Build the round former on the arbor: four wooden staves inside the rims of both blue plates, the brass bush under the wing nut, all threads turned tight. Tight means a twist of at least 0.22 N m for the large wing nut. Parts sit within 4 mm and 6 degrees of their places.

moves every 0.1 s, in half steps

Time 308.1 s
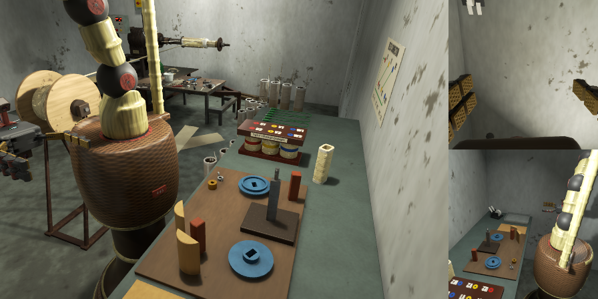C528 R415573377591507458541506591132e374470432

R500496502
R501496504
R506496507499498502500
R515494509495492505500
R526490512492488508500
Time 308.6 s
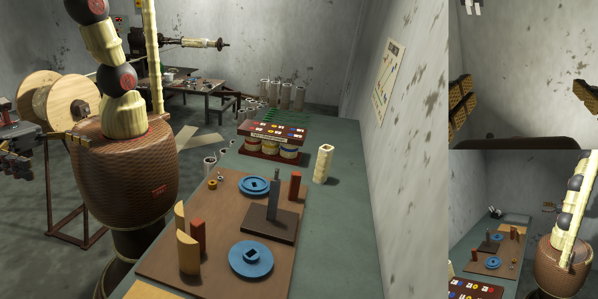C528 R417573377591508460539508592132e375469432

R535486518489482513500
R545484526486478518500
R553484530482472521500
R558484537479468522500
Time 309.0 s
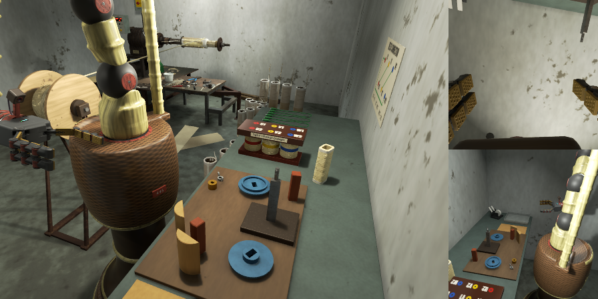C528 R426571381595516473524520595132e383464435

R560482543475464525500
R562480551471460526500
R564482559467454527500
R563484563465450527500
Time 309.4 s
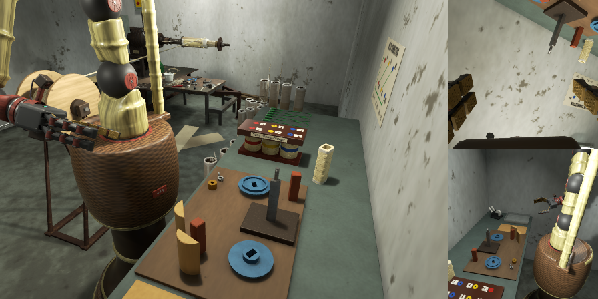C528 R439568391595530495492540591132e395458442

R557484566462448528500
R550484570458446529500
R545484573455442527500
R538484573453440526500e546472586
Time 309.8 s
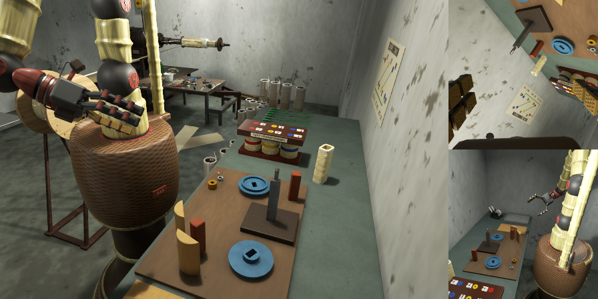C528 R450565404584551518451558566132e408451458

R529486569452438524500
R520486565450438523500
R515486560449436521500
R509484555449436519500
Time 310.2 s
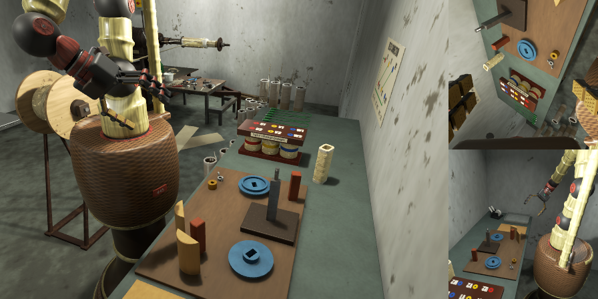C528 R455563418563572529423562515132e413447478

R505480546450438516500
R501480539452440514500
R499478531451440512500
R498476525453442509500
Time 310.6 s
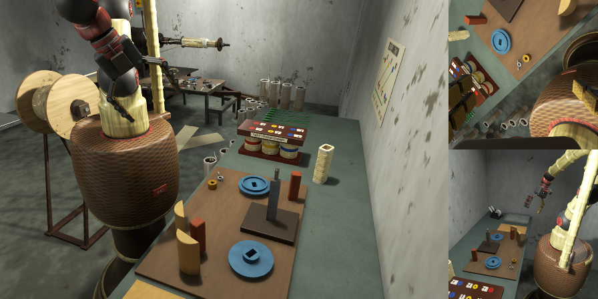C528 R457560426542588523422548460132e409449499

R497474521457446508500
R497474515461450508500
R498472511462454505500
R498472507466458504500
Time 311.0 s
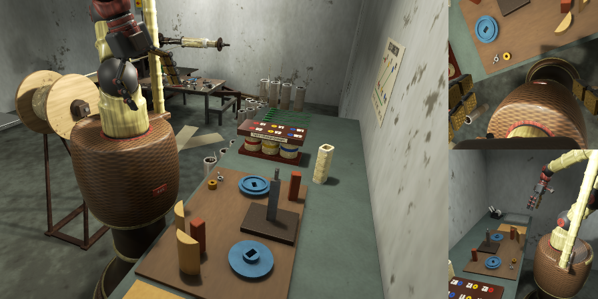C528 R457555430531595509442526423132e399453514

R498474507470464503500
R497476505474468504500
R499478502476472504500
R500482502482478500500
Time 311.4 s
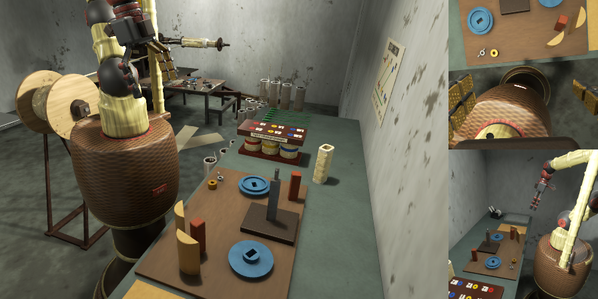C528 R457550431527596496462507408132e390457522

R500486502485484499500
R498490500492490500500
R498492499496494501500
hold
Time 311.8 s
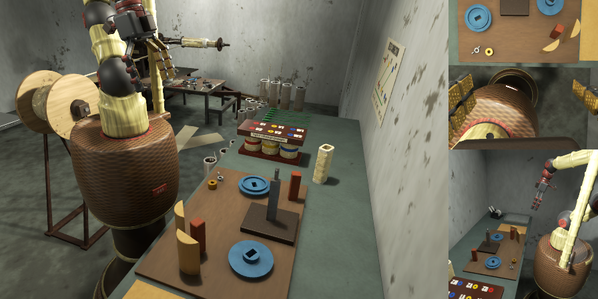C528 R457548432528596491470500405132e386459525

hold
hold
hold
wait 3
R495496497
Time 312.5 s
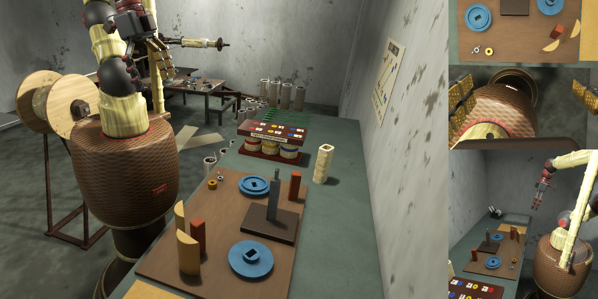C528 R457548432528596491470500405132e386459525

hold
hold
hold
R511510503500498498500
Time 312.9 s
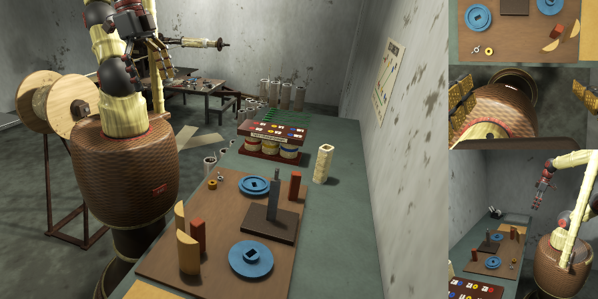C528 R457548432528596491470500405132e387459525

R525526508500494498500
R545548514499488496500
R560560516498482492500
R573570521498476490500
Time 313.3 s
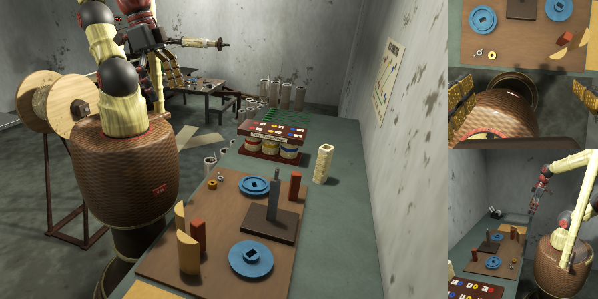C528 R465557435530595493477500403132e384457517

R576574523497474488500
R576576525499472488500
R576574525501470485500
R576572525501468485500
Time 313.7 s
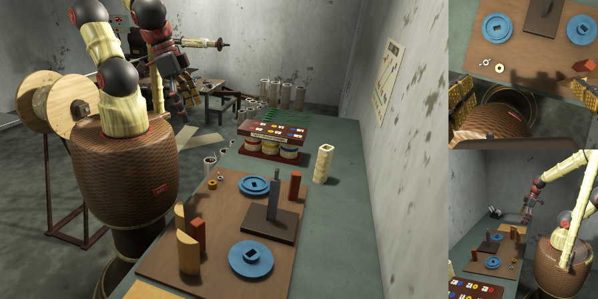C528 R481572440537593498496500400132e390453500

R574572523501468485500
R570572524503468485500
R567572523502468483500
R567572523502468483500
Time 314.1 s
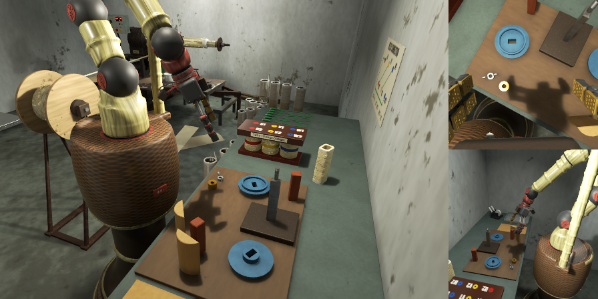C528 R496588444544589508518500402132e406454484

R565574523503470485500
R565576523505470486500
R565578523505470486500
R565578521505470486500
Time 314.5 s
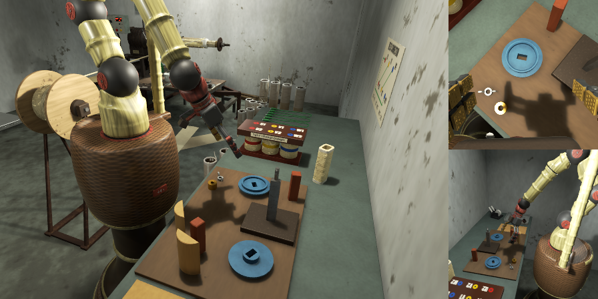C528 R508602448547586519536501407132e422464472

R565580521505472486500
R563580522505474486500
R559580523505476488500
R548572519504480491500
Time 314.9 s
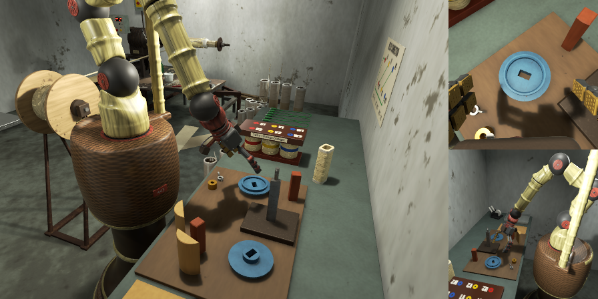C528 R523621454548581533555501417132e439479462

R537560516504486491500
R523540509502492493500
R512524505501494496500
R505510503e506520499
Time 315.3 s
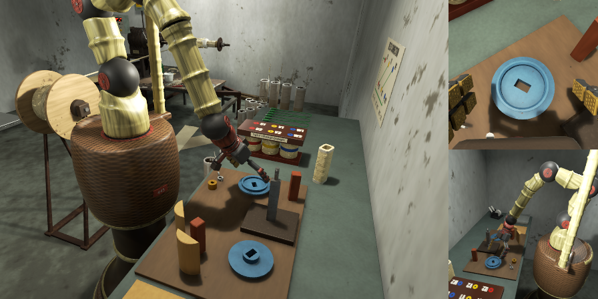C528 R529631456548579538562501421132e447488458

hold
hold
hold
hold
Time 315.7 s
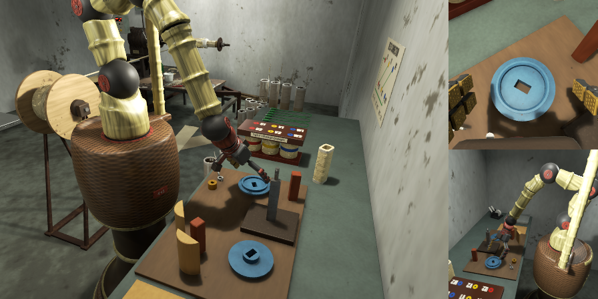C528 R529632456548579538562500422132e446490458

hold
R500514502
R504530507e526520489
R505546513e539528484
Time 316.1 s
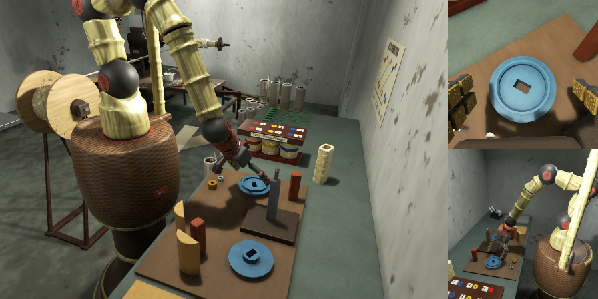C528 R530635457548579538562500422132e449492457

R509548512500502498500
R507544511e532534488
R506532507e530524489
R503520505e526516489
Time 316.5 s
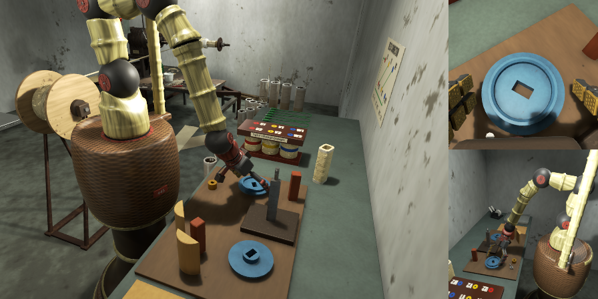C528 R532644459549579538562500421132e455497455

R501514504e519514493
R500504502
R498500500
hold
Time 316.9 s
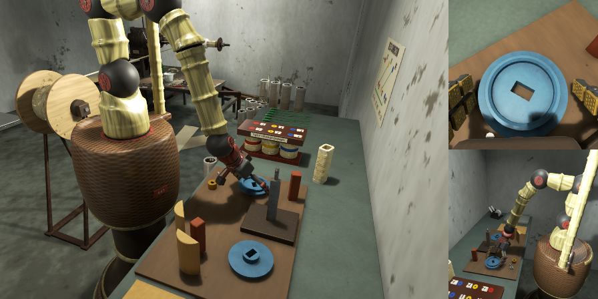C528 R533647460549579538561500421132e457499454

R496496499500500500472
hold
hold
hold
hold
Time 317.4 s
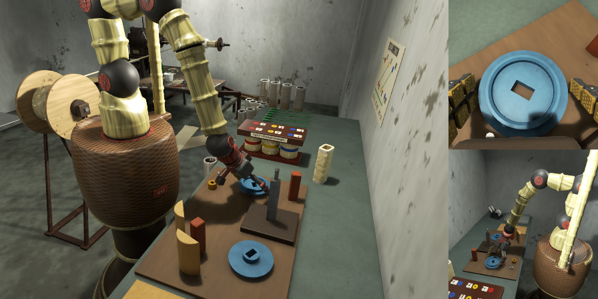C528 R532647459549579538561500421124e457499454

hold
hold
hold
hold
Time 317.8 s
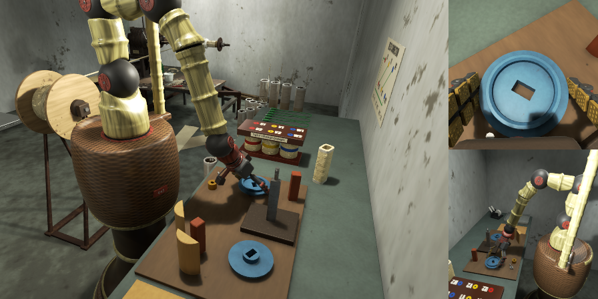C528 R532647460549579538561500421119e457499454

hold
hold
hold
R500480500
R500462498500496500500
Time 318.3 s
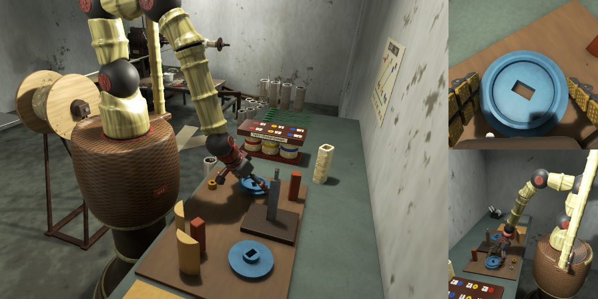C528 R532646460548579538561500421118e457498454

R502432491500486498500
R502410483501476498500
R504400472502470500500
R506404468500466500500
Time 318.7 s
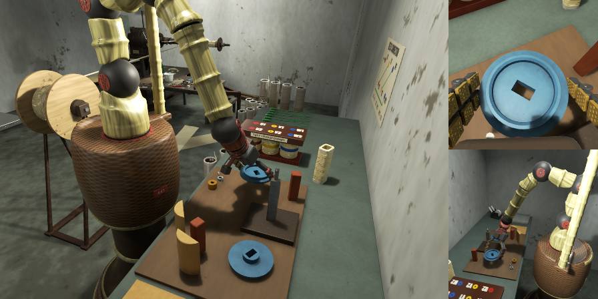C528 R533629456542579546574500433118e455489453

R508410465500462500500
R508414465500462500500
R507418463502462500500
R506422464501462498500
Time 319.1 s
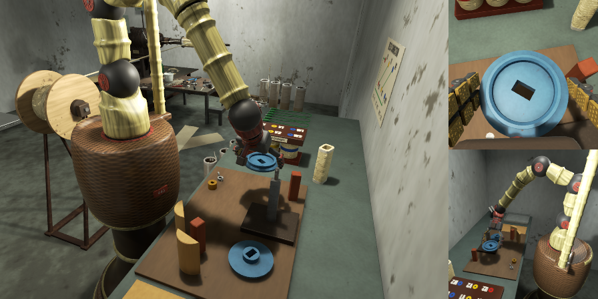C528 R535614449528578555589500455118e456483450

R507424459500462498500
R506424455500462500500
R507428453500462500500
R510432448500462500500
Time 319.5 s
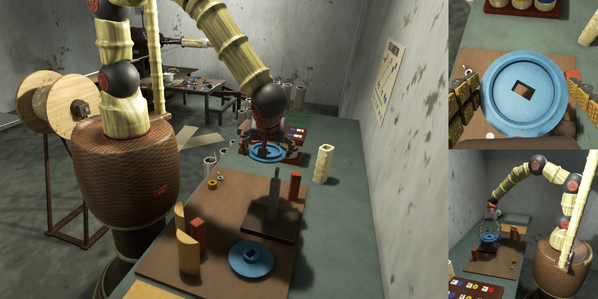C528 R537601441512579561598500480118e459481445

R510436440500462498500
R510444430501464498500
R505460420502466500500
R505474419500468500500
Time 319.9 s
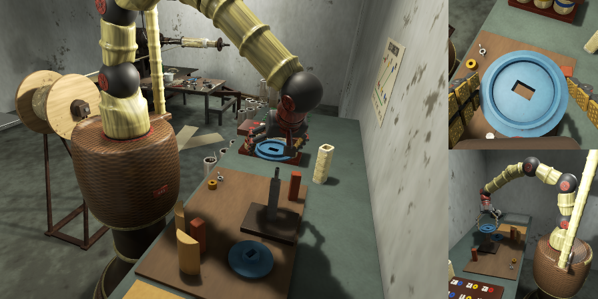C528 R539592426496578562600500506118e466485438

R503488427500474500500
R502494440500480498500
R498498457500488498500
R497496472500492498500
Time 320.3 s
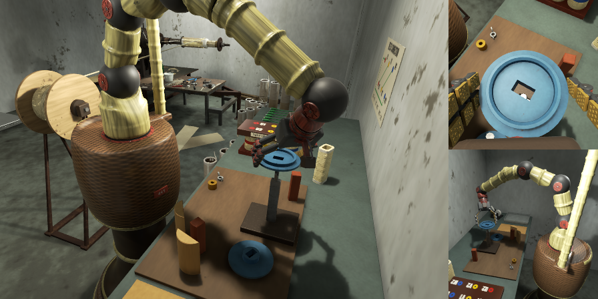C528 R540592415489578561598500519118e472491431

R497496486
hold
hold
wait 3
R496490499
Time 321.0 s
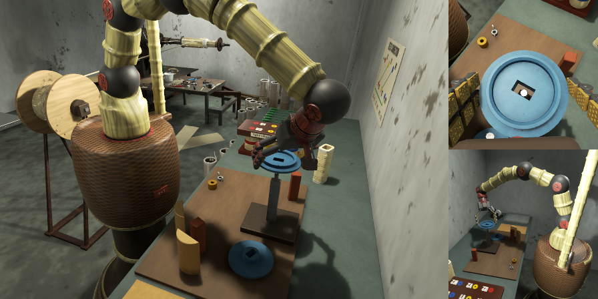C528 R540593414488579561598499520118e473492430

hold
hold
hold
hold
R498504500
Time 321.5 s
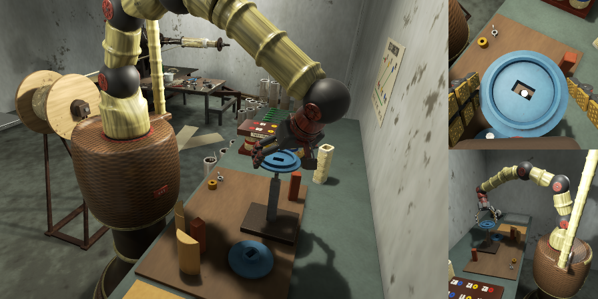C528 R540592414488579561598499520118e473492430

R499516502
R499524502
R498522499
R498520499
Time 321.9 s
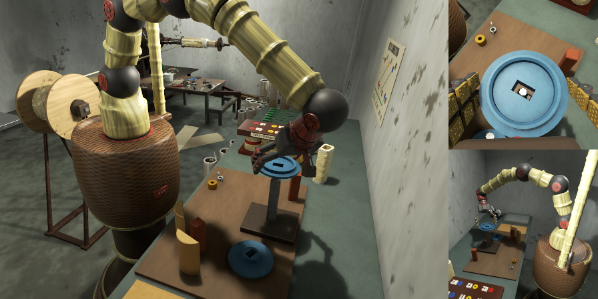C528 R540598415488578561598500520118e474494429

R496520499
R498520499
R498520499
R498522499
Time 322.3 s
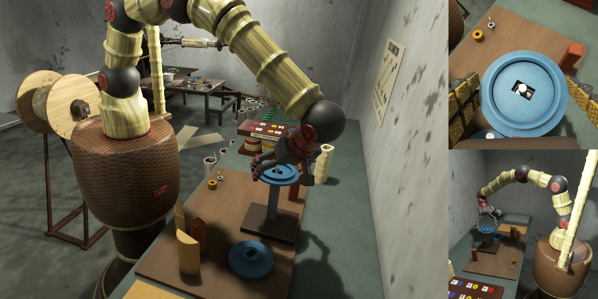C528 R540603414488579561598499520118e476497428

R496526501
R496542501
R496556501
R496566501
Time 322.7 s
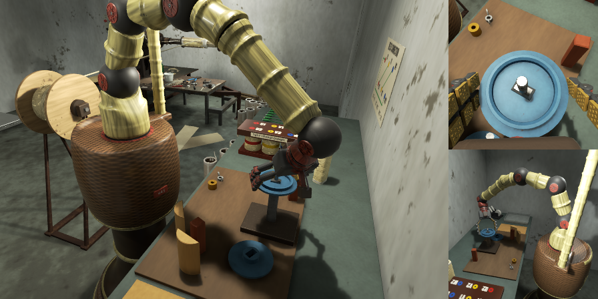C528 R540611414488579561598500520118e478502426

R498568500
R496568501
R496566501
R496560501
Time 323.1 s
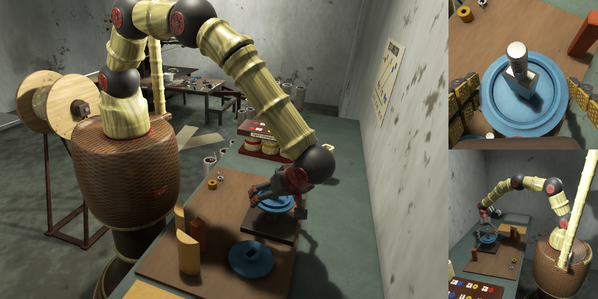C528 R540628414488579561598500520118e481510423

R496552501
R496542501
R496532501
R496520501
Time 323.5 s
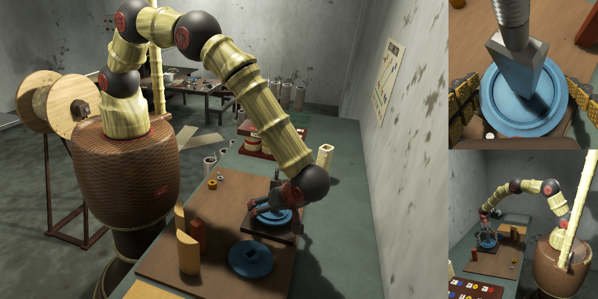C528 R540638414488579561598500519118e483517422

R496512501
R496506501
R496500501500500500500
R496496501
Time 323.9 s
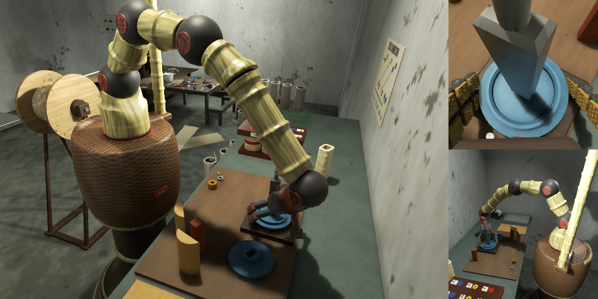C528 R540641414489579561598499519118e484519421

hold
hold
R498494499
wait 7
R498496500500500500513
hold
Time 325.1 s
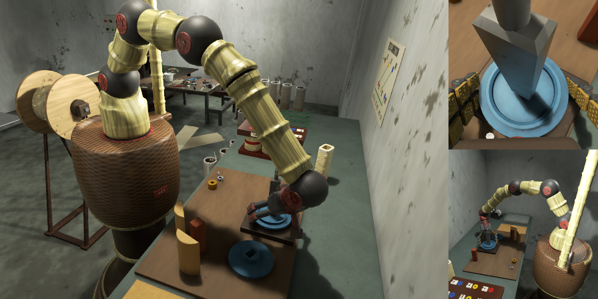C528 R540641414489579561598499519118e484519421

hold
hold
R496498501
hold
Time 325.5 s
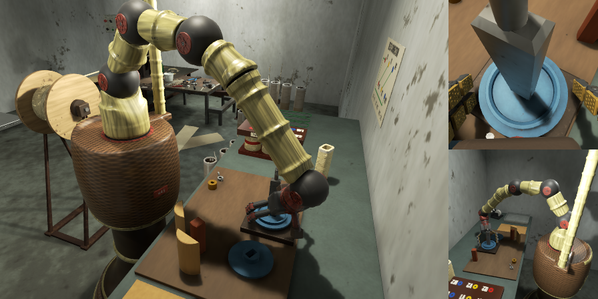C528 R540641414488579561598499519131e484519421

R495494497
R497482488
R501468477500502500500
R501448463496508499500
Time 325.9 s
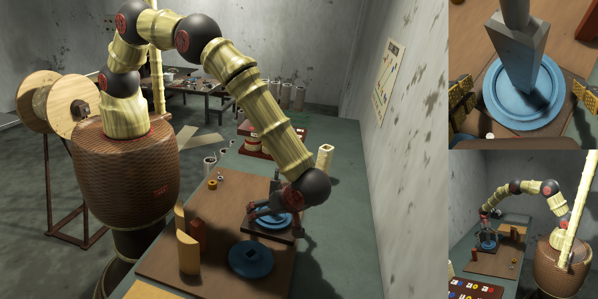C528 R541638411489579561598500518131e484518420

R497434453494516499460
R483426455489524498460
R465434465487530499460
R455442474485534499500
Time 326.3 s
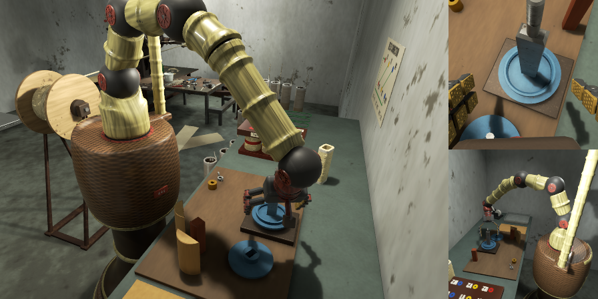C528 R537625403501583555600499500126e475506421

R450450481484534502460
R449456486484534502462
R450460488484534504500
R448464490484534504500
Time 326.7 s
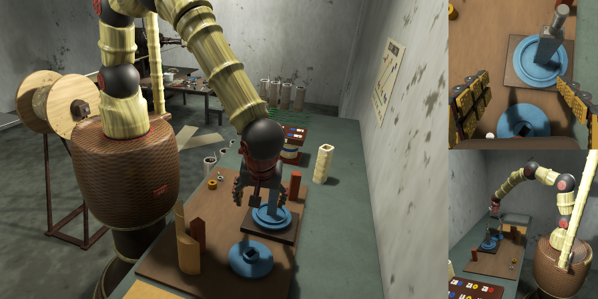C528 R527616400512589544597499475092e462491427

R447466492485534506500
R447466494485534506500
R448466496487534507500
R450466496488534509500
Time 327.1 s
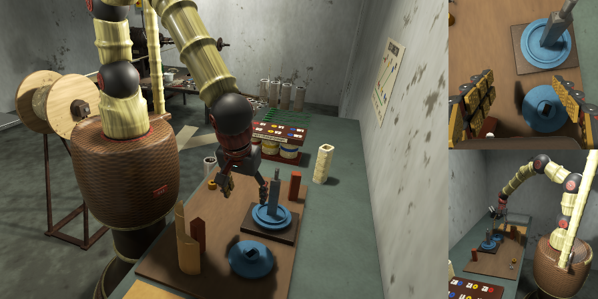C528 R516610398518593531588499452085e450481436

R448468496488534509500
R446470499486534510500
R445470501488534511500
R443470502488534511500
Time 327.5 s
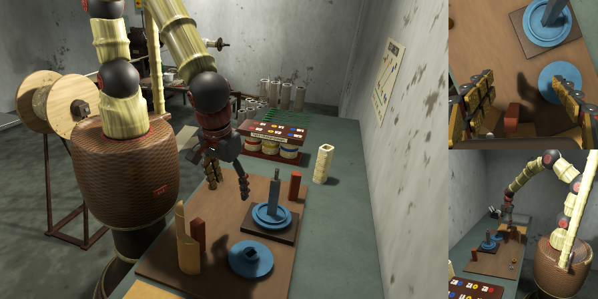C528 R505605398518597519573499432085e441473445

R442474500489534513500
R439480503491534513500
R435484504491534515500
R431490503491534515500
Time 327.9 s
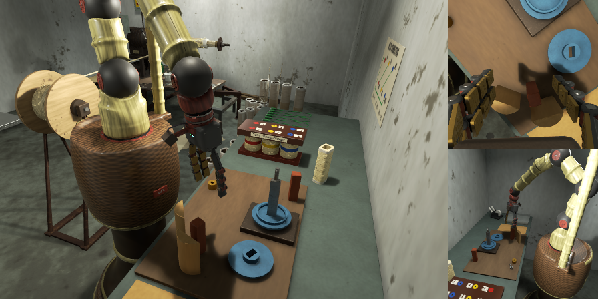C528 R493601398513599508554499416085e433467454

R427494503493534514500
R424504502493532514500
R426512502495530514500
R438524501497526513500
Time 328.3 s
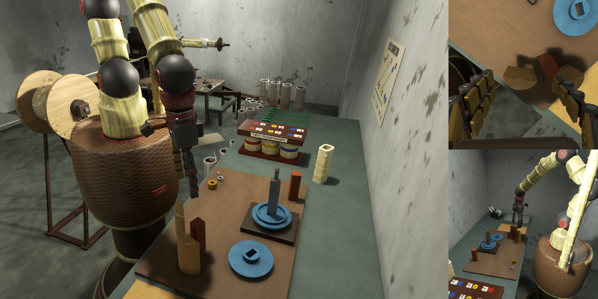C528 R478603399506600502534500406085e427465459

R455532501497522511500
R473532500498514509500
R486522501499508504500
R494508501499504502500
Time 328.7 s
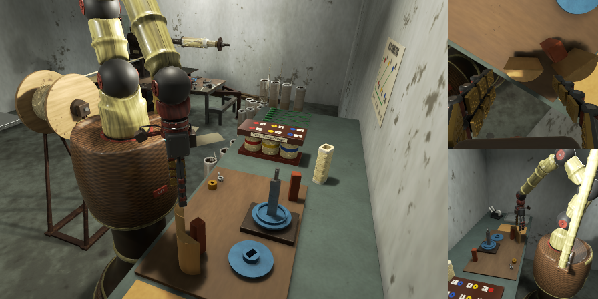C528 R474609398501600500525500403085e428466457

hold
R499498502
hold
hold
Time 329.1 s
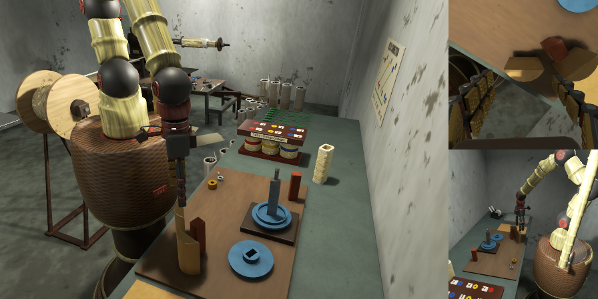C528 R474609399501600500525500403085e428466457

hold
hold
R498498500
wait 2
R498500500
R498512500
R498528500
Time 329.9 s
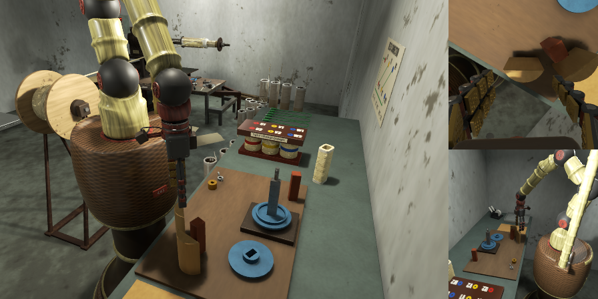C528 R474610399501600500525500403085e429467457

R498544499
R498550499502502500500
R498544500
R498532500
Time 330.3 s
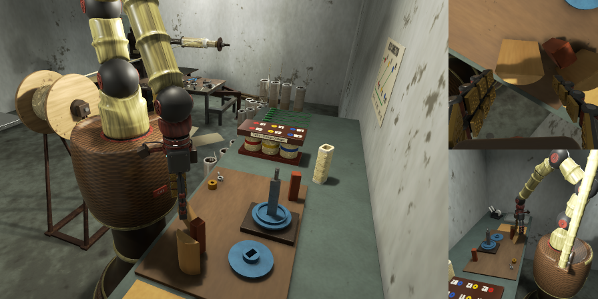C528 R474620398500600501524501403085e433471451

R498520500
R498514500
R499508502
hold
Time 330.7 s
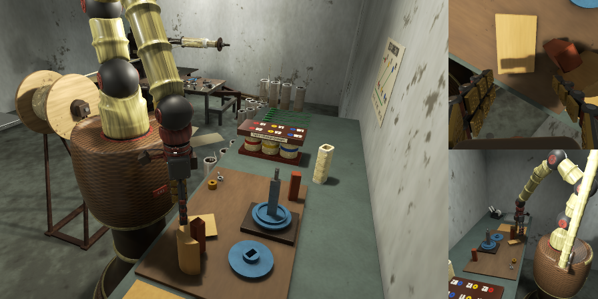C528 R474624398501600501524500403085e435473449

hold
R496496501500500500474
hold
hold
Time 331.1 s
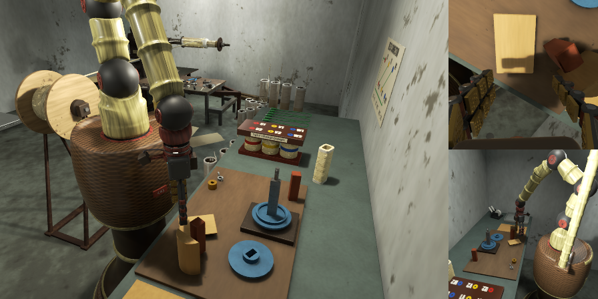C528 R474624398501600501524500403085e435473449

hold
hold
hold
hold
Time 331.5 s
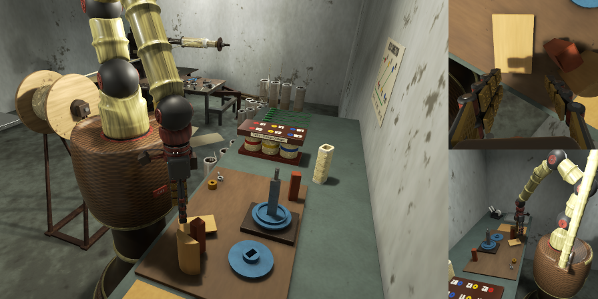C528 R474624398501600501524500403059e435473449

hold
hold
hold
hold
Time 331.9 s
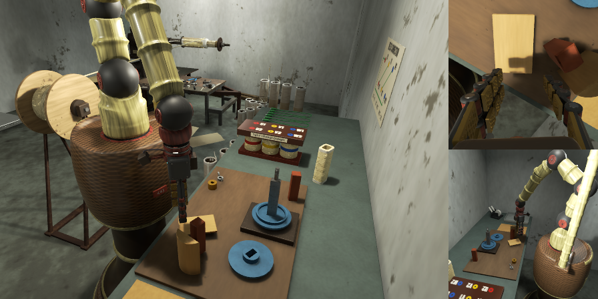C528 R474624398501600501524500403059e435473449

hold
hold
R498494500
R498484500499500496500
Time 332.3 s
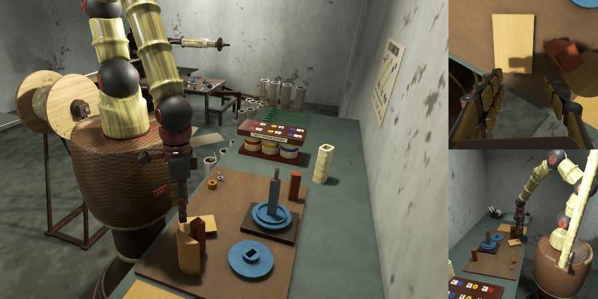C528 R474624398501600501524501403059e434473449

R496472501502500491537e481492517
R489464505504502483500e467488525
R482462509508502473500
R474472511508502465500
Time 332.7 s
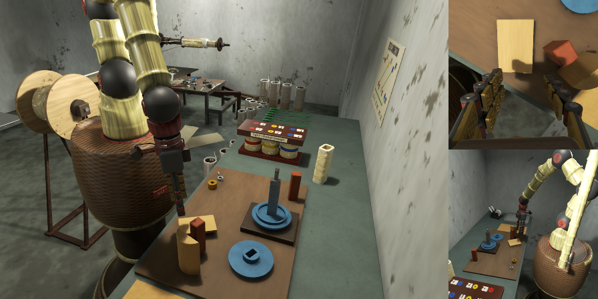C528 R472618399512599503523500403059e428470454

R468488512509502463500
R468504514509504463500
R476514512507504463500
R486526510507502461500
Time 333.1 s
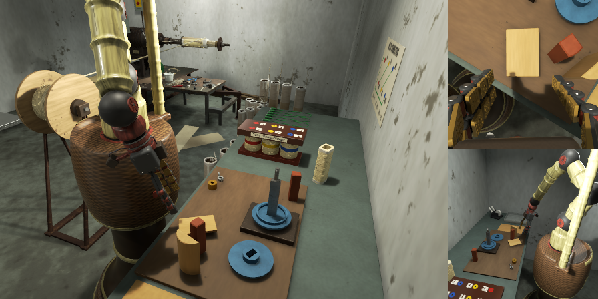C528 R466618401537592508521500402088e420473457

R494532508507502461500
R503534503507502463500
R509532502506504466500
R513530501505504470500
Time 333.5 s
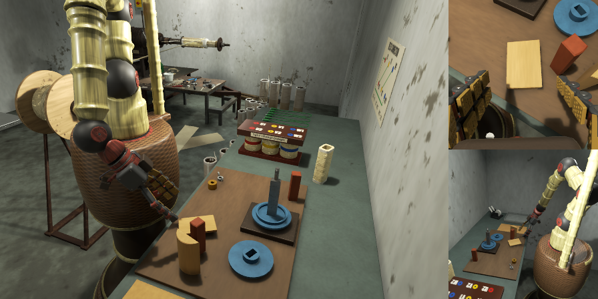C528 R467625401560579512519500402096e417483450

R513526503502502475500e494540450
R511520502502502481500e495526454
R507514502501502487500e497520470
Re499512488
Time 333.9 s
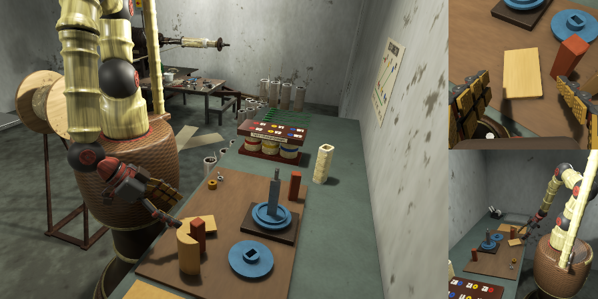C528 R469630401571570512518500402096e415490441

hold
hold
hold
hold
hold
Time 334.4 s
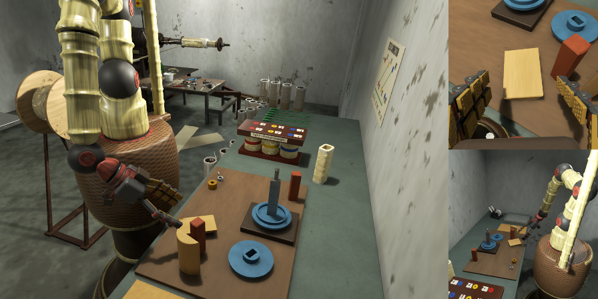C528 R469630401571569512517499402096e415490441

R500498502
R501498504
hold
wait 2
R503512503e504508481
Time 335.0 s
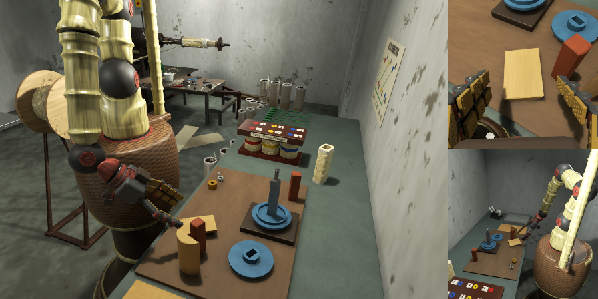C528 R469630402571569512517499402096e416490441

R510528506e510518465
R515544509e512526458
R518548508500498500500
R516542506e514532466
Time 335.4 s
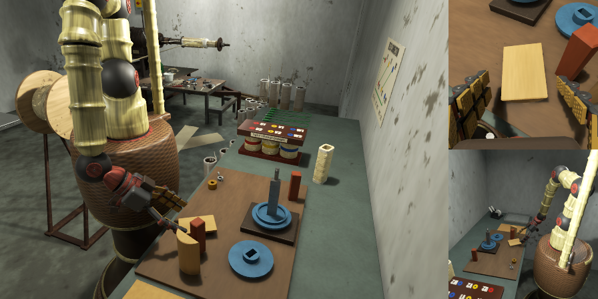C528 R472639403571569513518500402096e418495434

R512530505500500500500e513522468
R507520504e510514475
R505514503
R503506503
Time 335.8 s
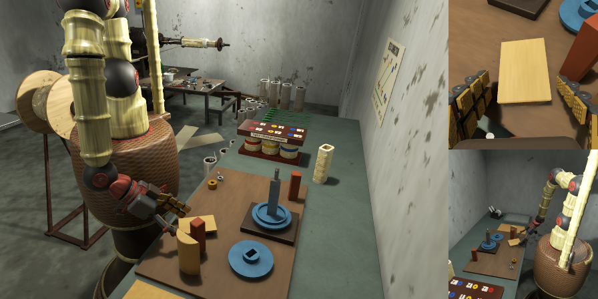C528 R474644403571569513518500402096e419499429

hold
hold
R499498502500500500463
hold
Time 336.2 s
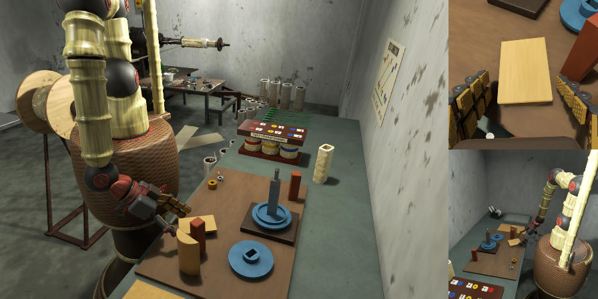C528 R474645403571569513518500402096e419499429

R500498500
R500496500
hold
hold
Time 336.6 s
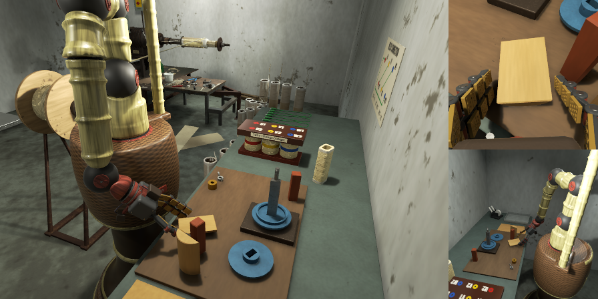C528 R474645403571569513518500402089e419499429

hold
hold
hold
hold
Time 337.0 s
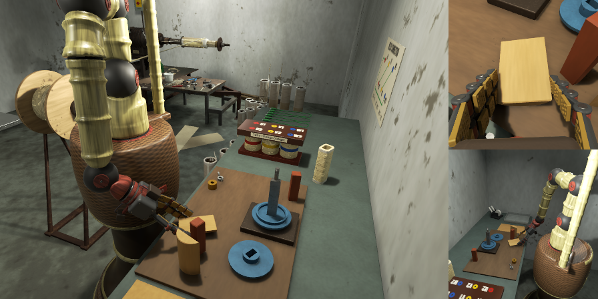C528 R474645403571569513518500402072e419499429

hold
hold
R500482502499502502500
R501464504499502504500
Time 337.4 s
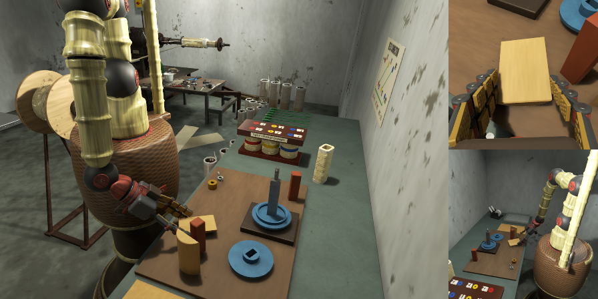C528 R474644403571570513518500402072e420498430

R506444509497506513500
R512436516497508521500
R521432520495512530500
R528438524496512534500
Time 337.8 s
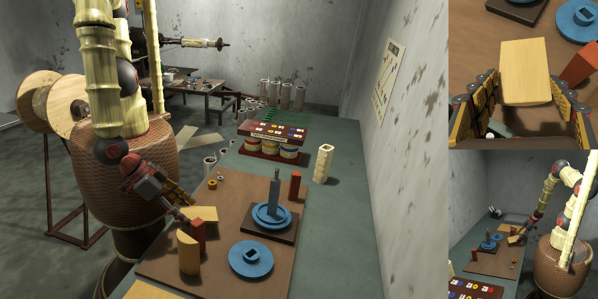C528 R476634405563577508513500401072e422483444

R534446523498512533500
R536454520500514533500
R537460518502514534500
R539464515502514534500
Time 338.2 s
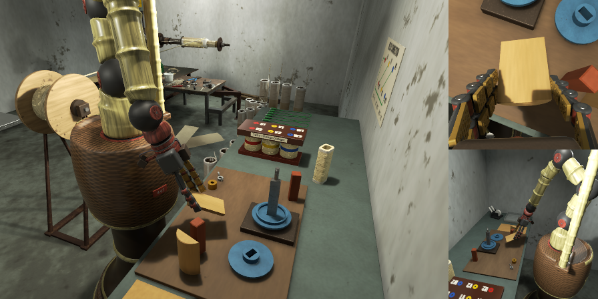C528 R484623410539592500501500400072e429468452

R538472511501512531500
R535478510502512526500
R533478508501512522500
R534478506502512524500e554486493
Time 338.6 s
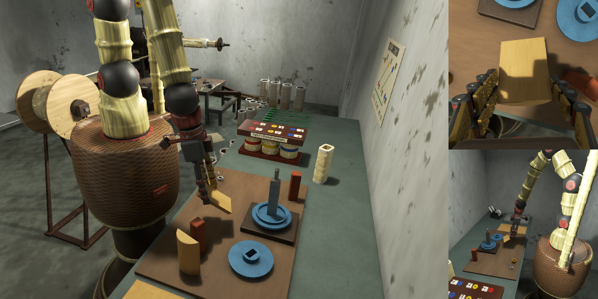C528 R491619413522598499494501400072e444458447

R536478506502512526500
R538480505503512528500
R540482505504514532500
R544482502504516534500
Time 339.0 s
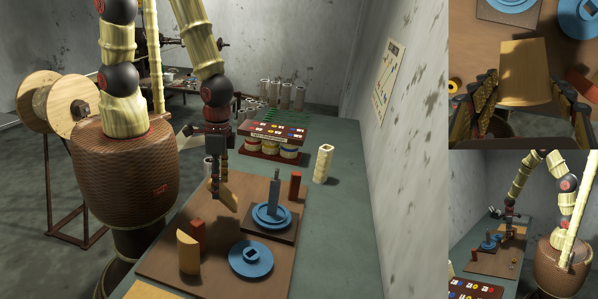C528 R499616415503600500486501401072e454459447

R546482503506516534500
R546484503508514533500
R547486505508514533500
R548488505508514533500
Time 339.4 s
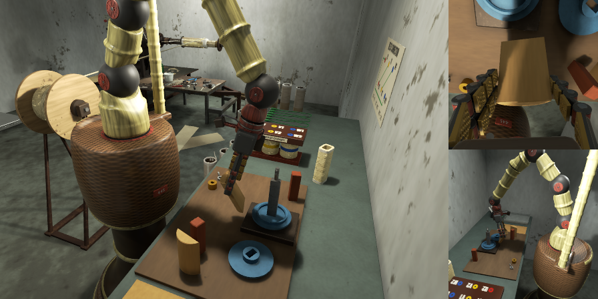C528 R510612416475597507475501403072e468466445

R550488504510516533500
R552490504510516533500
R554494501512514532500
R555500499511514530500
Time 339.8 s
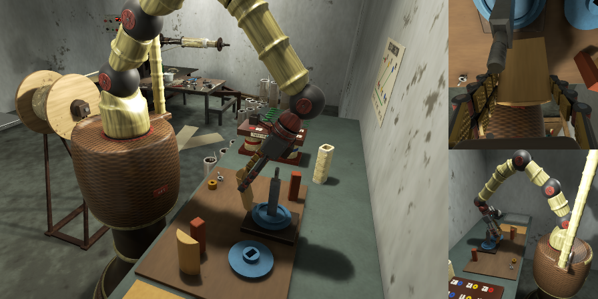C528 R521611417455587517465500406072e484479440

R557504496513514530500
R552506495512512526500
R546508495511510520500
R534506496508508515500
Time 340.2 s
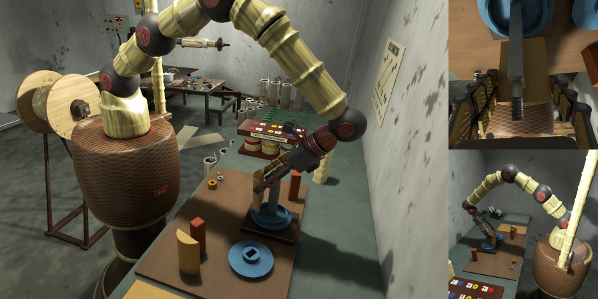C528 R533612416441575529457501410072e498497434

R522502497504506509500
R510500498503502503500
hold
hold
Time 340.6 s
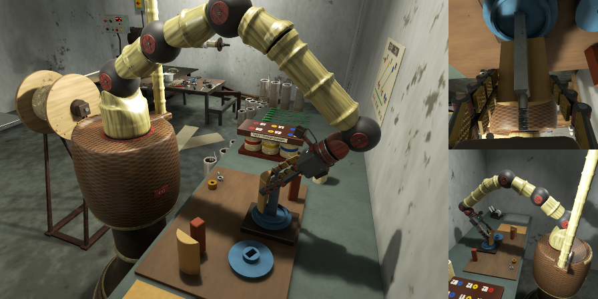C528 R537613415438572532455501411072e501504432

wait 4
R496496499
hold
hold
R498496499
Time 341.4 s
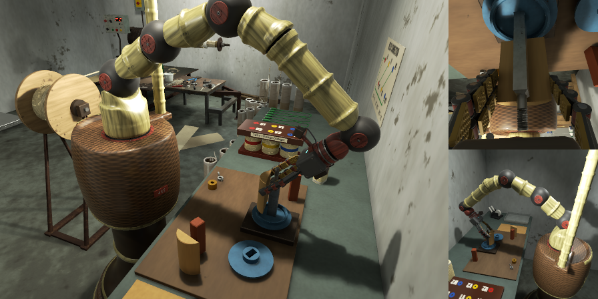C528 R537613415439572532455501411072e501504432

hold
hold
R500498498
R503502497
R505504497
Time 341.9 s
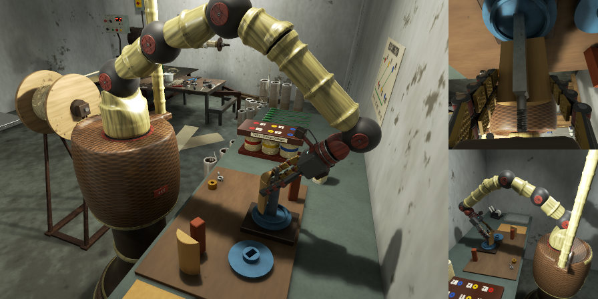C528 R537614415439572532455501411072e501505431

R503506497
R500508500
R498508500500502500500
R498508500
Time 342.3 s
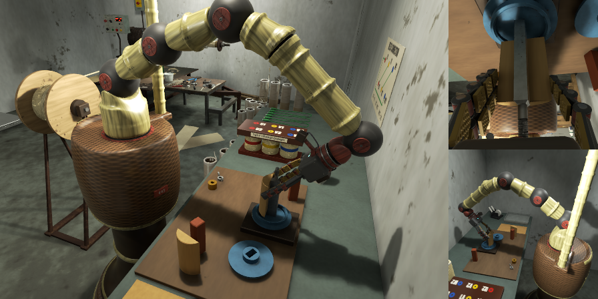C528 R538616414438572532455501411072e502507431

R498508499
R498506499
R498506500
R498506500
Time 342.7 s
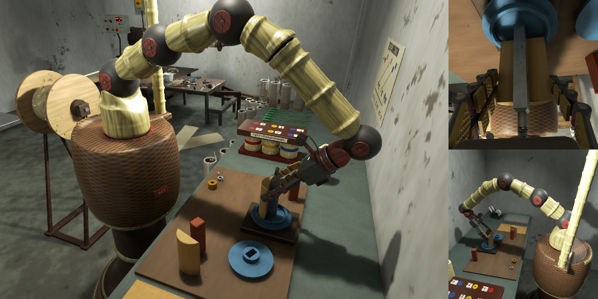C528 R538618414439572532454501411072e503508430

R498506500
hold
hold
R498496500
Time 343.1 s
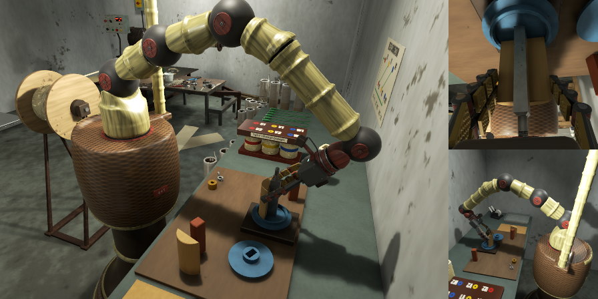C528 R538619414439572533454501411072e503509430

hold
hold
hold
R496496501
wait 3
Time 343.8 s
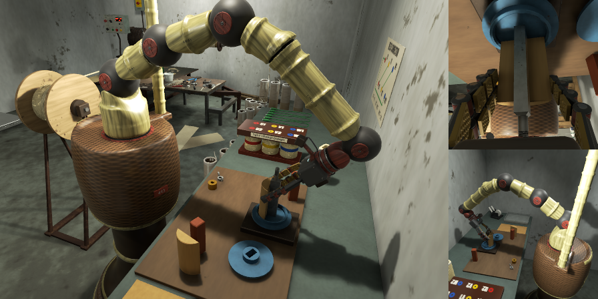C528 R538619414439572532454501411072e503509430

R496496501500500500516
hold
hold
hold
hold
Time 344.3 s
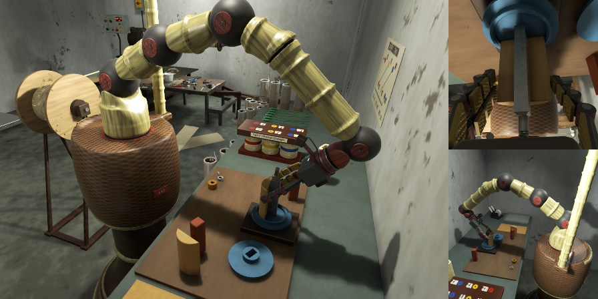C528 R538619414439572532454501411082e503509430

hold
hold
R498484499
R498464499
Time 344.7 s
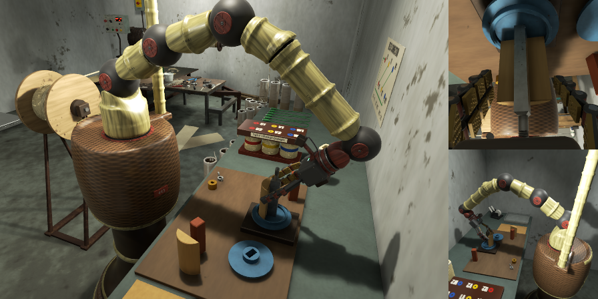C528 R538618414438572533454501411088e503508430

R496434499500502498500
R492410500499506496508
R477404497496516493500
R458416496494528491500
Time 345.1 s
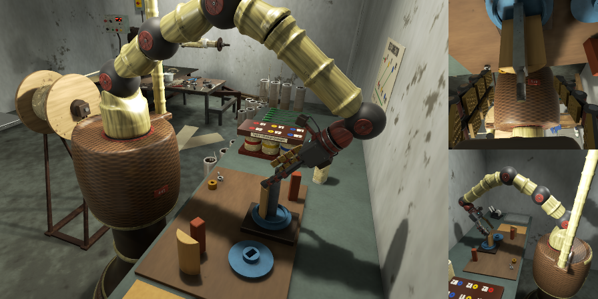C528 R537603414442574534450501413088e497497432

R440436490493534489500
R437452487491536488500
R438466482491536488500
R439476480489538490500
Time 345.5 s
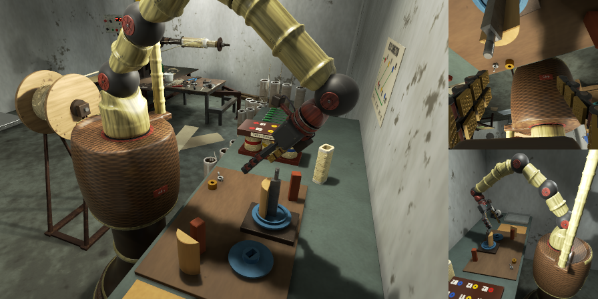C528 R525593412458581542430501428096e480480431

R444484474489538490500
R448486472487536491500
R451492469486536493500
R453496466486536493500
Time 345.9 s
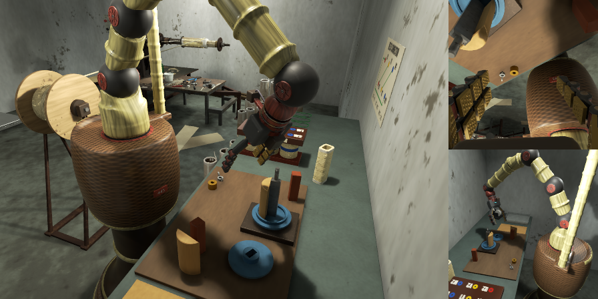C528 R515591406475586544414501450096e467470431

R457500465486536493500
R460502462486536493500
R462506464485536496500
R462508464485536497500
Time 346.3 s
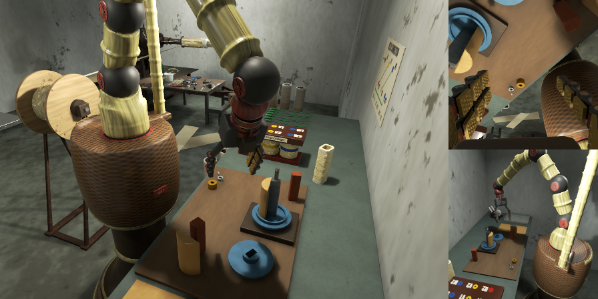C528 R507592398490591540403501474096e456465431

R465508465483536498500
R465508465483536498500
R465510467484536500500
R465512467484536500500
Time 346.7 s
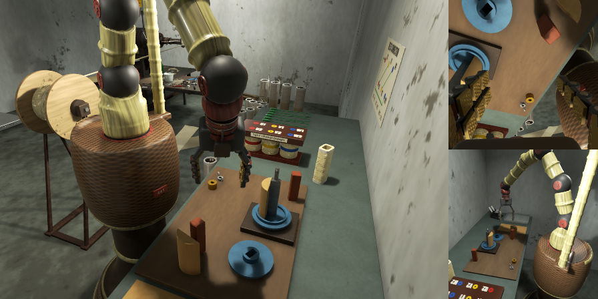C528 R500595391501595531400501500096e449461432

R465512465484536502500
R463514468484536502500
R463516468484536504500
R463516468483536504500
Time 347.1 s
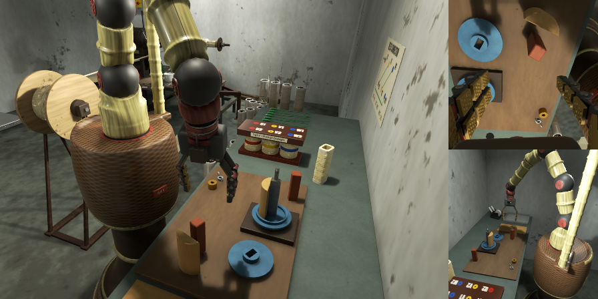C528 R493598384506598520403501526096e444460433

R461520468483536506500
R461522468485536508500
R462528470485536508500
R464534472485536508500
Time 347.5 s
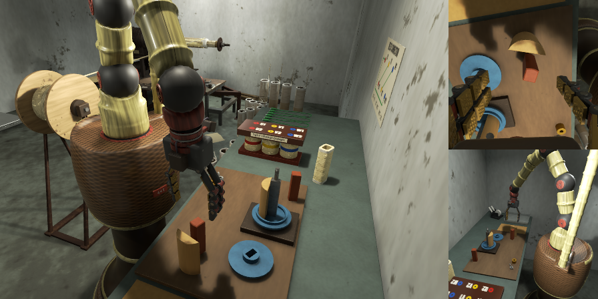C528 R486602378506599510412501547096e442460432

R472538478487530507500
R480538484490526509500
R486530493493518506500
R493520498495512503500
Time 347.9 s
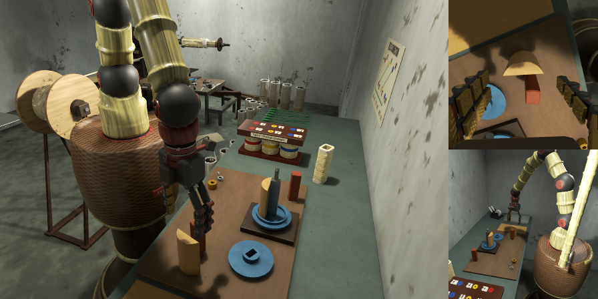C528 R481611373501600501425500566096e443462429

R496510501
hold
hold
hold
hold
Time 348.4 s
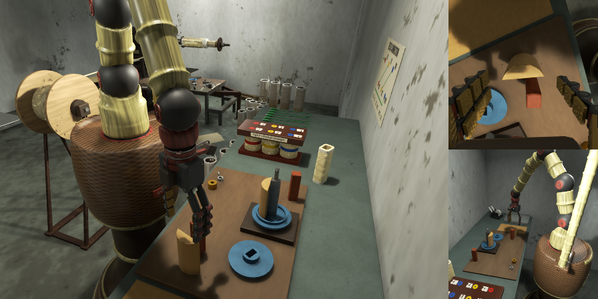C528 R481613373501600500426501567096e444463428

hold
R500496502
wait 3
R499514502
R499530502500502500500
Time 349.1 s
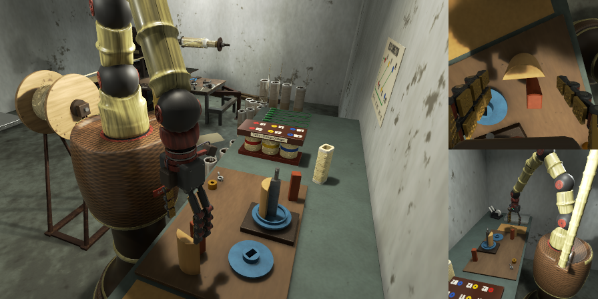C528 R481615373501600500426501567096e444463428

R497546503
R498548500
R499544502
R499532502
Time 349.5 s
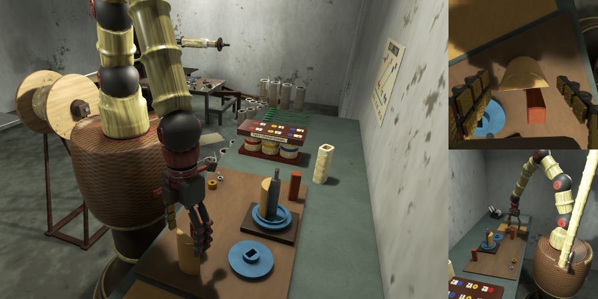C528 R481624373501600500427500568096e448468422

R499522502
R499514502
hold
hold
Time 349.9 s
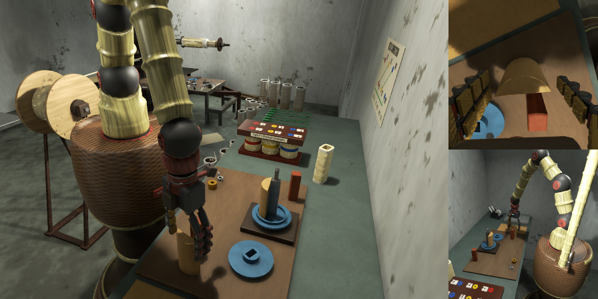C528 R481627373501600500427501568096e449470420

R498498500500500500462
hold
hold
R499496502
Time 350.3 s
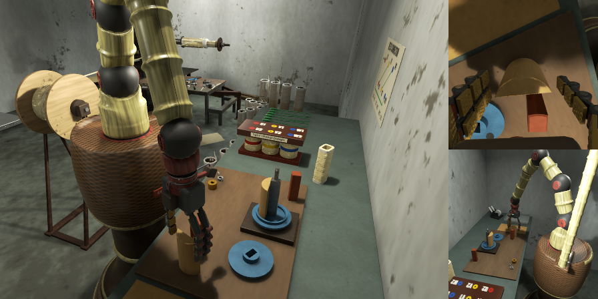C528 R481628373501600500427500568096e449471420

hold
hold
hold
hold
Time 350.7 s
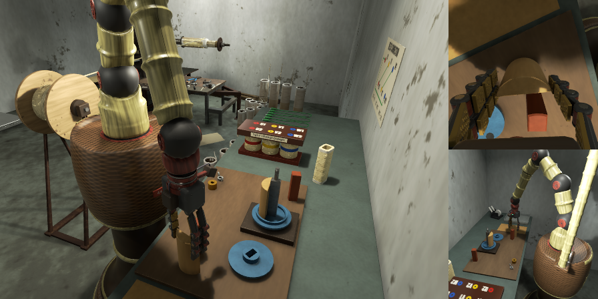C528 R480627373501600500427500568074e449471420

hold
hold
hold
hold
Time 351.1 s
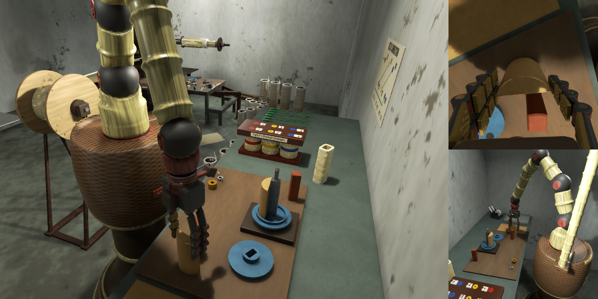C528 R480627373501600500427500568073e449471420

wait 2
R500480502
R502462501498496500500
R517442496498484500500
R533436492500474500500
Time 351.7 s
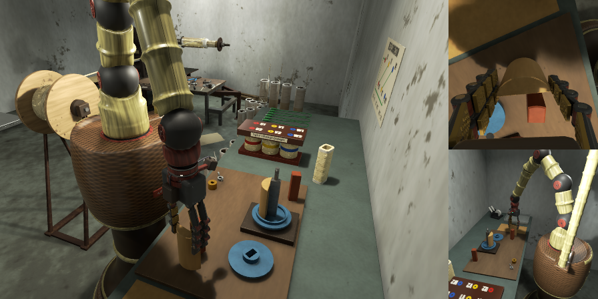C528 R482622373501600499424501565073e447467424

R551440490500466500500
R562452491500464500500
R567464496500462500500
R566470502500462500500
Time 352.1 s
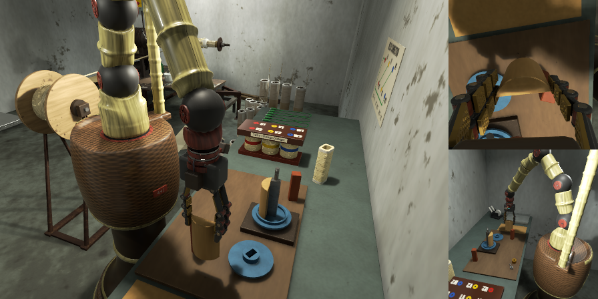C528 R494612371500600499410500544073e450465427

R562478508500462500500
R559482512500462500500
R557488515501460498500
R558488517501460498500
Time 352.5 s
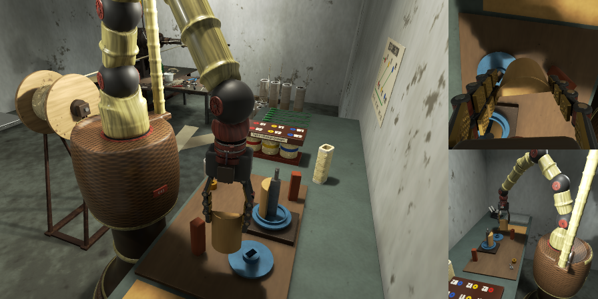C528 R507608373500600500402500517073e456467429

R554492520500462498500
R554492520500462498500
R553494522500462500500
R550492521500462500500
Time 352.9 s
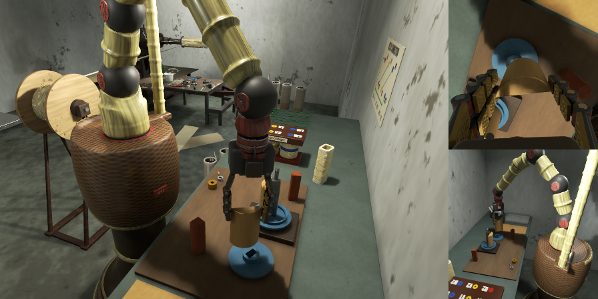C528 R518608377500600500401500490073e461468431

R549494523500460500500
R549496525500460498500
R547498525500462498500
R548498527501462498500
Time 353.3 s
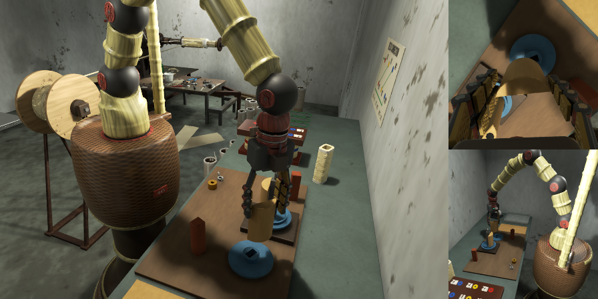C528 R529607382500600499407500463073e466470433

R548496527502462500500
R547498532500462500500
R547498534500462498500
R544500539500460498500
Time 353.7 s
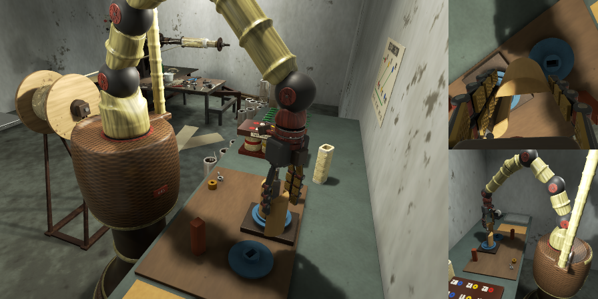C528 R539608388500600499421500439073e472472435

R540500546500460500500
R535502551500462500500
R527504559501464498500
R516506564501464498500
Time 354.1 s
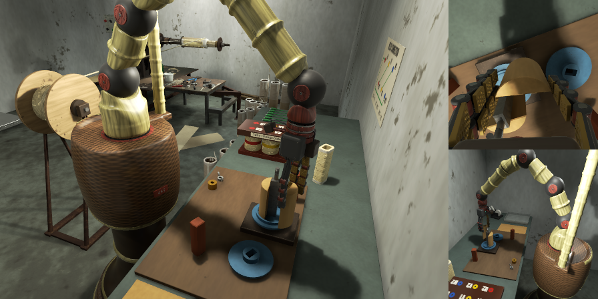C528 R547609399501600499440500420073e476473440

R502504559502470500500
R494504553500476500500
R493502539500484500500
R494500524500490500500
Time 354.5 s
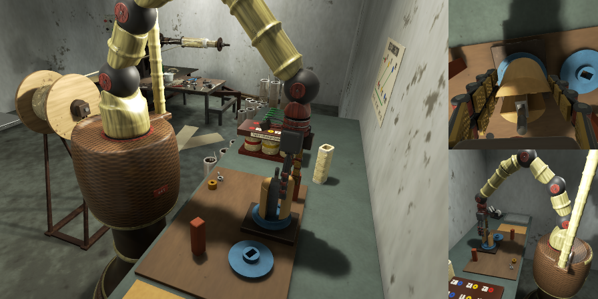C528 R547611410501600499456500410073e476471445

R495498512502494500500
hold
hold
hold
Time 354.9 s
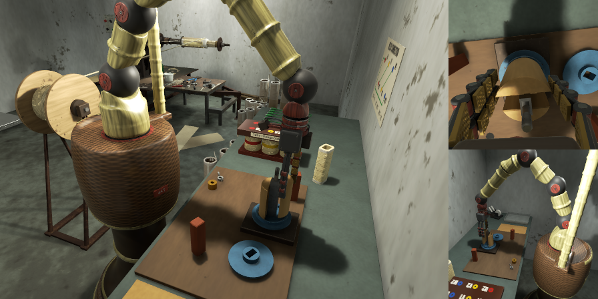C528 R547611411501600500458500409073e476471445

hold
hold
R496494499
hold
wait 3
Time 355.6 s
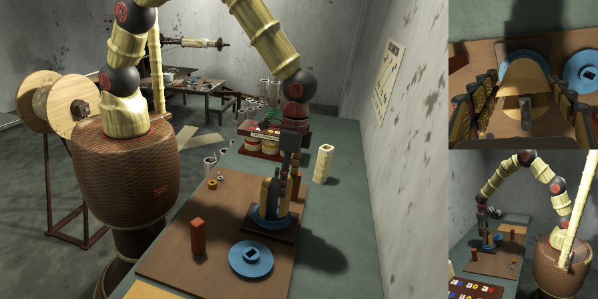C528 R547611411501600500458500409073e476471445

R494498501
R490502502
R488504503
R490504502
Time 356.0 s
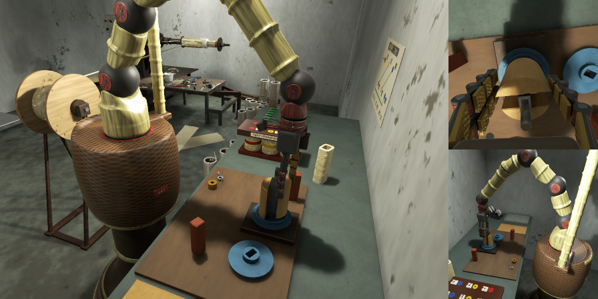C528 R545612412501600500458500409073e476471445

R492504502
R494506501
R494506501
R496506501
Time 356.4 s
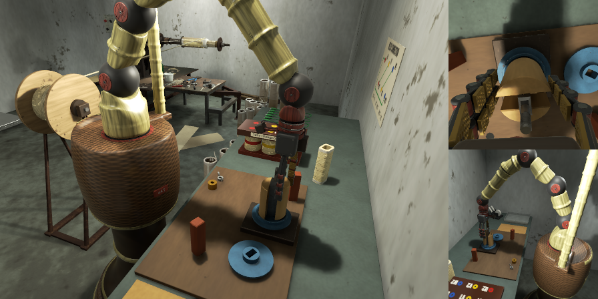C528 R545614412501600500458500409073e476472445

R496506501
R496508499
R496506499
R498506499
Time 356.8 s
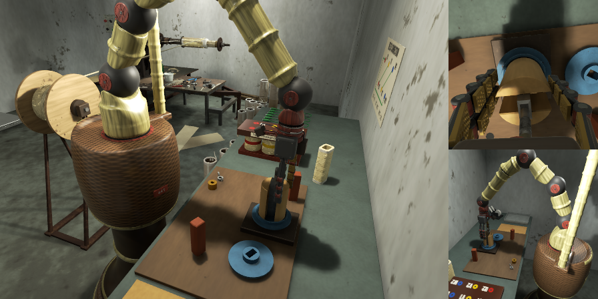C528 R545616412501600500458500409073e477473445

R498504500
R498504500
hold
R498500500500502500500
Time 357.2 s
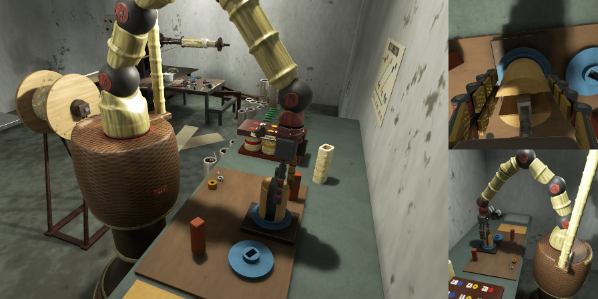C528 R545617412501600500458500409073e478473444

hold
hold
R498496500
hold
hold
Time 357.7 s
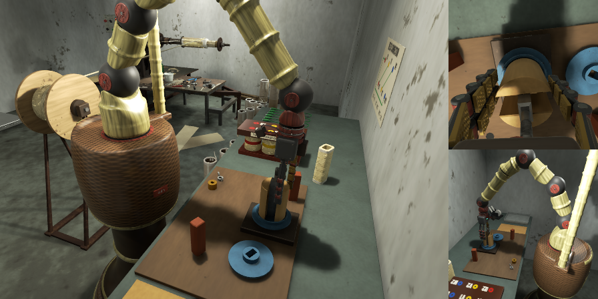C528 R545617412501600500457500410073e478473444

hold
R496498499500500500515
hold
hold
hold
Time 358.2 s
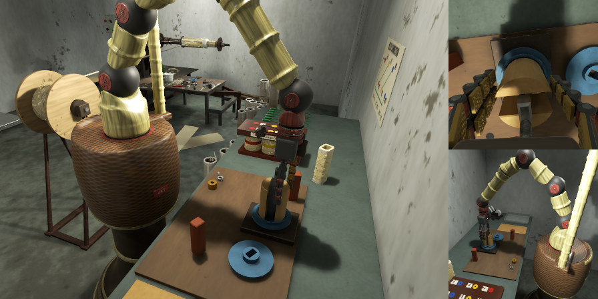C528 R545617412500600500457500410079e478474444

R498496500
hold
R498494500
R496482501
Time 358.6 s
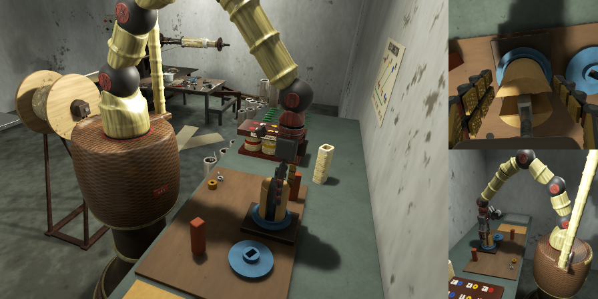C528 R545617412500600500457500410088e478473444

R496464501
R500440502500496500500
R504424507500494500460
R524424529500488500460
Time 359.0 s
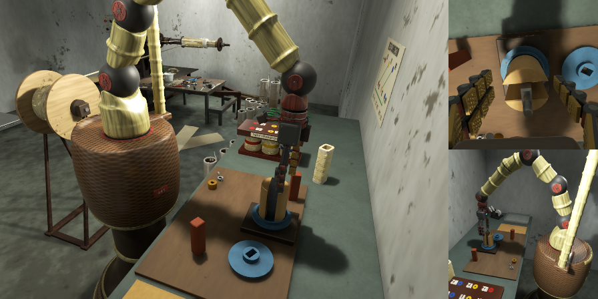C528 R545607412501600500459500409088e473469447

R542440556500480500460
R555468581500476500500
R554492596502474500460
R543516601502476500500
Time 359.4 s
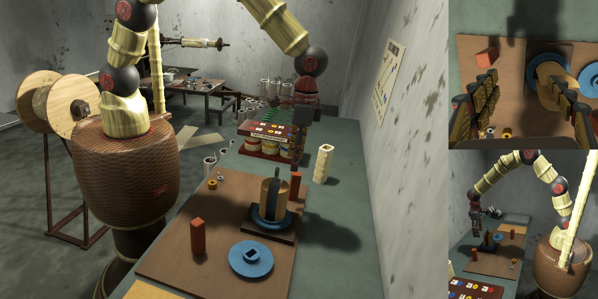C528 R557600430500600500476500403068e476467455

R534530597502480500500
R522544583502486500500
R515550562502492500500
R509544535501496498500
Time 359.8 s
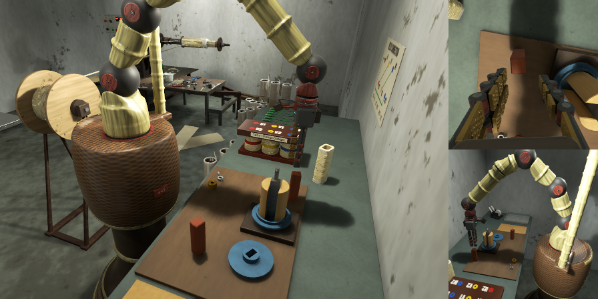C528 R562609446500600500485500401046e482472461

R502532516501498498500
R497516505
hold
hold
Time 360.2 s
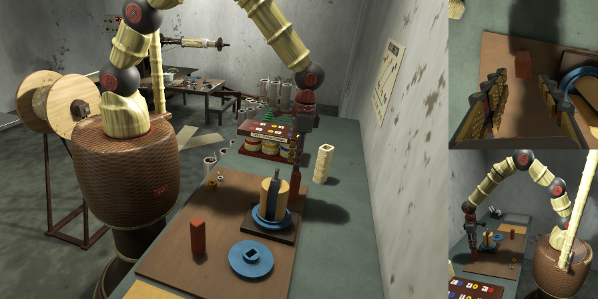C528 R562613447501600500486501401046e485474462

hold
R498510500
R498524500
R498532500
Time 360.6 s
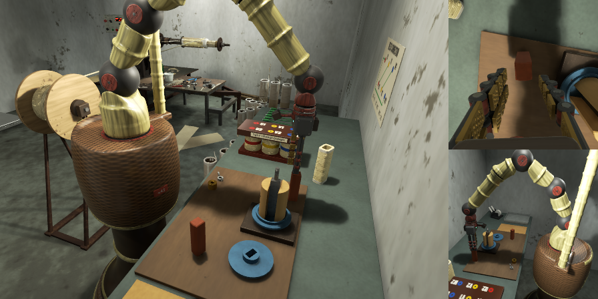C528 R562616447501600501486501401046e486475462

R498526500
R496518499
R496512499
hold
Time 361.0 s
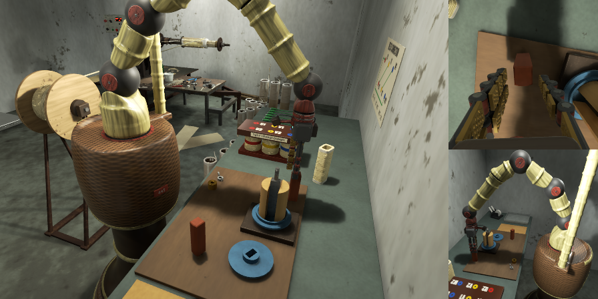C528 R562620447501600501485501401046e488477461

R498500500
hold
R498496500500498500465
hold
hold
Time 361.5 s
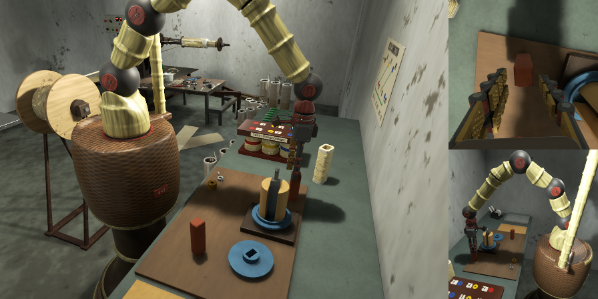C528 R562621447501600501486501401046e488478461

hold
hold
hold
hold
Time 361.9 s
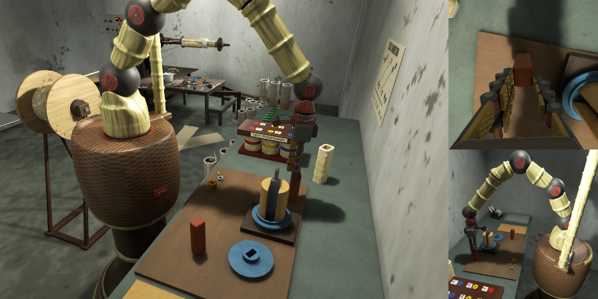C528 R562621447501600501486501401027e488478461

hold
hold
hold
hold
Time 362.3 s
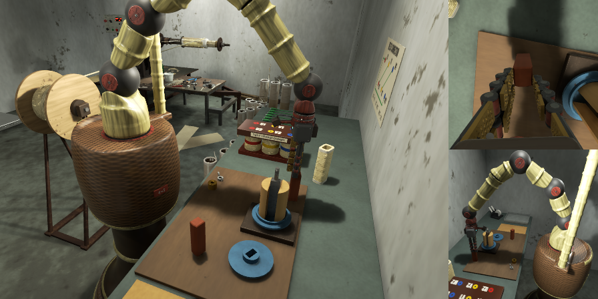C528 R562621447501600501486501401026e488478461

hold
R496482499500502500500
R496466499500508500500
R496450499500518500500
R494448499500528500500
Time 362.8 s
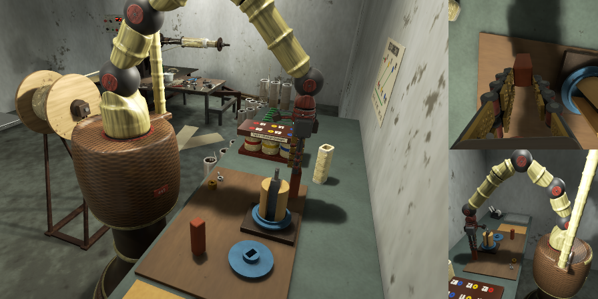C528 R562616447501600501481501402026e486475462

R493448496500536500500
R490450494500538500500
R488454493500540500500
R486458493500540500500
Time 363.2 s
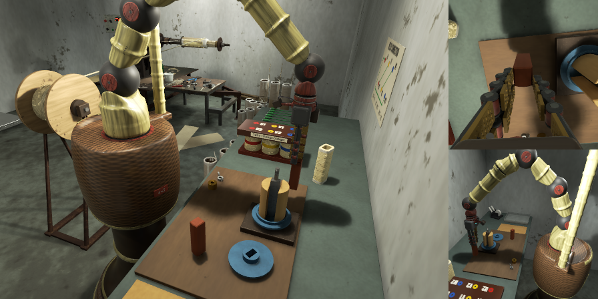C528 R561606446501600501456501410026e481470462

R488458493500540500500
R485460491500538500500
R485462491500538500500
R485464489500540500500
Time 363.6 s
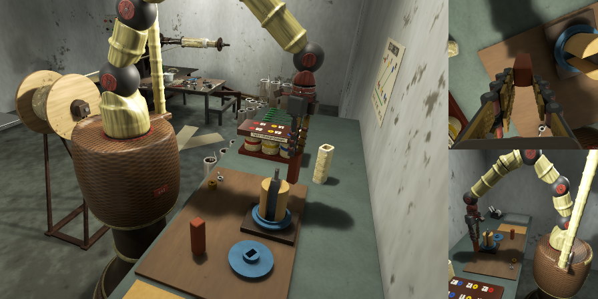C528 R558599444501600501433501426026e476466462

R485464489500540500500
R485464487500540500500
R483466488500538500500
R483468488500538500500
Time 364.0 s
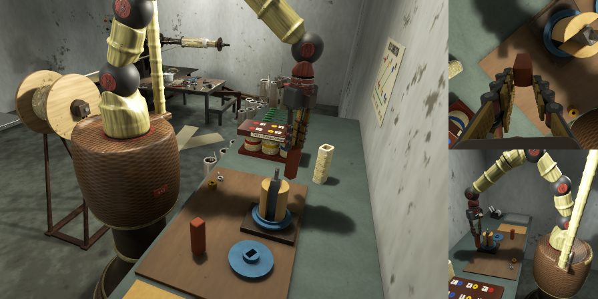C528 R556593442501600501415501448026e471463462

R482468486500540500500
R482468486500540500500
R482468484500540500500
R481470482500538500500
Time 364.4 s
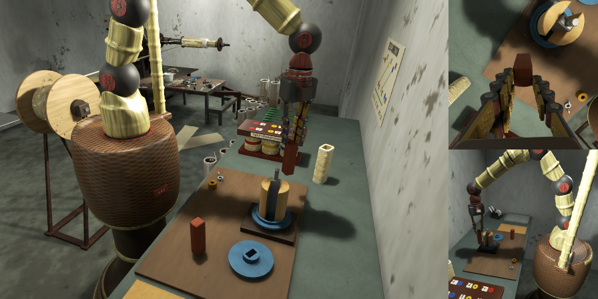C528 R553587439501600501404501473026e467460462

R480472478500538500500
R480474476500540500500
R477476473500540500500
R476478469500538500500
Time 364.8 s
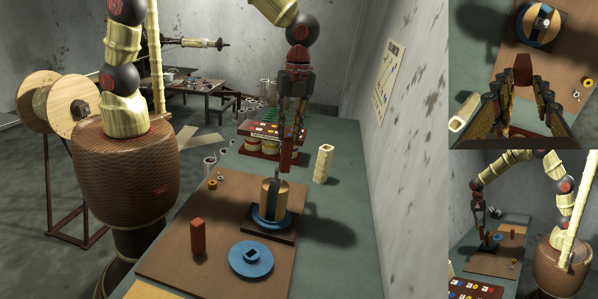C528 R550583435501600501400501498026e463458461

R477482464500538500500
R476488463498538500500
R479494464498532500500
R482498467500526500500
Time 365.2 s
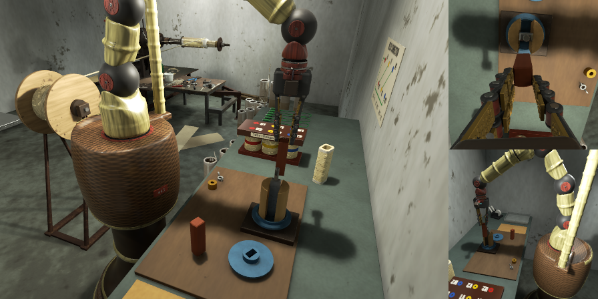C528 R545580427501600500404501526026e460457459

R486500477500518500500
R488500484500512500500
R492498492498506500500
hold
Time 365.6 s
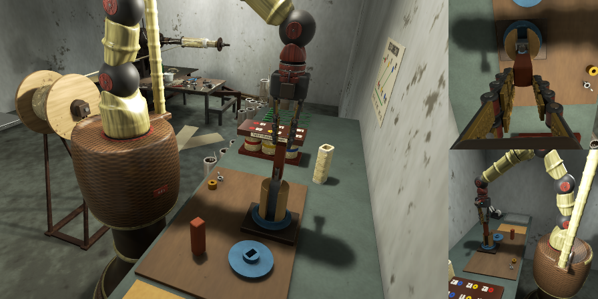C528 R543581423501600501407501536026e460457457

hold
hold
R497504497
R496512493501500498500
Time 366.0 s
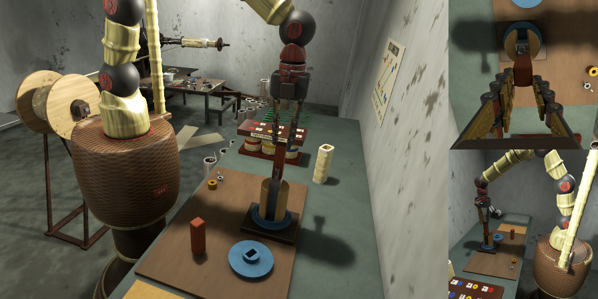C528 R543581423501600500407501536026e460458457

R494516491
R494516493
R495524497
R496536499
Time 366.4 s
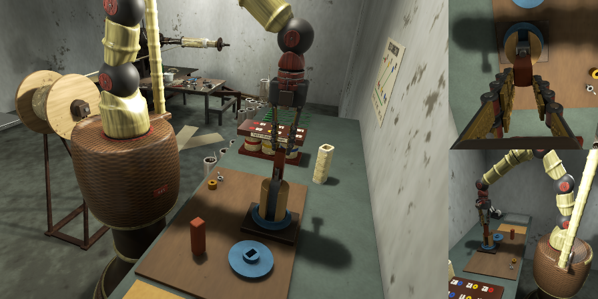C528 R543586421502600501407501536026e461459456

R496548501
R496554501
R496558501
R496556499
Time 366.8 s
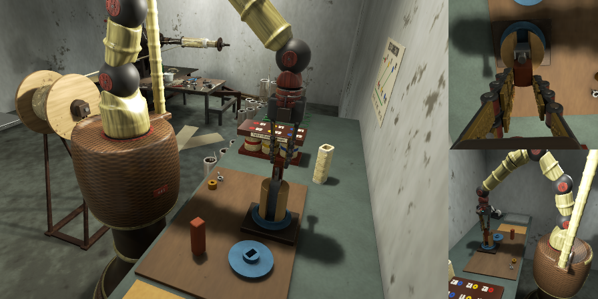C528 R543597421502600501407501536026e466463454

R496548499
R496538499
R498526500
R498520500
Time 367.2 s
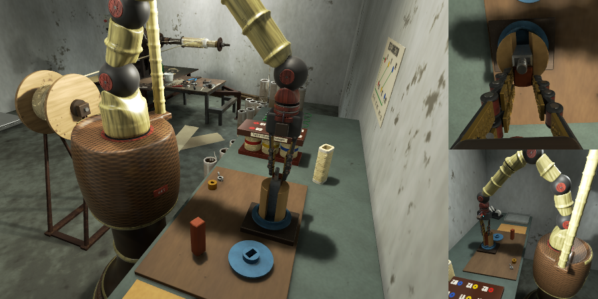C528 R543606421502600501407501536026e470466452

R496512501
R496508499
hold
hold
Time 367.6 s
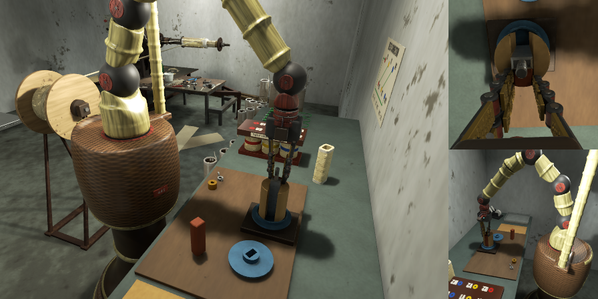C528 R543609421502600501407501536026e472468451

hold
R498496500500500500510
R498496500500500500509
hold
hold
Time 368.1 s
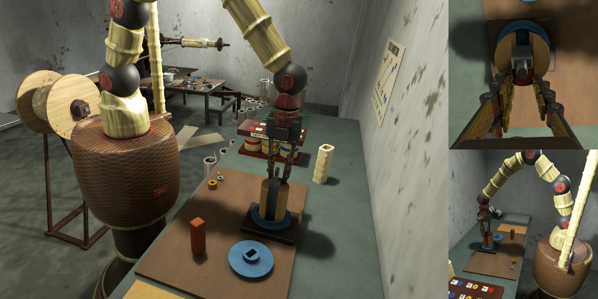C528 R543609421502600501407501536031e472468451

hold
hold
R496488501
R496472499
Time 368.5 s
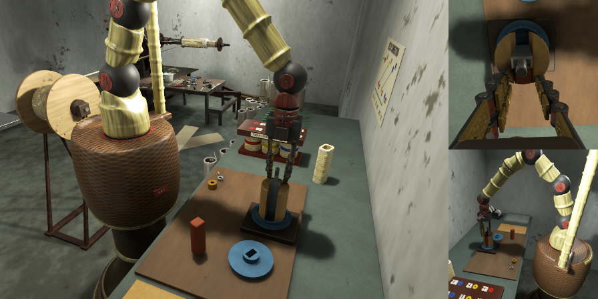C528 R543608421502600501407501536036e472467451

R492448494500502498510
R486424483500504498500
R470416470500508500500
R450420457500510500500
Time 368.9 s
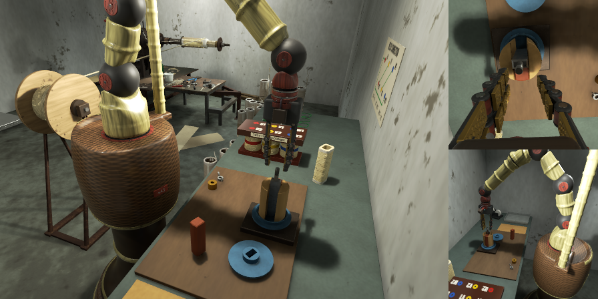C528 R539594417503600500408502540045e464462453

R428444448500512502500
R412468443500514502500
R404494445500514502500
R402510446500516502500
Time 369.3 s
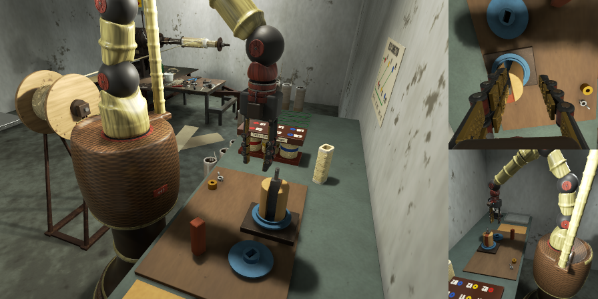C528 R522589406503600501412502548046e452456452

R403520448500516502500
R403526450500518502500e477496475
R406534451498518500500
R408540451498518500500
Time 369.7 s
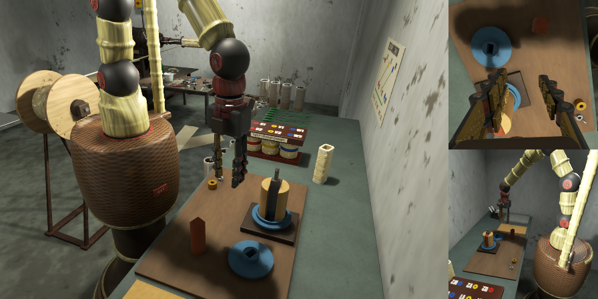C528 R506594396502600501418502558046e446455448

R410548452499518502500
R416550452499518502500
R429554462499514502500
R445552470498512500500
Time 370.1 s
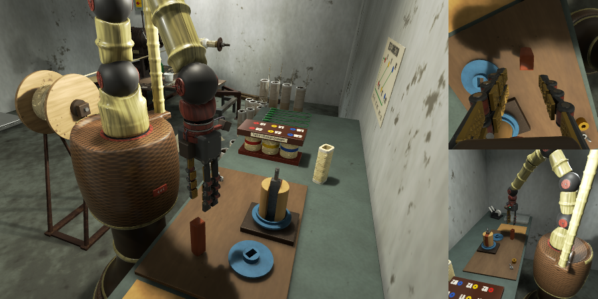C528 R488606386502600500426501568046e443458441

R465546484498508500500
R482534492
R493518498498502500500
R496508501
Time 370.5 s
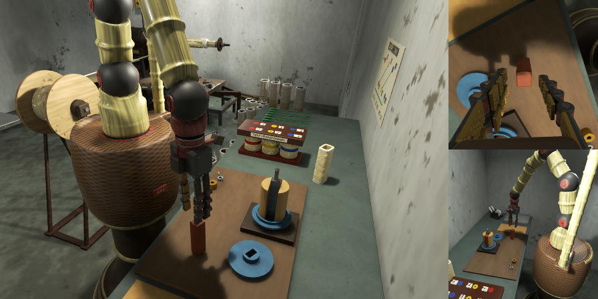C528 R485612384502600500429501570046e444461436

hold
hold
hold
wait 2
R500498502
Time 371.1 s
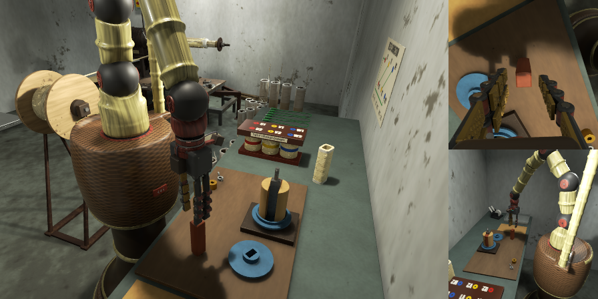C528 R484612384502600500429501570046e444461435

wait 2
R498496500
hold
R498498500
R498512500500500502500
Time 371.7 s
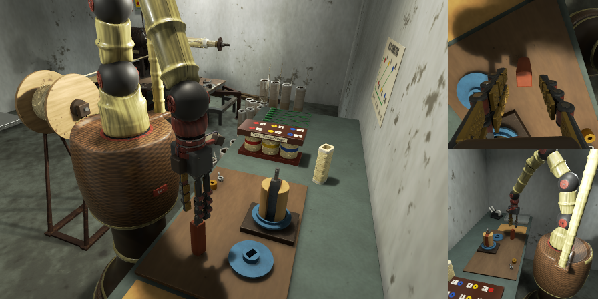C528 R485613384502600500429501570046e444461435

R498526500500502502500
R498532500
R498528500
R496522501500500500500
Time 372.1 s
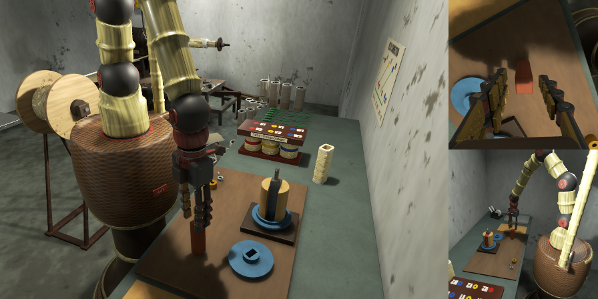C528 R485619384500600500429500571046e447464432

R496514501
R498506500
R499500502
hold
R499496502500500500466
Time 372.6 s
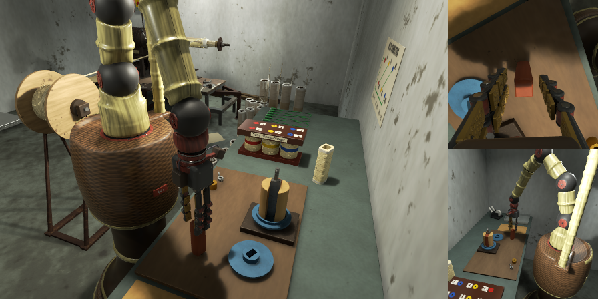C528 R484621384500600500429500571046e448466430

hold
hold
R498498500
hold
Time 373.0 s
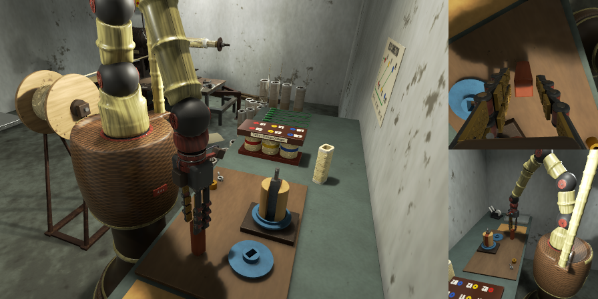C528 R484621384500600500429500571034e448466430

hold
hold
hold
hold
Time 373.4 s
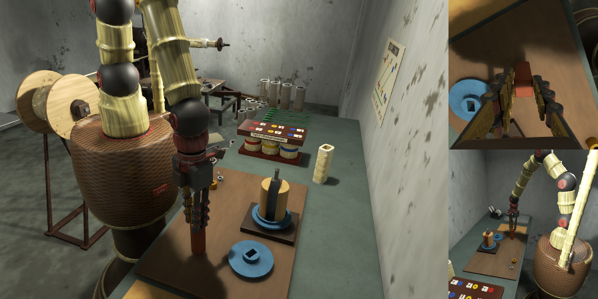C528 R484621384500600500429500571027e448466430

hold
hold
hold
R499480502
R502462501500498500500
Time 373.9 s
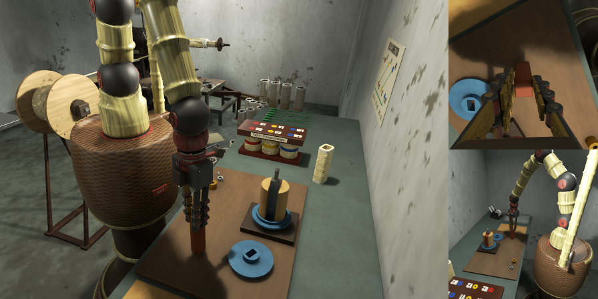C528 R484619384500600500429500571026e448465431

R515438504500494500500
R531426511500490500500
R553418516500486500500
R566418519500484500500
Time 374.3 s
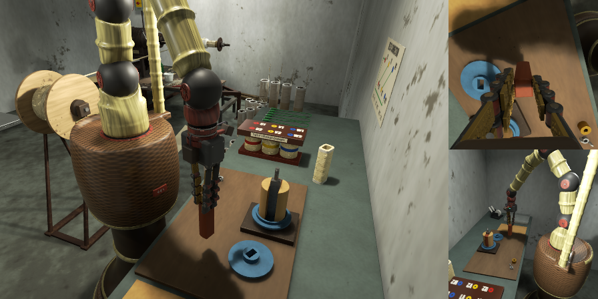C528 R492605386500600500424500565026e445459439

R575422521502482500500
R579426522502480500500
R582430523501478498500
R582432525500478498500
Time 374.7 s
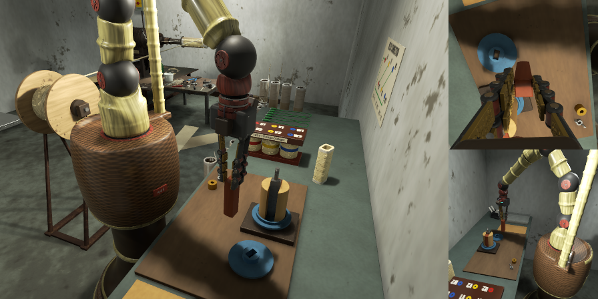C528 R509590391500600500415500553026e447456445

R585436527500480498500
R585442529502480500500
R584458533502482500500
R577474539502484500500
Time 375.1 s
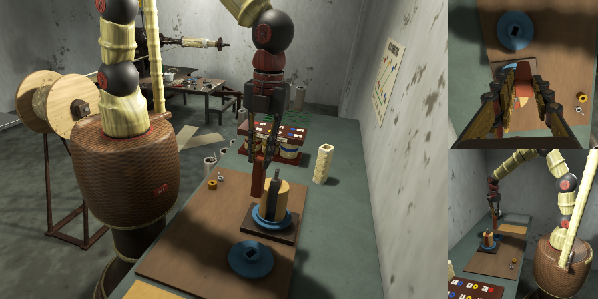C528 R527580398500600500409500541026e452457449

R563490538500488498500
R547498532500492498500
R528502524501496498500
R516502515
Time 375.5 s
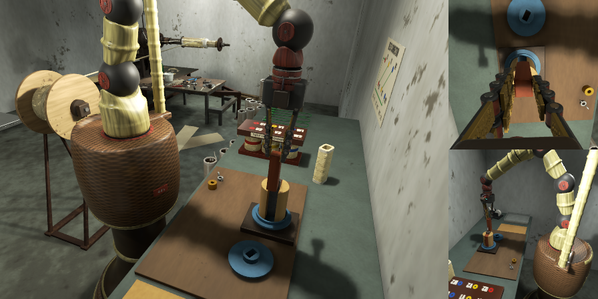C528 R536580404500600501407500536026e458458450

R506502507
R500498502
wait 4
R496496499
hold
hold
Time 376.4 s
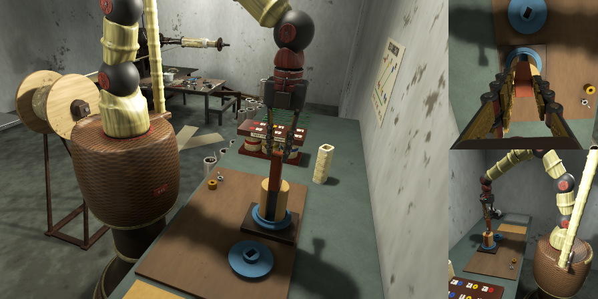C528 R537581405501600501407500537026e458459450

hold
R497504503
R498512507500498500500
R498516507
R499516504
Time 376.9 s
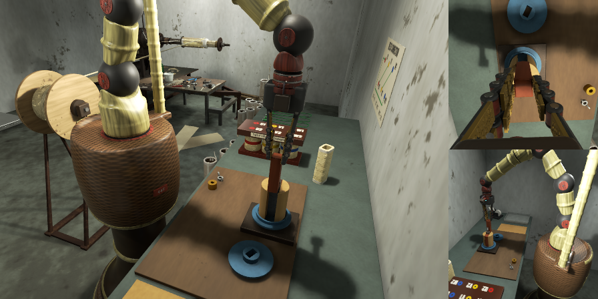C528 R537583405500600501407500536026e459459450

R499524502
R496534501
R496546501
R496552501
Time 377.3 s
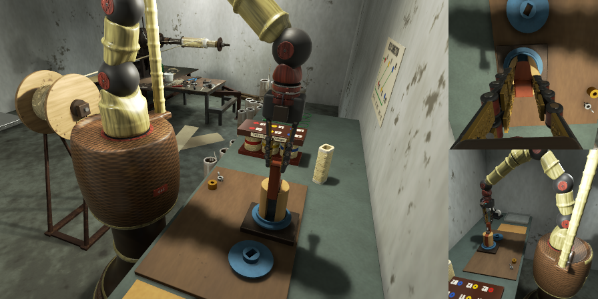C528 R537589406500600501407500536026e462462448

R496558501
R496554501
R496548501
R498540500
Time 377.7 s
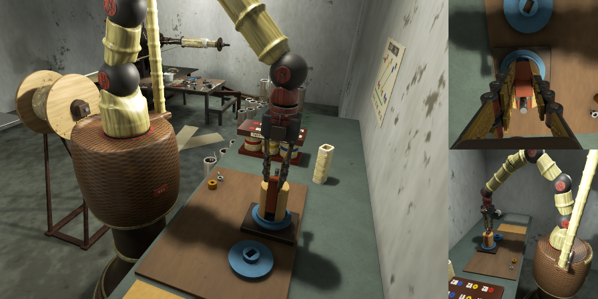C528 R537602406500600501407500536026e467466445

R498528499
R498522499
R496512499
R496508501
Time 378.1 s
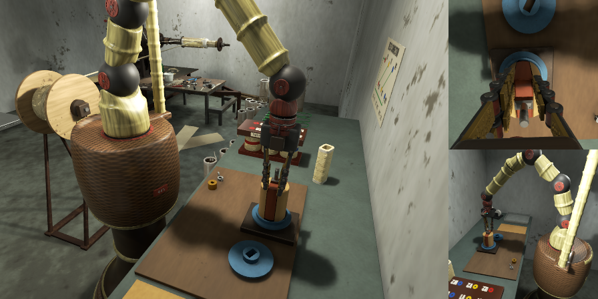C528 R537608406500600501407500536026e469468444

hold
hold
hold
R498496500500500500510
R498498499500500500509
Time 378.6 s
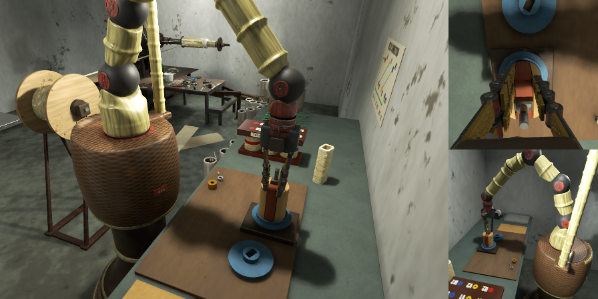C528 R537609406500600501407500536026e470469444

hold
hold
R496496501
hold
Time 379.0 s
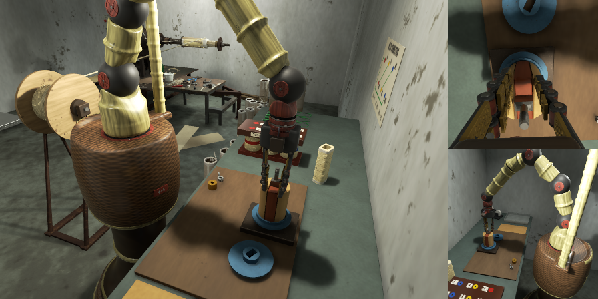C528 R537609406500600501407500536036e470469444

hold
hold
R498494500
R496480499
R495464495500502498528
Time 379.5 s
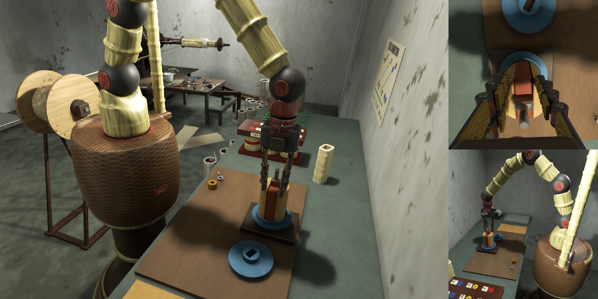C528 R537608406500600501407500536035e469468444

R484454477503506497500
R471458458507510496500
R459484434511514495500
R452516421515516492500
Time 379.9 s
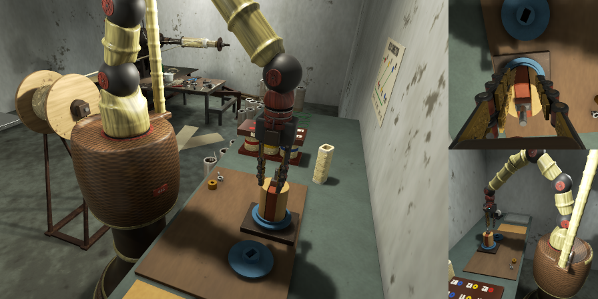C528 R533601398503600505409501542038e464466441

R452548421517520492500
R456562428517520492500
R463572441514520490500
R467576450512518491500
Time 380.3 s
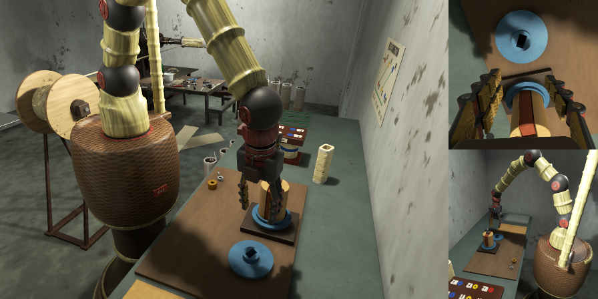C528 R524613383510598516416500554064e463473426

R475572465508516492500
R484562477505512495500
R492546492503506497500
R497528497501504498500
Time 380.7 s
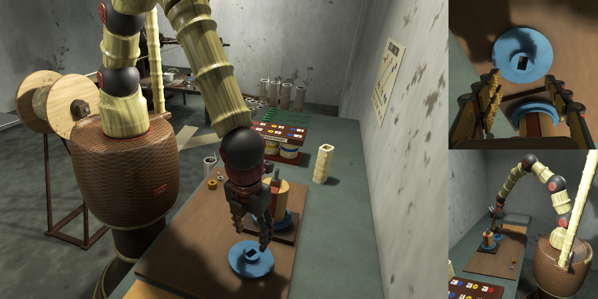C528 R521626377516597520421500561064e464482416

R498512500
hold
hold
hold
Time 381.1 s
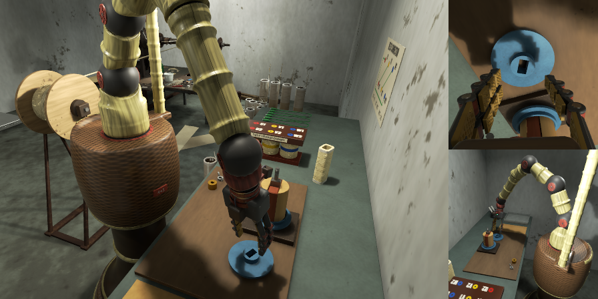C528 R521628377517597520421501562064e464483416

hold
hold
R500496502
hold
R500496502
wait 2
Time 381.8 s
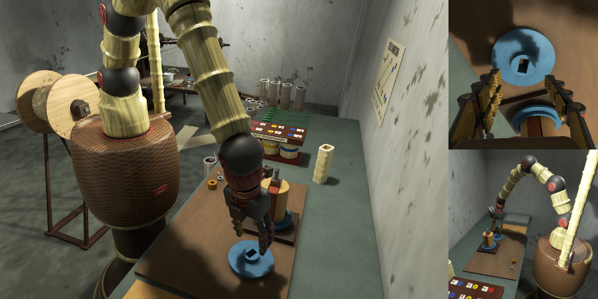C528 R521628377517597520421501561064e464483416

hold
R499512502
R499526504
R499538506
R501540506
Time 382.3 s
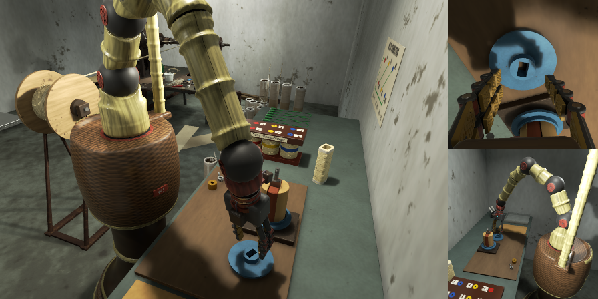C528 R522633377516597520421501561064e466486414

R501534506
R499526506
R499516502
R499512502
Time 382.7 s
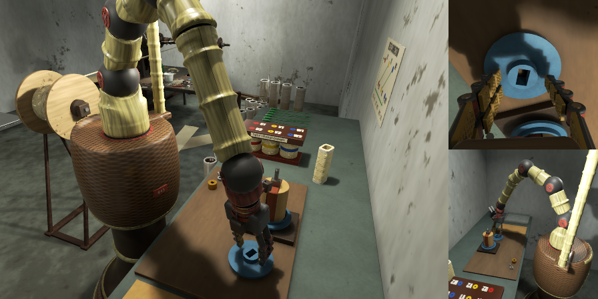C528 R522640378516597520421501561064e468490413

R499506502
Re513506485
hold
R498496500500500500464
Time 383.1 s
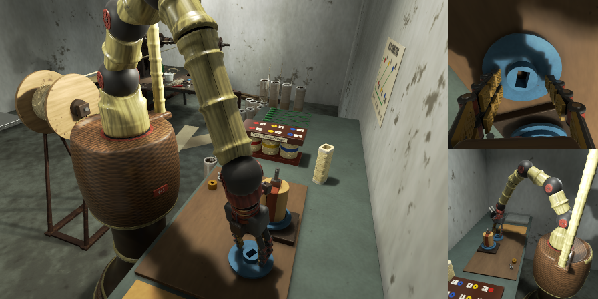C528 R522641379516597520421501561064e469490412

hold
hold
hold
hold
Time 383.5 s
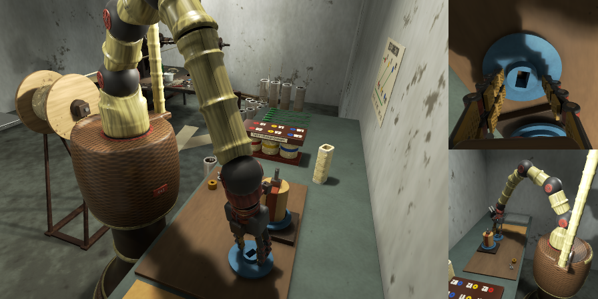C528 R522641378516597520421501561055e469490412

hold
hold
hold
hold
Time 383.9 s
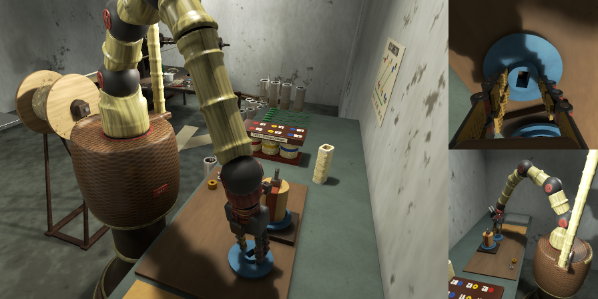C528 R522641378516597520421501561043e469490412

hold
hold
hold
R498482500
R499462502500504500500
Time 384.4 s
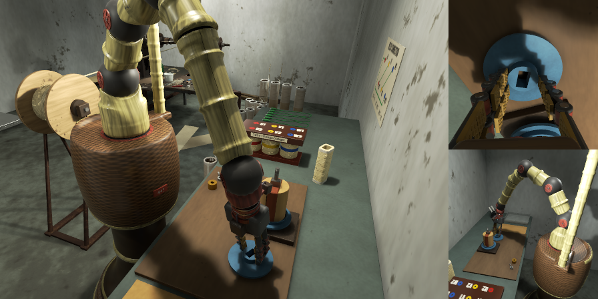C528 R522641379516597520421500561043e468490412

R502432501500512498500
R501412506500520498500
R503398512500528500500
R504398517500532500500
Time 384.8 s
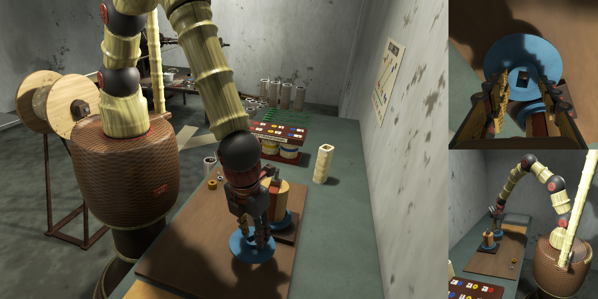C528 R522626380519596518430501571043e463479419

R509404518500536500500
R511412520502536500500
R512416522502536500500
R510420524500536500500
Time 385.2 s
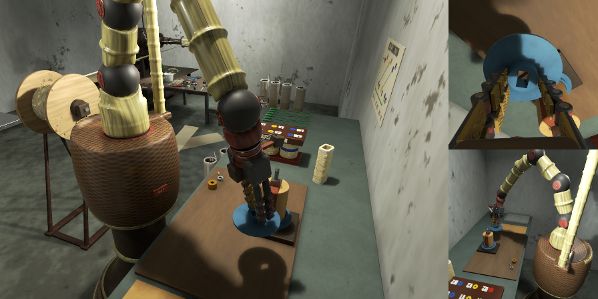C528 R525609384523596513450500587043e457468429

R511420528500536500500
R514422532500536500500
R517424535500536500500
R520430540500536500500
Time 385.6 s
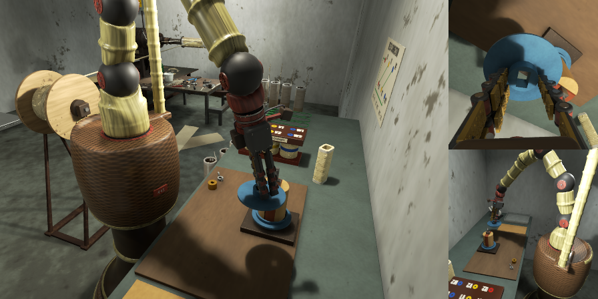C528 R528595390526596506474501597043e452459441

R526436549501536498500
R529448559502534500500
R534464564500532500500
R537480567500530500500
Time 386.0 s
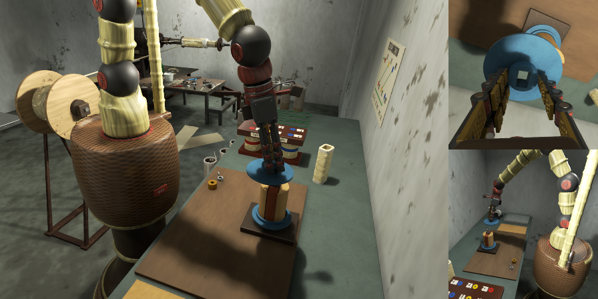C528 R534585402526596500499500600043e449454451

R533496560501524498500
R526500547501518498500
R514502532502512500500
R509500520502508500500
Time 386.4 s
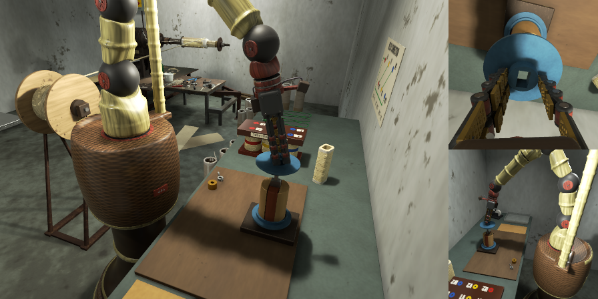C528 R540586412527596497513500599043e451454455

R502496510
hold
hold
R496492499
hold
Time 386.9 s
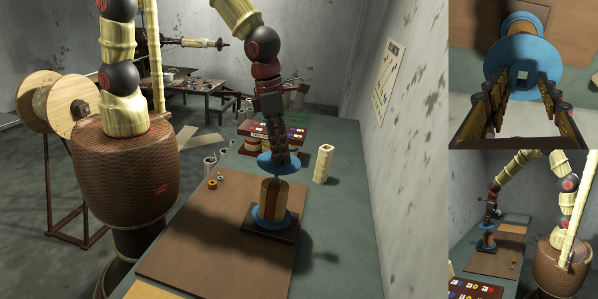C528 R541587413527596497514499599043e451454456

hold
hold
R496492499
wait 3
R496504499
R494516499
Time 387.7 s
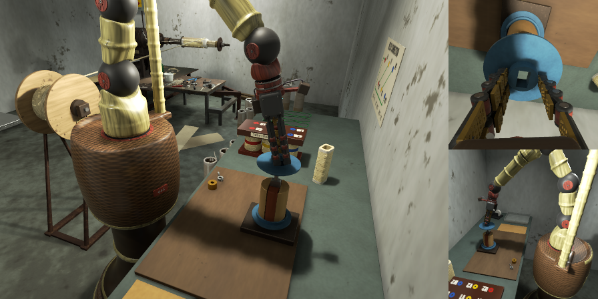C528 R541587413527596497514499599043e451454455

R494526501
R496526501
R496528501
R496526501
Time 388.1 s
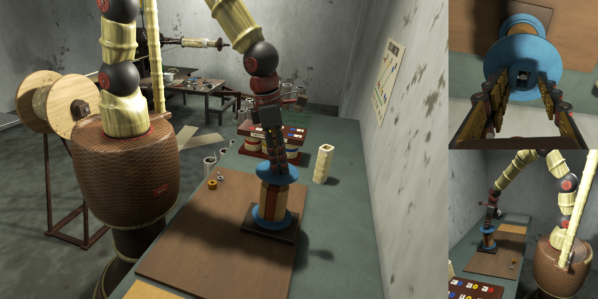C528 R541596413527596497514499599043e455457453

R496522499
R496516499
R496512501
R496510501
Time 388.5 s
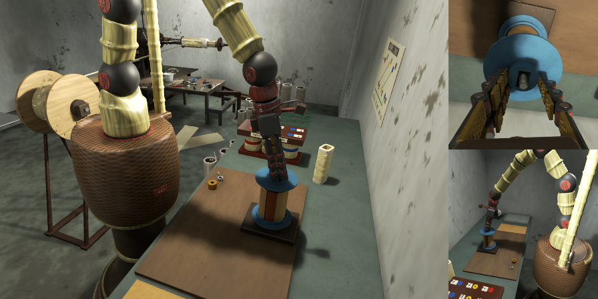C528 R541600413527596497514499599043e458459452

R496510501
R496508499
R496506499
R496504499
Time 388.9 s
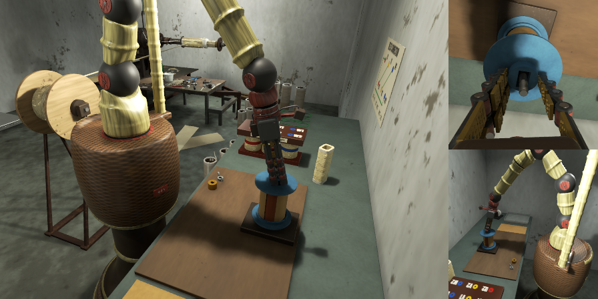C528 R541603413527596497514499599043e459460451

R496504501
R496500501
R496498501
hold
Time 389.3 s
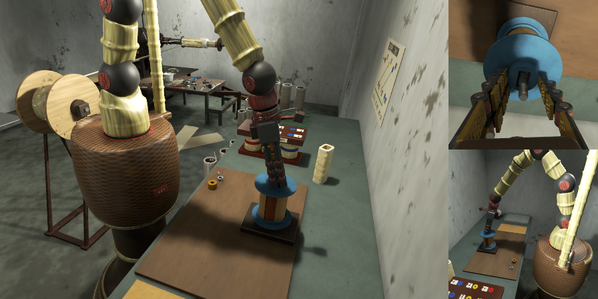C528 R541605413527596497514499599043e460461450

hold
R498498500500500500513
hold
hold
hold
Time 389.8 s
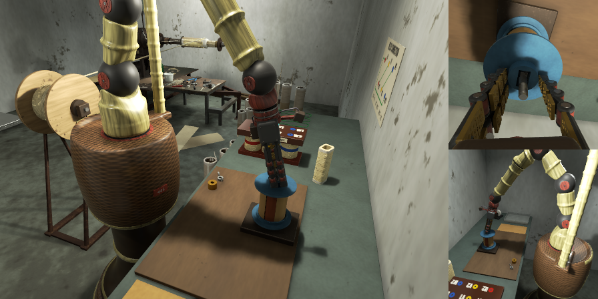C528 R541605413527596497514500599049e461461450

hold
hold
R494494499
R496478499
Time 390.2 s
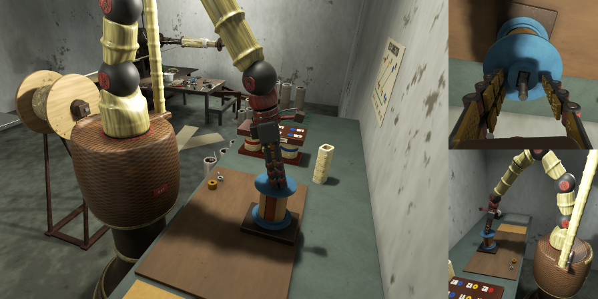C528 R540605413527596497514500599056e461461450

R494458501500500500496
R480440511500494500500
R460432522500488498500
R434448541499480496500
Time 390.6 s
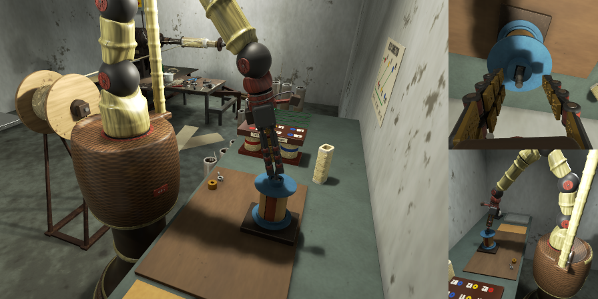C528 R536594416528596497509500600056e453456454

R415472556501476496500
R411506565501472496500
R417528566501470496500
R423548564501468498500
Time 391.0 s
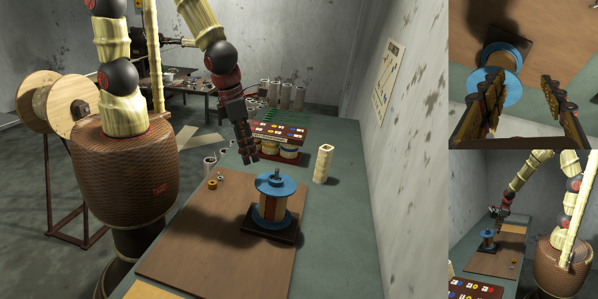C528 R518596429531595503489501599052e439452462

R429554563501468496500e488510503
R431558564503468495500e494512501
R430558567503468495500
R430556567503468495500
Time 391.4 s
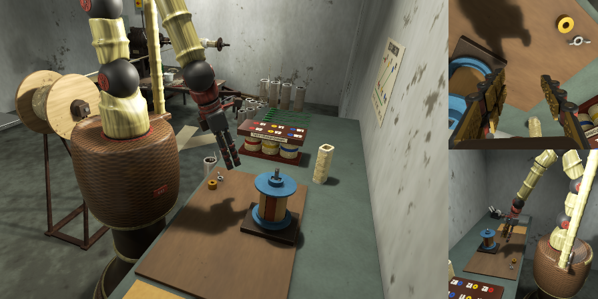C528 R505609442533594511467501595052e436454463

R430556567503468495500
R433562564503470495500
R440566560503472497500
R455564550501478498500
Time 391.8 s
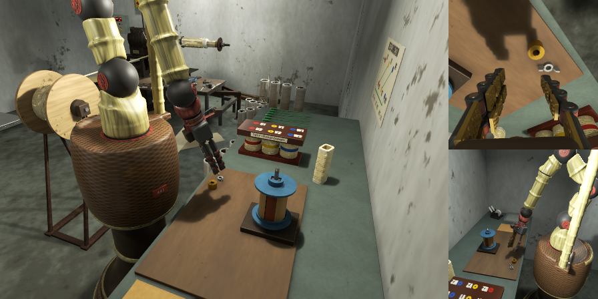C528 R492622455532593519449500586052e433462465

R470558536501484498500
R485544522501488498500
R492528510
R497512503
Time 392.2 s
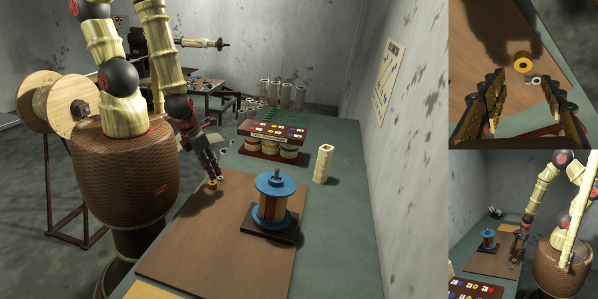C528 R490631459532592522443500582052e434470464

Re497508503
hold
hold
R502510501500498500500
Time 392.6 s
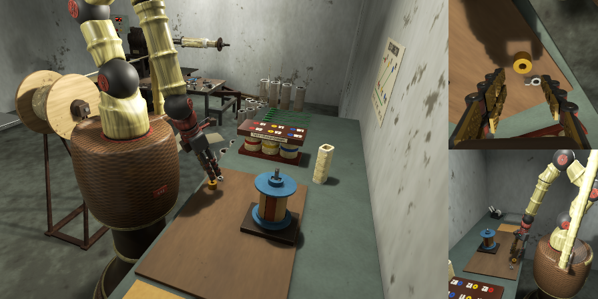C528 R490631459532592521443500582052e433471465

R505528503
R505542505
R503544505
R501538506
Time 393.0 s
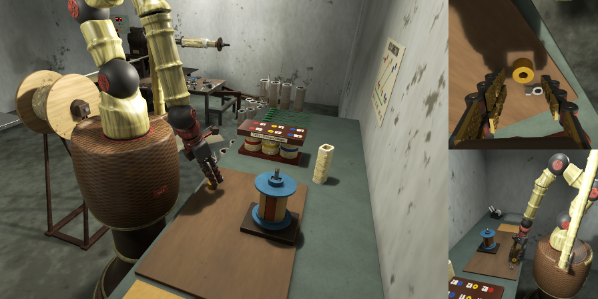C528 R492640460531592522443500582052e437478463

R501528504
R500518502
R500512502
R500506500
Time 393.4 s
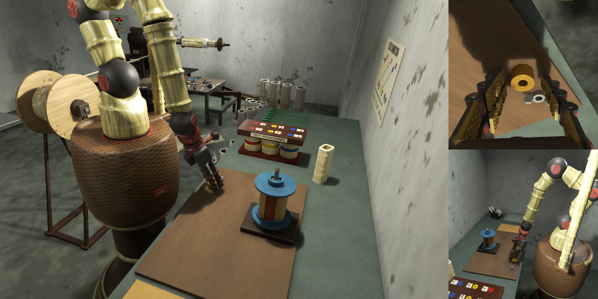C528 R492645460531592522443500582052e439483463

hold
hold
R496496501500500500466
hold
hold
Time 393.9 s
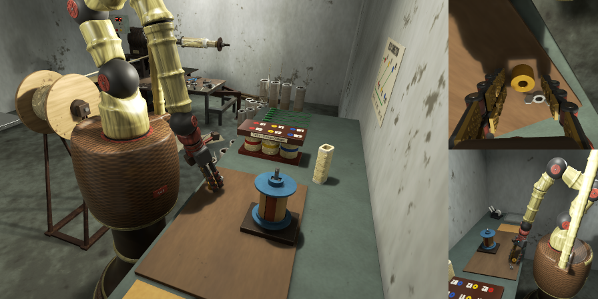C528 R492645460531592522443500582052e439483463

hold
hold
hold
hold
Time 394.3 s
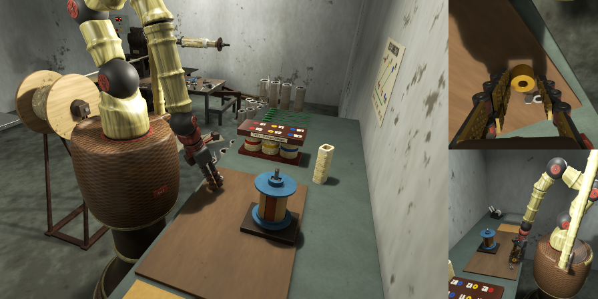C528 R492645460531592522443500582036e439483463

hold
hold
hold
hold
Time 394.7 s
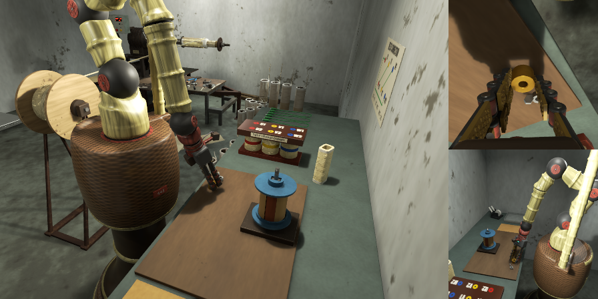C528 R492645460531592522443500582032e439483463

hold
R500480498
R501460498500502498500
R513434486500508498500
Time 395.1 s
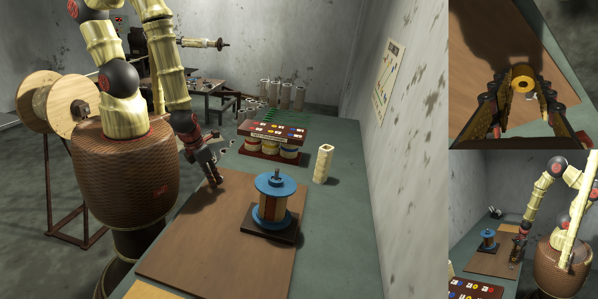C528 R492641460532592521443500582031e438480463

R525418475500514500500
R540410459502518500500
R550412451502522501500
R556416443500524500500
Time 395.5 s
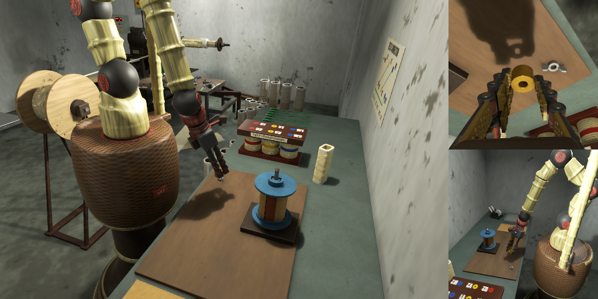C528 R500624453534592518453500589031e437467463

R560418442500526500500
R560420442500528500500
R560420442500530500500
R561424440500530498500
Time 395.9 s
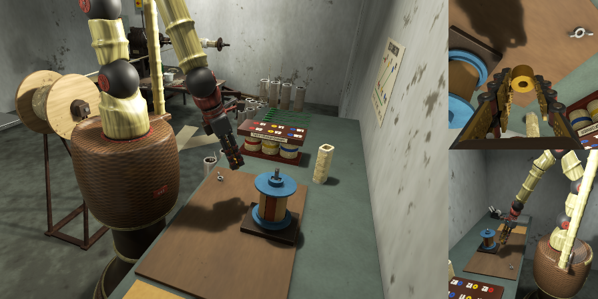C528 R512609441537592511471500596031e439457462

R561426440500530498500
R564428435500528498500
R564432433500528500500
R563444431500526500500
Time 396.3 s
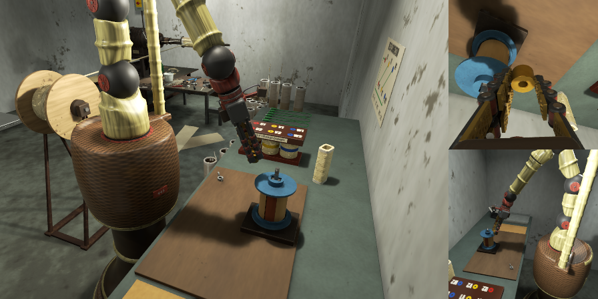C528 R526595429538592504491499600031e440452461

R561458431500522498500
R553476438500516498500
R539488449500512498500
R524498465500508498500
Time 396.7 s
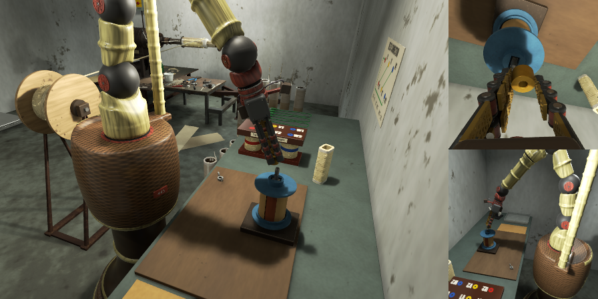C528 R537590416538592500503499600031e446453456

R515498476498506499500
R503498489
hold
hold
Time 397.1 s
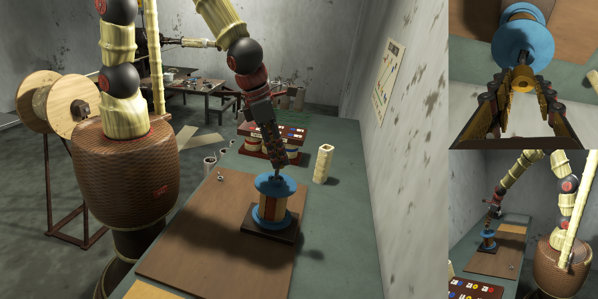C528 R540590413539592498506500600031e448454455

hold
hold
R496502501502500500500
R496508501
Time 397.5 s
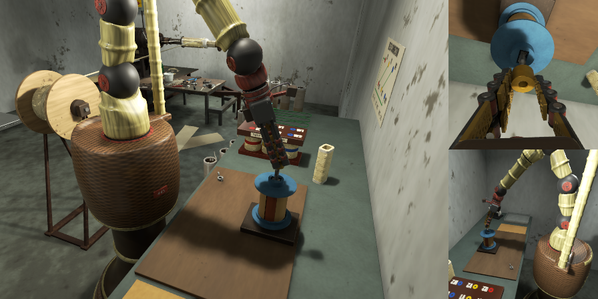C528 R539591413539592499506499600031e448454455

R496510501
R496508499
R496510501
R496512501
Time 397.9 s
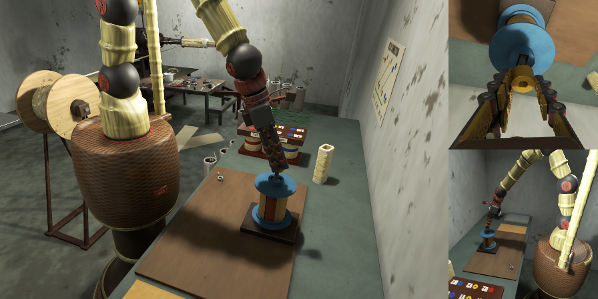C528 R539593413539592499506499600031e450455454

R496518499
R496522499
R496522499
R498518500
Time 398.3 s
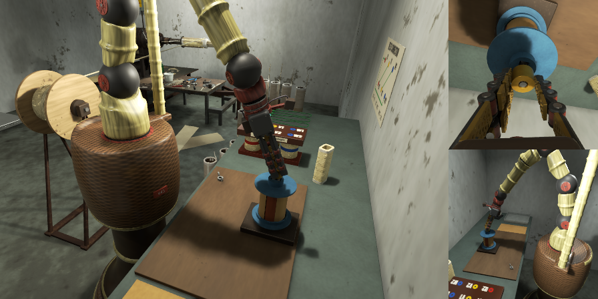C528 R539598413539592499506499600031e452457452

R496512501
R496508501
R496502501
hold
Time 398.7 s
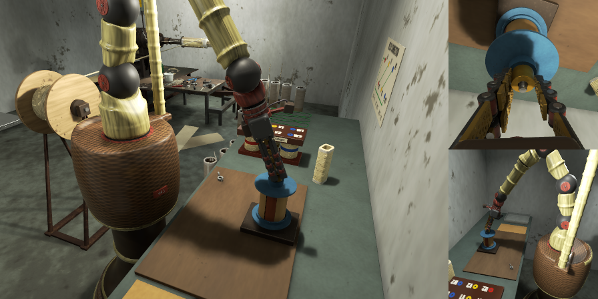C528 R539600413539592499506499600031e454458451

hold
R498498499500500500514
hold
hold
hold
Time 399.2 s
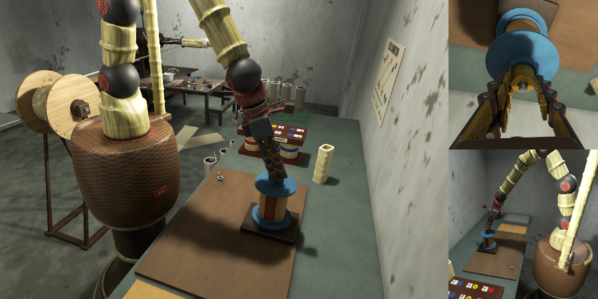C528 R539601413539592498506499600032e454458451

hold
hold
R496496501
hold
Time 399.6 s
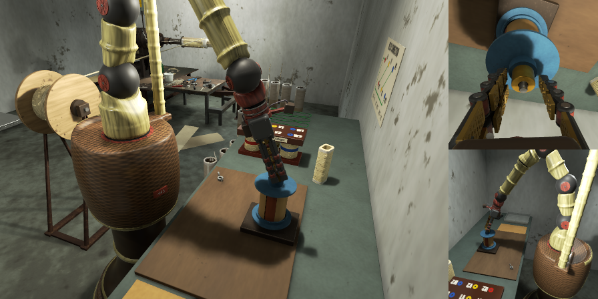C528 R539601413539592498506499600045e454458451

R496494501
R496478501
R496460501500498500496
R490440511500488502500
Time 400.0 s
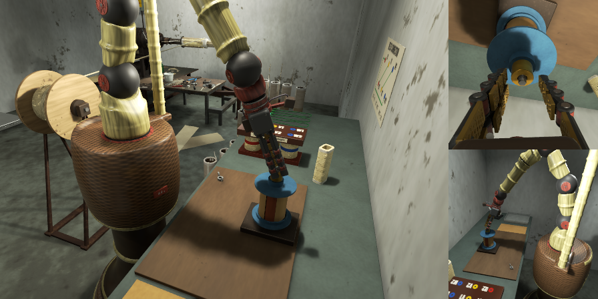C528 R539596414539592499505499600045e452457452

R481434523501478504500
R473444540499468506500
R464466554499462506500
R461486559500460508500
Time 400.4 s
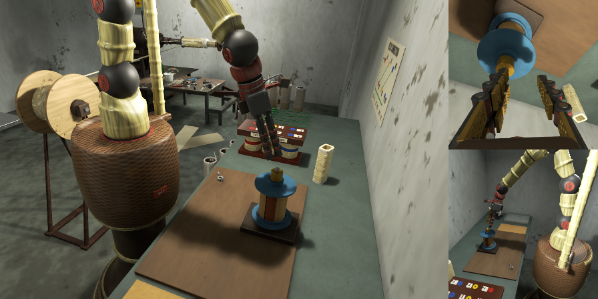C528 R533587422534594507482500598041e444452458

R460496557500460508500
R464504554498462509500
R465510552498462507500
R466516547498460507500
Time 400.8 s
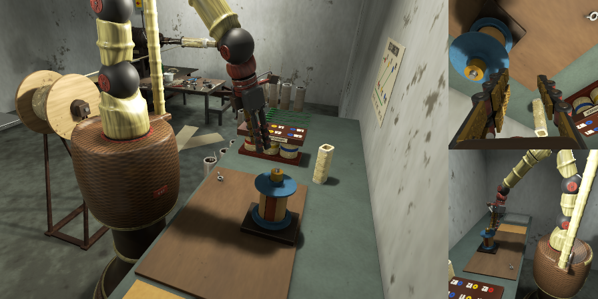C528 R527588433527596513456500590041e441451461

R468520545498460507500
R469524543498462507500
R471526540498462507500
R472526538495460505500
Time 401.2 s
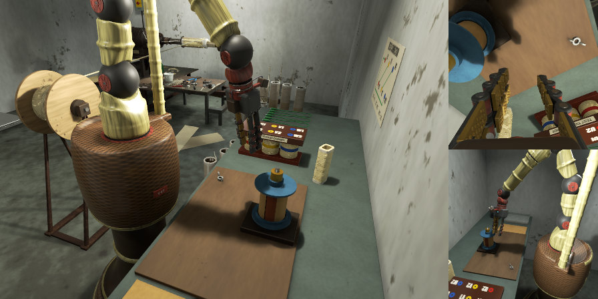C528 R521594442518597516433500575041e443452462

R472528538495460505500
R472530538495462505500
R474532535495462505500
R473532533495462503500
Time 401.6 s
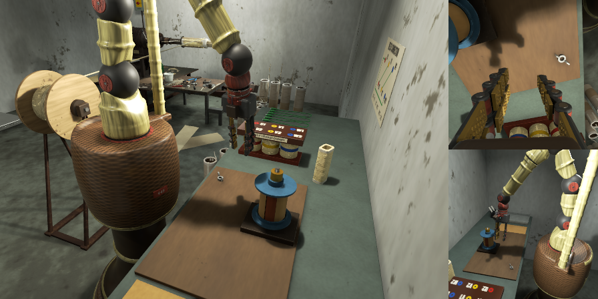C528 R516601449510598516415500553041e446453464

R474530535495460503500
R474530535493462504500
R474532535492462502500
R472534538494462501500
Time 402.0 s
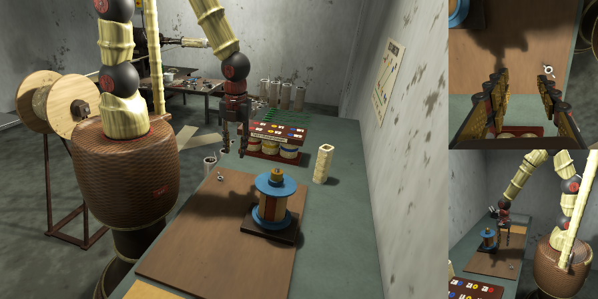C528 R511608457504599512404500528041e450455466

R472534538494460501500
R474534537494460499500
R472536538492462500500
R470540538492462500500
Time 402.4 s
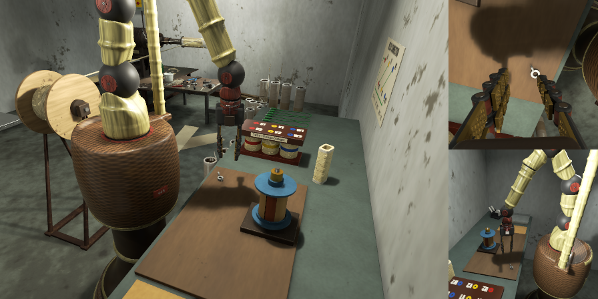C528 R506616464500600507400500501041e454457469

R473542540494462499500
R473548540494462499500e546518518
R474550537493464498500
R477550530495468497500
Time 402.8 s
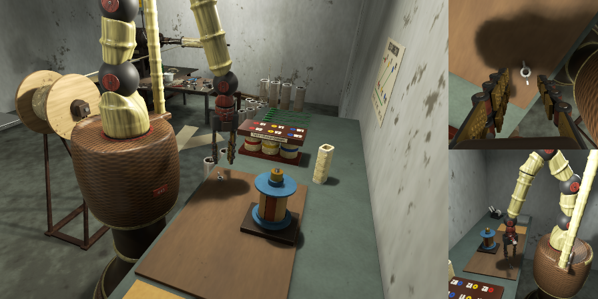C528 R501627472500600502403500475041e462460473

R482546521498474499500
R488534511498482499500
R493524506498490499500
R496510501500496498500
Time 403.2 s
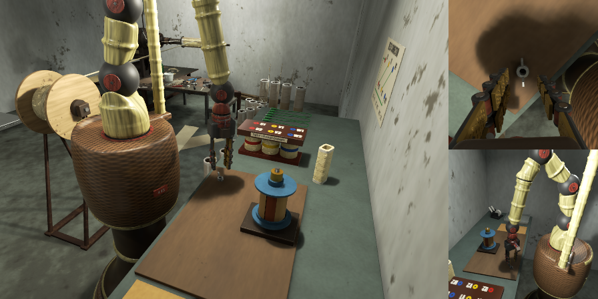C528 R499634474500600500407500464041e468465475

hold
hold
hold
R498512500
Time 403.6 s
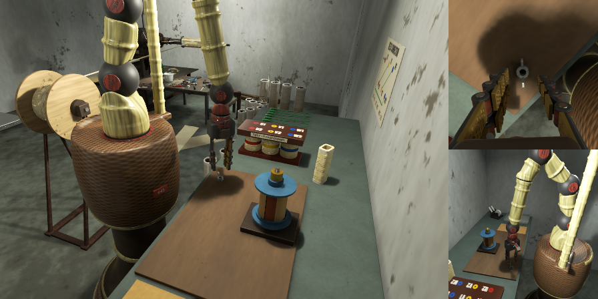C528 R499634474500600500407500464041e469465475

R499526502
R498538500
R498540500
R496536499
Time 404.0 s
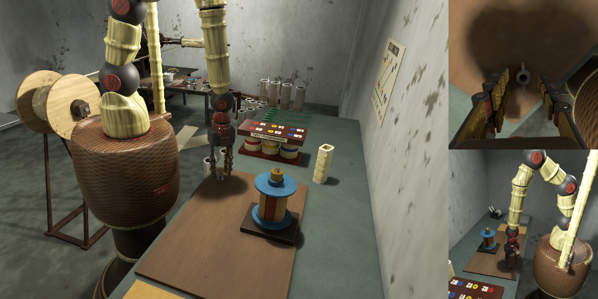C528 R500642474500600500407500464041e475471475

R496528501
R498518500
R498512500
hold
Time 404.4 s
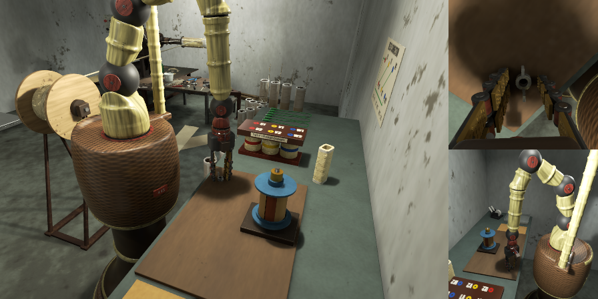C528 R500647474500600500407500464041e480475474

hold
hold
R498496499500500500467
hold
hold
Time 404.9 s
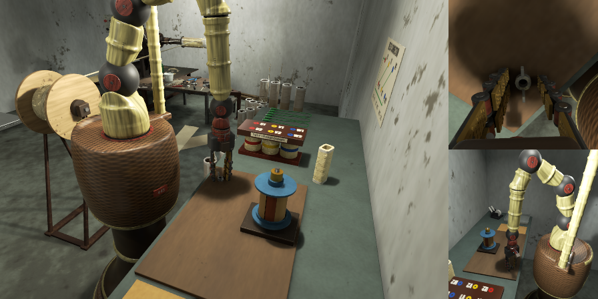C528 R500647474500600500407500464041e480475474

R498498500
hold
hold
hold
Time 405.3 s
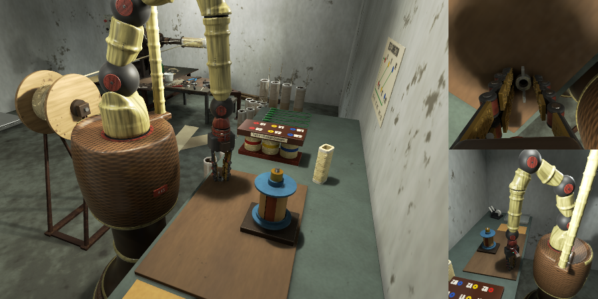C528 R500647474500600500407500464025e480475474

hold
hold
hold
hold
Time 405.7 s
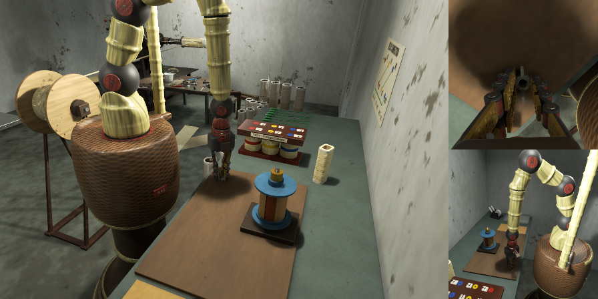C528 R500647474500600500407500464020e480475474

hold
hold
hold
R498480500
R499462496
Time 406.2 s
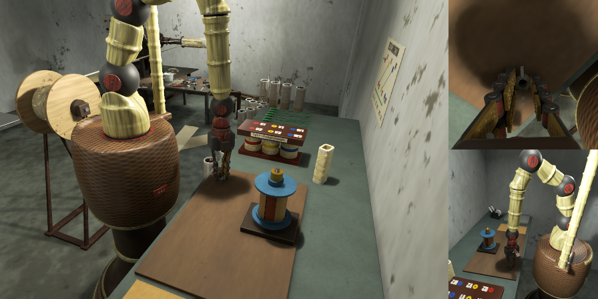C528 R500645474500600500407500464020e479474474

R507440486500498498500
R516426471
R526416455500498500500
R535416442500498502500
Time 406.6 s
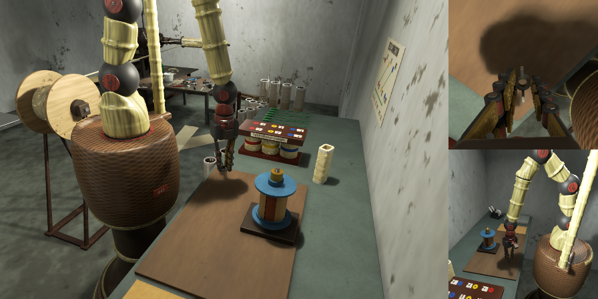C528 R503632469501600500407501463020e468465472

R542420434500496502500
R545422431
R543424430498496500500
R544426427
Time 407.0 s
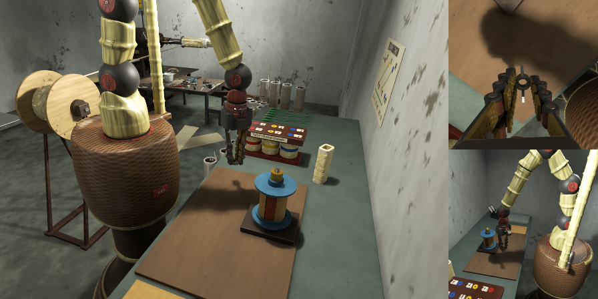C528 R513615454501600501408501460020e459458467

R544426427498496499500
R546428427498496500500
R546430427498496500500
R546432425500496500500
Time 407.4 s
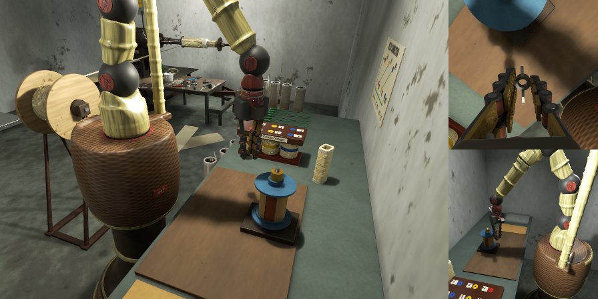C528 R523601439501600501409501458020e455456463

R547436423500496500500
R547444421
R548460420498498499500
R546478425498496499500
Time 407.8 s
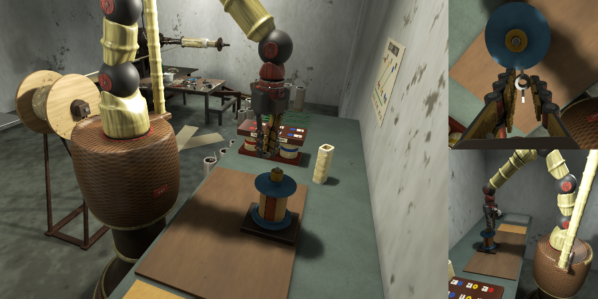C528 R533591423501600501410501456020e457457458

R538492437
R529502452
R519506467
R511504479
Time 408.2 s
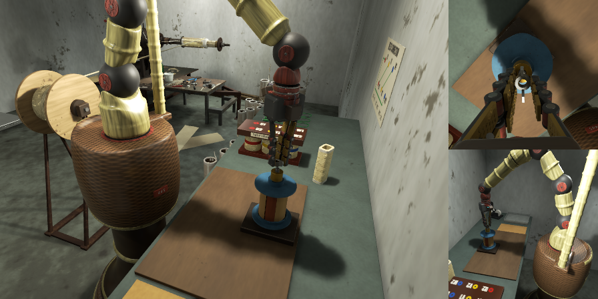C528 R539592414501600501411501455020e463461452

hold
hold
R498496500
hold
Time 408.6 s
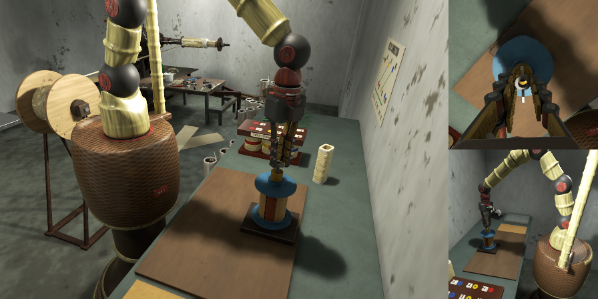C528 R540592413501600500411501455020e463461451

hold
R498500499
R498502499
R498504500500500502500
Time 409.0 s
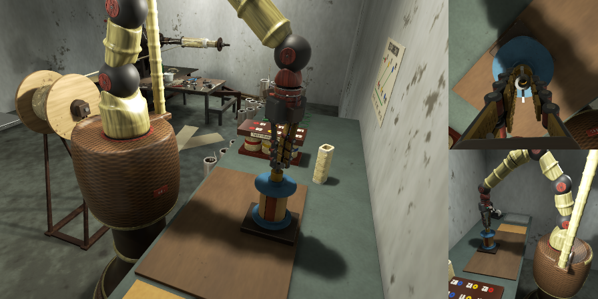C528 R540593413501600500411501455020e464461451

R498504500
R498504500
R496504501
R496504501
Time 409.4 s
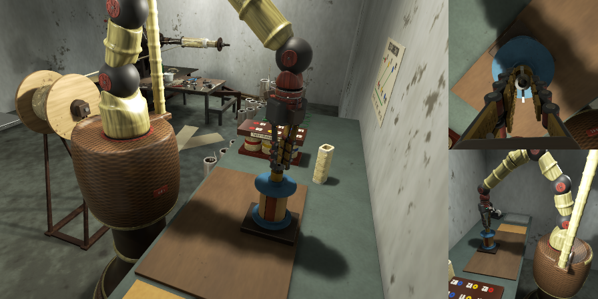C528 R540594413500600500411500455020e465462451

R496506501
hold
hold
hold
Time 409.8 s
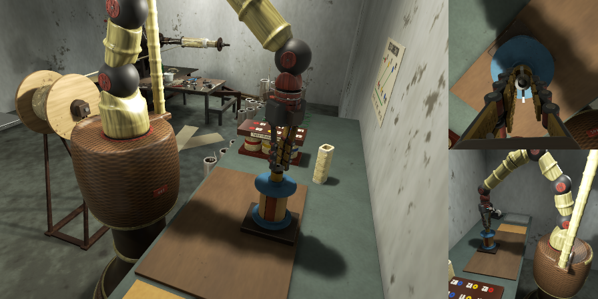C528 R540595413500600500411500455020e465463451

R500500500500526498500
R500500500500554498500
R500500500500584498500
R500500500500602498500
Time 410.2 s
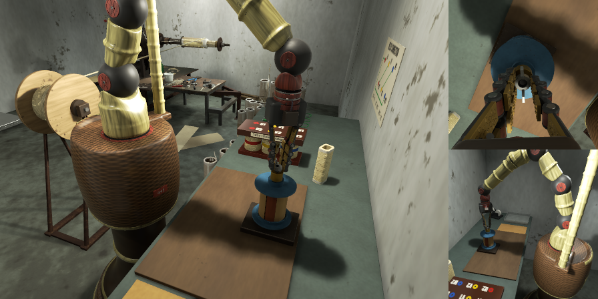C528 R540595414500600501400500495020e465463450

R500500500500612498500
R502500500500612498500
R502500500498612499500
R502500500498614499500
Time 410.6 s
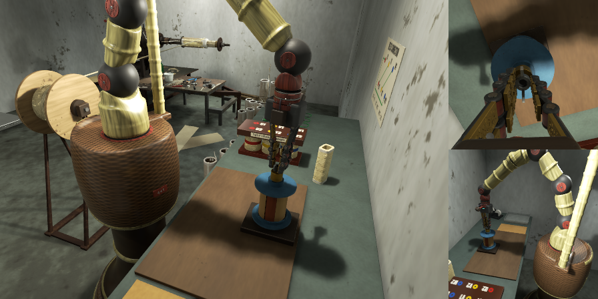C528 R540595414500600501419500559020e466463450

R502500500497614497500
R502500500499614496500
R502500500500614498500
R501500498500608498540
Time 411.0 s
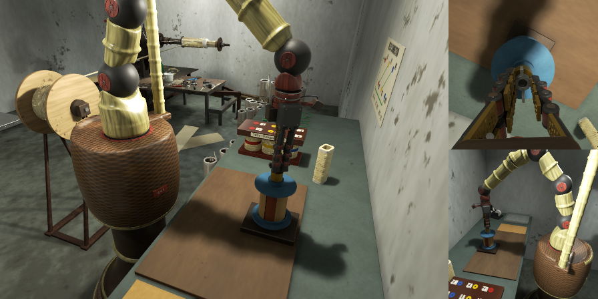C528 R540595414500600501495499600020e465463451

R501500498498584499540
R501500498498556499540
R500500498500528498540
R496496501500510498537
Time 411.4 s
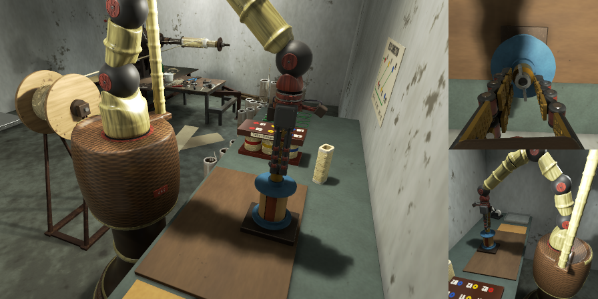C528 R541596413501600500529500596035e466463450

hold
hold
R496498501500500500500
hold
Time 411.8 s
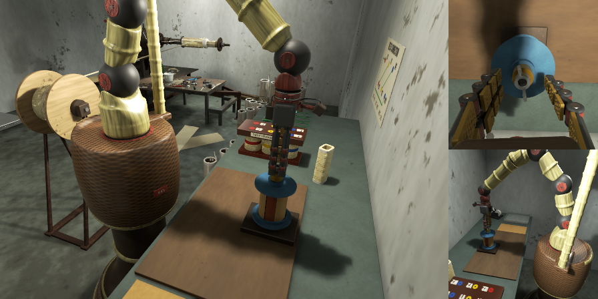C528 R541595414501600500530500596061e465463451

R498498499
hold
hold
hold
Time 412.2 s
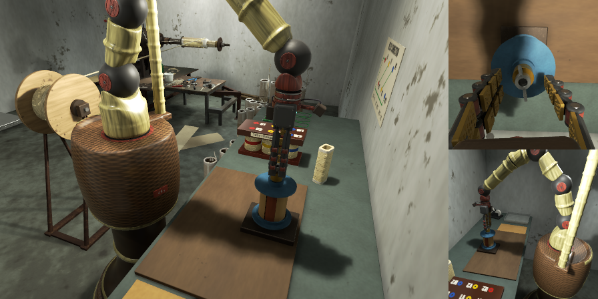C528 R541595413501600500529500596061e465463451

hold
R496496501500474500500
R496496501500444500500
R496496501500414500500
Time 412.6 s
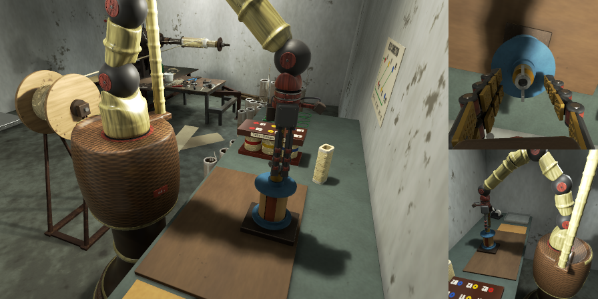C528 R541595414501600500512500599061e465463451

R496496501502396500500
R496494501502388501500
R496494499500386502500
R496496499500386500500
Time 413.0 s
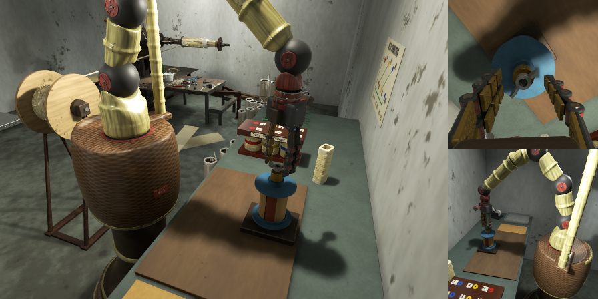C528 R540595414500600500433500574061e465463451

R496496499500386500500e509500496
R496496499500386500500
R496496501500386500500
R496498501502386500500
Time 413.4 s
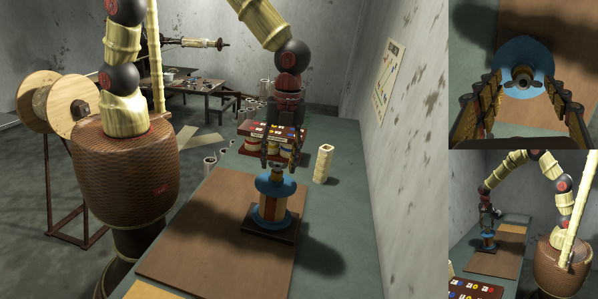C528 R540595414501600500400501503061e465462451

R498496499502386500500
R498496499500386500500
R496496499500386500500
R496496501500386500500
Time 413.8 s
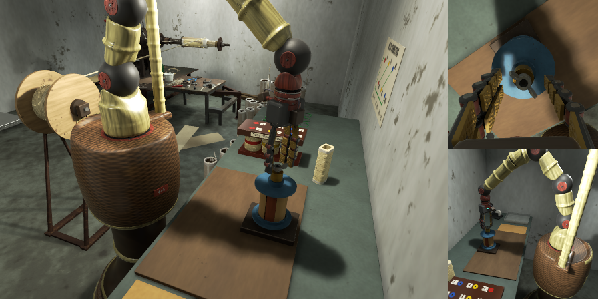C528 R540595414501600500422501437061e465462451

R498496499500386500500
R498498499500386500500
R498496499500386500500
R496498501500386500500
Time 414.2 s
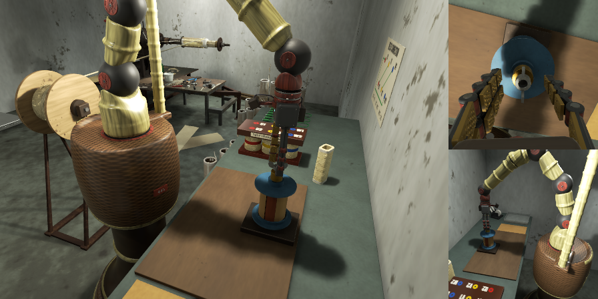C528 R540595413501600500501500400061e465462451

R498496500500384498500
R498496500500384500500
R498496500500386500500
R498496500500386500500
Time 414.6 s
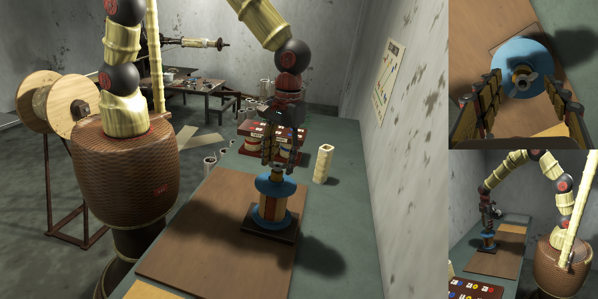C528 R540595414501600500573499432061e465462451

R496496501500386500500
R496496501500386500500
R496496501500386500460
R498496500500386500460
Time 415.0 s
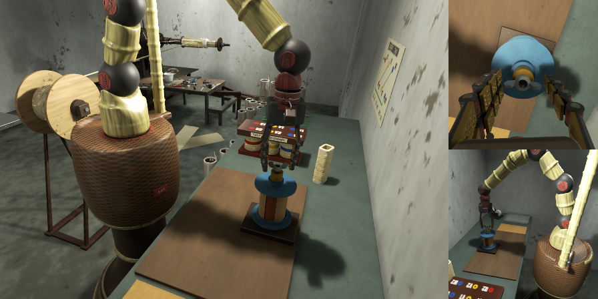C528 R540595414501600500600499505061e465462451

R498496500502390500460
R496498501502414500500
R496498499500444498460
R496496499500474498460
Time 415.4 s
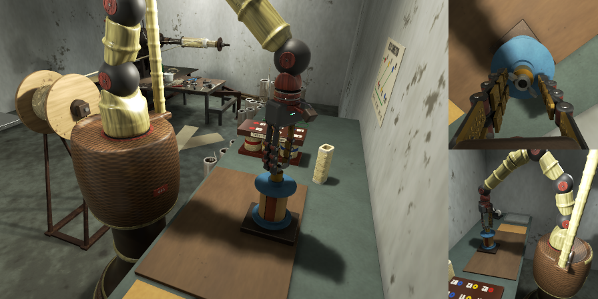C528 R540595414501600500583499556041e465462451

R498496500500496500460
R502496500500526500462
R504496499500556500500
R500496500500586498500
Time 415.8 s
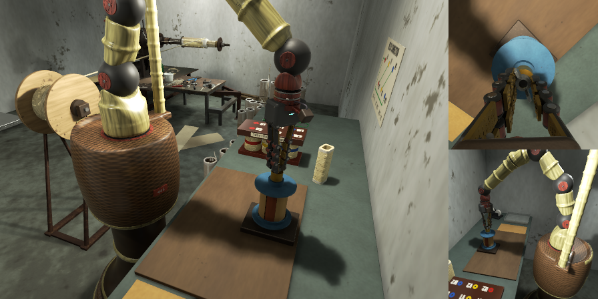C528 R540595414501600501594499535021e465463451

R500496500500606498500
R500496498500614498500
R500496498500616500500
R500496498500618500500
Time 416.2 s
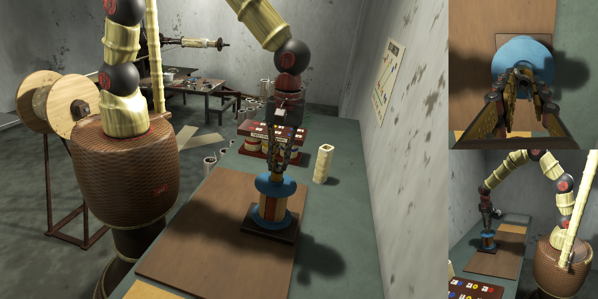C528 R540595414501600500591499459020e465463451

R498496499500618498500
R498496499500618498500
R498496499500616500500
R498496499500616500500
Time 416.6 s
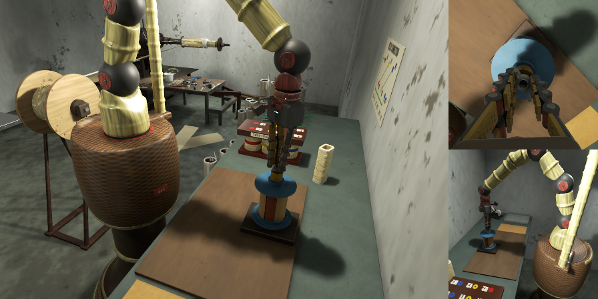C528 R540595414501600500533500406020e465463451

R496496499500614500500
R496496499500614500500
R496496501500614500500
R496496501500616500500
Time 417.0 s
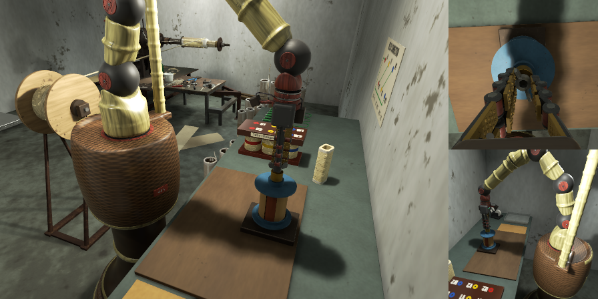C528 R540595413501600500455501411020e465463451

R496496501500616500500
R496496501500616500500
R496496501500614500500
R497496503500614500500
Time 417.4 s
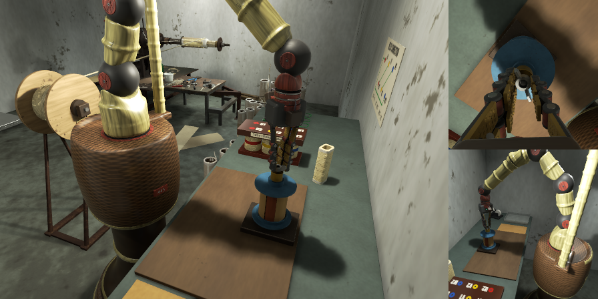C528 R540595413501600500404501471020e465463451

R497496503500614500500
R497496503500616500500
R497496503500616500500
R497496503500614500500
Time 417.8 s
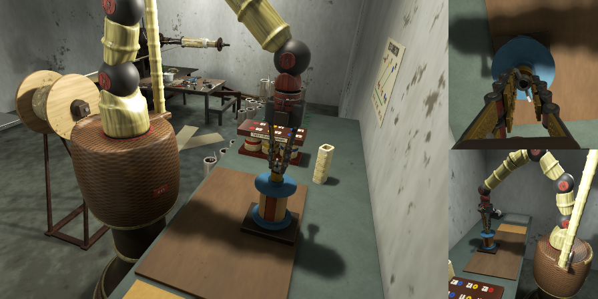C528 R540595413501600500413500549020e464463451

R499496502500614500500
R499496502500614500500
R499496502500616500500
R499496502500616500500
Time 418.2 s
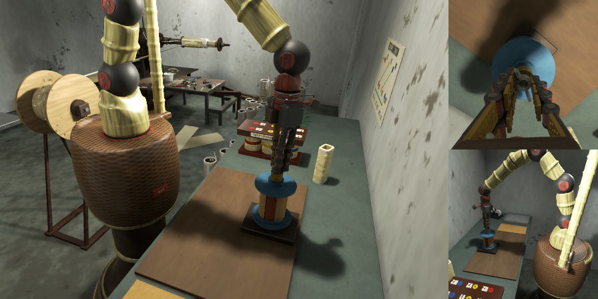C528 R540595413501600501475500597020e464463451

R499496502500610500540
R500496502500586500540
R500496502500556500540
R500496502500528500540
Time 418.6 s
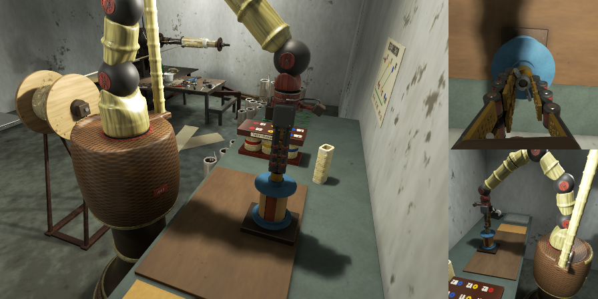C528 R540595414501600501528499596024e465463451

R499496502500510500540
hold
hold
hold
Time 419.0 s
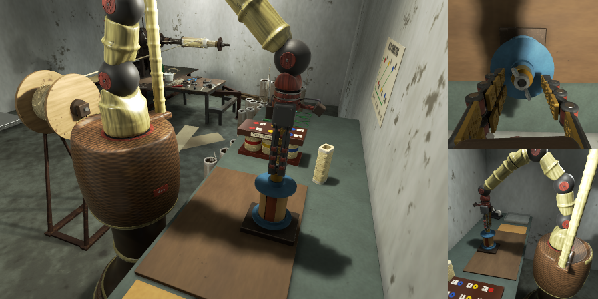C528 R540595414501600501530499595057e465463451

hold
hold
hold
R498496499500472500500
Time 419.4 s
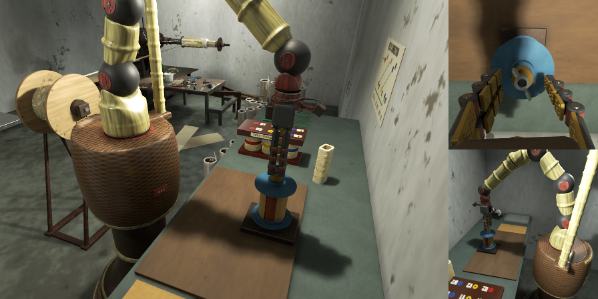C528 R540595414501600501529499596062e465463451

R498496499500444500500
R498498499500416498500
R496498499501400498500
R496496499502390500500
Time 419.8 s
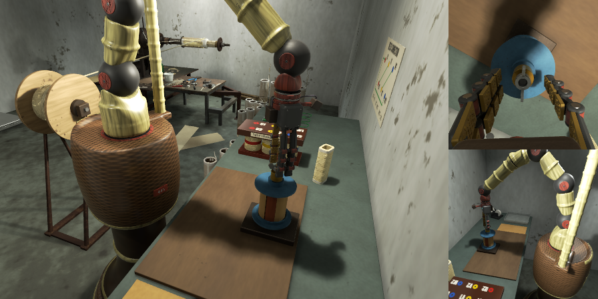C528 R540595414501600501469500595062e464463451

R496496499500388500500
R498496499500388500500
R498496500500388500500
R498496499500388500500
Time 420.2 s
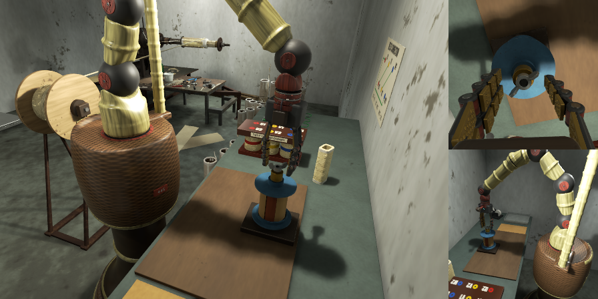C528 R540595414501600501410500544062e465463451

R496498499500388500500
R496496499500388500500
R498496499500388500500
R498496500500388500500
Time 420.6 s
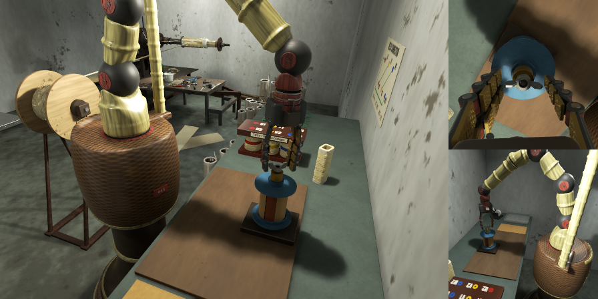C528 R540595413500600500403500477062e465464451

R498498500500388500500
R496496501500388500500
R496496499500388500500
R498496499500388500500
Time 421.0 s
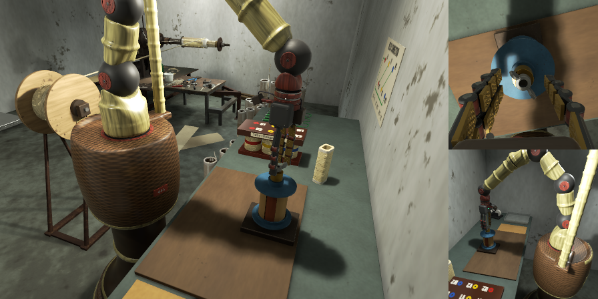C528 R540595413500600500456500410062e464463451

R498498499500388500500
R498498499500388500500
R498498500500388500500
R498496500500388500500
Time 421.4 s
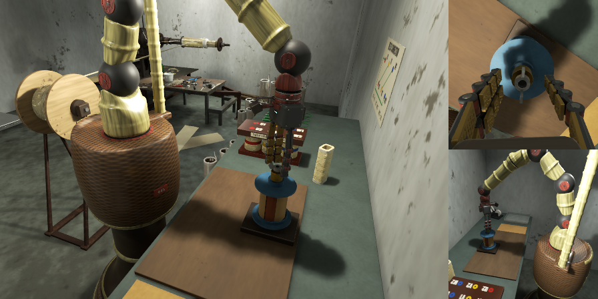C528 R540595413501600500533499406062e464464451

R498496500500388500500
R496496501500388500500
R496496501500388500500
R496496501500388500500
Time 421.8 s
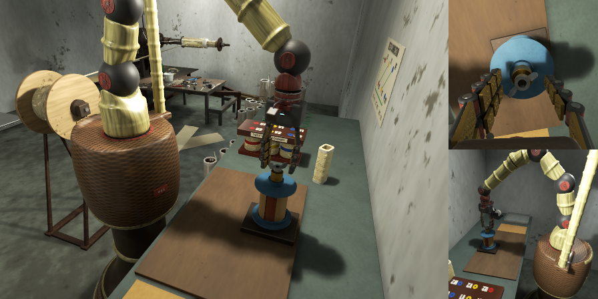C528 R540595413501600500590499457062e464464451

R498496500500388500500
R498496500500388500500
R498496500500388500460
R496498501500388500460
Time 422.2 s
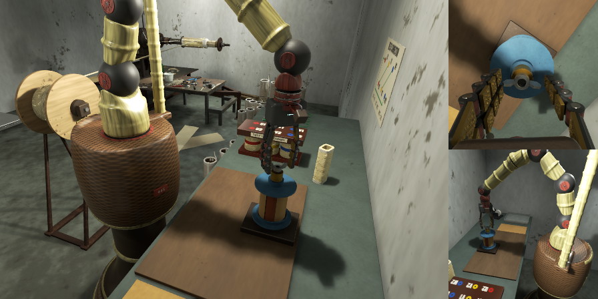C528 R541595414501600500594499534062e464464451

R496498501500392500460
R496496501500416500500
R496496499500444500460
R496496499502474500460
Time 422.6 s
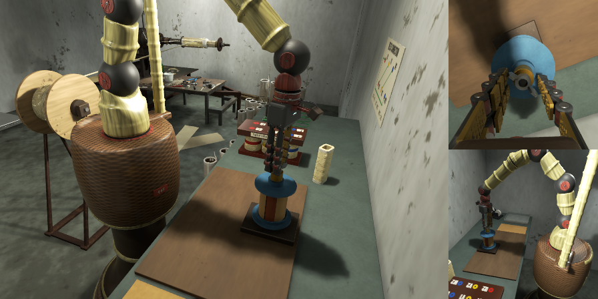C528 R540595413501600500564499577039e464464451

R498496500502496500460
R502496501500526498464
R502496501500554498500
R500498500500584498500
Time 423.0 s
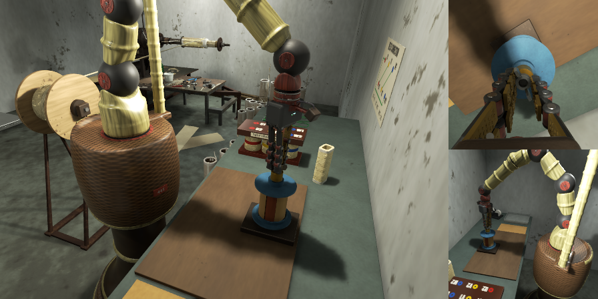C528 R540595414501600500579499561021e464464451

R500498500500604500500
R500498500500612500500
R500498500500614498500
R500498500500616498500
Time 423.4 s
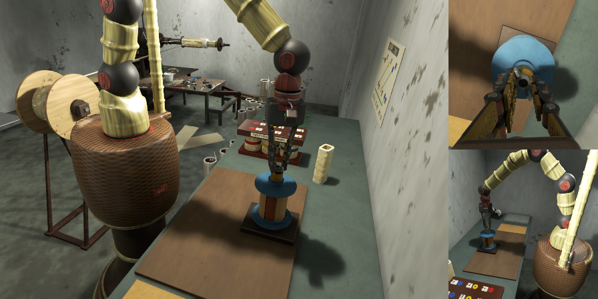C528 R540595414501600500599499489020e464464451

R500498500500616498500
R500498498500614498500
R500498498500614498500
R500498498500616498500
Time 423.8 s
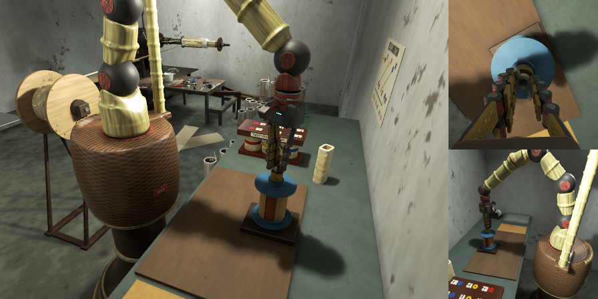C528 R540595414501600500562500421020e464464451

R500498498500616500500
R500498498500614500500
R500498498500614498500
R500498498498616499500
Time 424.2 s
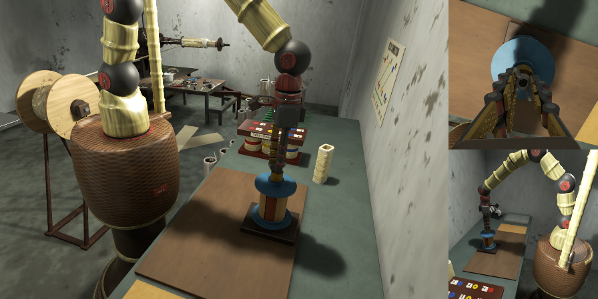C528 R540595414500600500488500401020e465464451

R500498498498616500500
R500498498500614498500
R498498499500614498500
R498498499498616499500
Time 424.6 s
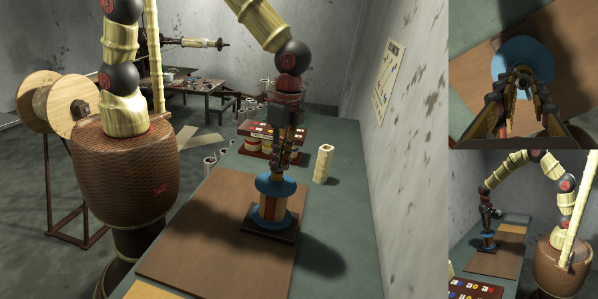C528 R540596414500600501421501439020e465464451

R498498499498616500500
R498498499500616500500
R498498499500614500500
R498498500500614500500
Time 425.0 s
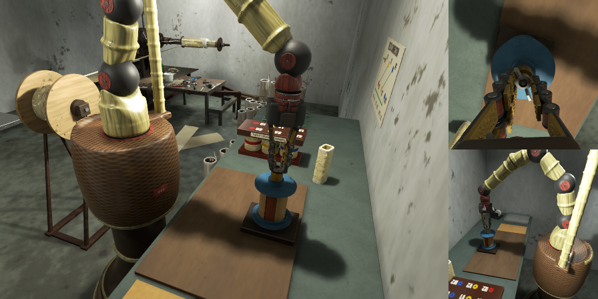C528 R540596414500600501400500504020e464464451

R498498500500614500500
R498498500500614500500
R498498500500614500500
R498498500500614500500
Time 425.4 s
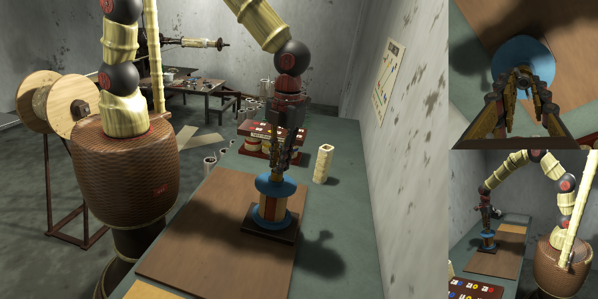C528 R540596414501600501441500581020e464464451

R498498500500612500500
R498498500500612500500
R498498500500608500540
R498498500500584500540
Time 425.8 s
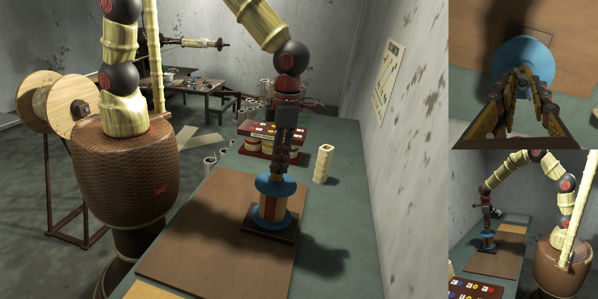C528 R540596414502600501513499599020e464464451

R498498500500556500540
R498496500500528500540
R498496500500510500540
R498496500500500500500
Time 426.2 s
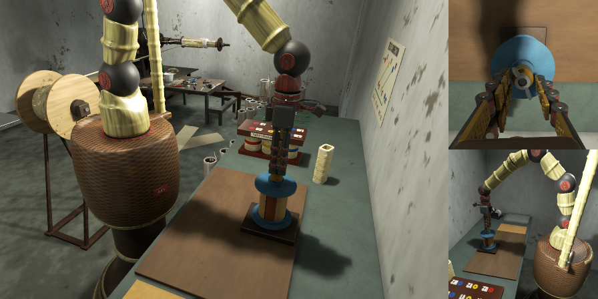C528 R541596414502600501531499595040e464464451

R496496499
hold
hold
hold
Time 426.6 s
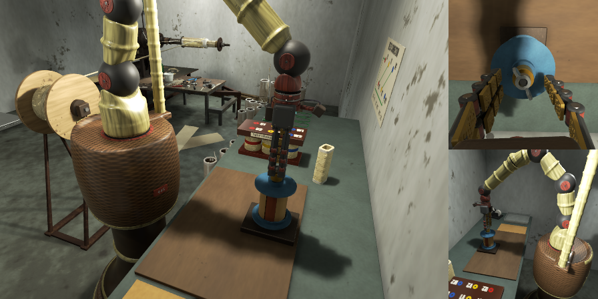C528 R540596414501600501530499595062e464464451

R498496500500474500500
R498496500500444500500
R496496501500416500500
R496498501500400500500
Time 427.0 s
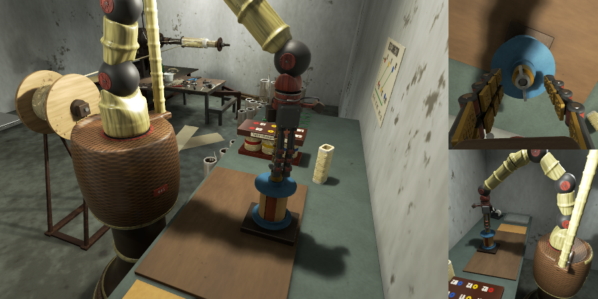C528 R540596414501600501488499599062e464464451

R496496501500390500500
R496496499500388500500
R496496499500388500500
R496496499500388500500
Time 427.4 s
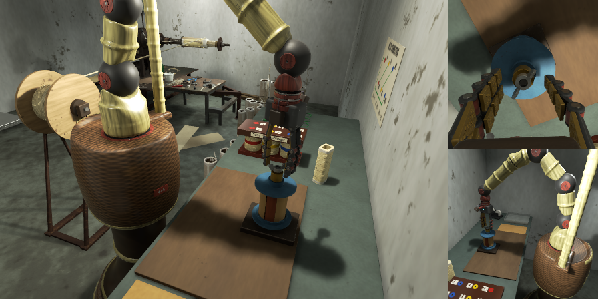C528 R540596414501600500427500569062e464464451

R498496500500388500500
R498496500500388500500
R498498500500388500500
R496498499502386500500
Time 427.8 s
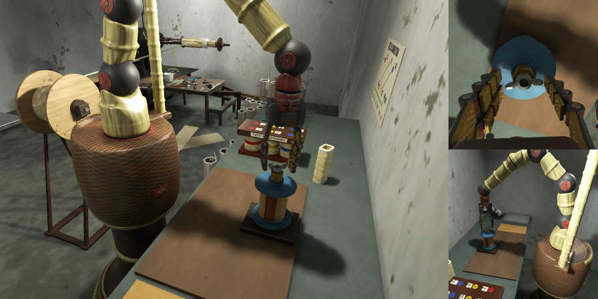C528 R540596414501600500401501487062e464464451

R496496499502386500500
R496496499500388500500
R498496499500388500500
R498498500500388500500
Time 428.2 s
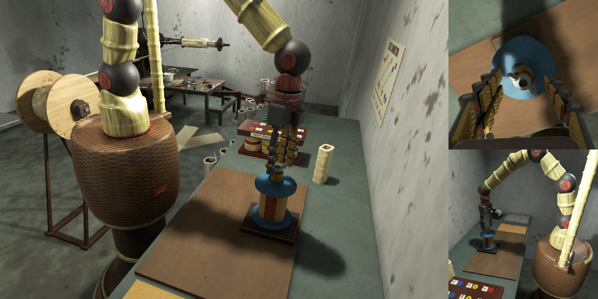C528 R540596413501600500440501420062e464464451

R498496500500388500500
R496496501500388500500
R498496499500388500500
R498498499500388500500
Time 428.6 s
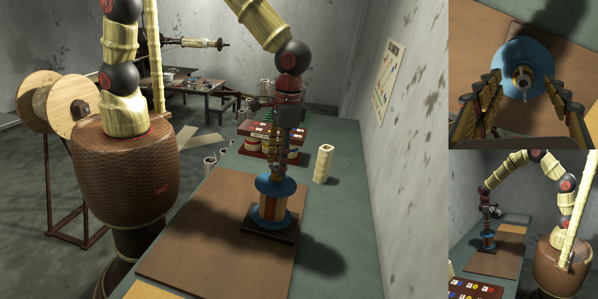C528 R540596413501600500515500401062e464464451

R498498500500388500500
R496498501500388500500
R496496501500388500500
R496496501500388500500
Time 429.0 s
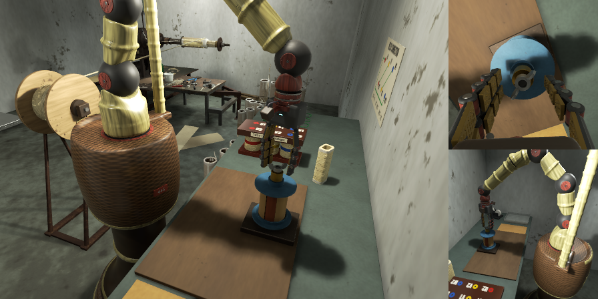C528 R540596414501600500581499441062e464465451

R498496500502388500500
R498496500502388500500
R498496499500388498500
R496496501500388498460
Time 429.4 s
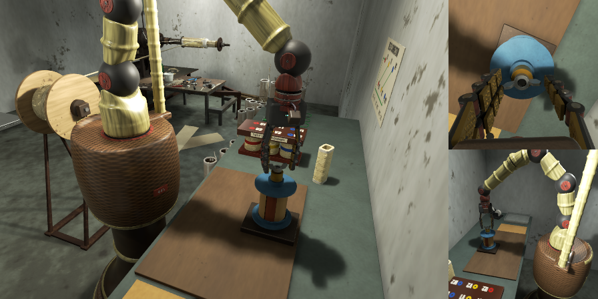C528 R541596413501600500599499516062e464464451

R496498501500388500460
R496498501500392500460
R498498500500416500500
R498496500500446500500
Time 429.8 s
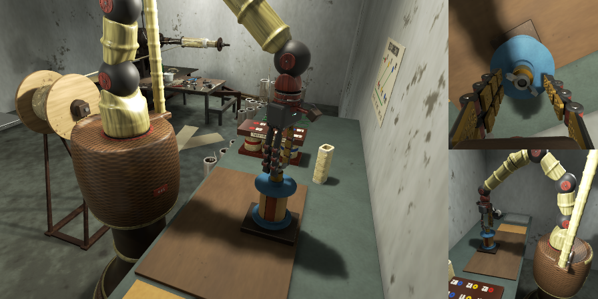C528 R541596414501600500568499573058e464465451

R496496501500474500460
R496496499500494500460
R496496499500524500460
R500496500500554498461
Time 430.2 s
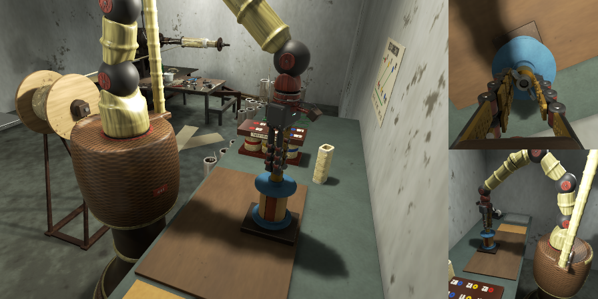C528 R540596413501600500570499571026e464465451

R502496501500584498500
R500496500500604500500
R498496500500612500500
R498496500500614498500
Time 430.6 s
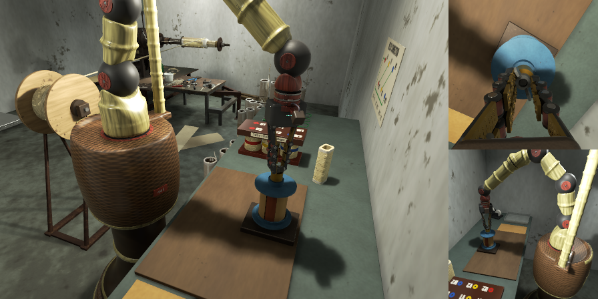C528 R540596413501600500600499509020e464465451

R500496500500614498500
R500496500500616498500
R500496500500616498500
R500496500500614498500
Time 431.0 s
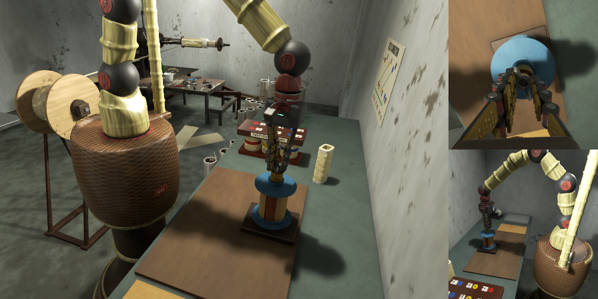C528 R540596413500600500576500435020e464465451

R500496500500614498500
R500496500500614498500
R500496500500614498500
R500496500500614498500
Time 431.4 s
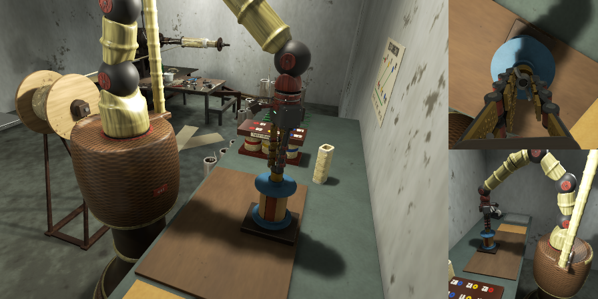C528 R540596414500600500507500400020e464465451

R500496500500616498500
R500496500500616498500
R500496500500614498500
R500496500498614500500
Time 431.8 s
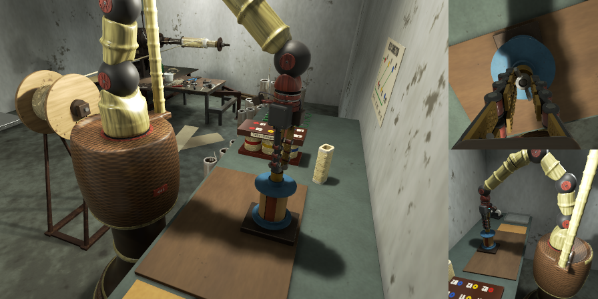C528 R540596414501600501434501425020e464465451

R498496500498616500500
R498496500500616498500
R498496500500614498500
R498496500500614498500
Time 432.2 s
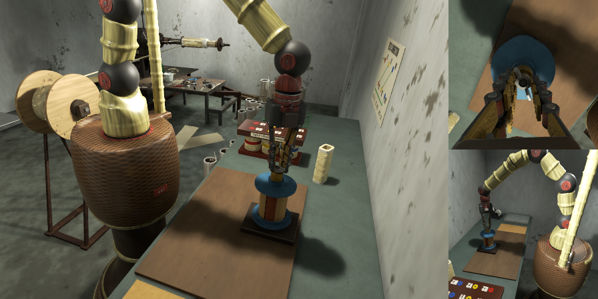C528 R540596414500600501400501495020e464465451

R498496500500612498500
R498496500500612500500
R498496500500614500500
R498496500500614500500
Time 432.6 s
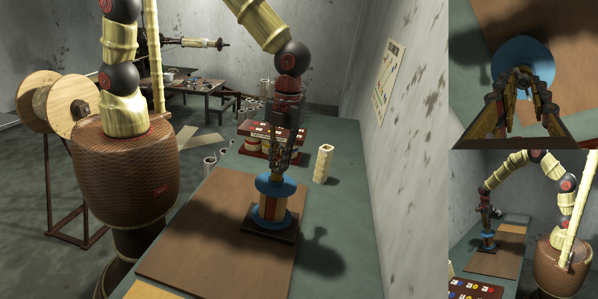C528 R540596414501600501427500568020e464465451

R498496500500614500500
R498496500500612500500
R498496500498612500500
R498496500498608500540
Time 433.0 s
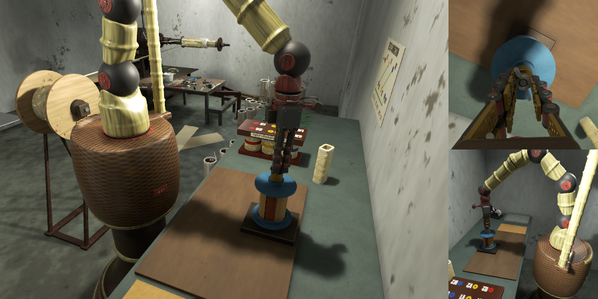C528 R540596414501600501496499600020e464465451

R498496500500584500540
R498496500500556498540
R498496500500528500540
R498496500500510500540
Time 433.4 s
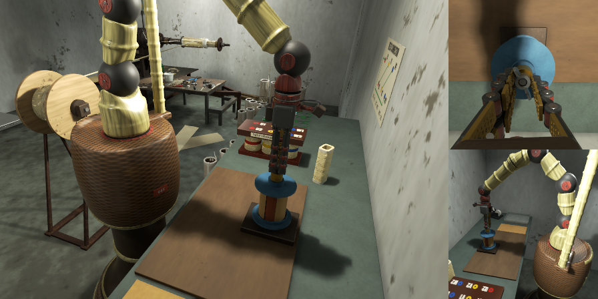C528 R540596414501600501531499595027e464465451

R496498501500500500538
hold
hold
hold
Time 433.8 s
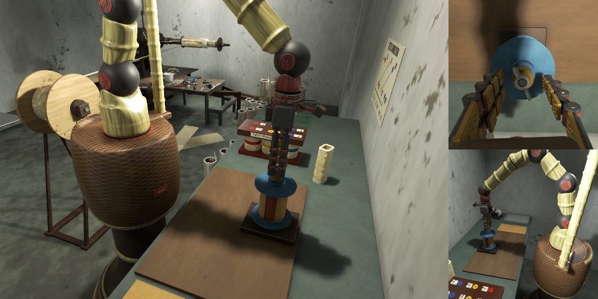C528 R540596414501600500531499595061e464465451

hold
hold
R498498500500474500500
R498496500500446500500
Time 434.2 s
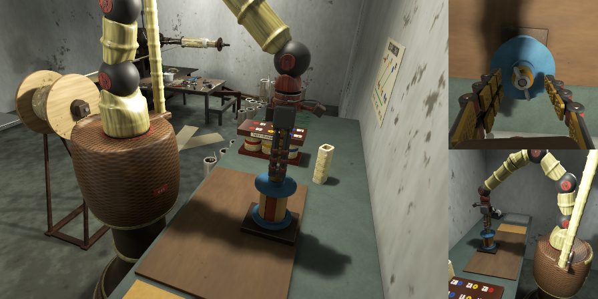C528 R540596414501600500525499597062e464465451

R498496499500418500500
R496496499500400500500
R496498499500390500500
R496496501502388500500
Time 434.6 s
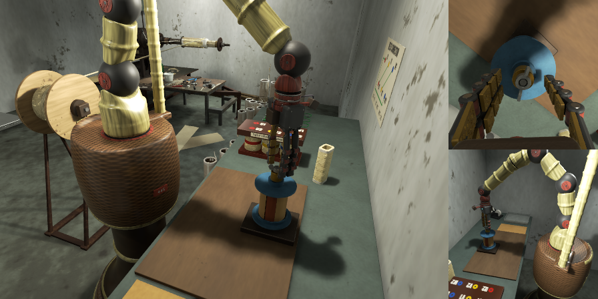C528 R540596414501600500452500588062e464465451

R498496500502388500500
R498496499500388500500
R496498499500388500500
R496496499500388500500
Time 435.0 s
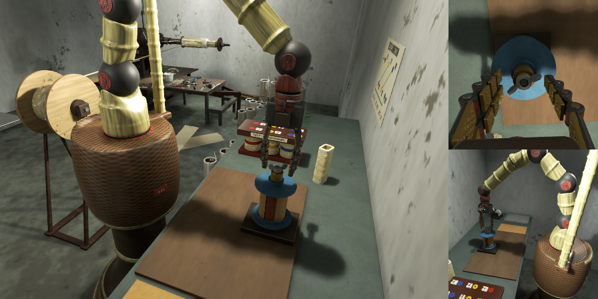C528 R540596414500600501404500528062e464465451

R496496499500390500500
R498496499500390500500
R498498500502388500500
R498498500502388500500
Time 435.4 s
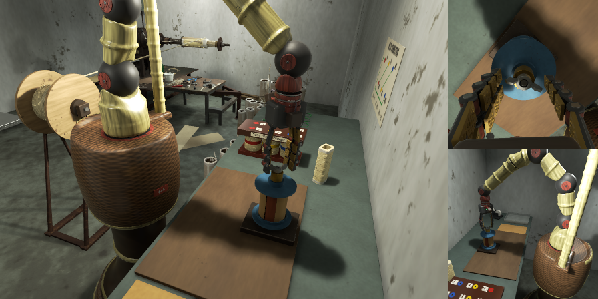C528 R540596414501600501412501452062e464465451

R496496499500388500500
R496496499500388500500
R498496500500388500500
R498498500500390500500
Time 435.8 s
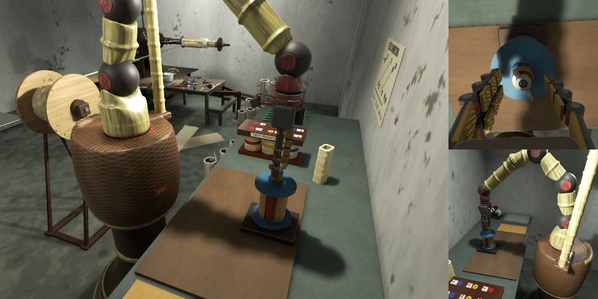C528 R540596414500600500472500404062e464465451

R498496499500390498500
R498496499500388500500
R498496499500388500500
R498498500500388500500
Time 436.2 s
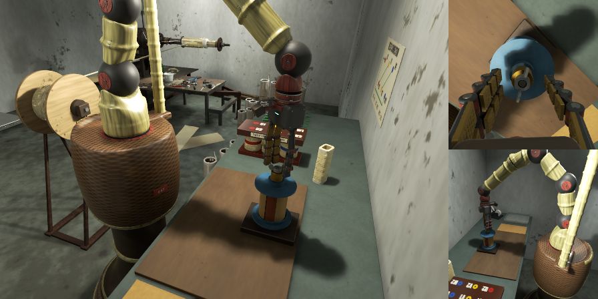C528 R541596413501600500548500412062e464465451

R496498501500388500500
R496496501500388500500
R498496500500388500500
R498496500500390500500
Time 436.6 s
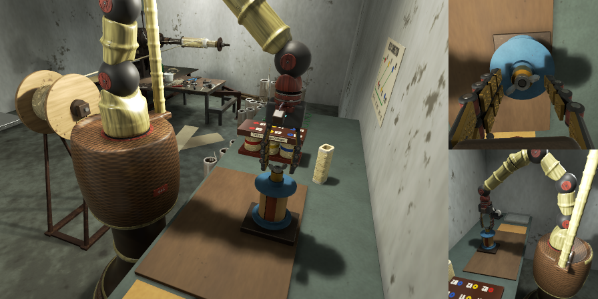C528 R541596413501600500596499473062e464465451

R498496500500390500500
R496496501502388500460
R496496501502388500460
R496498501500394498460
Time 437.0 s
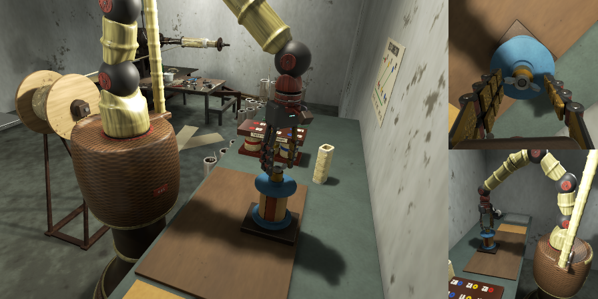C528 R541596414501600500588499548059e464465451

R496498501500418498500
R496496501500446500460
R498494499500472500460
R502494500500490498460
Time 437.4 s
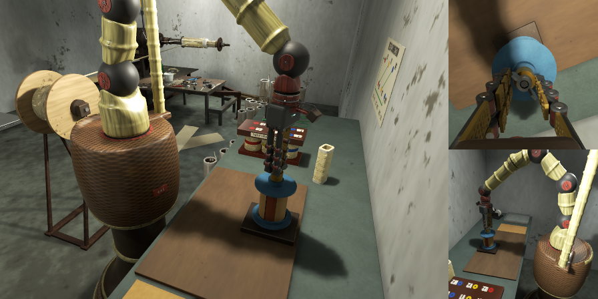C528 R539596414501600500566499575030e464465451

R504496501500500498466
hold
hold
hold
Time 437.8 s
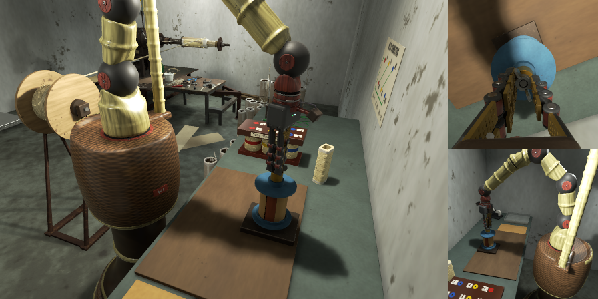C528 R540596414501600500566499575021e464465451

hold
R502496500500528498500
R502496500500558498500
R502496500500588498500
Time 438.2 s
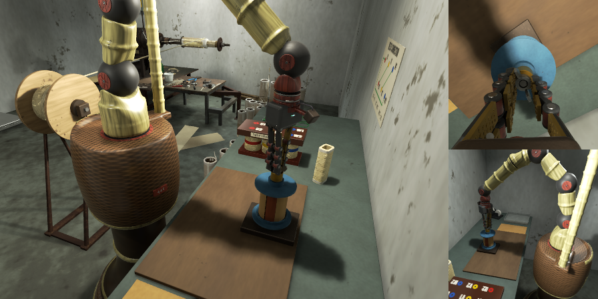C528 R540596414501600500578499562020e464465451

R504496499500608498500
R504496499500618498500
R503496497500620498500
R503496497500618498500
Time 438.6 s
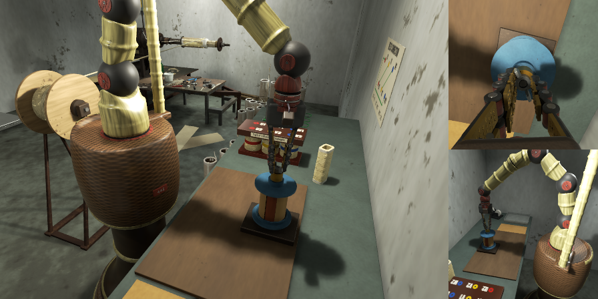C528 R540596414501600500598499480020e464465451

R503496497500618498500
R503496497498620499500
R503496497498620499500
R501496498498620499500
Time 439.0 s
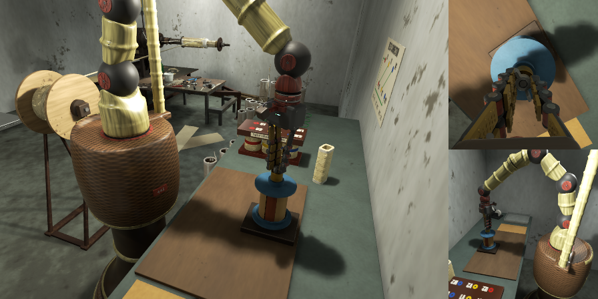C528 R540596414500600500561500421020e465466451

R501496498500620498500
R501496498498620499500
R501496498498618499500
R501496498498618499500
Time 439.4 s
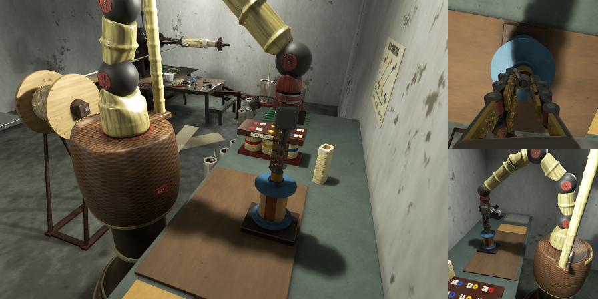C528 R540596414500600500484500401020e465466451

R500496498500620498500
R500496498498620499500
R500496500498618499500
R500496500498606499500
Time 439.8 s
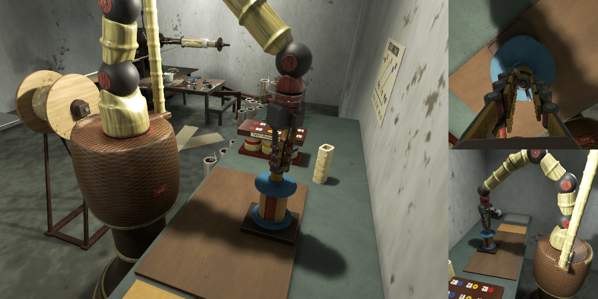C528 R540597413500600501412500452020e465466451

R500496500498592499500
R500496500500576498500
R500496500500564498500
R500496500500558498500
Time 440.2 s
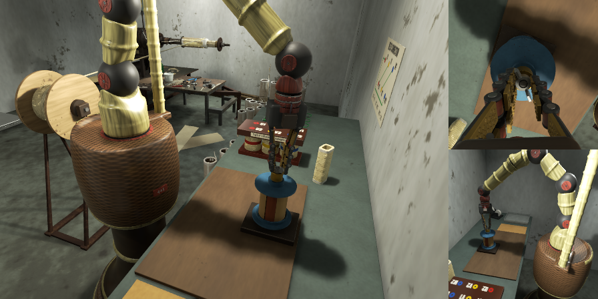C528 R540597413500600501400500500020e465466451

R500496502500556498500
R502496501500558498500
R502496501500558498500
R502496501500558498500
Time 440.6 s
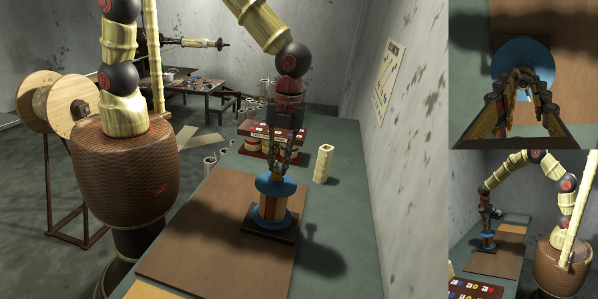C528 R540597413500600501407500537020e465466451

R502496501500556498500
R502496501500544498500
R502496501500532498500
R502496501500524498500
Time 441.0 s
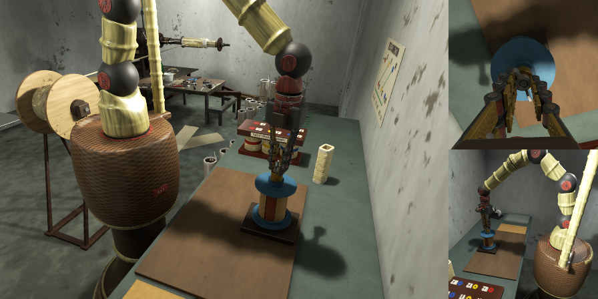C528 R540597413500600501419499559020e465466451

R498496500500496500500
hold
hold
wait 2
R498496500500500498519
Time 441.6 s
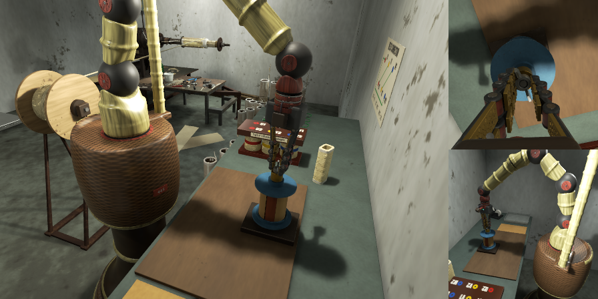C528 R540597413499600501418499557020e465466451

hold
hold
hold
hold
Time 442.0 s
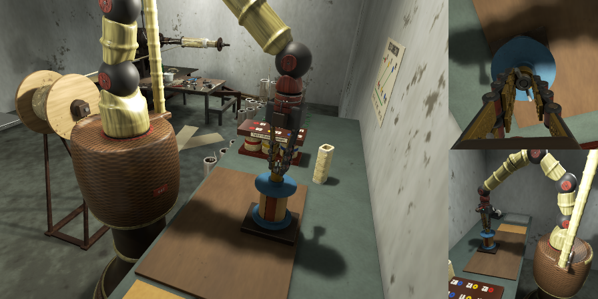C528 R540597413500600501418500557027e464466451

hold
hold
hold
R496494501500500500530
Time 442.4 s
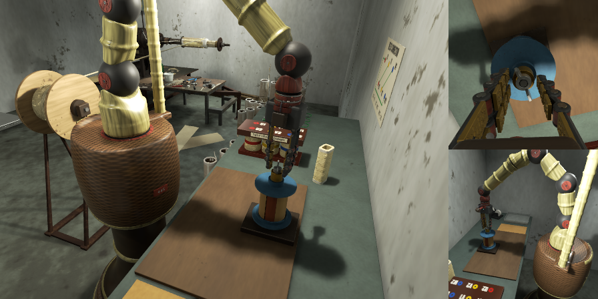C528 R540597413500600501418500557039e464466451

R496480501
R496460501
R490436502496500493500
R480424509492500485500
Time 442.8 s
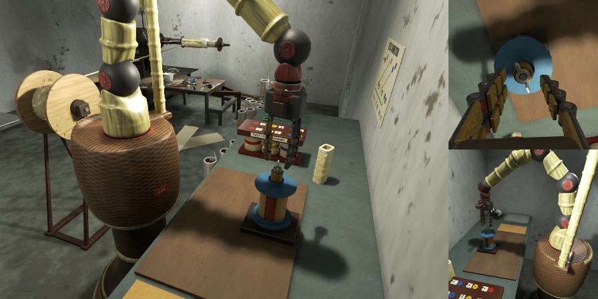C528 R540588414503600499418503556054e460463453

R456430521488500478500
R436448532488500474500
R425468537487500470500
R428480536485500473500
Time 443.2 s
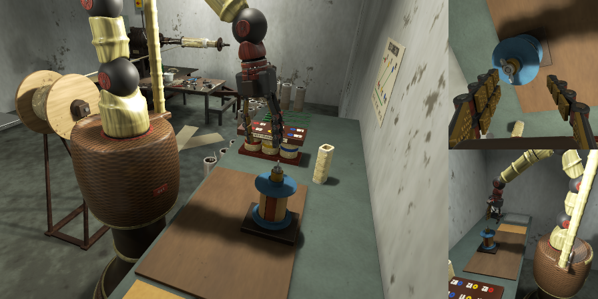C528 R527579420522597489420524555069e438453465

R436490532488500478500
R447492527492500483500
R461494518495500489500
R472494513497500495500
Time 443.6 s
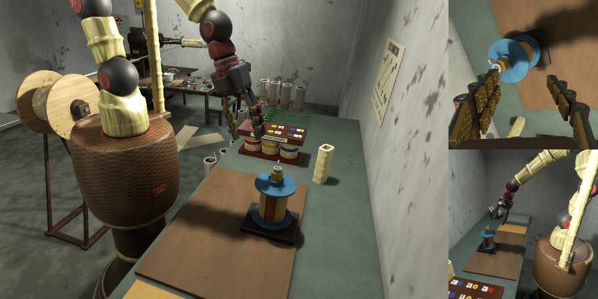C528 R517578425533593484424537554069e422451474

R485496506
hold
hold
hold
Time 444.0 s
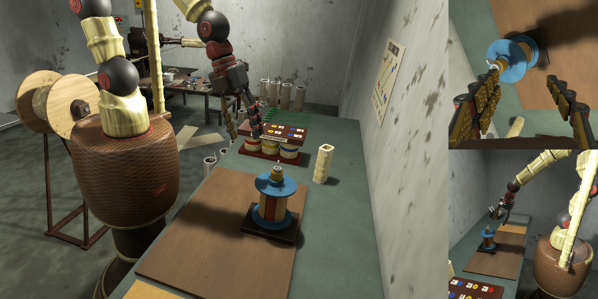C528 R516578426533593483424537553069e420450475

hold
hold
hold
hold
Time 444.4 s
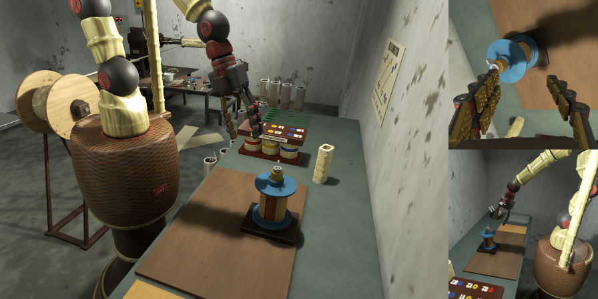C528 R516578426533593483424537553069e420450475

hold
hold
hold
hold
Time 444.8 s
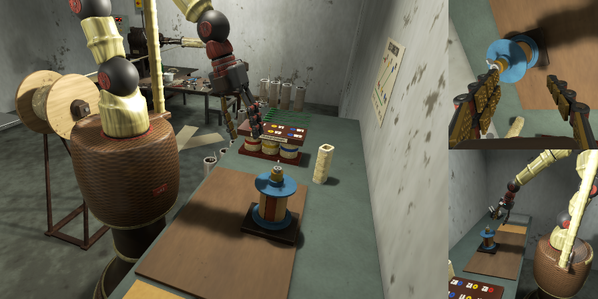C528 R516578426533593483424536553069e420450475

hold
hold
hold
hold
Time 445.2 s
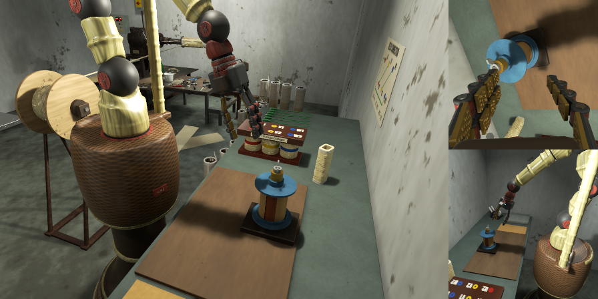C528 R516578426533593483424536553069e420450475

done
